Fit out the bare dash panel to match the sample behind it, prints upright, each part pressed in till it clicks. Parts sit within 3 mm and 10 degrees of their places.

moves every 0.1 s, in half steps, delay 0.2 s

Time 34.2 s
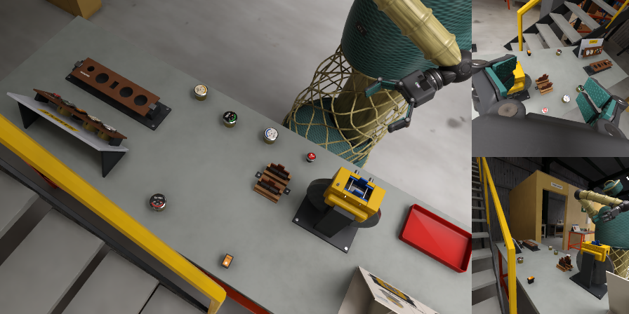C563 R618700394420550467460497592112e573628478

hold
B501500504
B504500515
B508500530
R501502496 B511500543
B514501554
R503500499 B516501564
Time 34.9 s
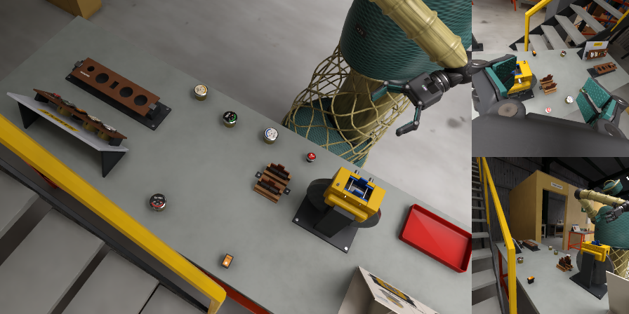C563 R624700390422550462454497589112e573628472

B518501568
B519501570
R500500500 B518501569
B517501564
B515501557
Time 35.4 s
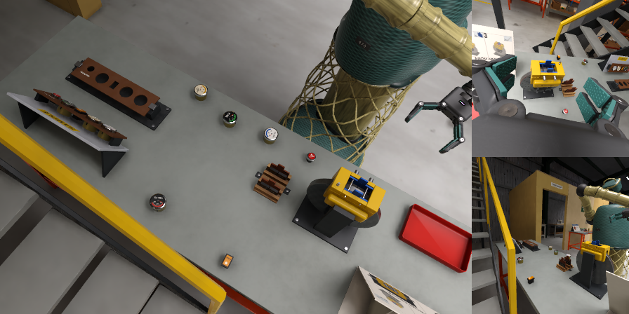C563 R652700375434550444434497575112e581628443

B512501546
B509500533
R497498501 B505500519
hold
hold
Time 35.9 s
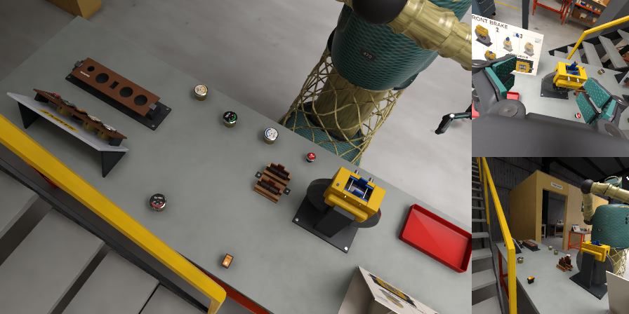C563 R673700369445550433422497562112e593628421

R499500502
hold
hold
hold
hold
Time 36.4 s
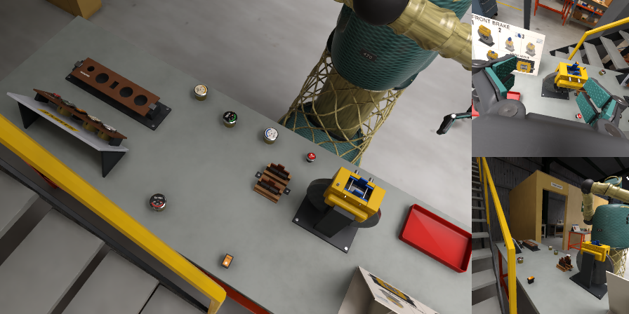C563 R673700369446550433421497561112e593628420

R492506505500500500466e501480513
R479516511e502456529
R459526523503498497500e491442541
R440538533510496491500e455464534
R420550542516494485500
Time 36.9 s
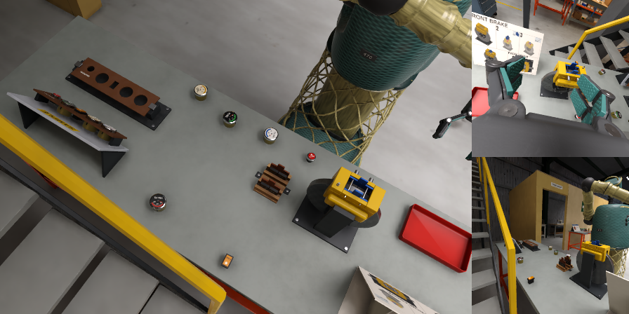C563 R670702370446550432421497561082e594624423

R405562547523492479500
R402566550526492478500
R405564552526490478500
R407564552525490480500
R405564552525490480500
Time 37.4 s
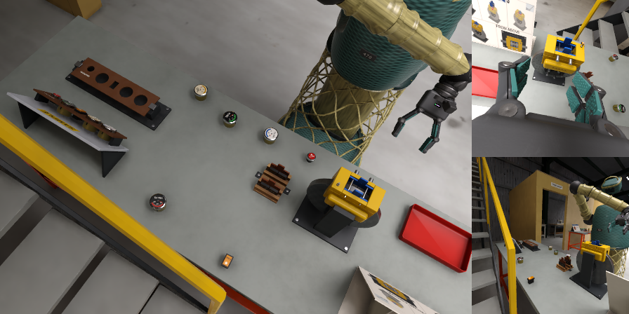C563 R646718383460569439416500555078e567625430

R403566553525490480500
R403564553524490481500e353576581
R405564554526490482500
R405564552525490484500
R405564552523490485500
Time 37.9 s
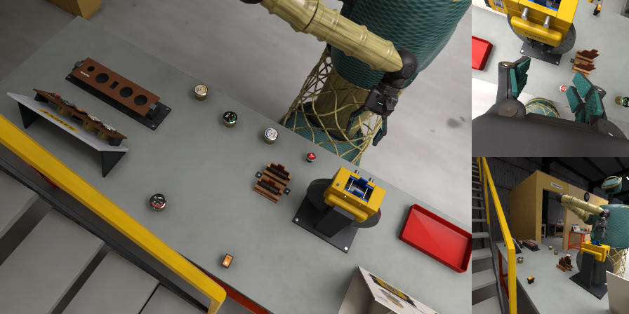C563 R620736398481587454412505546078e525642447

R405564552522490487500
R403562551518490492500e418562614
R403564551513492499500e433556607
R405564552518492503500e451542595
R408564551525492503500e464532583
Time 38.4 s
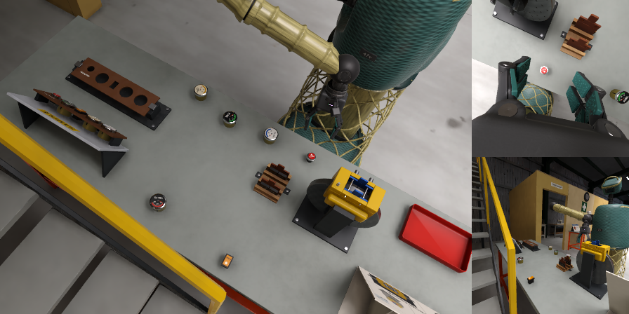C563 R593754412495595470408508539078e496661478

R409568549530494499500e471532575
R413572548534494496500e476536564
R430570538526496495500e482536547
R450562526516498498500e489534528
R473548515
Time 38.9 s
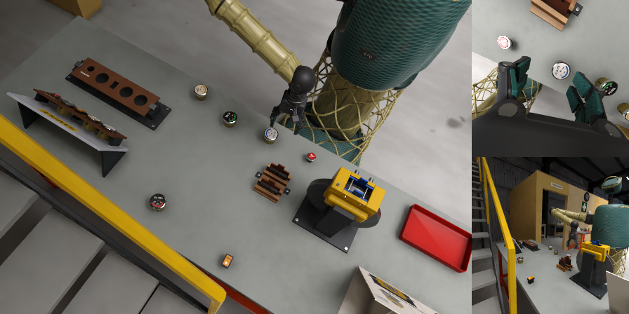C563 R568774426499600494406501533078e486672502

R492530505504500501500
R498514499
R501504498500500500500
hold
hold
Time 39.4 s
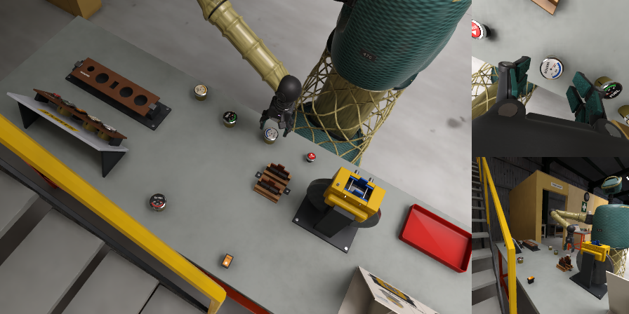C563 R563783429500600500405500532078e484678506

R501500498
hold
R501500496
hold
hold
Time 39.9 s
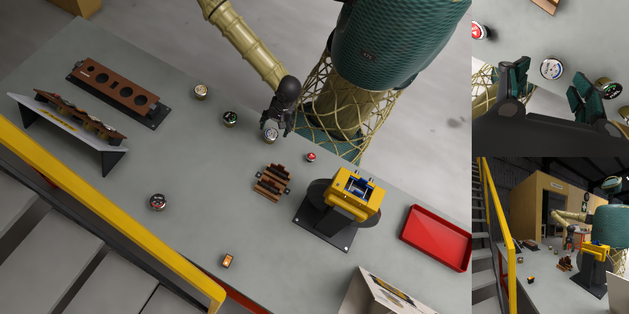C563 R563783429500600500405500532078e484678506

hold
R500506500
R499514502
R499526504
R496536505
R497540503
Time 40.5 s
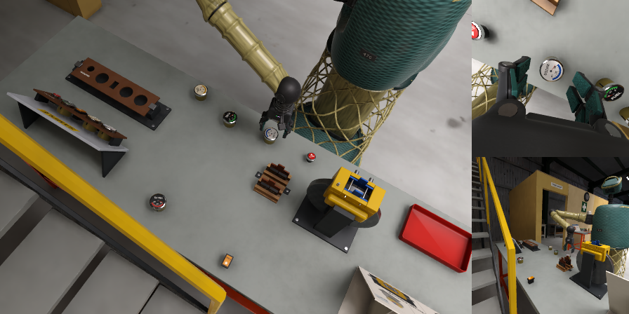C563 R563786429500600500405500532078e484679505

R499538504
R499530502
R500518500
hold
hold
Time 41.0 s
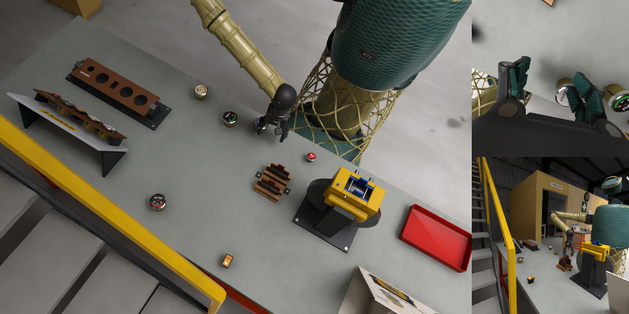C563 R562795430500600500405500532078e484684503

R502496501
R502486501
R501478498e498494510
R501474498e498492512
R502476501500502500500
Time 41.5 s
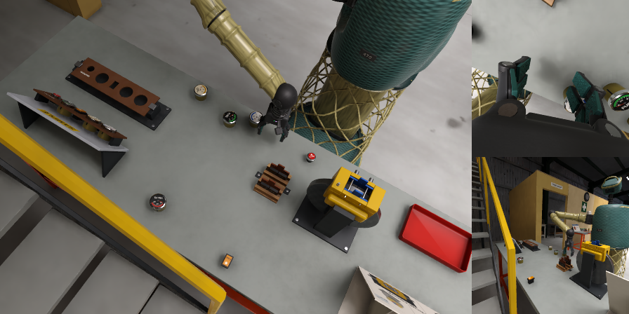C563 R562794430500600500405500532078e484684503

R500482500
R500488500
hold
hold
hold
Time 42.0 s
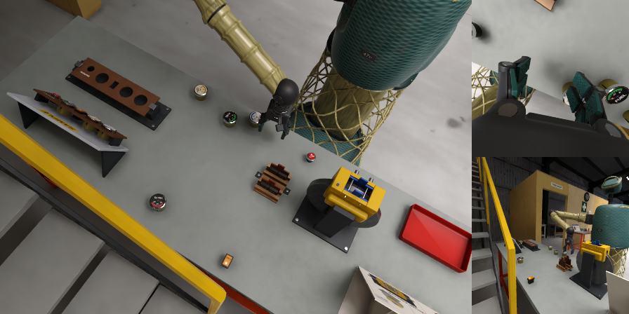C563 R562789430500600500406500533078e483681506

hold
hold
hold
R502500501
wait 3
R500490500
R499476502499498502500
R501458509492492505500
R505446521481482510500
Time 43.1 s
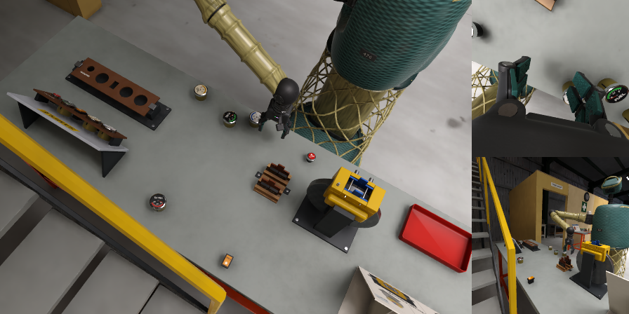C563 R562787430500600500406500533078e483681506

R507450543476470517500
R505470538482474514500
R502492516
R500502500499498502500
hold
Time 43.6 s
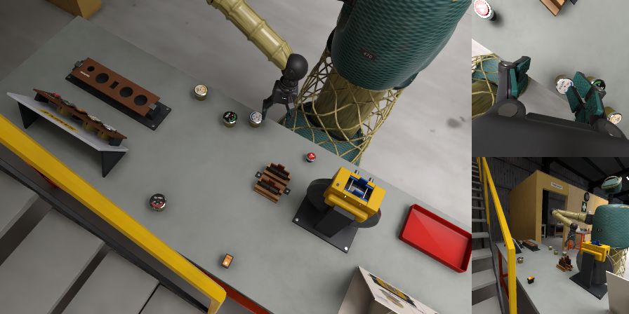C563 R563776438491598483401494515078e483675517

hold
hold
hold
R495504502503502499500e496510511
R488508508503504497500
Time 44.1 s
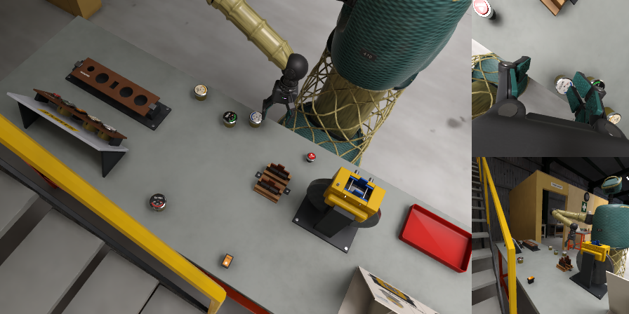C563 R563777438491598484401493515078e483675518

R479516516503508497500
R471522519506512496500
R461528524508516495500
R457532529509516493500
R459530529509516493500
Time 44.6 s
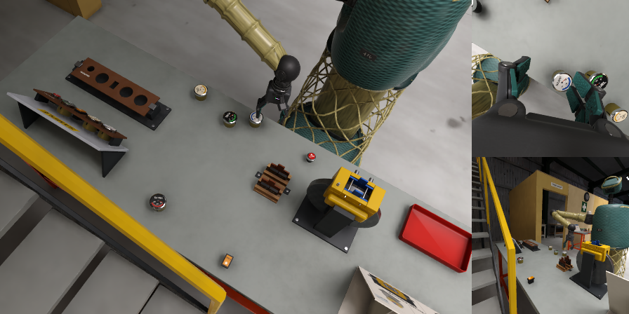C563 R558781441493599488403496522078e482678524

R465524523507514494500
R479518516505510498500
R488510508504506500500
R494504504
hold
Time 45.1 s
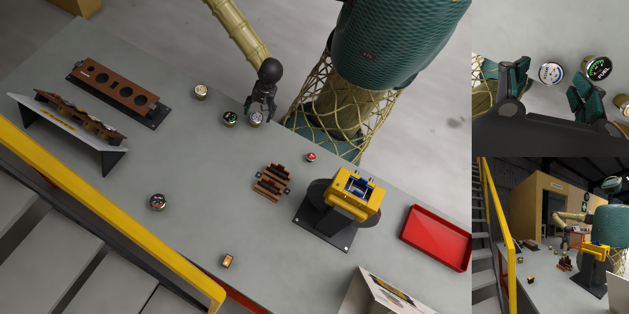C563 R549788448497600495406499534078e481682536

R500500500
hold
hold
R502506501
R502514501503498499500
R500524500503496497500
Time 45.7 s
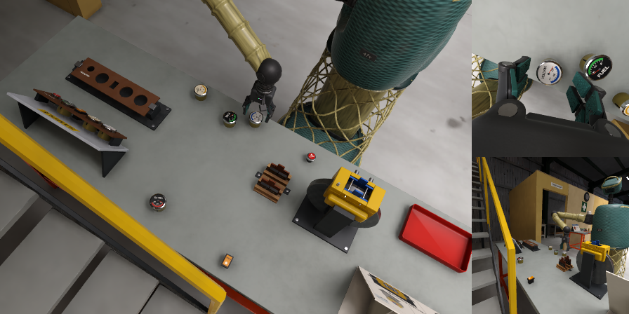C563 R548789448497600496406499535078e481683536

R500530500
R500526500e498516495
R502518501e500516496
R502508501
hold
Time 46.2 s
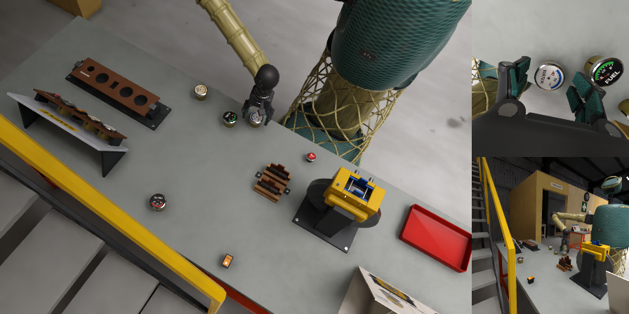C563 R548795448499600498406500533078e481685534

hold
R500500500500500500460
R500500500500500500460
R501500498500500500460
R503498499500500500460
R502498501502500501490
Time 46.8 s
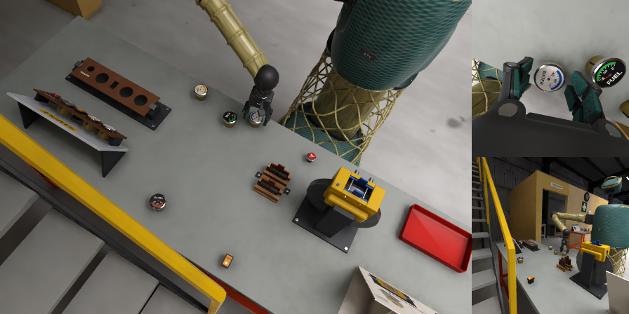C563 R548796448499600498406500533060e481686534

R500500500502500501490
R501500498500500500490
hold
hold
hold
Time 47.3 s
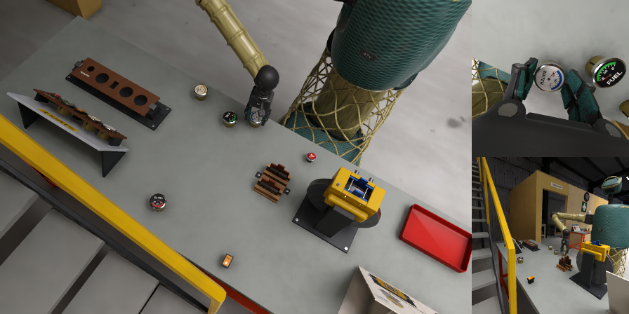C563 R548796448499600498406500533056e481686533

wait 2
R500488500
R500472500
R496446500497496503500
R484426502495492507500
R455418504491482514500
R426420504486472520500e514492604
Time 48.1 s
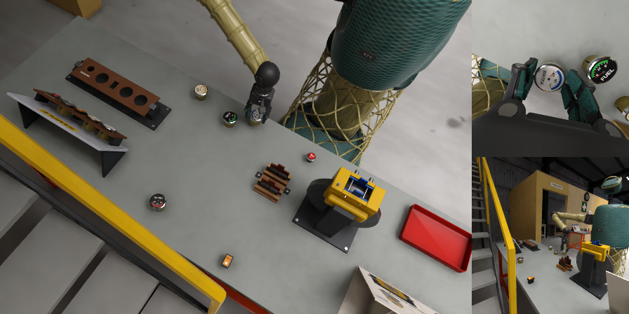C563 R547790448498600497405499532056e481683537

R401440507486464525500e518510616
R387464510489460528500
R381480508496460526500
R379492509506460524500
R378498511512460519500
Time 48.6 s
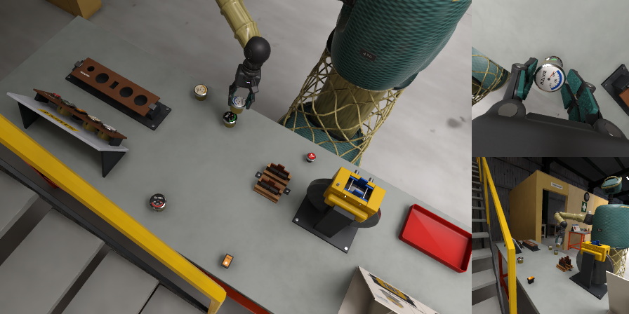C563 R526772450483597483402483505056e486682564

R378500511513460516500
R378498511514460514500
R380498512514460514500
R378500511515460512500
R378498511516460508500
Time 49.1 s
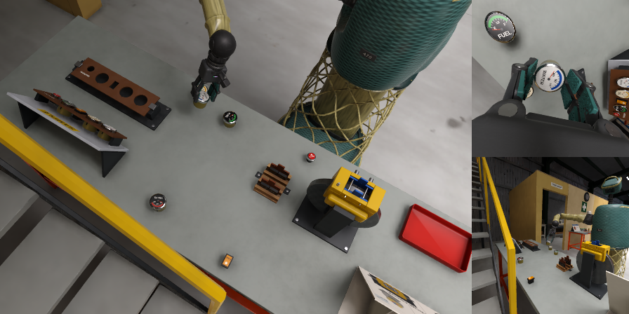C563 R492771453474595483411470466056e490686578

R380500512520458497500
R382502513525458486500e488486465
R382502511524462477500
R387506510521466474500
R402510510514474480500
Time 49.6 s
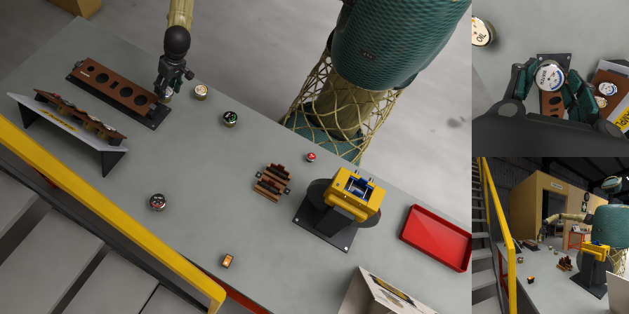C563 R458771457481598490433480429056e490685577

R421516506509484486500
R454520504
R482520502502498501500
R499512502
R503500499
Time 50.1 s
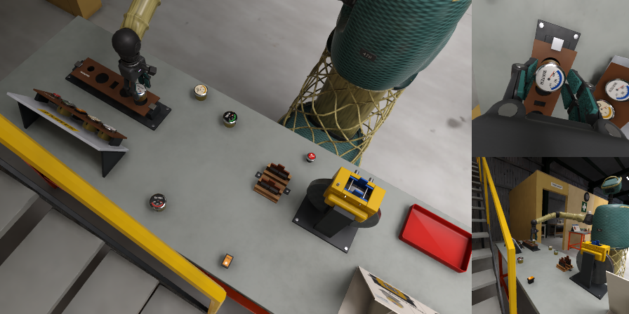C563 R434775460501600500447500415056e486681562

hold
hold
hold
hold
R503496499
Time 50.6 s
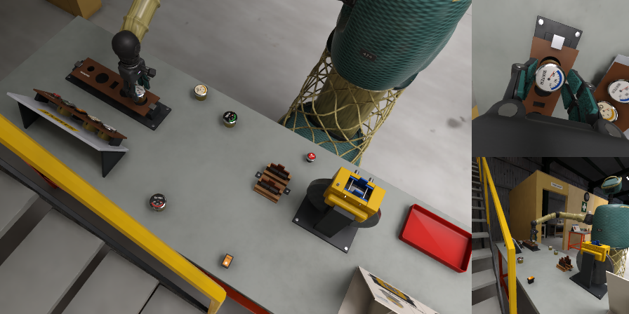C563 R434777460500600500447500415056e485681561

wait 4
R502502501498502499500
R503506499
R503508499
R502510501
R502510501
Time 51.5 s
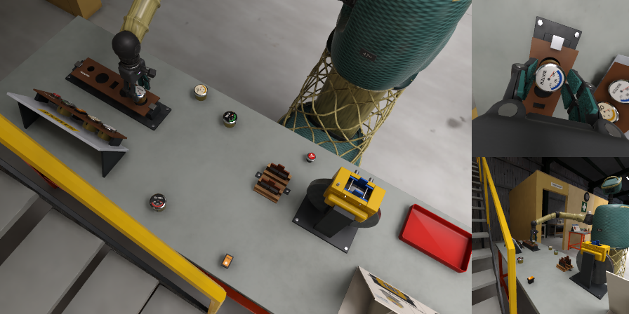C563 R434778460500600499446499416056e485682562

R503508499
R503508499
R503508499
R502510501
R500512500
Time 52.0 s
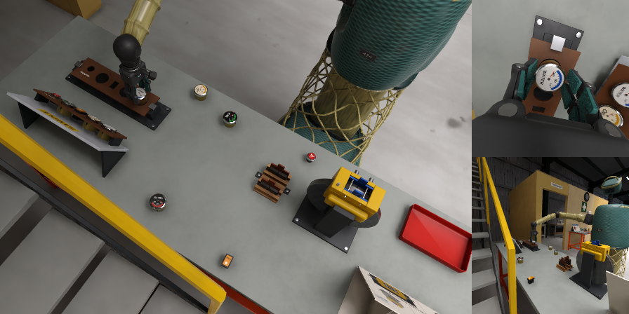C563 R434781460501600499446500416056e485682561

R500510500
R500508500
R502508501
R502510501
R502510501
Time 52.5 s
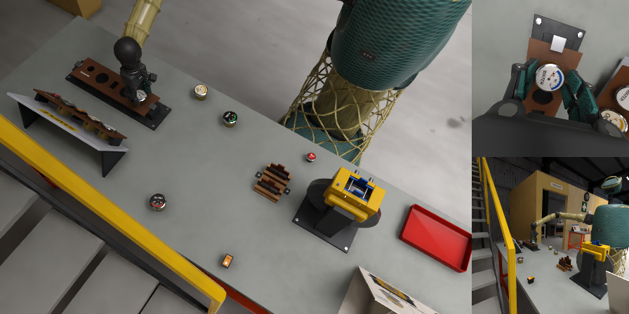C563 R434784460501600499446499416056e485683560

R500510500
R500508500
R500508500
R502510501
R502510501
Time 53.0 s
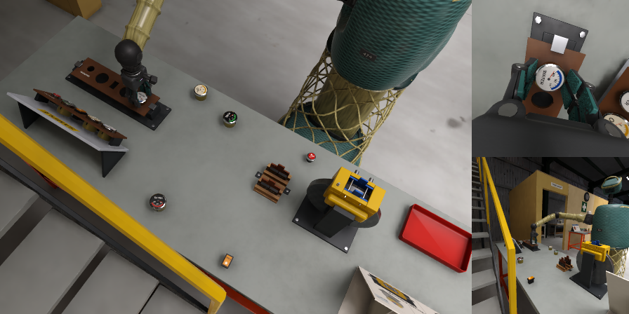C563 R434787460500600499446499416056e484683559

R500510500
R500510500
R502514501
R502518501
R502524501
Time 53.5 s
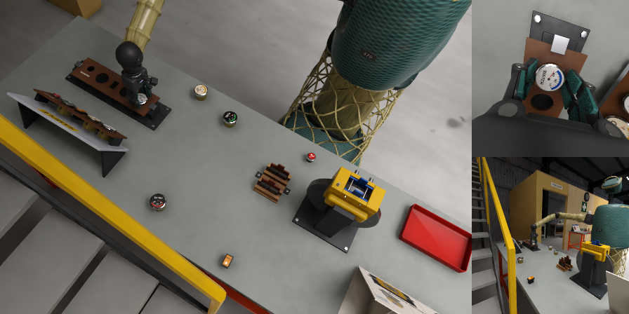C563 R434789460500600499446499416056e484684558

R500528500
R498500499
hold
hold
R501498498
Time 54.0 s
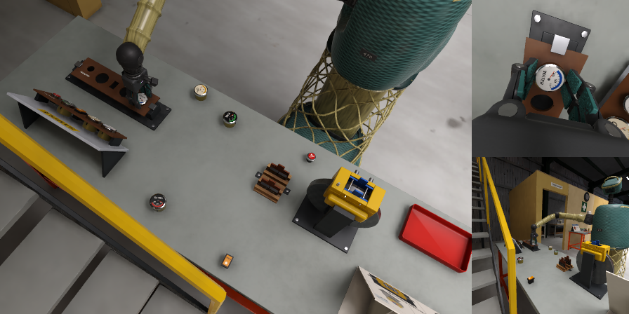C563 R434790460500600499446499416056e484684558

hold
hold
R501494498
R501490498
hold
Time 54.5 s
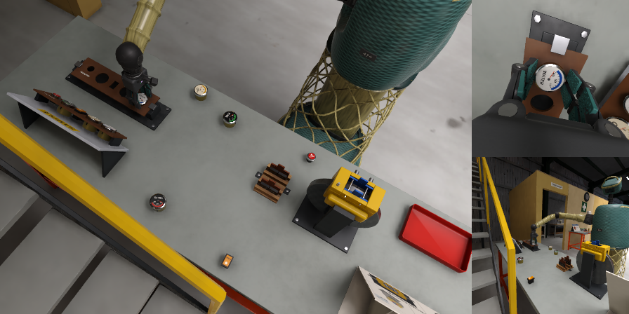C563 R434790460500600499446499416056e484684558

hold
R503496499
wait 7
R503498499500500500522
hold
hold
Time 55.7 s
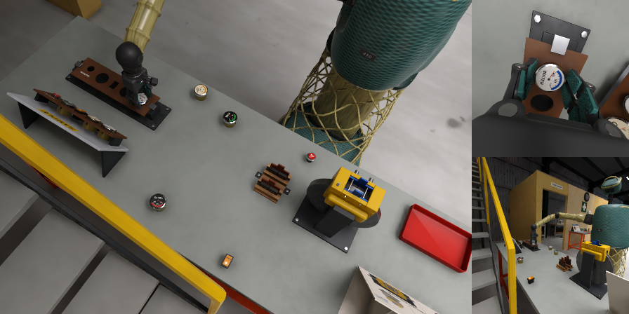C563 R434790460500600499446499416056e484684558

hold
hold
hold
hold
R502496501
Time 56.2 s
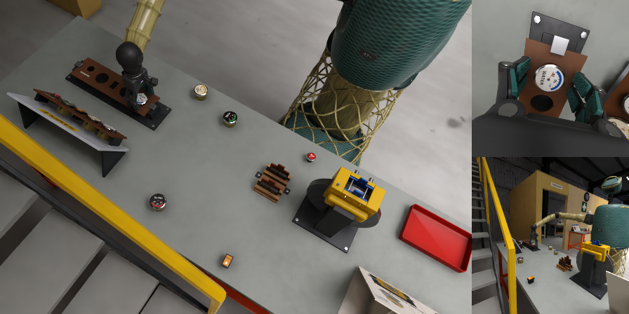C563 R434790460500600499446499416078e484684558

R500482500
R501466496
R511448483499500502500
R522438464498500506500
R539444431495500513500
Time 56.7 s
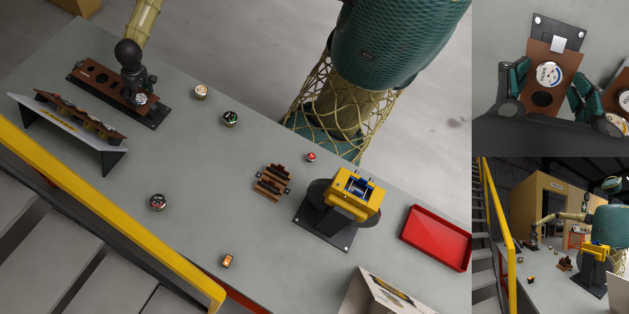C563 R434785459500600499446499416078e485683559

R553458405491498518500
R560474392487498523500
R565484390484498524500
R565492390483498523500
R564498389482498519500e494492438
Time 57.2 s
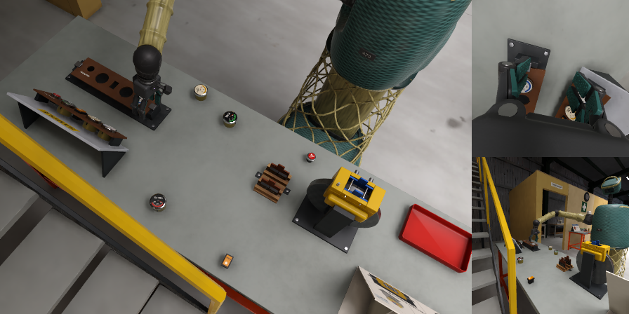C563 R446774436484598491448484416078e484676552

R560502392485496511500e495494430
R560504394487496506500
R561502391491496501500
R566498388492496499500
R567498391493496497500
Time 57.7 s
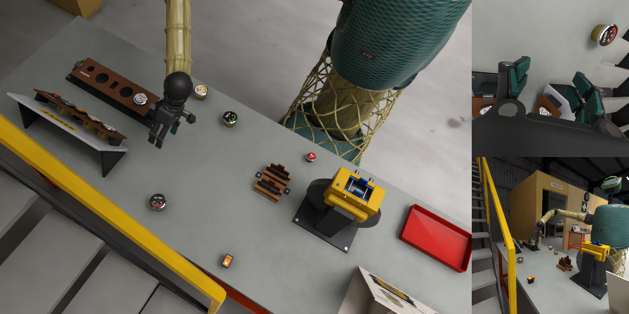C563 R463773406473594478453467418078e483672532

R563498391495498496500
R563500391495498496500e516504403
R564500389495496496500
R562500393494496498500
R562498393493496497500
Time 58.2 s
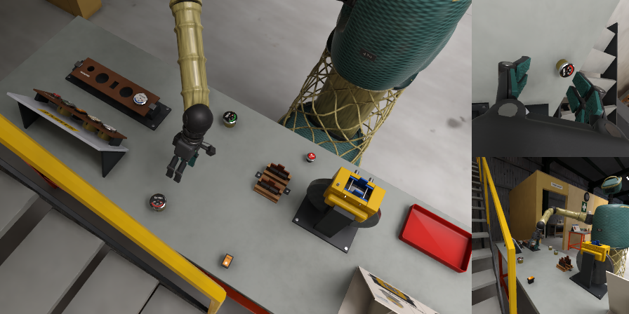C563 R481773375476593473454464418078e486670503

R564500394498496495500
R565500392503496493500
R565500392509498488500e545530393
R563500391516498487500
R562504393523498485500
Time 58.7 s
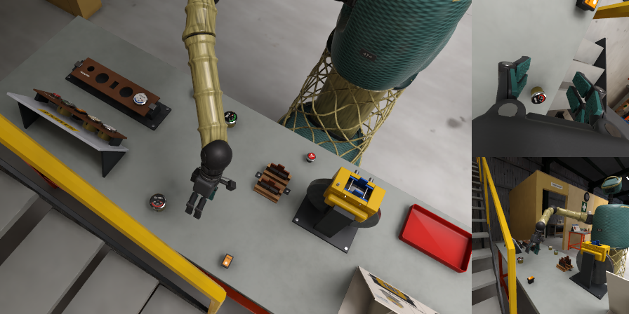C563 R498773345482594472455467417078e495672475

R563510396525498486500
R560520405522498487500
R554530414519498490500e597580387
R542546430515498493500e596580406
R529564451510500495500
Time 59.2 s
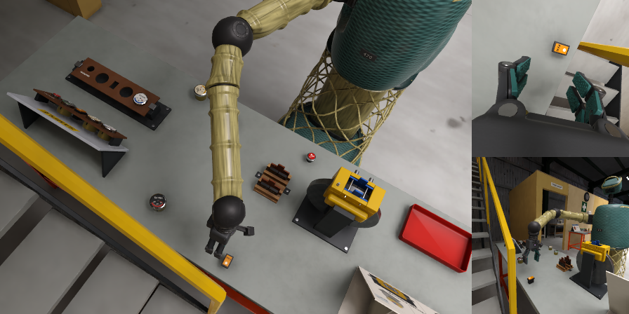C563 R514776317497600493454492412078e516686440

R515556472504500500500
R505542491
R496522500
R497508501
hold
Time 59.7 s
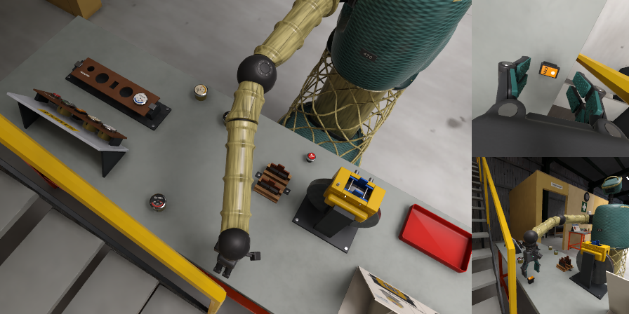C563 R520790308501600500454501411078e535703423

hold
hold
hold
hold
R497500501
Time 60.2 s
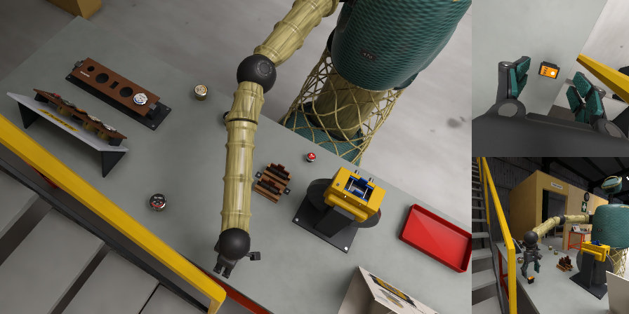C563 R520790308500600500454500411078e535703423

hold
R499500502
hold
hold
R500506500
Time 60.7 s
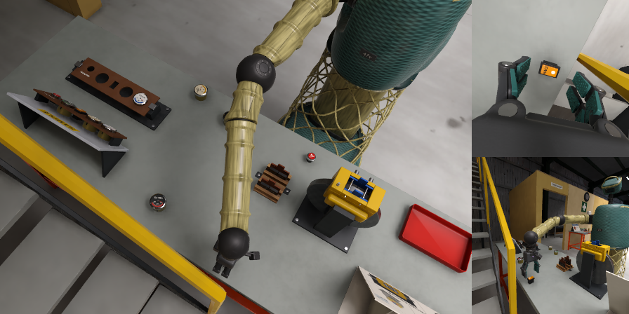C563 R520790308500600500454500411078e535703424

R501516503
R501526503
R501532503
R501528503
R500518500
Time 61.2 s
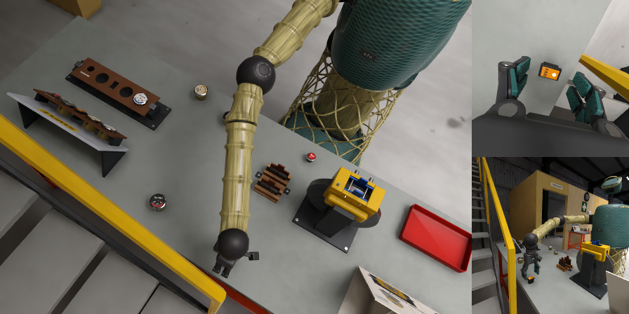C563 R520794308500600500454500411078e535705424

R500508500
hold
hold
R500500500500502500460
R500500500502502501460
R502500501502500501460
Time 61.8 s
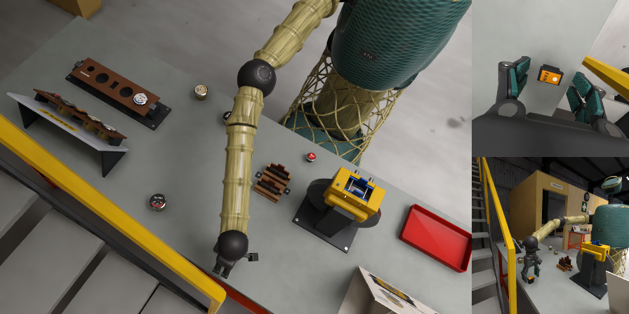C563 R520798308500600500454500411078e536708423

R502500501500500500460
R500500500500500500490
R498500499500500500490
R500500500500500500490
hold
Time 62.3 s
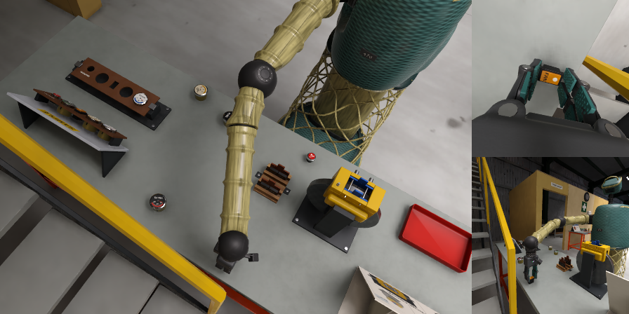C563 R520798308500600500454501411042e536708423

hold
hold
hold
R500488500
R499472502
R495444507497500501500
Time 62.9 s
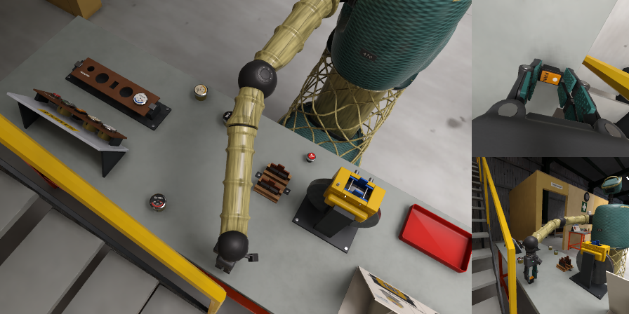C563 R520798308500600501454501411042e536708423

R490424515495500502500
R472418539490500505500
R457424563485500505500
R441440582480500507500
R435462593479500509500
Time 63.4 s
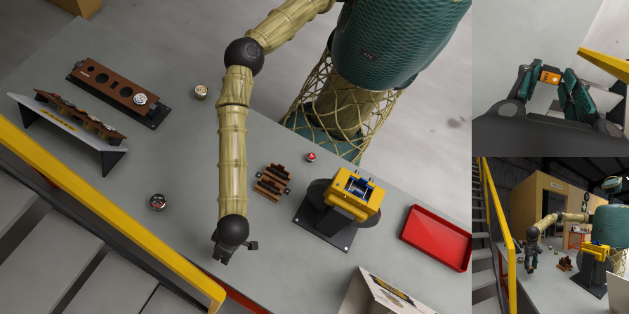C563 R515781314496600494454493412042e525695431

R432480598478502513500
R429492601478502513500
R428498603482502513500
R428498603487502512500
R428500603493502512500
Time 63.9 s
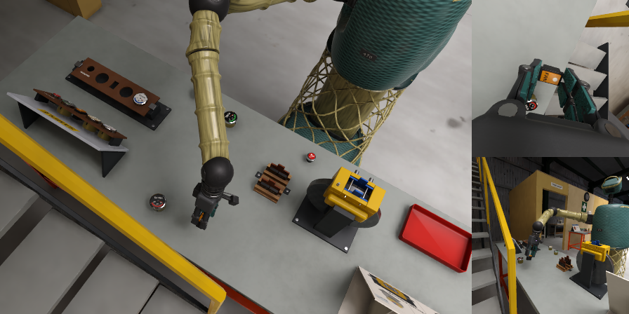C563 R497773341484595474455469416042e499679465

R428500603499502508500
R428498603502502505500
R428498603505502504500
R428500603507502503500e478502590
R431500602507504503500e482504592
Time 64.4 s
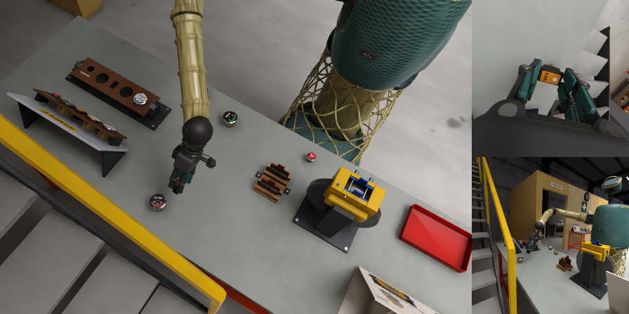C563 R477773370475592470457462418042e487674495

R428498603505504504500e486504593
R428498603505502504500e490504588
R429500601507502505500e494504590
R429500601507504505500e497506587
R428500603507504503500e500510585
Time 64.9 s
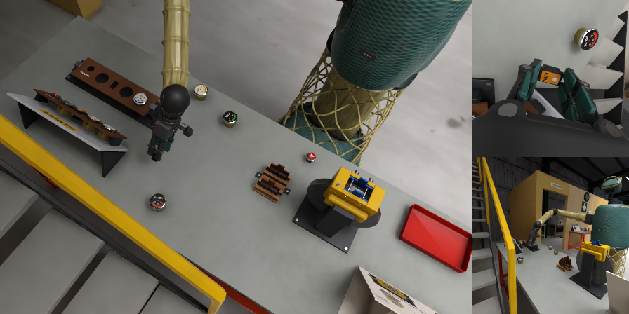C563 R458773399472593475456464418042e483674522

R430498604507502503500e502514584
R430498604510502497500
R430498604512502492500
R429498601516502487500
R430500604517504483500
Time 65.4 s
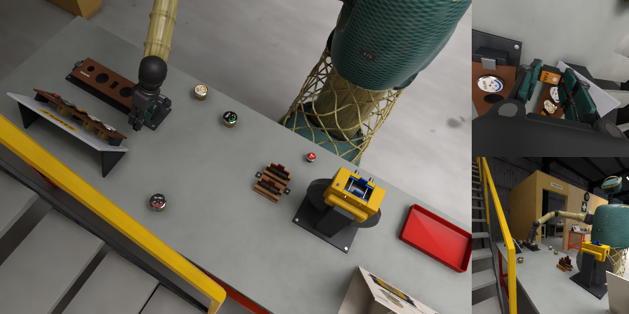C563 R438774428472594482454470416042e483677545

R430498604517504479500
R430498604515502478500
R430502604512500479500
R432506600510500480500e502522518
R440514589508502486500
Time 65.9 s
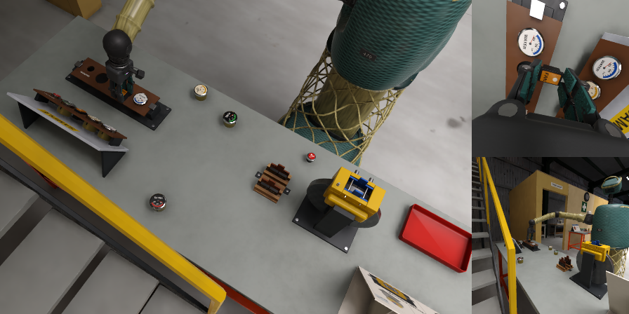C563 R419774458490599495449491414042e484680557

R451522573505502491500
R471524542
R491522518
R501512503
hold
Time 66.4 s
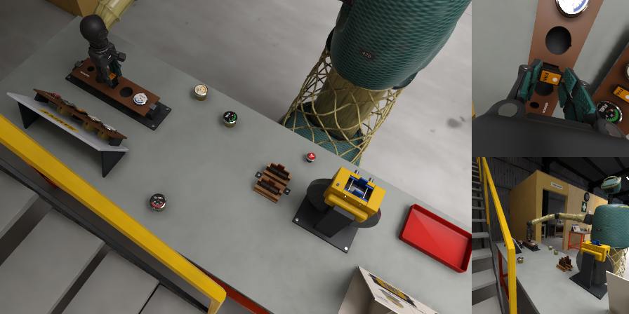C563 R405780477500600499448500415042e485685560

hold
R508492495500500500500
R508494495
R508496495
R508498495
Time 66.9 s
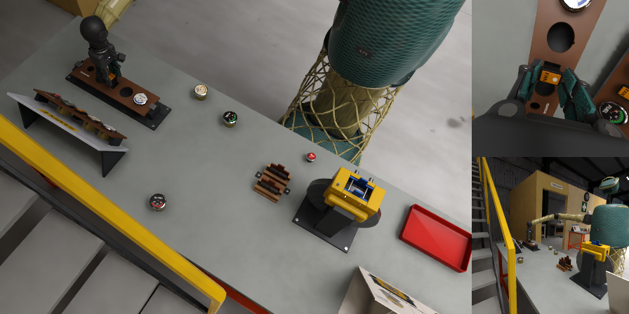C563 R405781478500600499448499415042e485685561

R508500495
R508502495
R507506494
R505510498
R502512501
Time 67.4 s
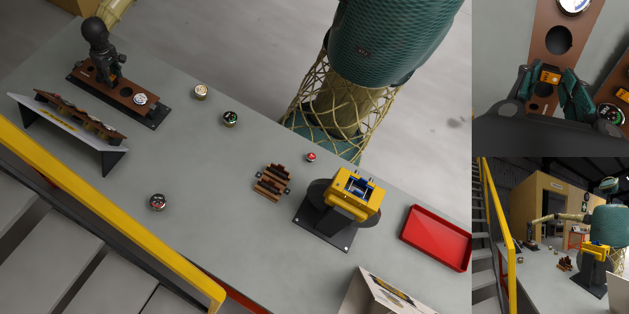C563 R406781476500600500448499414042e485685561

R502512501
R502512501
R500516500
R499522502
R499526502
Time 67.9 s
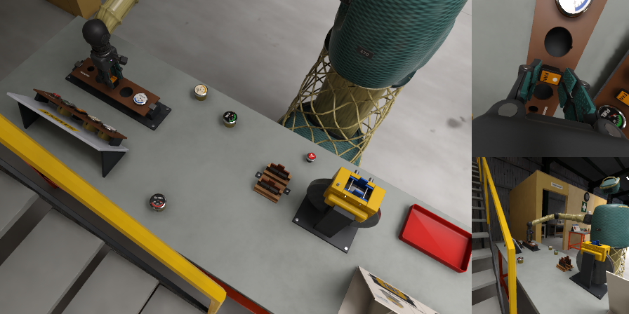C563 R406783476499600500448500415042e484685560

R499532502
R499536504
R492510503
R494508504
hold
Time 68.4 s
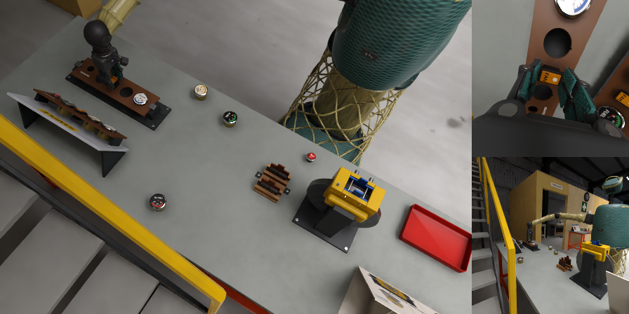C563 R407783476499600500448499414042e484686558

hold
hold
R503508503
hold
R504506501
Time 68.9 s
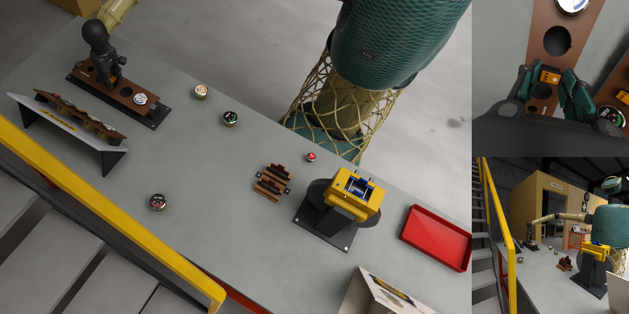C563 R406783476499600499448499415042e484686559

R502502501
hold
hold
hold
R502498501
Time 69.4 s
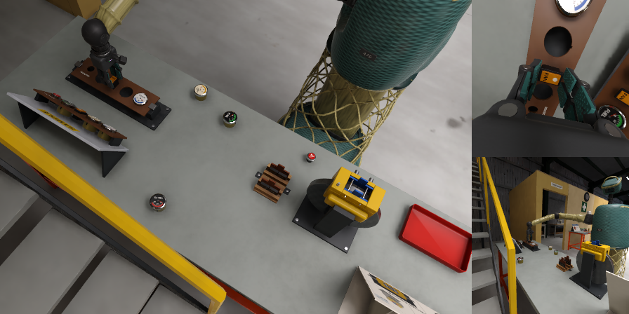C563 R406783476500600499448499415042e484686559

R502494501
R503490499
R503488499
hold
hold
R503496497
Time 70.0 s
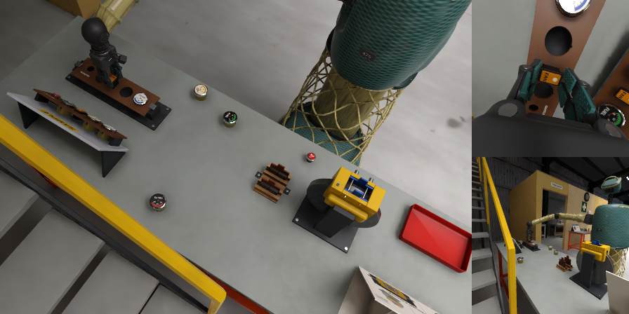C563 R406781476500600499448499415042e484686560

hold
hold
hold
R508496497
R510494495
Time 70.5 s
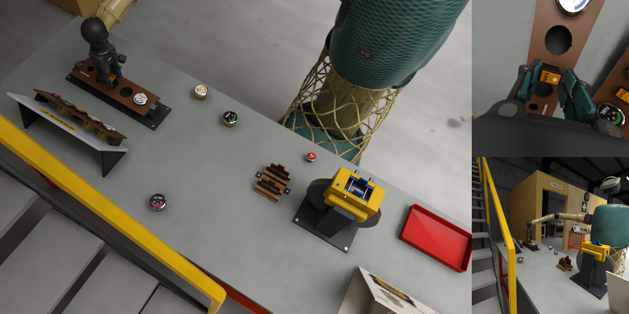C563 R406781476500600499448499414042e485685560

R510496495
R508498497
hold
hold
hold
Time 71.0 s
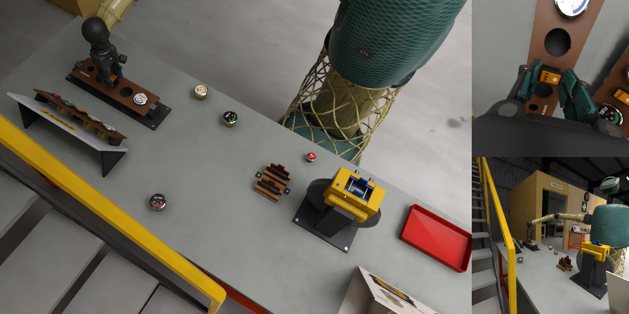C563 R407781476500600499448499415042e485685561

R504502501
R501506503
R499508504
R499508504
hold
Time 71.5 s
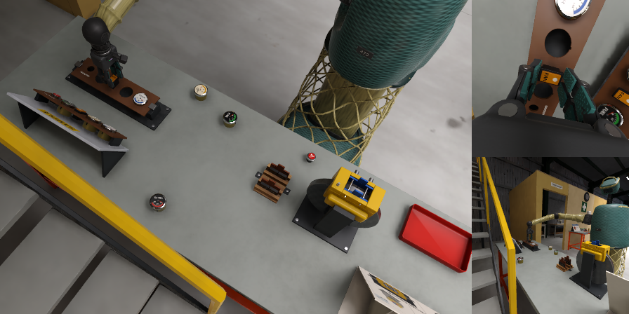C563 R407781476500600500448500415042e485685561

hold
hold
hold
hold
R499504502
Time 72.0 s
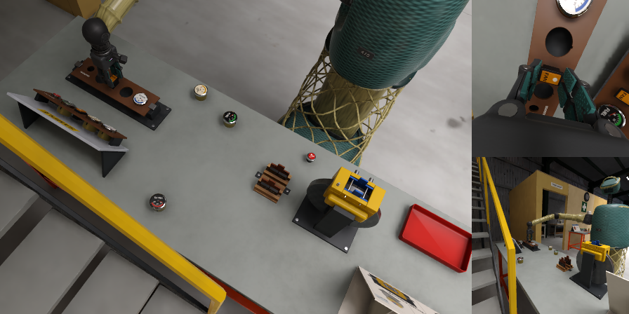C563 R406782477500600500448499415042e485685560

R499504504
R499502502
hold
hold
hold
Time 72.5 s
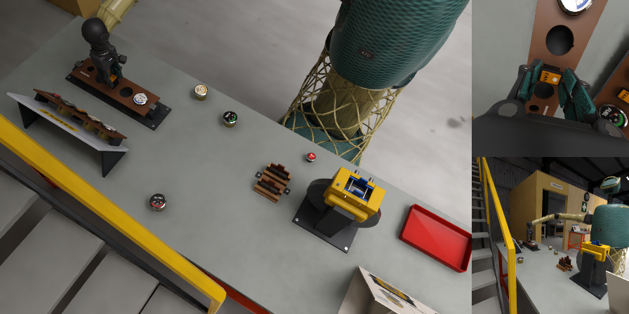C563 R406782477500600499448499415042e485686560

R503502499
R503506499
R503506499
R504506500
R504506500
R502506501
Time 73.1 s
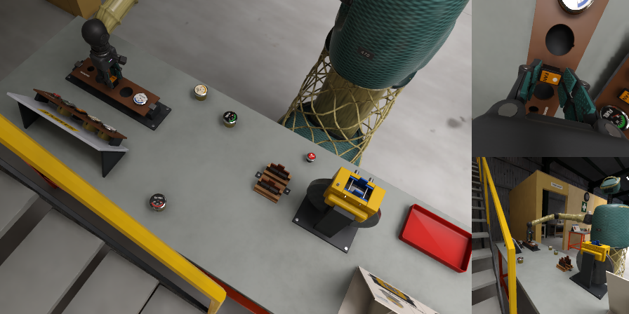C563 R406784477500600499448499415042e484686560

R502506501
R504506500
R504506500
R503506499
R502506501
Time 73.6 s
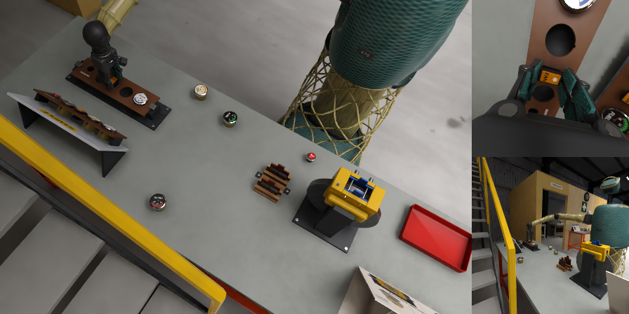C563 R406786477500600499448499415042e484686560

R502506501
R502506501
R503506499
R503506499
R502506501
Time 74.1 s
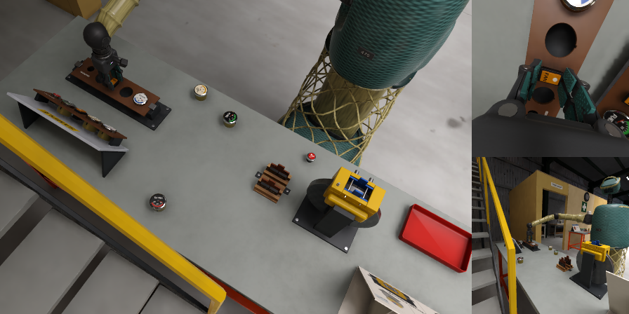C563 R406787477500600499448499415042e484687559

R502506501
R502506501
R503506499
R504506500
R504508501
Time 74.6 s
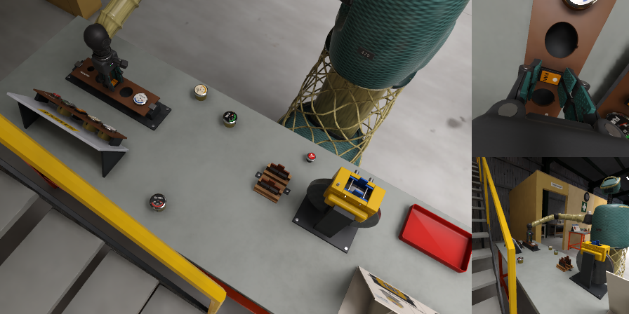C563 R406789477500600499448499415042e484687558

R502508501
hold
hold
R501508503
hold
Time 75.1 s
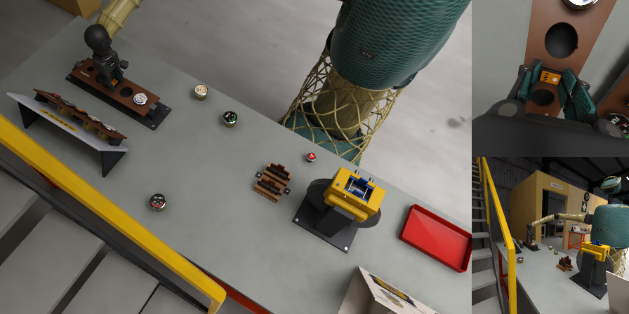C563 R406789477499600500448499415042e484687558

R503508503
R504508501
hold
R503508499
R501508498
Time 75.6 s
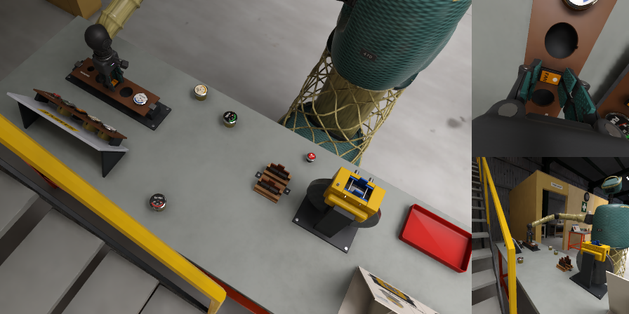C563 R406789477499600499448499415042e484688558

hold
R500506500
hold
R497506501
R499506504
hold
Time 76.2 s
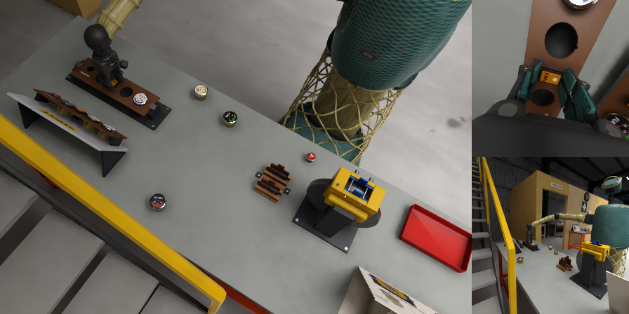C563 R406789477500600500448500414042e484688557

R502506505
R504506506
hold
R505506504
R507506503
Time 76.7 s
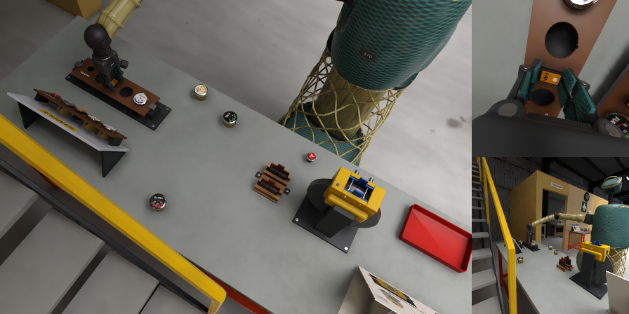C563 R406789477499600499448499414042e484688558

R509506505
R509506505
R508506501
R507506498
R503506497
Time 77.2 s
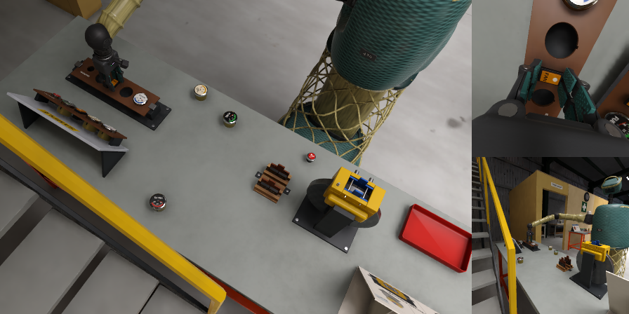C563 R406789477499600499448498414042e484688559

R501506496
R499506497
R499504497
R498504499500498500500
R500506500
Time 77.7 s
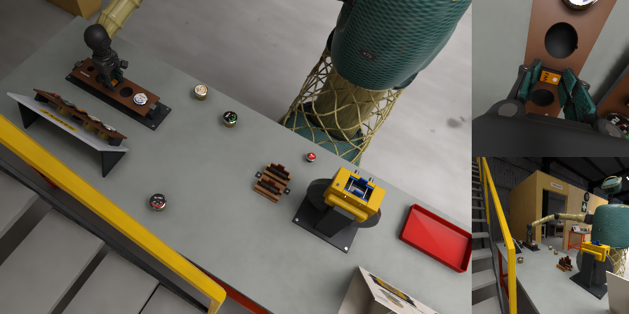C563 R406789477500600500448500415042e484688557

R501506498500500500500
R499506497
R498506495
R498506493
hold
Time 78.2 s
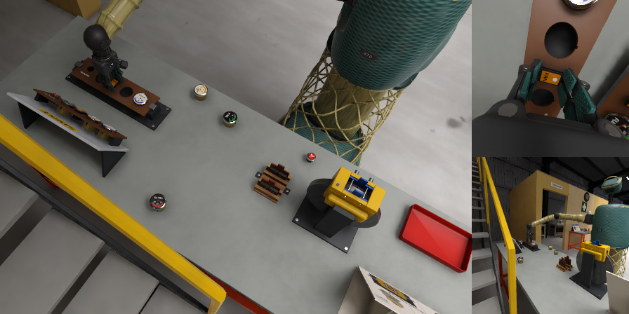C563 R406789477500600500449500414042e484688557

R496506494
hold
R498506499500500500500
R500506500
R500508500501500498500
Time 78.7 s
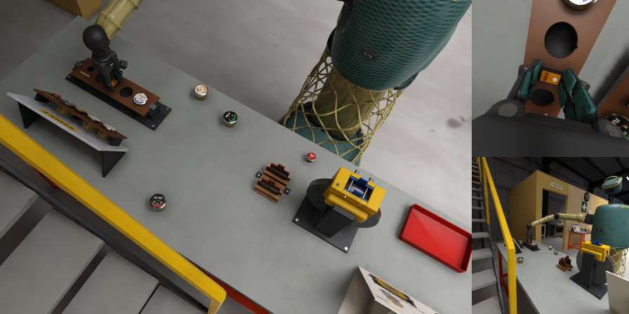C563 R406789477501600501449501414042e483688556

R500510500503500499500
R503512499
R502514501
R502516501
R502518501501500498500
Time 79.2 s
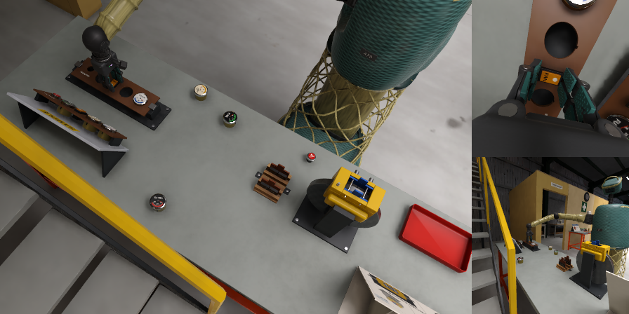C563 R406789477501600502448502414042e483688555

R502518501
R502520501
R501522503500500500500
R498502499
hold
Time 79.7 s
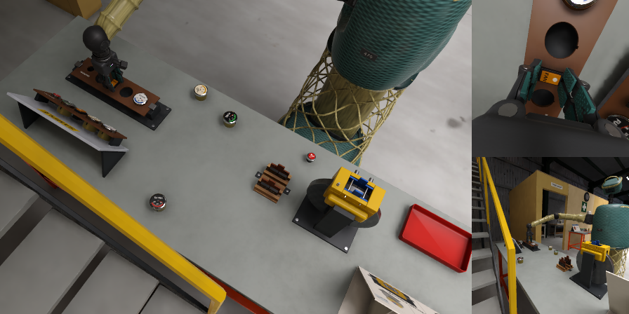C563 R406789477501600501448501414042e483688555

hold
hold
hold
R498498499
R498494499
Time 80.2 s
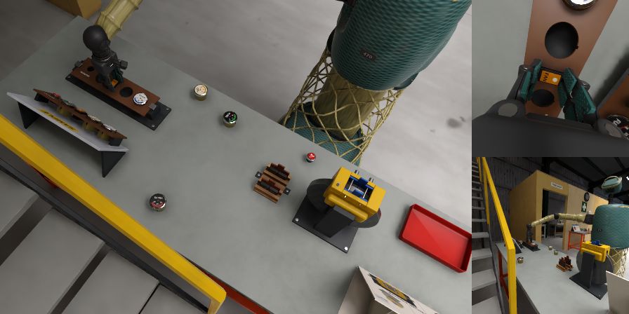C563 R406789477501600501448501414042e483688556

hold
hold
R503498499
hold
hold
hold
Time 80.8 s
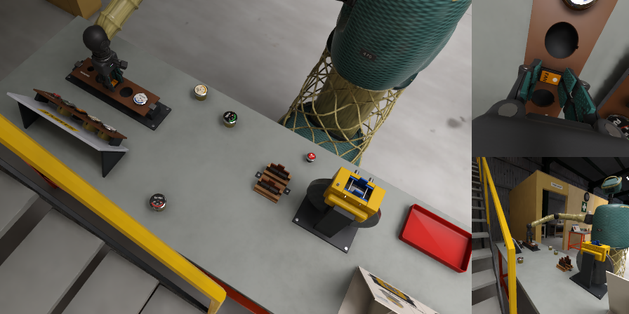C563 R406789477501600501448501414042e483688556

hold
hold
hold
hold
R503498499500500500536
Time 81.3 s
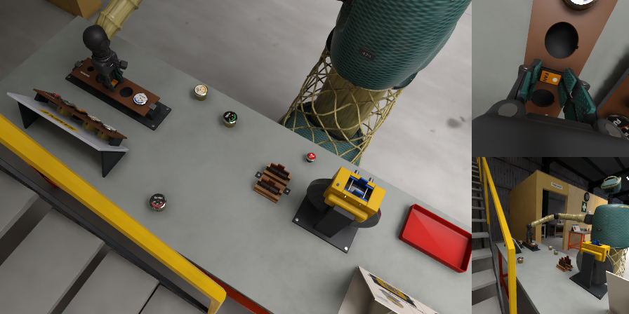C563 R406789477501600501448501414042e484687556

hold
hold
hold
hold
hold
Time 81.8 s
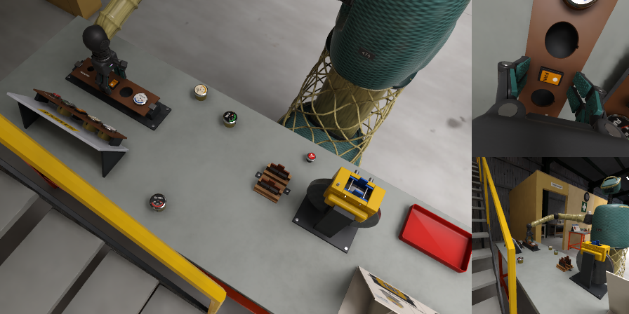C563 R406789477501600501448501414078e484687557

hold
hold
R505496498
R506496496
hold
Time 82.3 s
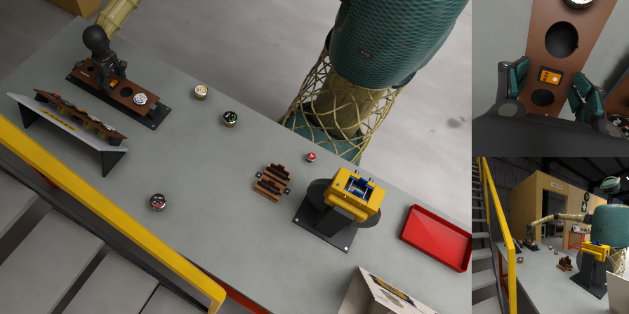C563 R405789477501600501448501414078e484687557

R505498498
hold
hold
R500486500
R503472499
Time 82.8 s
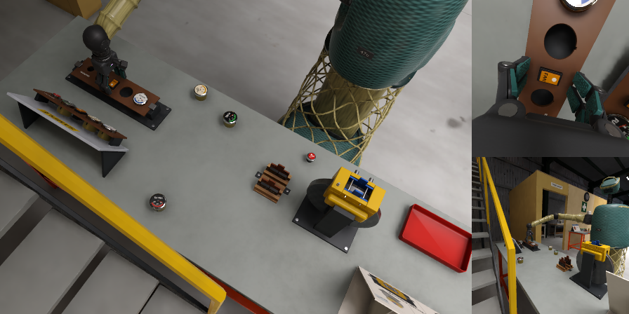C563 R406788476501600501448501414078e484686557

R519454494500496506500
R542444490498490512500
R575450484495478524500
R599464476492466533500
R614478471493458536500
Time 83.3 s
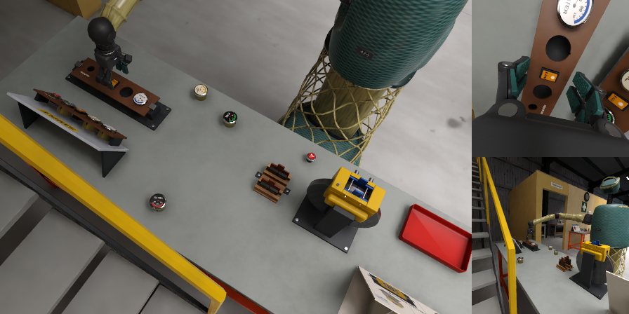C563 R412778475494600499453497412078e486684564

R617490468498454533500
R619498468501452524500
R621502469506452513500
R620502471511452504500
R618504472513454501500
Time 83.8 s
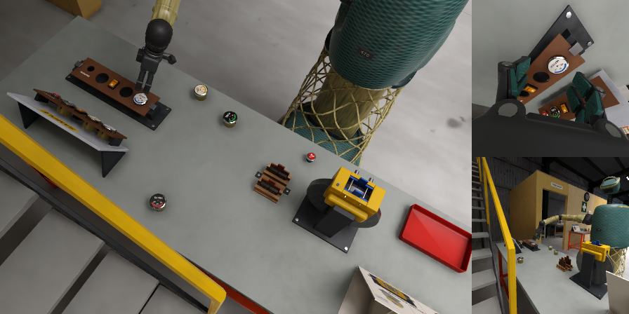C563 R443773466468594488497486401078e493689584

R617506474513454501500
R616506476513452501500
R614506475511452498500e491494477
R614506475512452496500e488488465
R617506474518452487500e481474448
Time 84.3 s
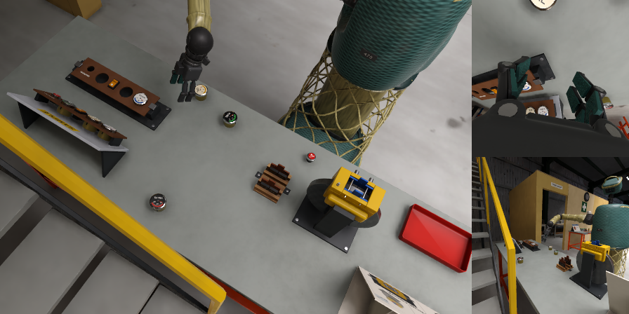C563 R477773458470594484542498409078e493689584

R624508472522450481500e477460427
R623518470524452475500e474458406
R618530472525458473500e474464394
R591548479519470477500
R558560488512482485500
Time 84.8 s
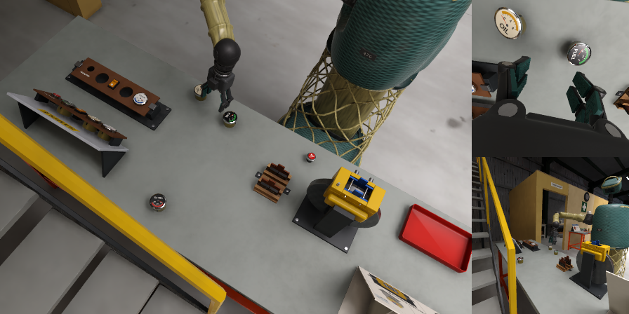C563 R510776451490599492578503437078e487681568

R530550494505492491500
R512534496
R503516499501500498500
R502506501
hold
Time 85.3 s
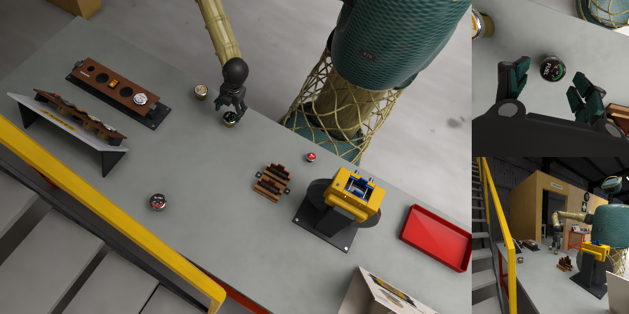C563 R521788448499600500585500447078e483679550

hold
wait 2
R498500499
R497500501
hold
hold
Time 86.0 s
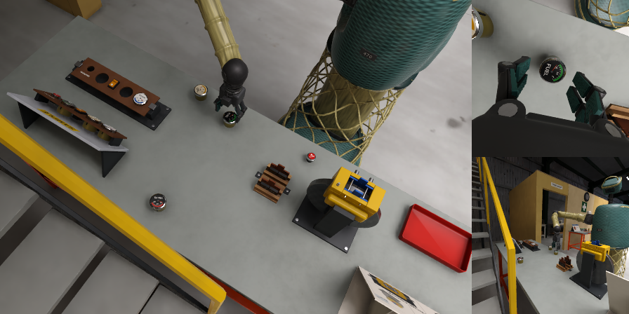C563 R521789448500600500585500447078e483679549

hold
R503506499500502500500
R503514497500504500500
R505524498500504500500
R505528498
R505524498500502500500
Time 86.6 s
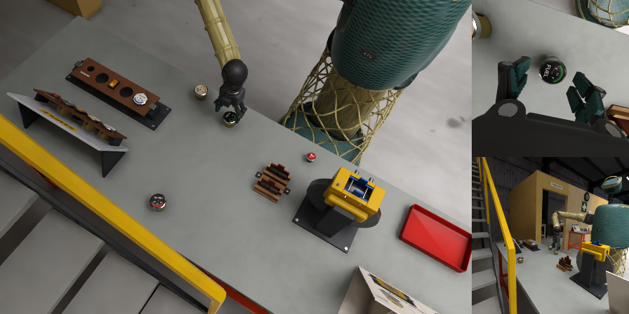C563 R521790448500600500584500446078e483679549

R503518499
hold
R500502500
hold
hold
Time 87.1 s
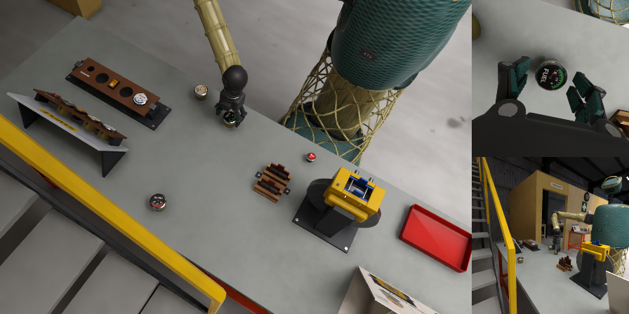C563 R521796448500600500583500444078e482681545

R502500501500500500460
R502498501500500500460
R502498501500500500460
R500500500500500500460
R501500498500500500490
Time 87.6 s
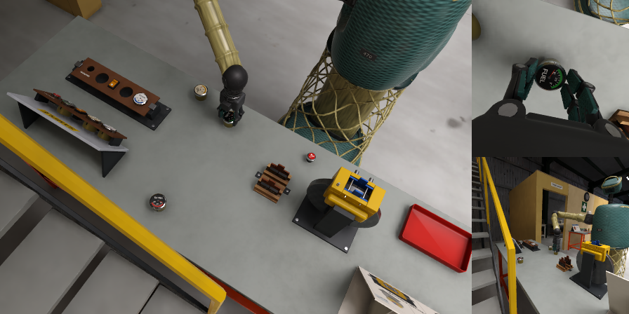C563 R522796448500600500583500444055e482681545

R501500498500500500490
R501500498500500500490
hold
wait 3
R502488501
R500470500
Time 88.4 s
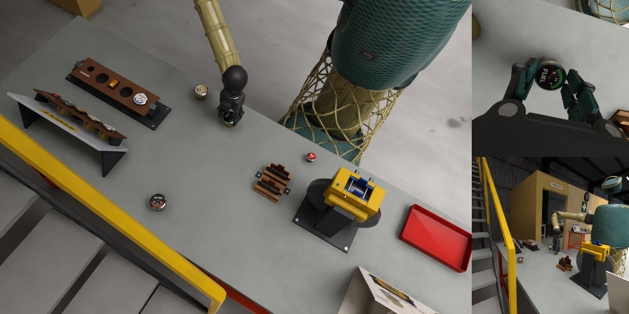C563 R521796448500600500583500444055e482681545

R493444502497502503500e507490533
R483424506495506507500e510492557
R453418512489518511500
R422422519485528518500
R398442527481536523500
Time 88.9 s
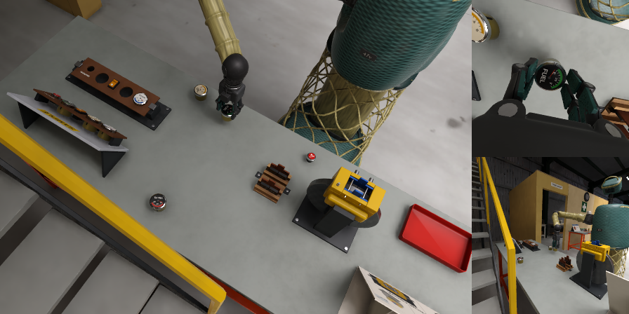C563 R518783449496600497581501441055e484679553

R385466531478542524500
R378484533482544519500
R378492533484544513500
R376498532488544508500
R376498532490544503500
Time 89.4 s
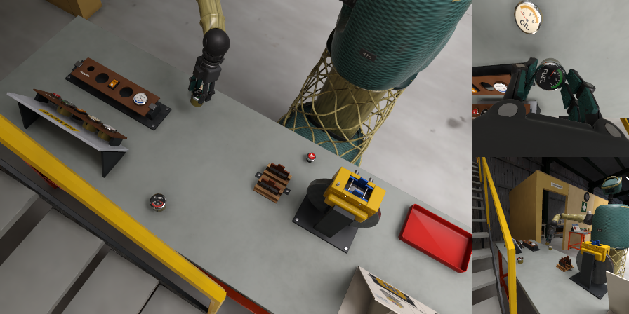C563 R488771457476596485554500416055e491686580

R376500534491544501500
R378500533489544500500
R378498535489544500500
R378496535489542500500
R378498533491542496500
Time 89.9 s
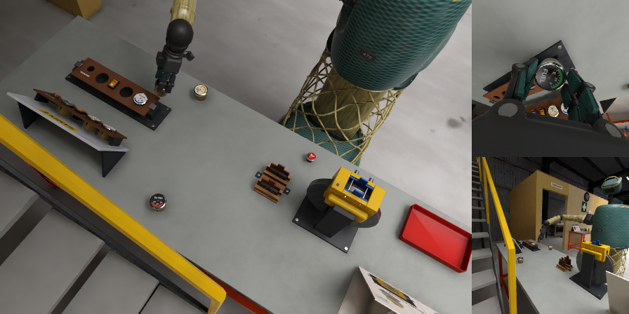C563 R454772467469594487514491401055e495692589

R378498533495544492500
R378500533498544482500
R380500533500542472500e472472434
R385502531503540469500e469472418
R394506530505534470500e465478401
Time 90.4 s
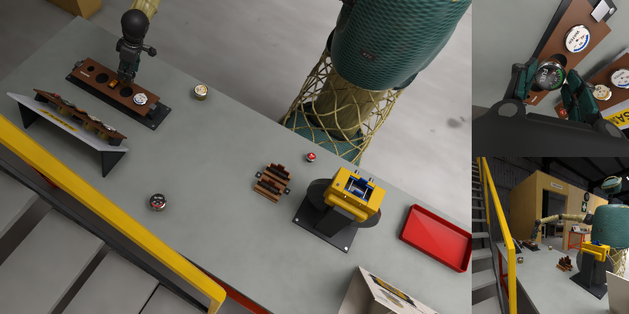C563 R420772477477597493472487405055e492688584

R405512524505524476500
R423518518504514484500
R453520512504508495500
R483520504
R503510499501500503500
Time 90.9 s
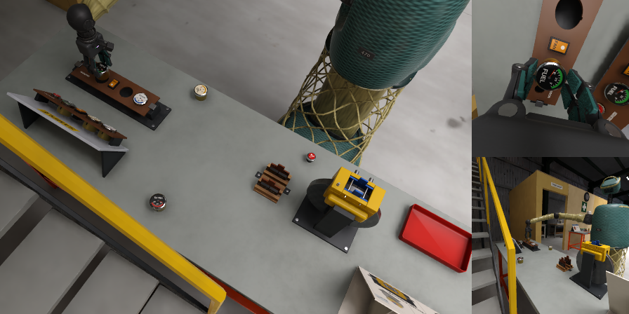C563 R393776485501600499448500414055e484684559

hold
hold
hold
hold
hold
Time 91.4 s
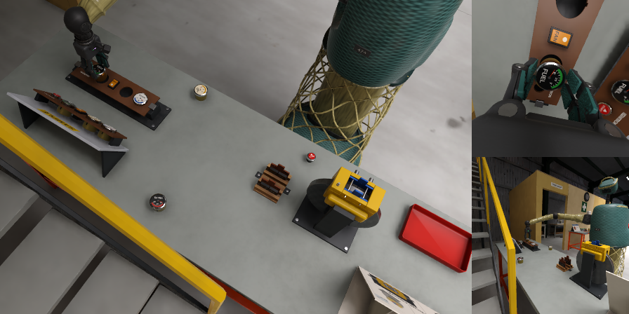C563 R392780485500600500448500415055e484684557

hold
R512496496
R514494497
hold
hold
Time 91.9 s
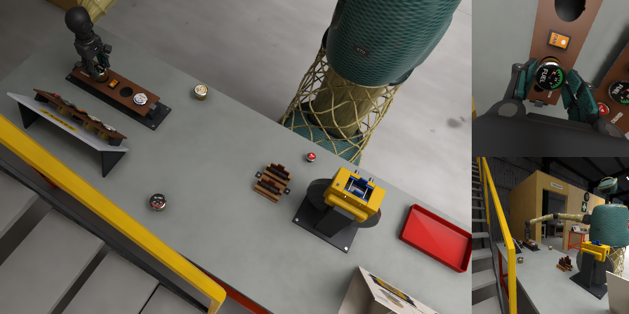C563 R393778484500600500448500414055e484683558

hold
hold
R503504499
R503506499
R502510501
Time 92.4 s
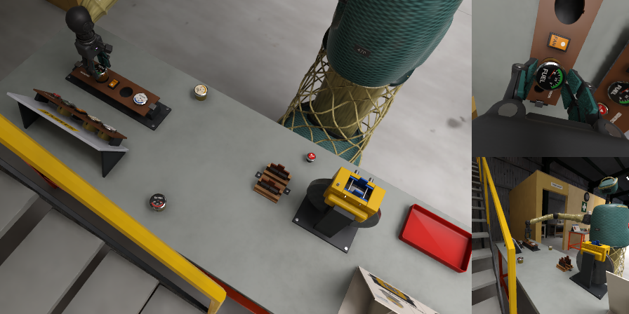C563 R393778484500600500448500415055e484683558

R502512501
R504512501
R504510501
R504510501
R503514499
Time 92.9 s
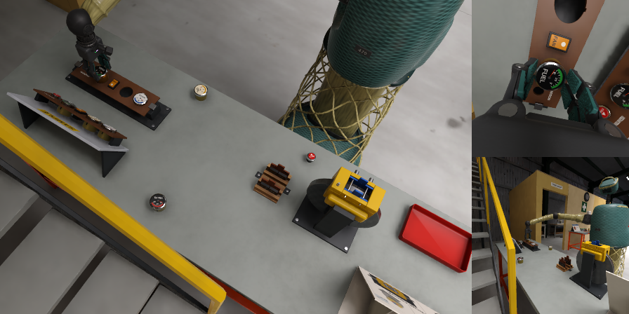C563 R393781484500600500448500415055e484684557

R503518499
R504524500
R504528500
R504532500
R497504501500500500500
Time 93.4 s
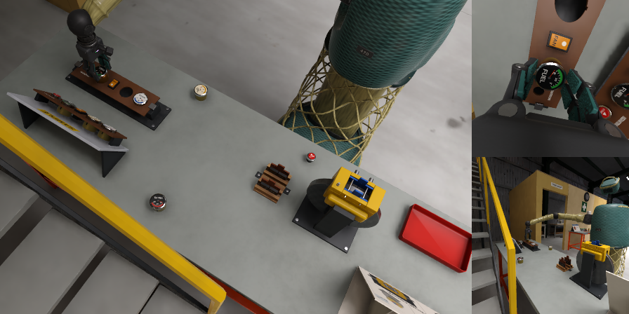C563 R393781484499600500448499415055e484685556

hold
R497504503499500497500
R498504506
R498504506
R498504506
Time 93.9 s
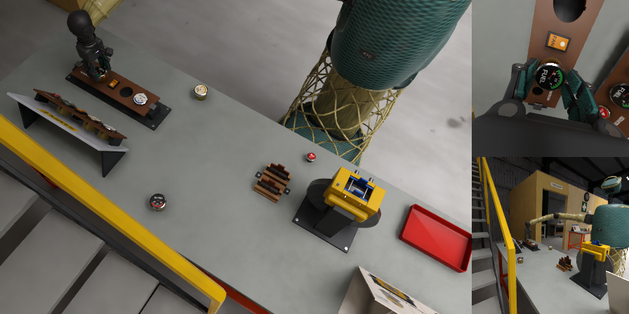C563 R393781484499600500448499415055e483686555

R499500504
R501496503
hold
R503492499
hold
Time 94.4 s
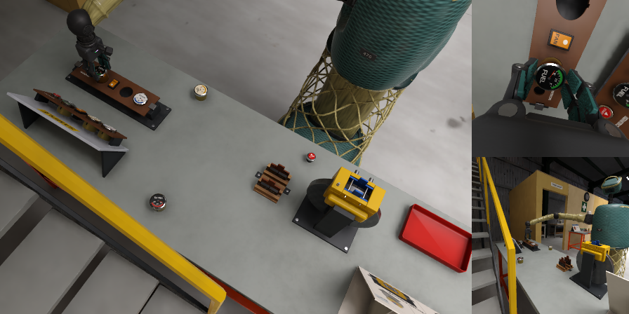C563 R393781485499600500448499415055e483686555

R505494493
hold
R507492494
R506486496
R508482497
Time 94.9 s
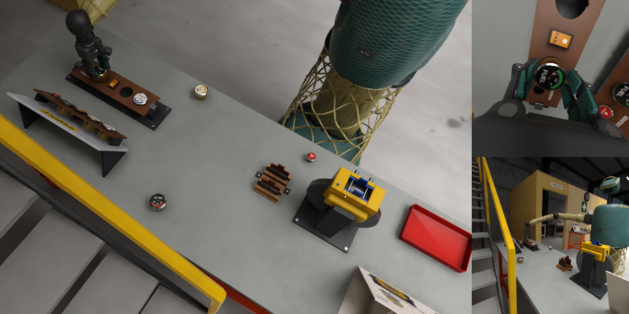C563 R392781485500600500448500415055e484685556

R508482497
R508486497
hold
hold
R507496498
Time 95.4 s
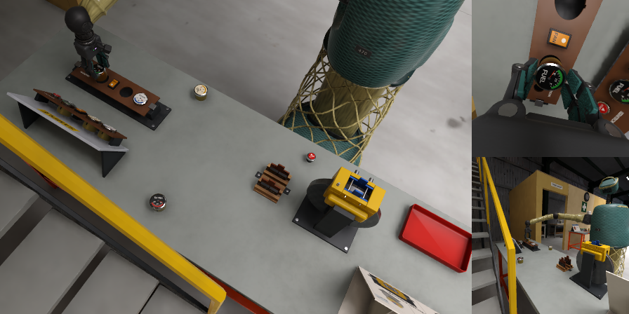C563 R392778485499600500448499415055e484684557

hold
hold
hold
R504502501
R501504503
hold
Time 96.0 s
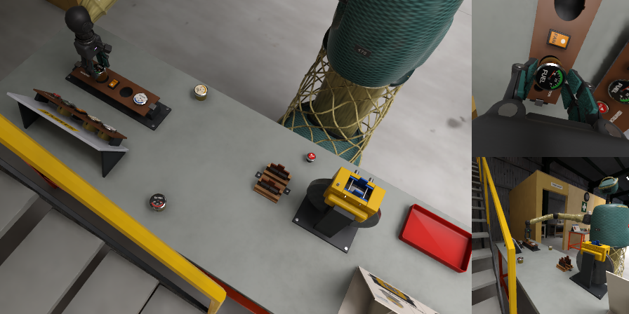C563 R392778485499600500448499415055e484683558

hold
R504500501
hold
hold
R505502498
R508504497
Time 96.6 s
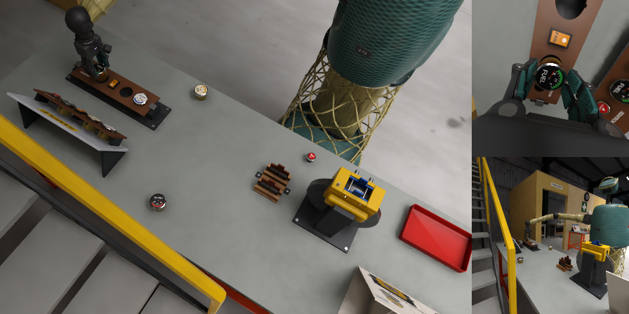C563 R392779485499600500448499415055e484684558

R508504497
R505504498501498498500
R505502498
hold
R504500500
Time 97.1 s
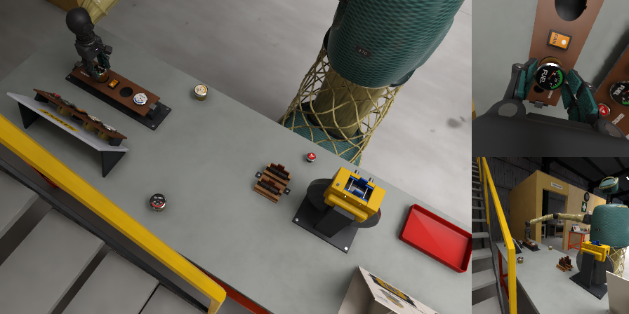C563 R393780484499600500448500414055e484684557

hold
hold
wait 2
R502500501
hold
hold
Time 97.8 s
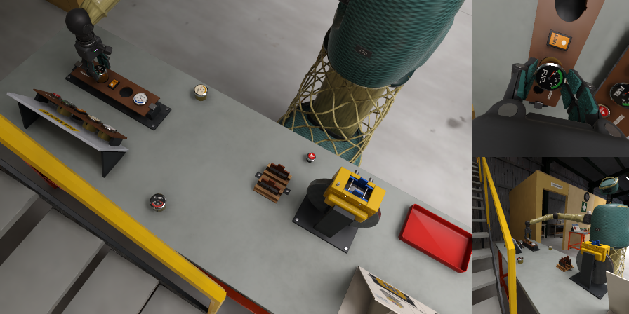C563 R393780484500600500449500414055e484684557

hold
R504500500
R504502500
R504506500
R504506500
R504506500
R504506500
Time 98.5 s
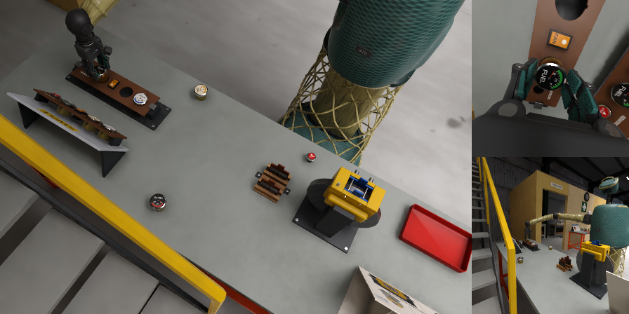C563 R392781485500600500449500414055e484684556

R504506500
R505506498
R505504498
R504504500
R504504500
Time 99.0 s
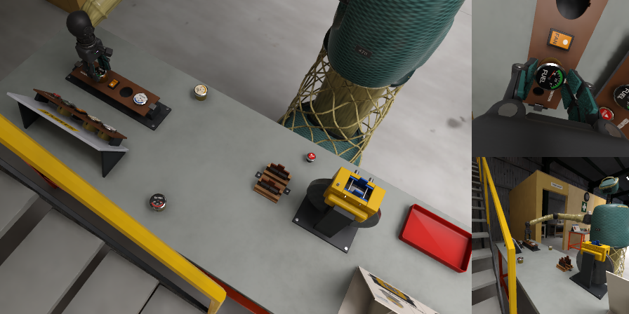C563 R392783485499600500448500414055e484685556

R505504498
R505504498
R505504498
R504506500
R504506500
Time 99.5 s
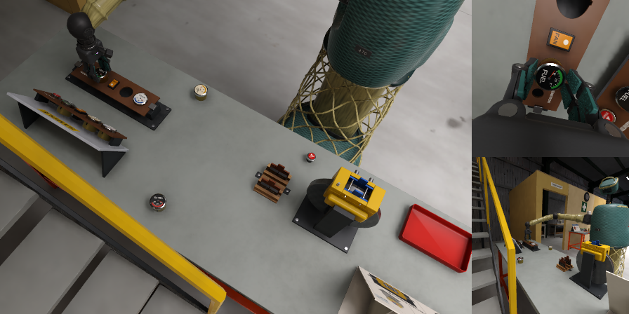C563 R392784485500600500449500414055e483685555

hold
hold
R504502500
R504506500
R503506499
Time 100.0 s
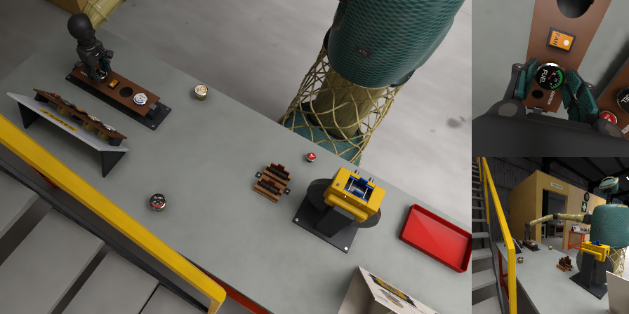C563 R392785485500600500449500414055e483686555

R503506499
R504504500
R504506500
R503506499
R503504499
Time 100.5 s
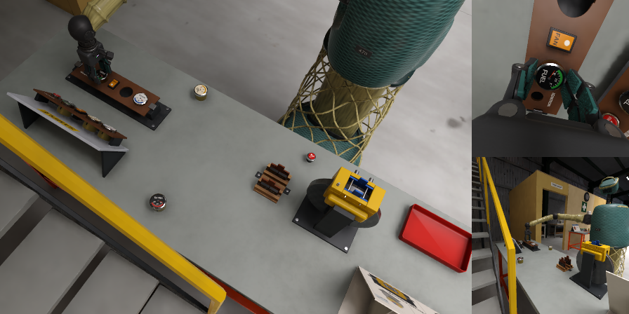C563 R392787485500600500449500414055e483686555

R503504499
R503506499
R503506499
R503506499
hold
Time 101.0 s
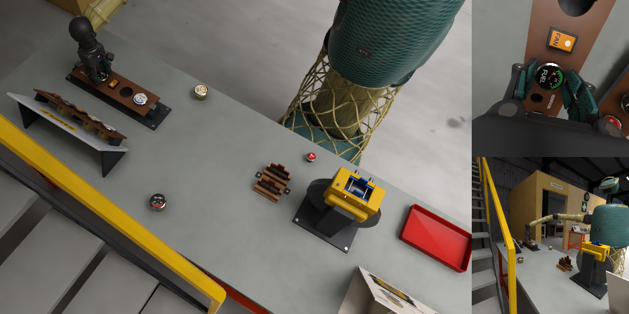C563 R392789485500600500449500414055e483687554

R502506501
hold
R502506501
hold
R502508501
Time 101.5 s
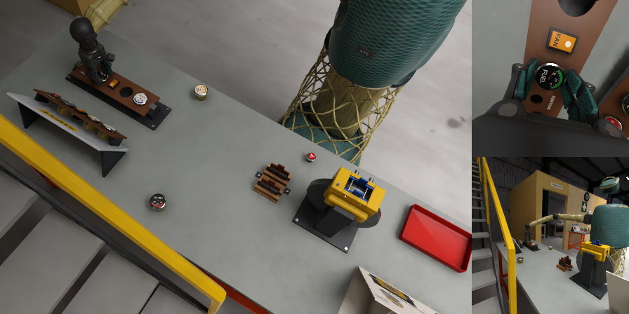C563 R393789484499600500448500414055e483687554

hold
hold
R500508500
hold
R501510503
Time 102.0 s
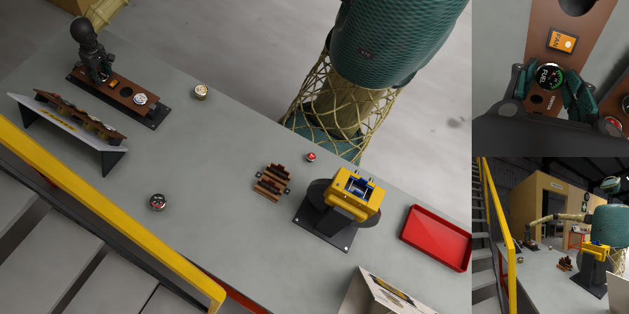C563 R393789484499600501448500414055e483688553

hold
R501510503498502499500
hold
hold
R499510504501500498500
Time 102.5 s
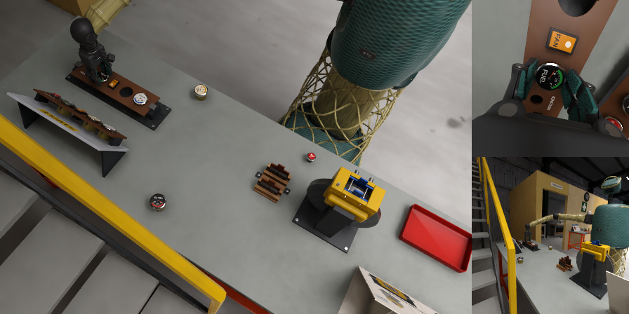C563 R393790484499600500448500415055e483689553

R499512504
R499514504502500501500
R500514506
R500516506
R500518506
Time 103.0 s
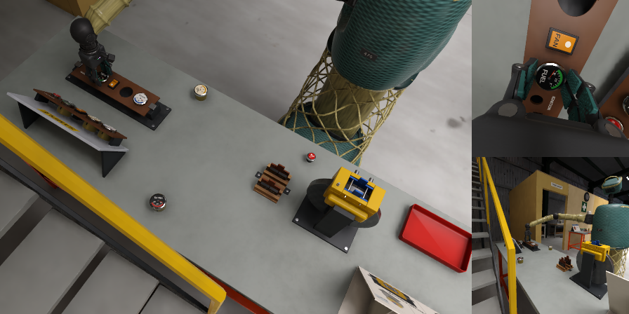C563 R393790484499600501448500415055e482689552

hold
R500520504
R500522504
R498500499500500500500
hold
hold
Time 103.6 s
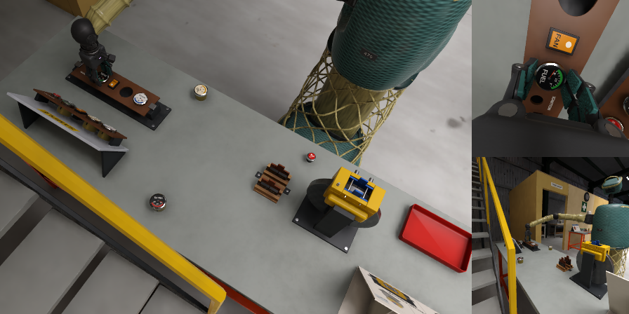C563 R393790485498600501448500415055e483689552

R497500501
hold
hold
R497496501
R497494501
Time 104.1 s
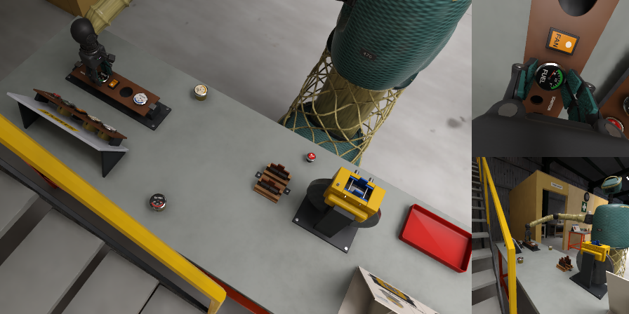C563 R393790485499600501448500415055e483689552

R497492501
hold
hold
R503496499500500500500
hold
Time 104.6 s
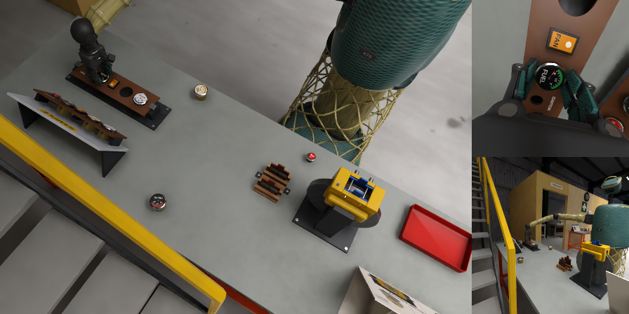C563 R393790485499600501448500415055e483689553

hold
hold
R503496497
hold
hold
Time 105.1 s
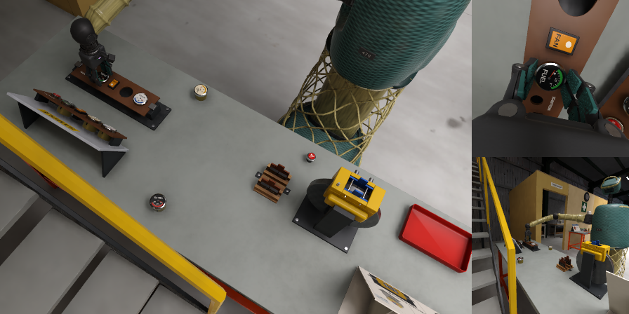C563 R393790485499600501448500415055e483688553

hold
R504496500500500500523
hold
hold
R505498498
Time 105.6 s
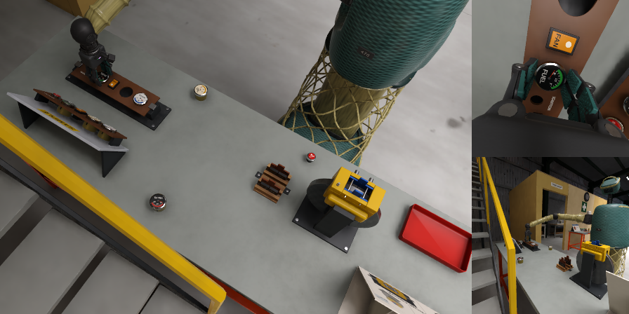C563 R393790485499600501448500415055e483688554

hold
hold
hold
hold
hold
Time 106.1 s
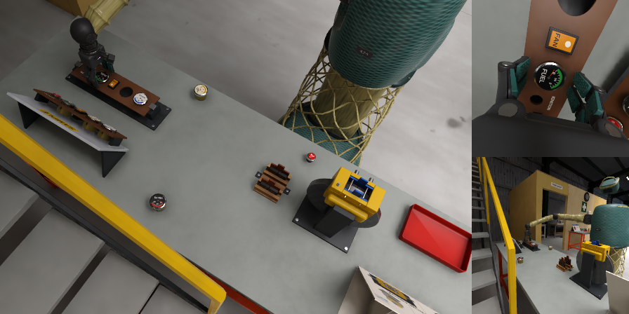C563 R393790484499600501448500415078e483687554

R505498498
R506498496
hold
hold
R502484501
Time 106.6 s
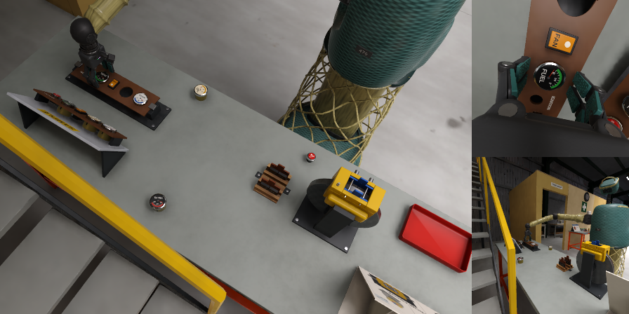C563 R393790484499600501448500415078e483687554

R504468501499500502500
R521448495499502504500
R544438485500506504500
R577446472499512508500
R605462461495520513500
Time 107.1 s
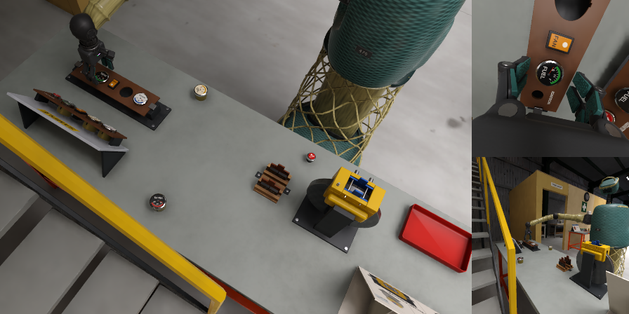C563 R394783484497600500448499415078e484685558

R622478456489530517500
R624490455487536518500
R624498455484540515500
R623502453481542512500
R622504455479542509500
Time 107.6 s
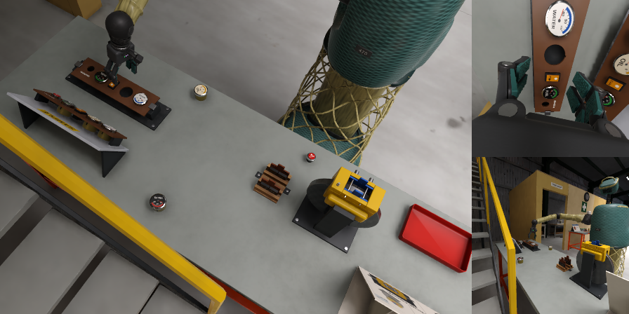C563 R421773474482598496431484429078e490684576

R622504456478542507500
R622506456478542500500
R619506458479540494500e499508497
R616506459481540488500e494504487
R615506463482540485500
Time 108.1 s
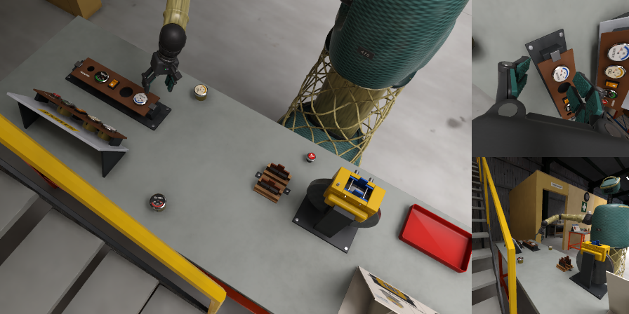C563 R455773460469594487412467467078e492687581

R614506464482540485500
R617508461482542485500
R619504458485542484500
R625498453485540484500
R627498452485540484500
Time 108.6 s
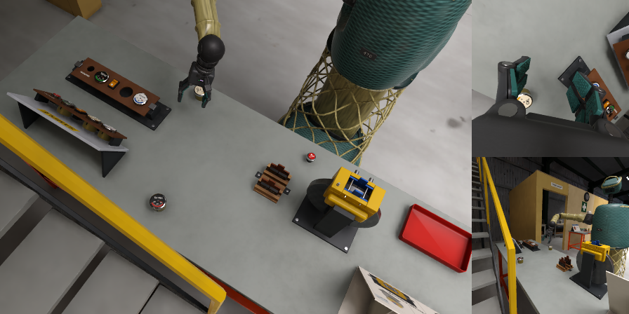C563 R488773449473595482404474510078e488684573

R627500454486540482500e483488421
R622502456486540482500e485492417
R619502458486542480500e488492403
R624500455489542479500e488490392
R625500453493540478500e494494382
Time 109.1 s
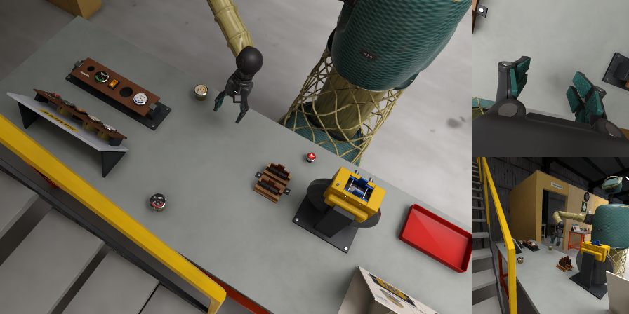C563 R522773436479595478413492549078e483679550

R626500456498540478500
R622502456503542475500
R622502456507542475500
R624502455512542479500e523506357
R624504455515542482500
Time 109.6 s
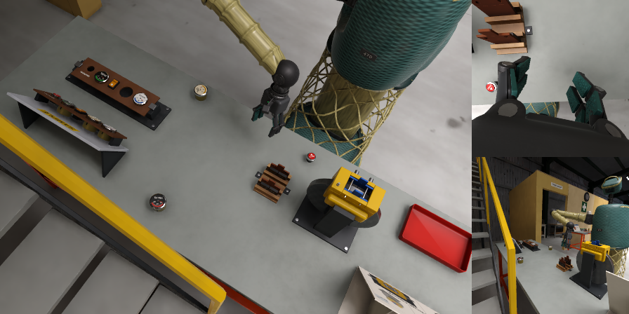C563 R556773424490597480441510580078e483676516

R623512457516540487500
R618528459514532490500
R607542462514524492500e555542373
R579558472510516495500
R549566482505508498500
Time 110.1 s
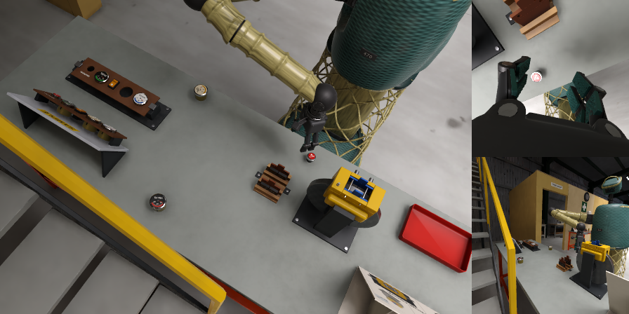C563 R590777412499600495476505597078e494679474

R523556491
R506536496
R500516500
R500504500
hold
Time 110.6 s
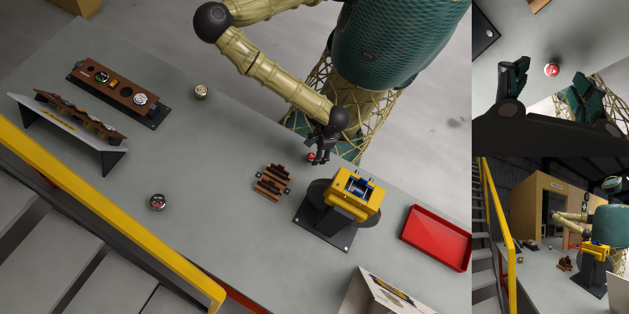C563 R602791408500600501484499599078e502690458

hold
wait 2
R498500499
R496500500
hold
hold
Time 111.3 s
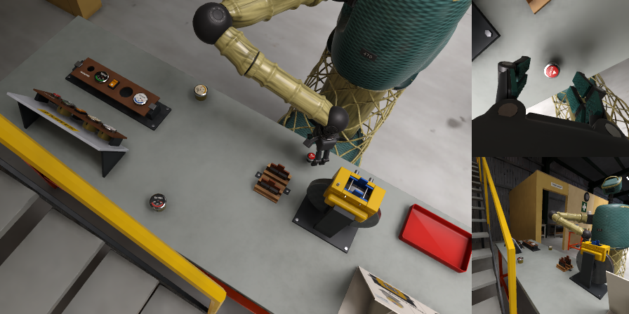C563 R602792408501600500484500599078e502690458

R500500500
hold
R500502500
R501508503
R500516504
R500524506
R500532506
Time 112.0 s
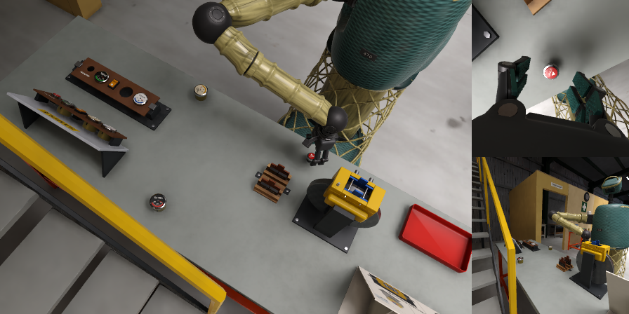C563 R601792408501600500484500599078e501691458

R499528502
R500520500
hold
R500502500
R500500500
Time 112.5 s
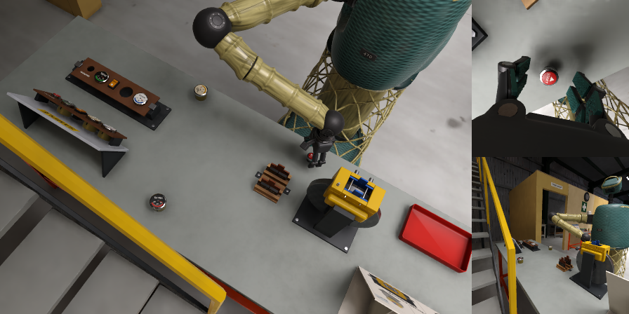C563 R601799409501600500483500599078e502695458

hold
R500500500500500500460
R500500500500500500460
R502500501500500500460
R502498501500500500460
R500498500500500500465
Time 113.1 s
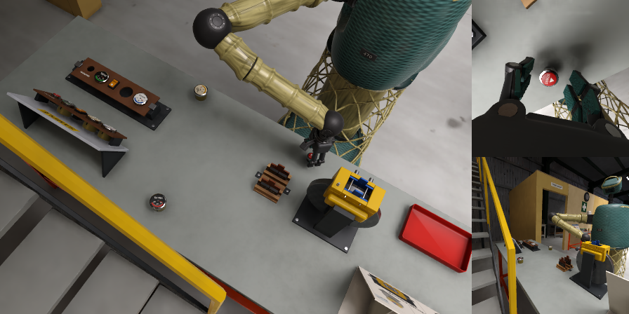C563 R601800409501600500483500599055e502695458

hold
hold
hold
R502490501
R500474500496498500500e493490506
R496452499474490505500e484474526
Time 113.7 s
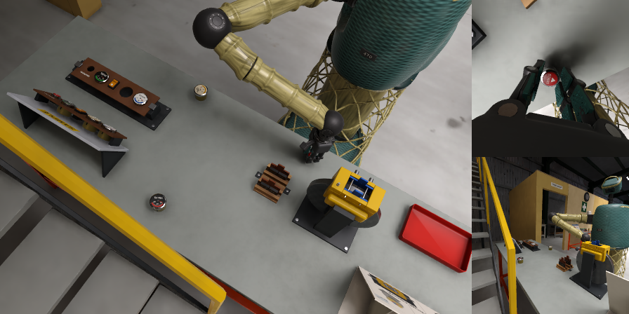C563 R601800409501600500483500599032e502695458

R490432498457482507500
R474418505464470510500
R453416510480462514500
R441440514494464515500
R439468515502470511500
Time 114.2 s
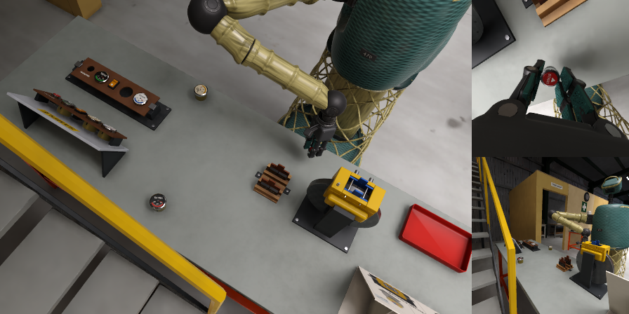C563 R598785409497597477469521593032e497685467

R451486511503482508500
R467494507502492505500
R487500501
hold
hold
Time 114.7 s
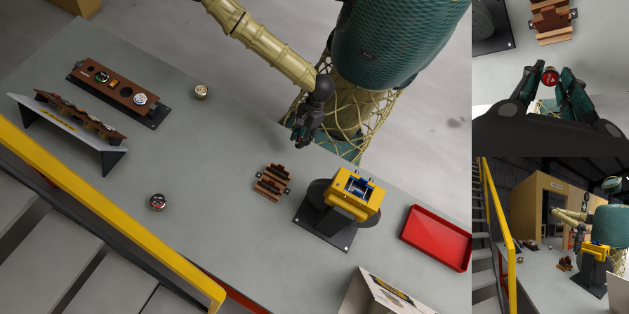C563 R584776413494596474447519582032e492673482

hold
B500500499
B501500490
B503500474
R497498501 B505500458
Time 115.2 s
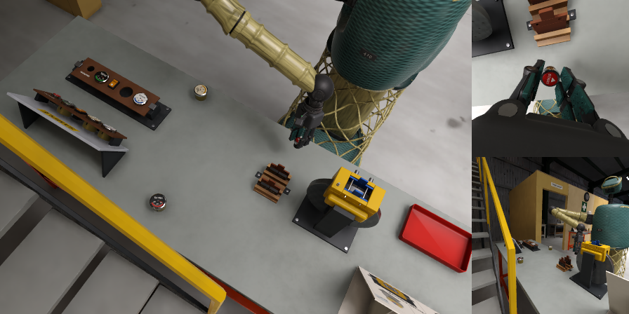C563 R584776413494596474447519583032e492673482

R497498503 B507500446
R499500504 B508500439
B507500438
B507500442
B506500453
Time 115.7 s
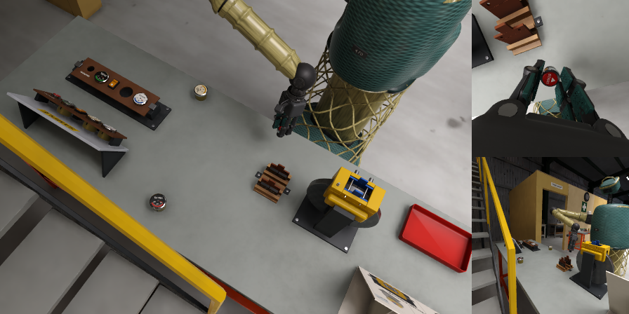C563 R566776426490596476461519590032e487673510

B504500468
R501500496 B501500486
R504498495
hold
hold
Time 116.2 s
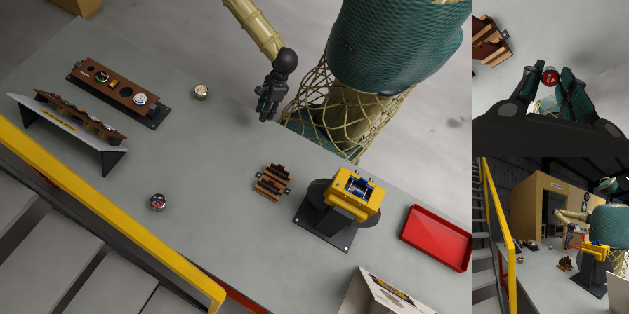C563 R553776440486596477475519595032e487673535

hold
hold
hold
R489500502
R473500509500498500500
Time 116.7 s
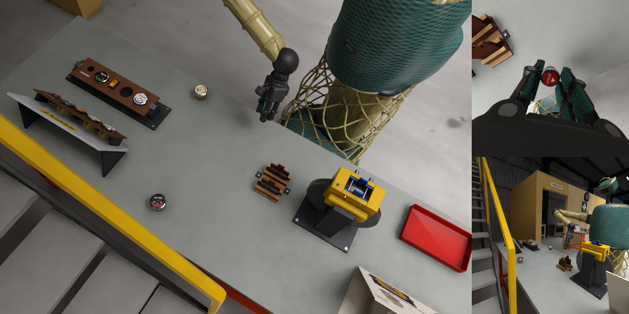C563 R553776439486596477475519595032e487673534

R449498517499494502500
R422498524500490504500
R401498531505478508500
R385498537508466514500
R378498539510458519500e514484587
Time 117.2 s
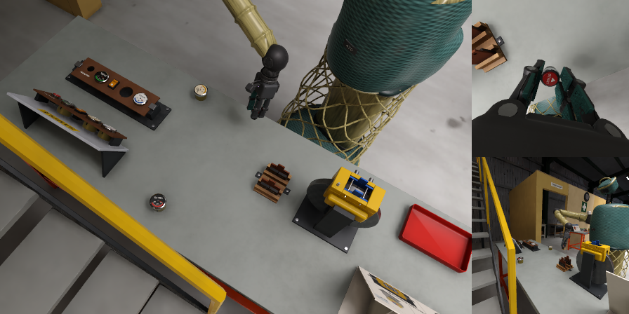C563 R542776443486596477470518594032e488672546

R376498538512452524500e515484574
R379498537516450525500e515482557
R376498538519448524500e516480549
R376498538520448520500e515482544
R376498538521448519500e514486537
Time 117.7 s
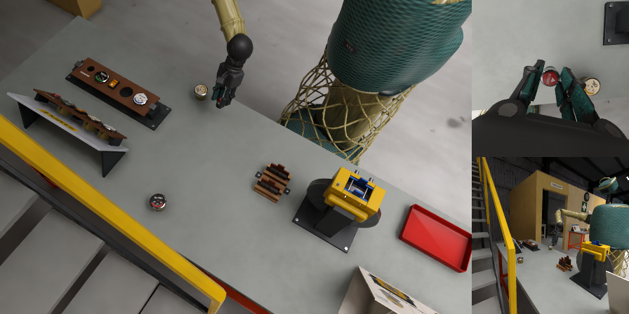C563 R509775454478595479433501574032e491667569

R378498539521448519500e512486535
R379496537520448516500e511490528
R377496537520448516500e509492521
R379498537520450516500e506494513
R377498537522450515500e502498505
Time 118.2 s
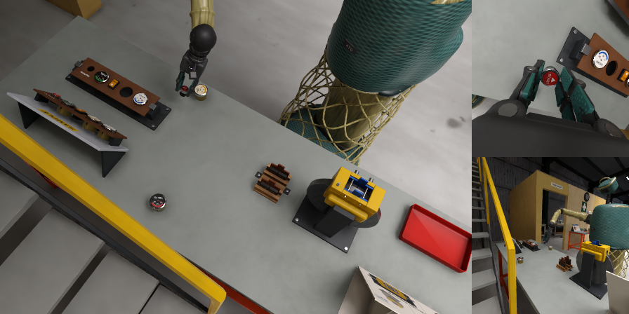C563 R474775465472594484408478531032e495663580

R377498537523448513500
R379498537523448513500
R379496537522448510500
R391498533521452502500
R399498530522456493500
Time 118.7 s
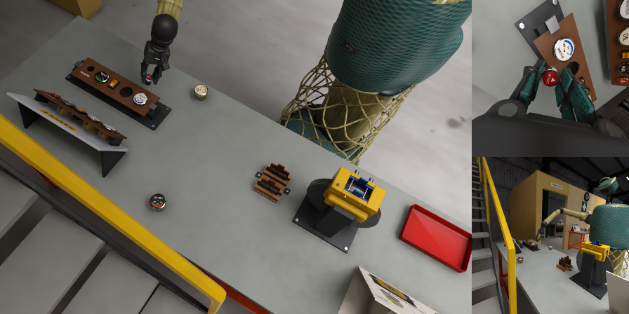C563 R440775476467594487409465478032e496663581

R404498528521458489500
R408498527519458484500
R413498527517460483500
R412502529513464482500
R410504528512468481500
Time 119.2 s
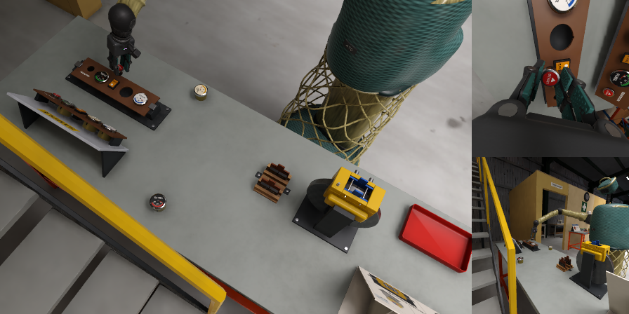C563 R411775485480598493425480437032e492668573

R410508528509472482500
R415514525507480488500
R428522522505488493500
R459524512503494499500
R486522503
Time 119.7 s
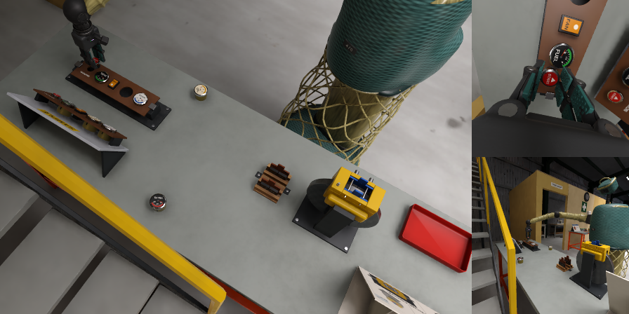C563 R387777494499600499444499417032e486684553

R498508499
R503500499
hold
hold
hold
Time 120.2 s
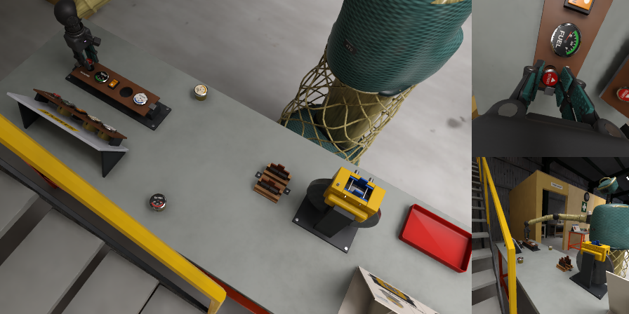C563 R381781495500600500446500416032e485690546

hold
hold
R502496501
hold
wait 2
R501500498
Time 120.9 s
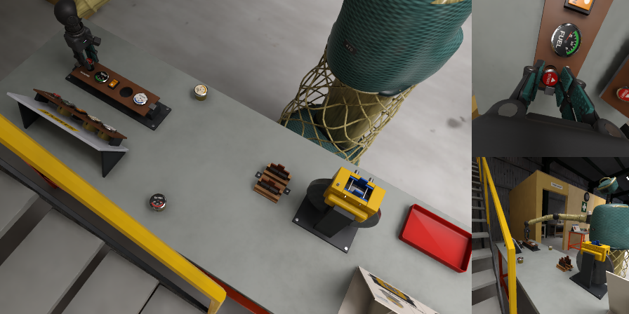C563 R381781496500600500446500416032e485690546

R501502498500502500500
R501506498
R500508500
R500508500
R503508499
R503510499
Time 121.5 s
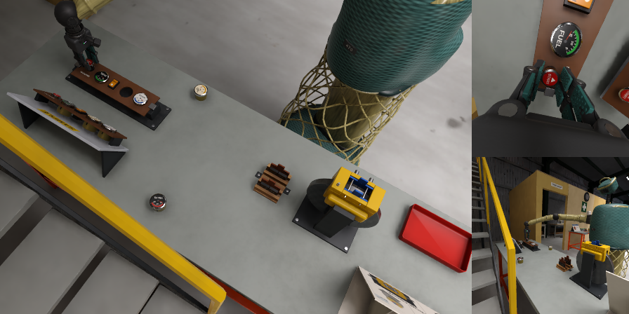C563 R381783496500600500446500416032e485691545

R500510500
R500510500
R500516500
R503520499
R503524499
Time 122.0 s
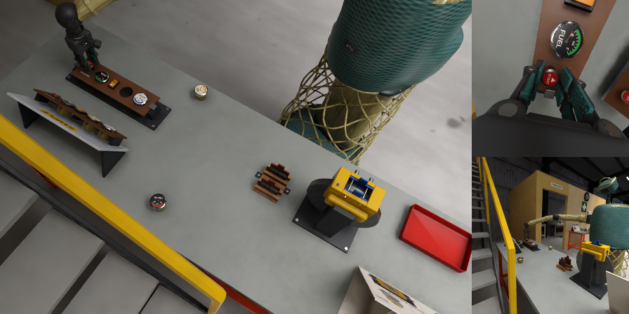C563 R381784496500600500446500416032e485693544

R503530499
R503534499
R501502498
R503500499
hold
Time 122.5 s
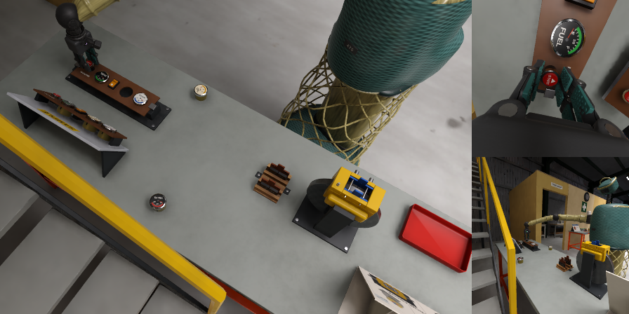C563 R380785496499600500445499416032e485694544

hold
hold
hold
R505496498498502499500
R505494498
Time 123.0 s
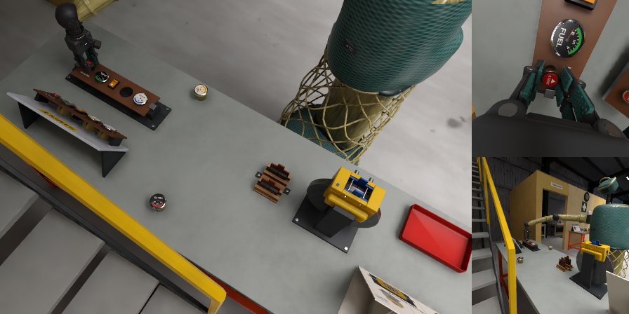C563 R380785496500600500446500416032e485693544

R503494499
hold
hold
hold
R502492501
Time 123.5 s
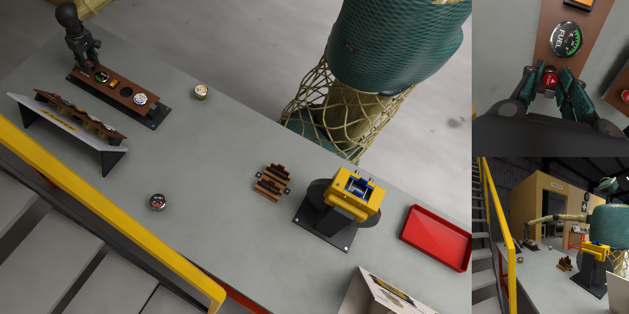C563 R381784495500600499445499417032e485693545

R502488501
R503486499
R501486498
R501490498
hold
hold
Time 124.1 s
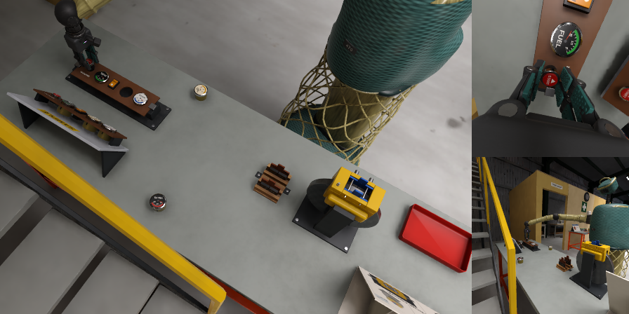C563 R381782496500600499445499417032e485691546

hold
R503500499500498500500
R503502499502496501500
R503504499502496501500
R503504499500496500500
hold
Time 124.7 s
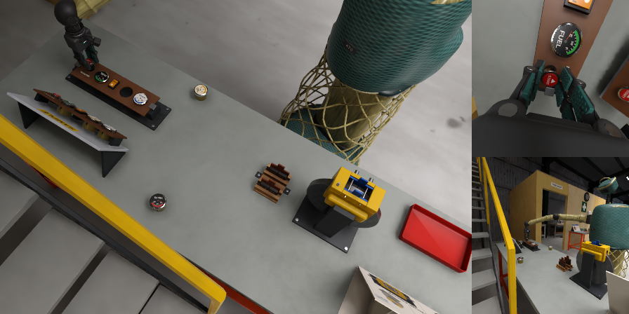C563 R381782496500600500446500416032e485691546

hold
hold
R503500499
R503504499
R502506501
R500506500
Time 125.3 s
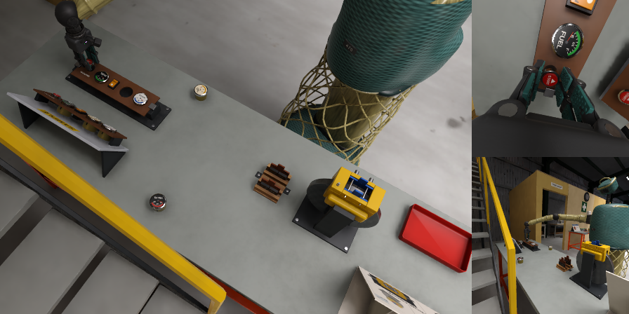C563 R381783496500600500448500415032e485692546

R501504498
R503504499
R503506499
R502506501
R502508501
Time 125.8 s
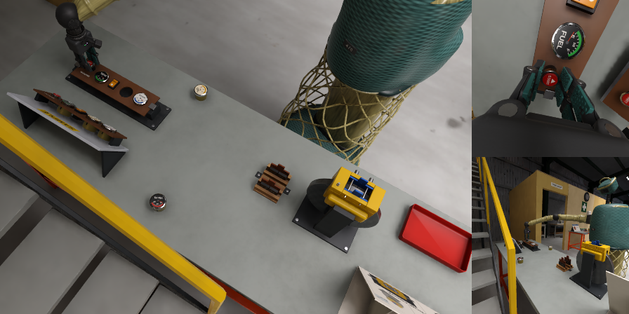C563 R381785495500600500448500415032e485693546

hold
hold
R500508500
R502508501
R503506503
R504508501
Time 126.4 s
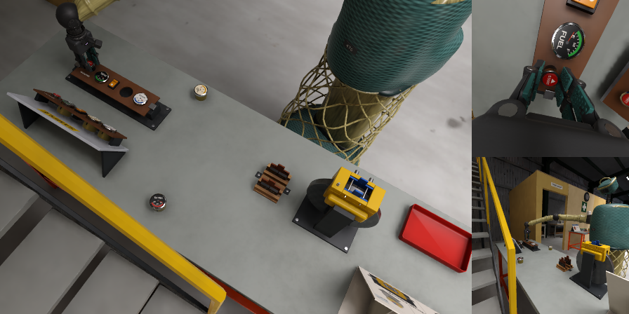C563 R381785495500600499448499415032e485693545

hold
R503508497
hold
R501506498
R500508500
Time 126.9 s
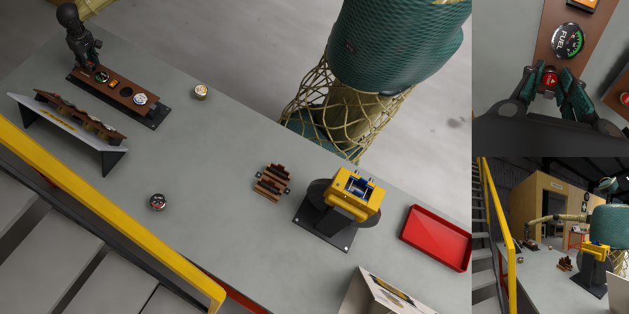C563 R381785495499600500448499415032e485693546

hold
R500506500
R497506501
R499508504
hold
R503506503
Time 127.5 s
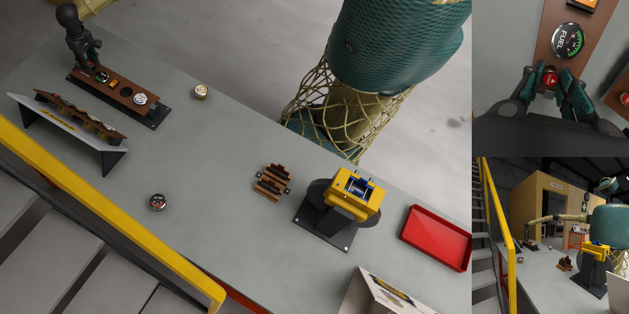C563 R381785496500600500448500415032e485693545

R505506504
R507508503
hold
R509508504
R510508502
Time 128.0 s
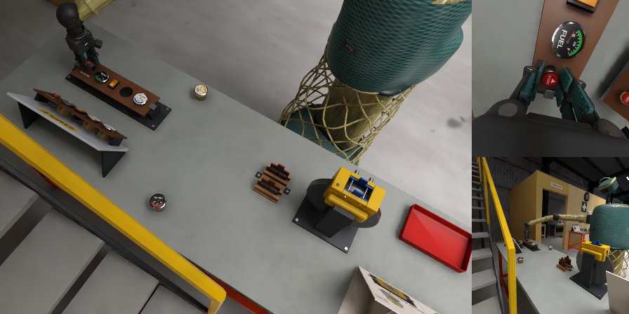C563 R381785496499600499448499415032e485692547

R508508501
hold
R502508501
R498508499
R499508497
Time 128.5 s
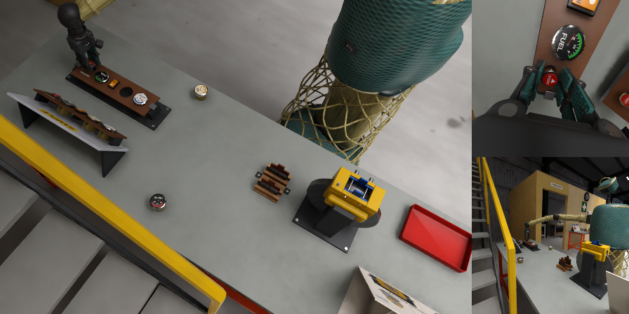C563 R382785496499600499448499415032e485692547

R497508497
R497506497
R495506496
R494508498
hold
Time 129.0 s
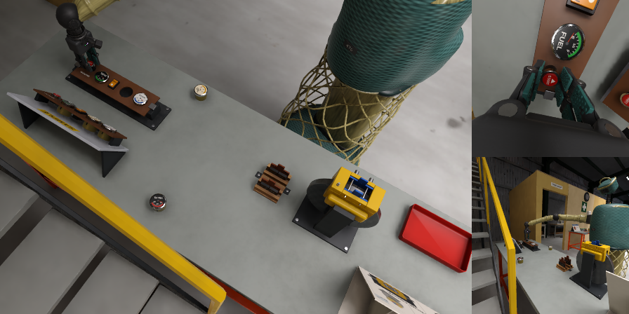C563 R381785495500600500448500415032e485693545

R501506498
R500506500
R499508502
hold
R499506502
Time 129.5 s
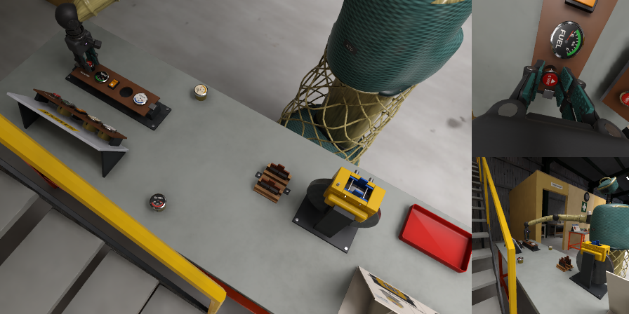C563 R381785495500600500448500415032e485694544

R500506504
R502506507
R502506505
R503506499
hold
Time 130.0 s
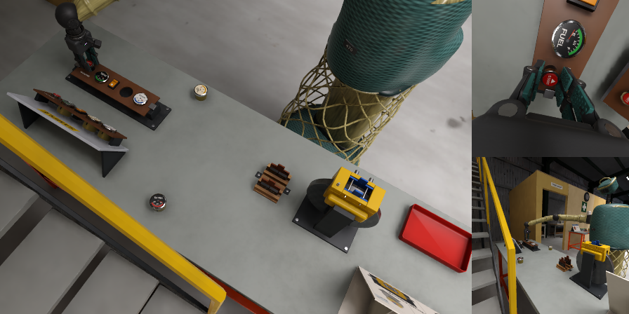C563 R380785496500600499448499415032e485693545

R501508498
hold
hold
R502506501
hold
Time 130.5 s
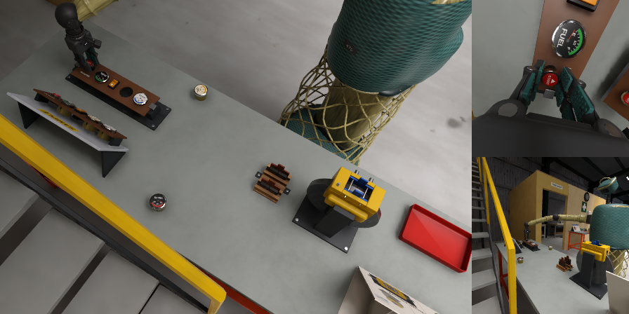C563 R380785496500600500448500415032e485694544

hold
hold
R504508501
R505508504
R507506505
R509506505
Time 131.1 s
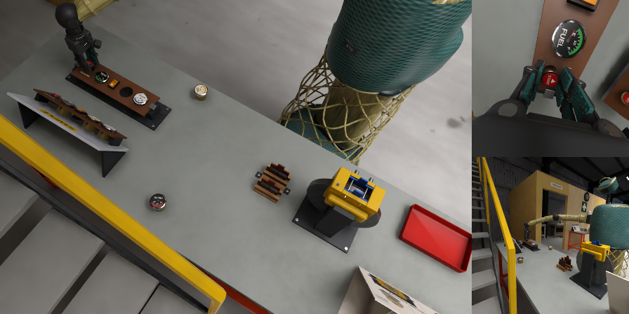C563 R380785496500600500448500415032e485693545

R510508506
R510508506
hold
hold
hold
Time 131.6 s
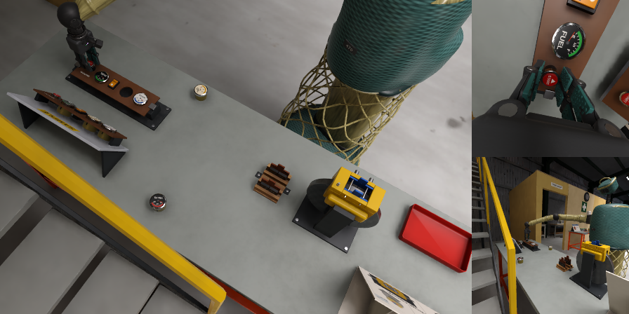C563 R381785496499600499448498415032e485692548

R502508507
R501508503503498499500
R498508499
R498508499
R498508499
R498508499
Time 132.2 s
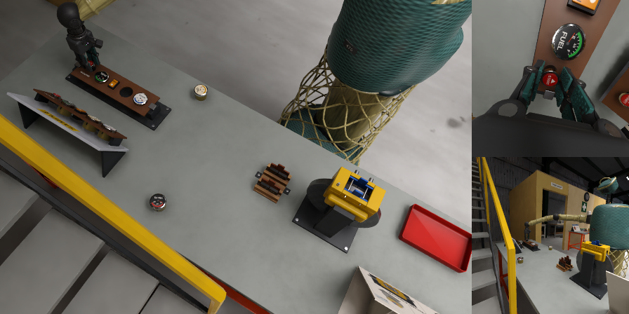C563 R381785496499600499449499414032e485693546

R501508498
hold
hold
R503508497
hold
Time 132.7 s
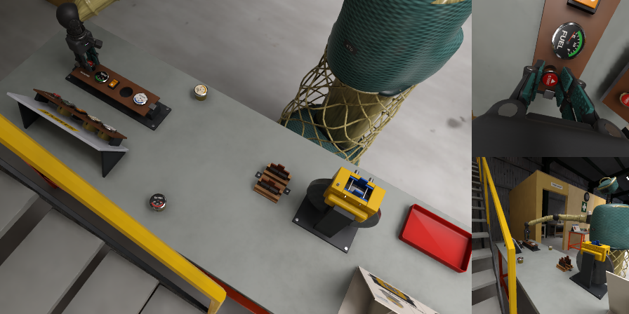C563 R381785495499600500449499414032e485693546

R505506493
R505508491
hold
R503508493
R503508493
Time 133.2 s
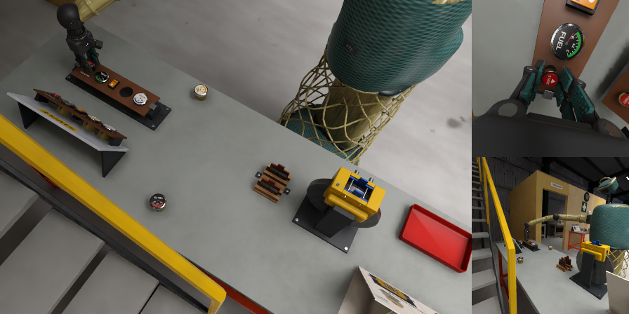C563 R381785495499600500448499414032e485692546

R501508492
R500508494
R499508497
R497508497
R496508499
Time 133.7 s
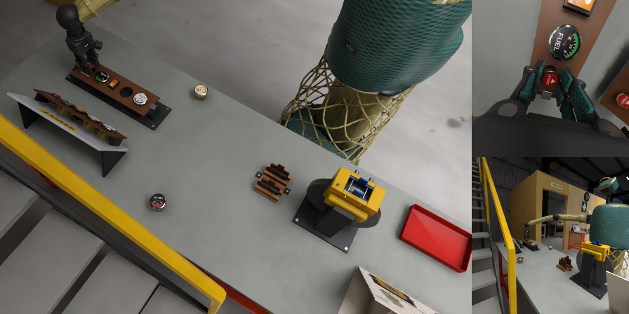C563 R381784494499600500449500414032e485693545

R494508500
R494508500
R495508502
R497508503
R497506503
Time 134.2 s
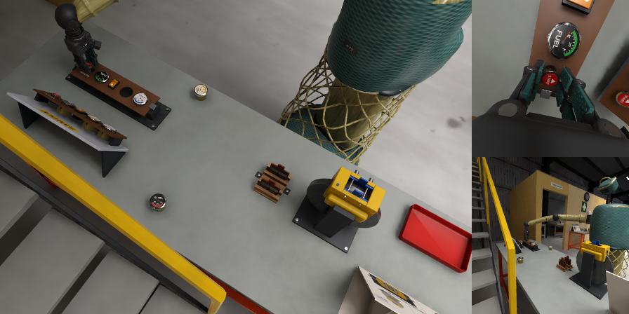C563 R380784494499600499449499414032e485694543

R498506506
R498508506
hold
R499506504
R500506504
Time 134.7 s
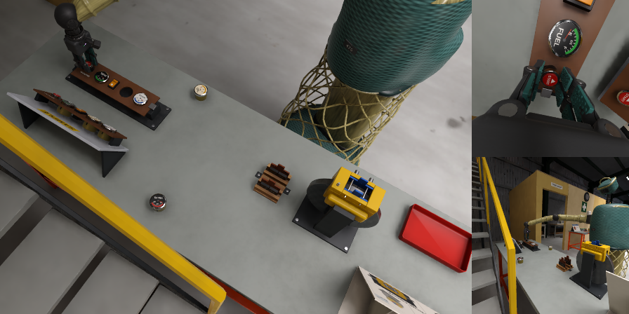C563 R380784494499600499449499414032e485694544

R500506504
R499506502
R499504497
hold
R501502496500500500500
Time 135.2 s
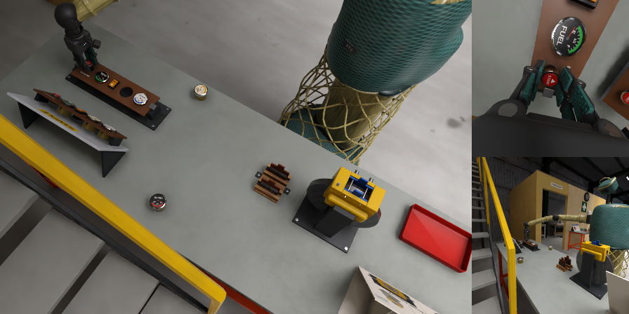C563 R379785496499600500449499414032e485694544

R501504498
R501506498
R503508499501500498500
R503506499
R501508496502500501500
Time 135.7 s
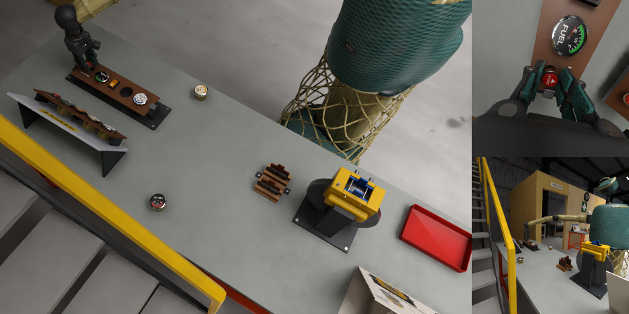C563 R379787496500600500449500414032e485695543

R501508496
R501512498
R500512500
R500510500
R497512501
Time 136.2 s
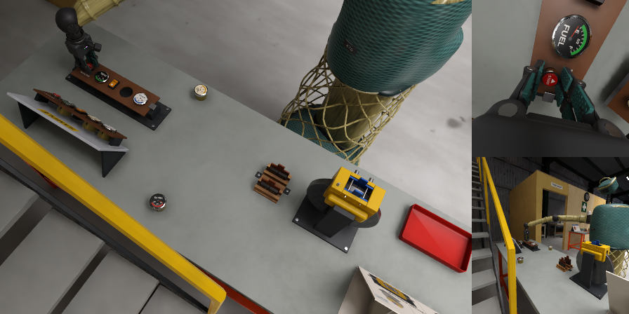C563 R380789496500600501449501414032e485697541

R499516502
R499518502503500499500
R499518502
R499520502
R499522502502500501500
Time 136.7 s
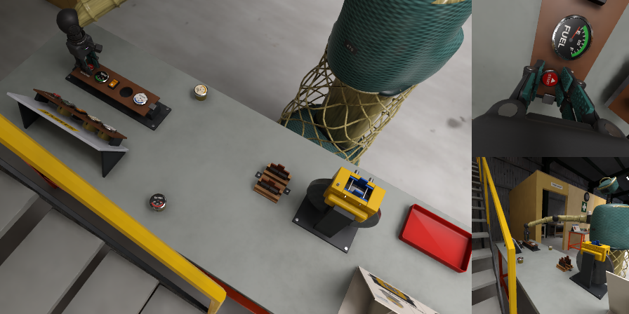C563 R380790496500600501448501414032e485698541

R501524503500500500500
R501524503498500499500
R501526503498502499500
R500526500
R498504499500500500500
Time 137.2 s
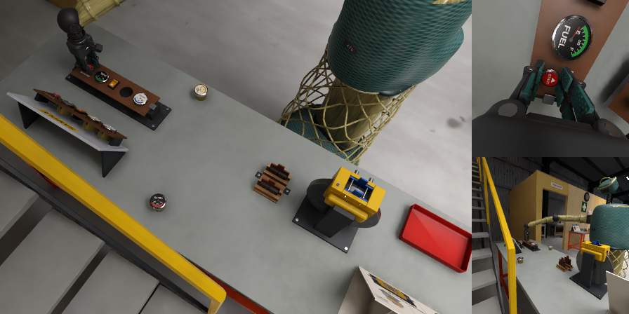C563 R380790496499600500448500415032e485698542

hold
hold
hold
hold
R498500499
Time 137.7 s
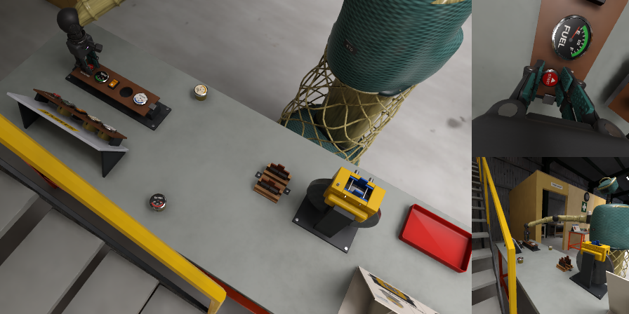C563 R380790496500600500448500415032e485697543

R498496499
hold
hold
R497494501
R497492501
hold
hold
hold
R503498499500500500500
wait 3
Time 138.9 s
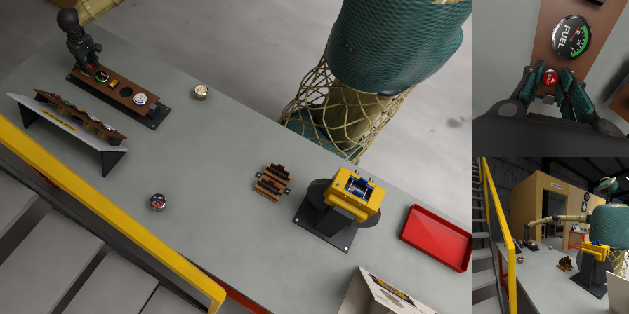C563 R380790496500600500448500415032e485697543

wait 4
R503498499500500500540
R503498499500500500540
R501498498500500500540
R500498500500500500527
hold
hold
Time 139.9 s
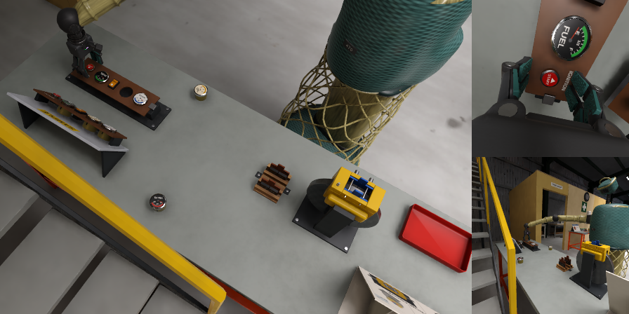C563 R380790496500600500448500415077e485697543

hold
hold
R500482500
R500466500499500502500
R513448499500502506500
R532438495499504513500
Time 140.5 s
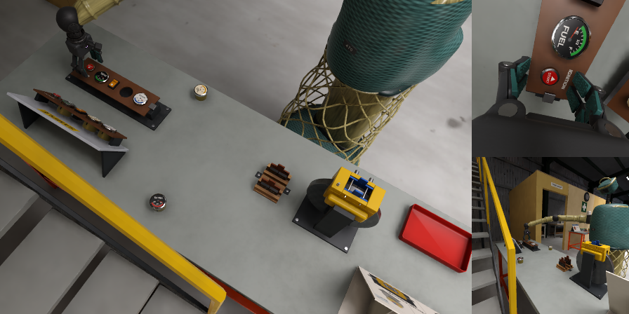C563 R380788496500600500448500415078e485697543

R550446493495508519500
R563464492493512523500
R566474491491512522500
R576480486489516524500
R594486484487520529500
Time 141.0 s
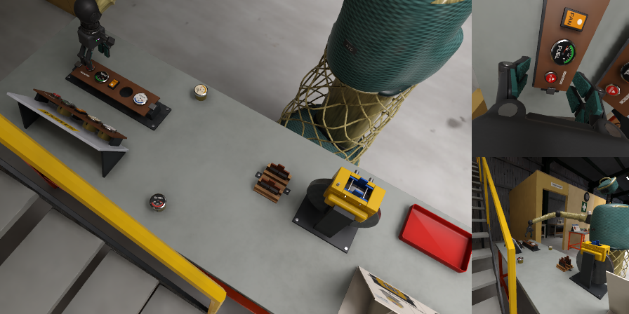C563 R391775494483598497443488419078e488679564

R609490484484522524500
R616494482486524510500
R619500481487524499500
R617502480488524493500
R617502485488524491500
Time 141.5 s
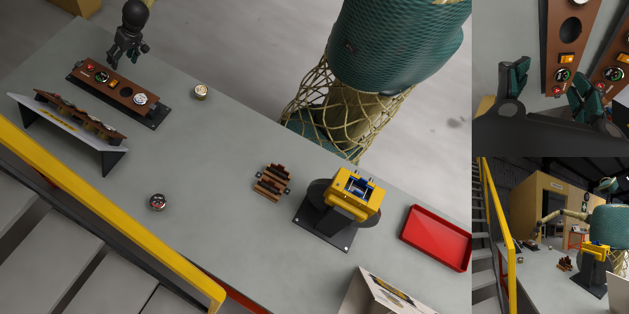C563 R419772489463592491432466434078e496666585

R618500483491524490500
R619500481491524490500
R617502480492524488500e505504515
R616504482496526481500
R617506485501526470500
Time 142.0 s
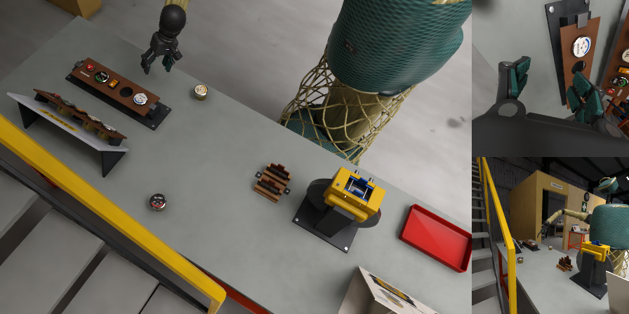C563 R452773484467594488418465456078e500664593

R618516483505524464500
R616528482511522461500
R596540485513518466500
R570554490511512476500
R541554494505506487500
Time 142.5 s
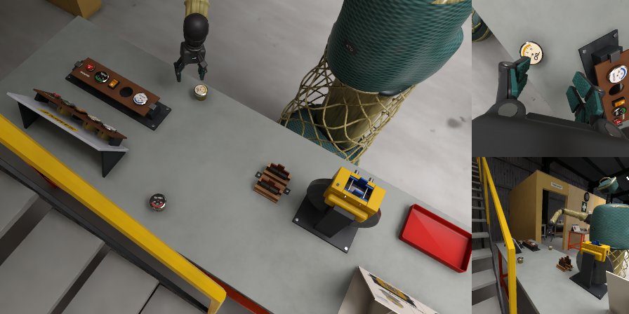C563 R484777479491600497403491476078e498663588

R518542498
R504524500501500496500
R501508498
hold
hold
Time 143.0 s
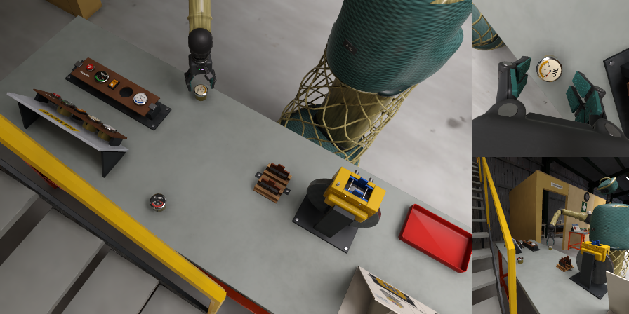C563 R491788479500600501402500480078e495666580

R500500500
hold
hold
R499502497
hold
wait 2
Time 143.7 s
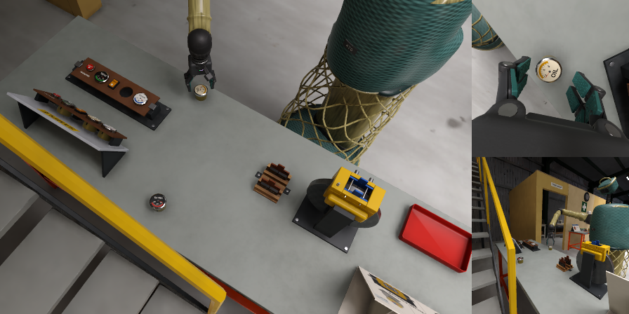C563 R491788478500600501402500479078e494666579

R502506501500502500500
R502516501e497514503
R502526501499502502500e495518496
R501530503
R502528501500502500500
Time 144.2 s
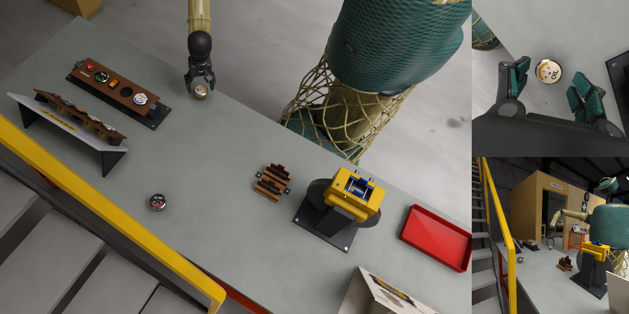C563 R491791478500600501402500480078e494668579

R503518499
R503508499
R502502501
hold
hold
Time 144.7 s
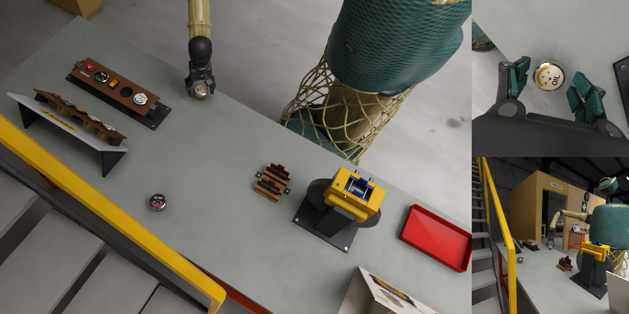C563 R491796479500600501402500481078e493670577

R500500500500500500460
R500500500500500500460
R501500498500500500460
R501500498500500500460
R501498498500500500490
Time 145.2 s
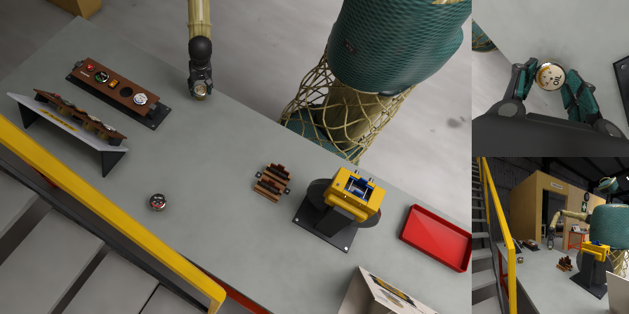C563 R491796479500600500402500481055e493670577

R502498501500500500490
R502500501500500500490
hold
hold
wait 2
R501492498
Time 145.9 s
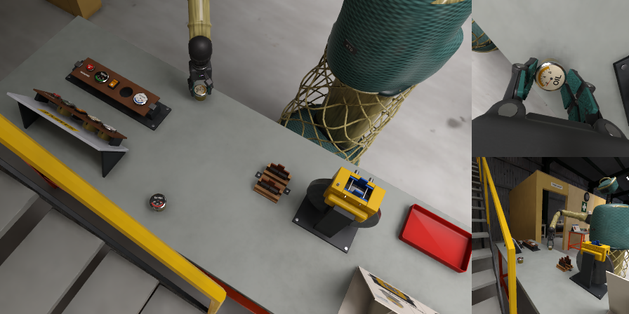C563 R491796479500600500402500481055e493670577

R501482498
R500468500499502502500
R496456499497506503500
R488444498494516510500
R478438496489530517500
R466440493483546521500
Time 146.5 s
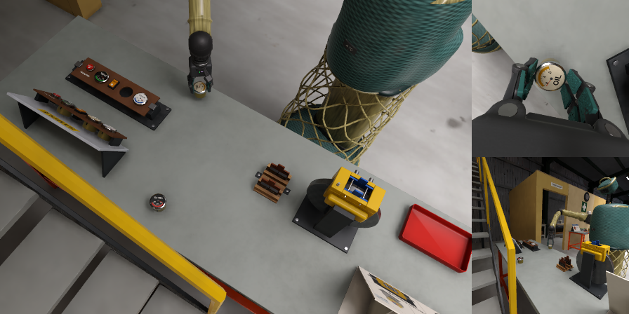C563 R491790479499600499401499484055e494668580

R456448492478556524500e515500538
R444460489477560521500
R438470489476560517500
R435476490477560509500
R433482490478558500500
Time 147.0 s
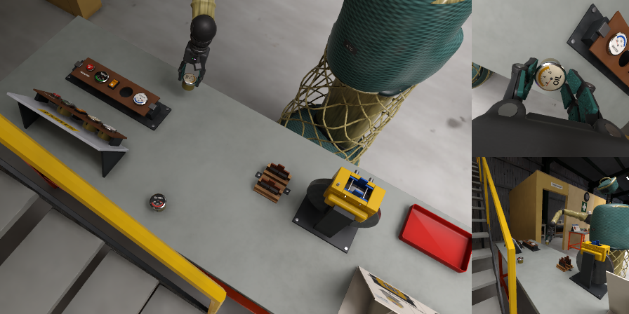C563 R480775477477597489406481530055e499665590

R433488490481558495500
R433494490481558495500
R431496489481558495500
R431498489481558495500
R434498488481558495500e489516483
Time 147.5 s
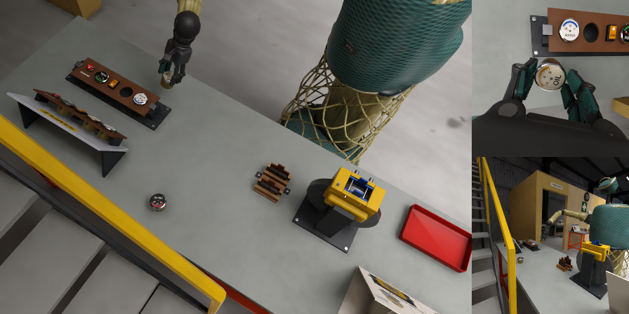C563 R461771474469594486439491578055e498667590

R433498490481560495500
R433500490485560488500
R433500490488558481500
R433502490493560474500
R435506490499560468500
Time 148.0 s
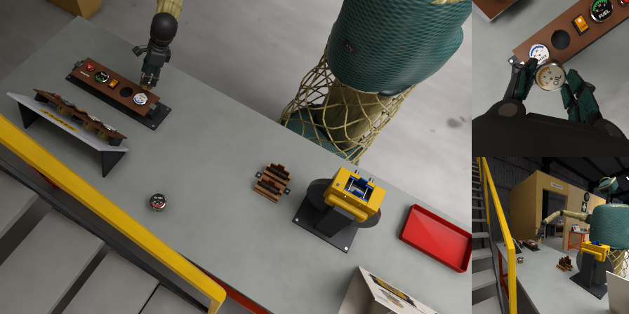C563 R442771472469594488491510599055e495670583

R436508488504554467500
R440512490507544471500
R450516492505530481500
R464520495504516491500
R482518497
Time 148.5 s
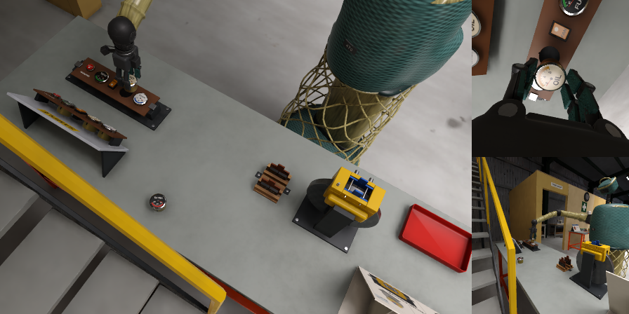C563 R423774469495600498545504589055e489674564

R494514498
R500506500500500500500
hold
hold
hold
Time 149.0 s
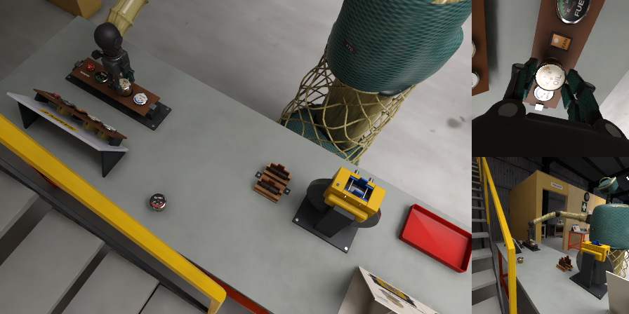C563 R418778469500600500552500586055e487678557

hold
hold
R504496500
hold
R502498501
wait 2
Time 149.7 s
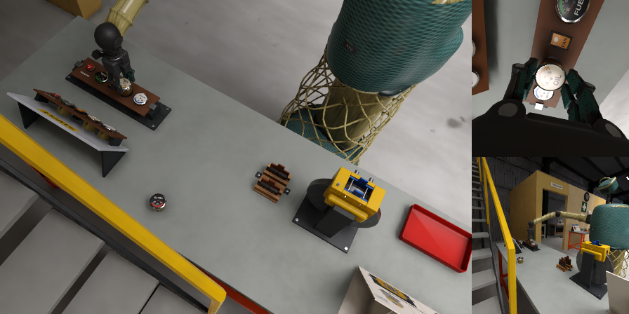C563 R418778469500600500552500586055e487678557

R502502501
R501504503502502501500
R502508501
R503508499
R502510501
R500508500
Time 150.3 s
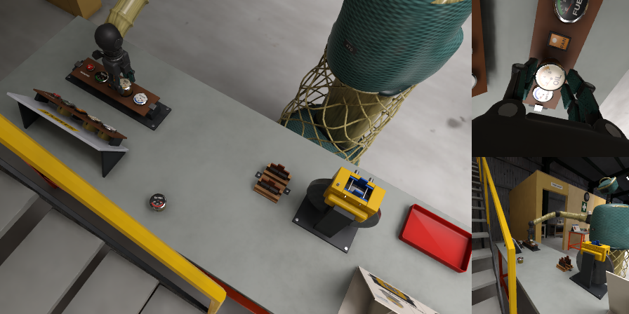C563 R418780469500600501553500585055e487678557

R501508498
R501510498
R500510500
R502508501
R502508501
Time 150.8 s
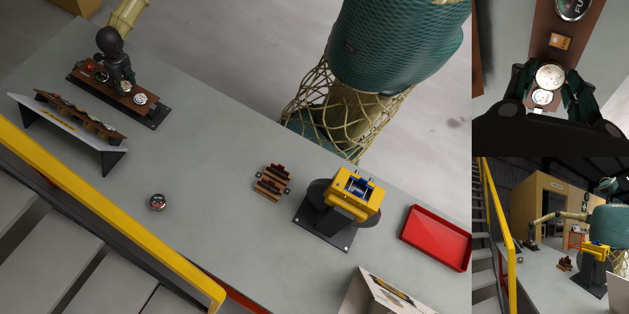C563 R418783469500600501553499585055e487680556

R501510498
R501510498
R502510501
R502510501
R501508498
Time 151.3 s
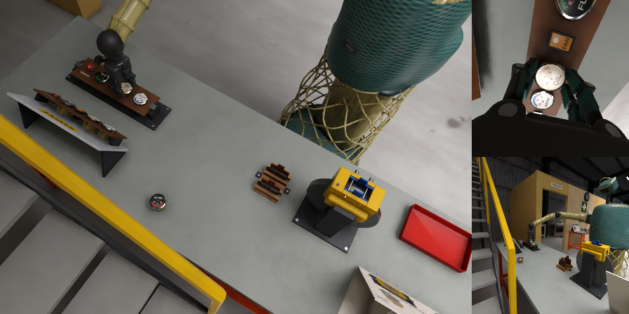C563 R418786469500600501553500585055e487681556

R501508498
R501508498
R502510501
R502510501
R502512501
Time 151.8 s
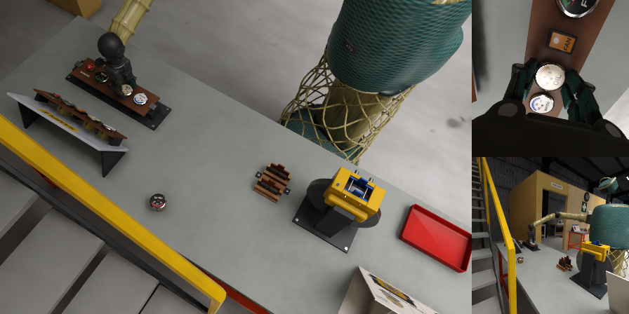C563 R418789469500600501553499585055e486683555

R502516501
R502520501
R502526501
R502530501
R498502499
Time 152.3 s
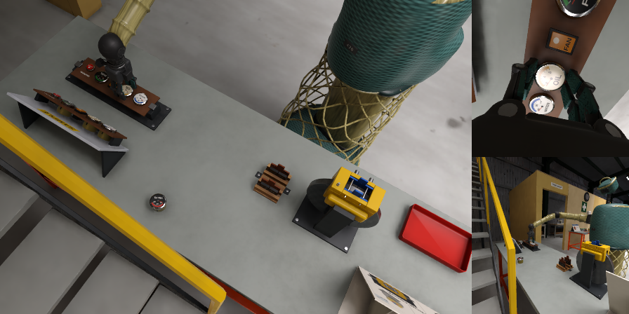C563 R418789469499600500553500585055e486683555

R500500500
hold
hold
hold
hold
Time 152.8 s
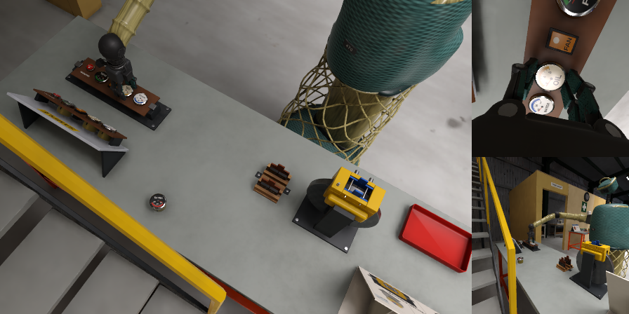C563 R418790469500600500553500585055e486683555

R501496498
R501494498
hold
hold
R500494500500500500523
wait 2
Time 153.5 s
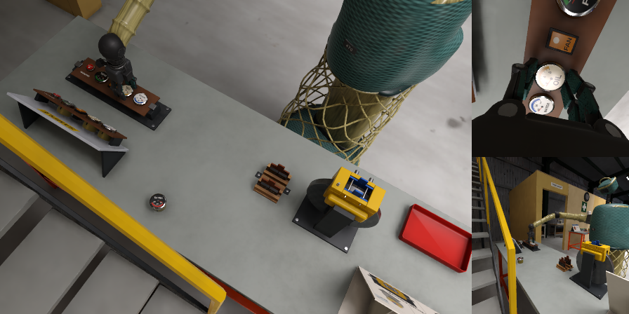C563 R418790469500600500553500585055e486683555

R503498499
hold
hold
R503488499
R502474501499500504500
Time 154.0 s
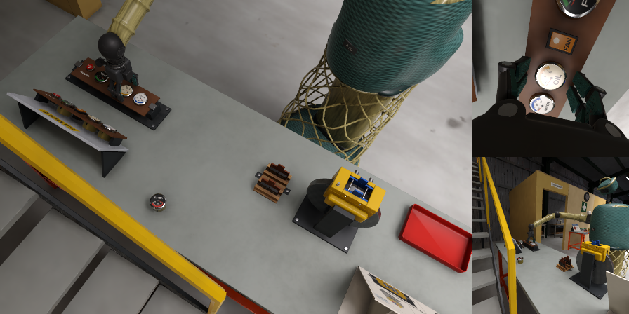C563 R418789469500600500553500585078e486683555

R509452505491500524500
R522434510483500545500
R547418516483500545500
R569418522487498534500
R580428526493498519500
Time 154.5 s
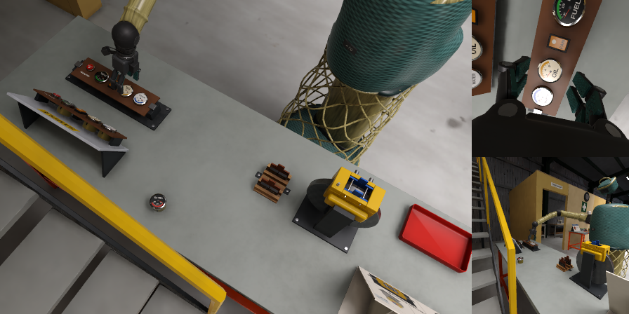C563 R422777471477597492551519584078e489674567

R583438530499500504500e531482580
R576448531
R565460527
R547474516502500494500
R529486509
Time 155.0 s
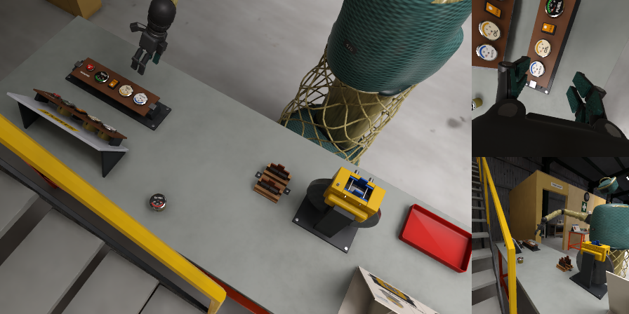C563 R443759478466593487547529583078e499665591

R511496504
hold
R500498500
hold
hold
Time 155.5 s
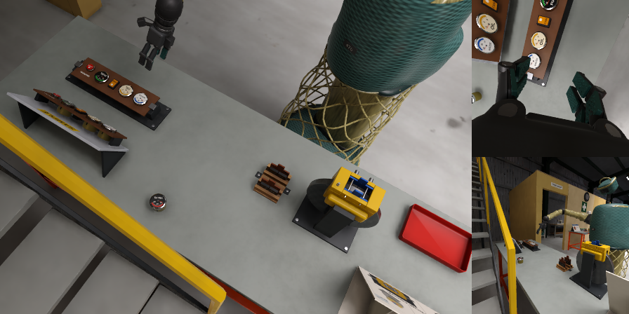C563 R448757480468594488548527584078e501664596

hold
hold
hold
hold
hold
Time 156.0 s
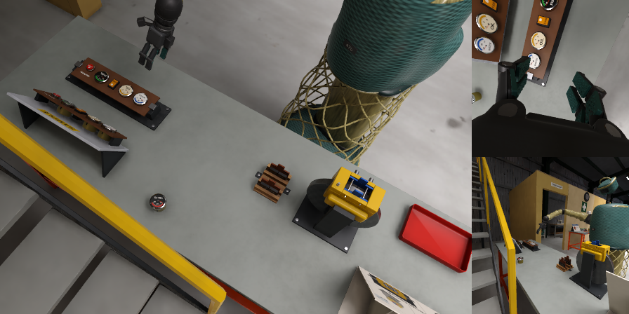C563 R448756480468594488548527584078e501664596

hold
hold
hold
hold
hold
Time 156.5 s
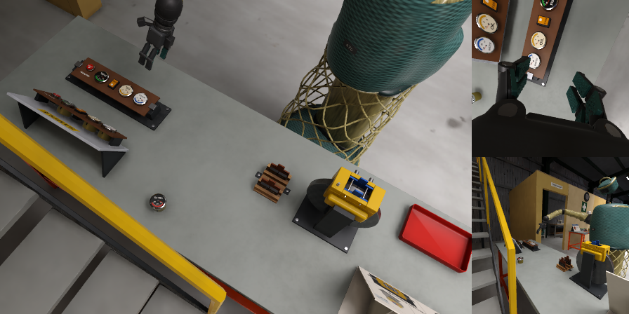C563 R448756480468594488548527584078e501664596

done
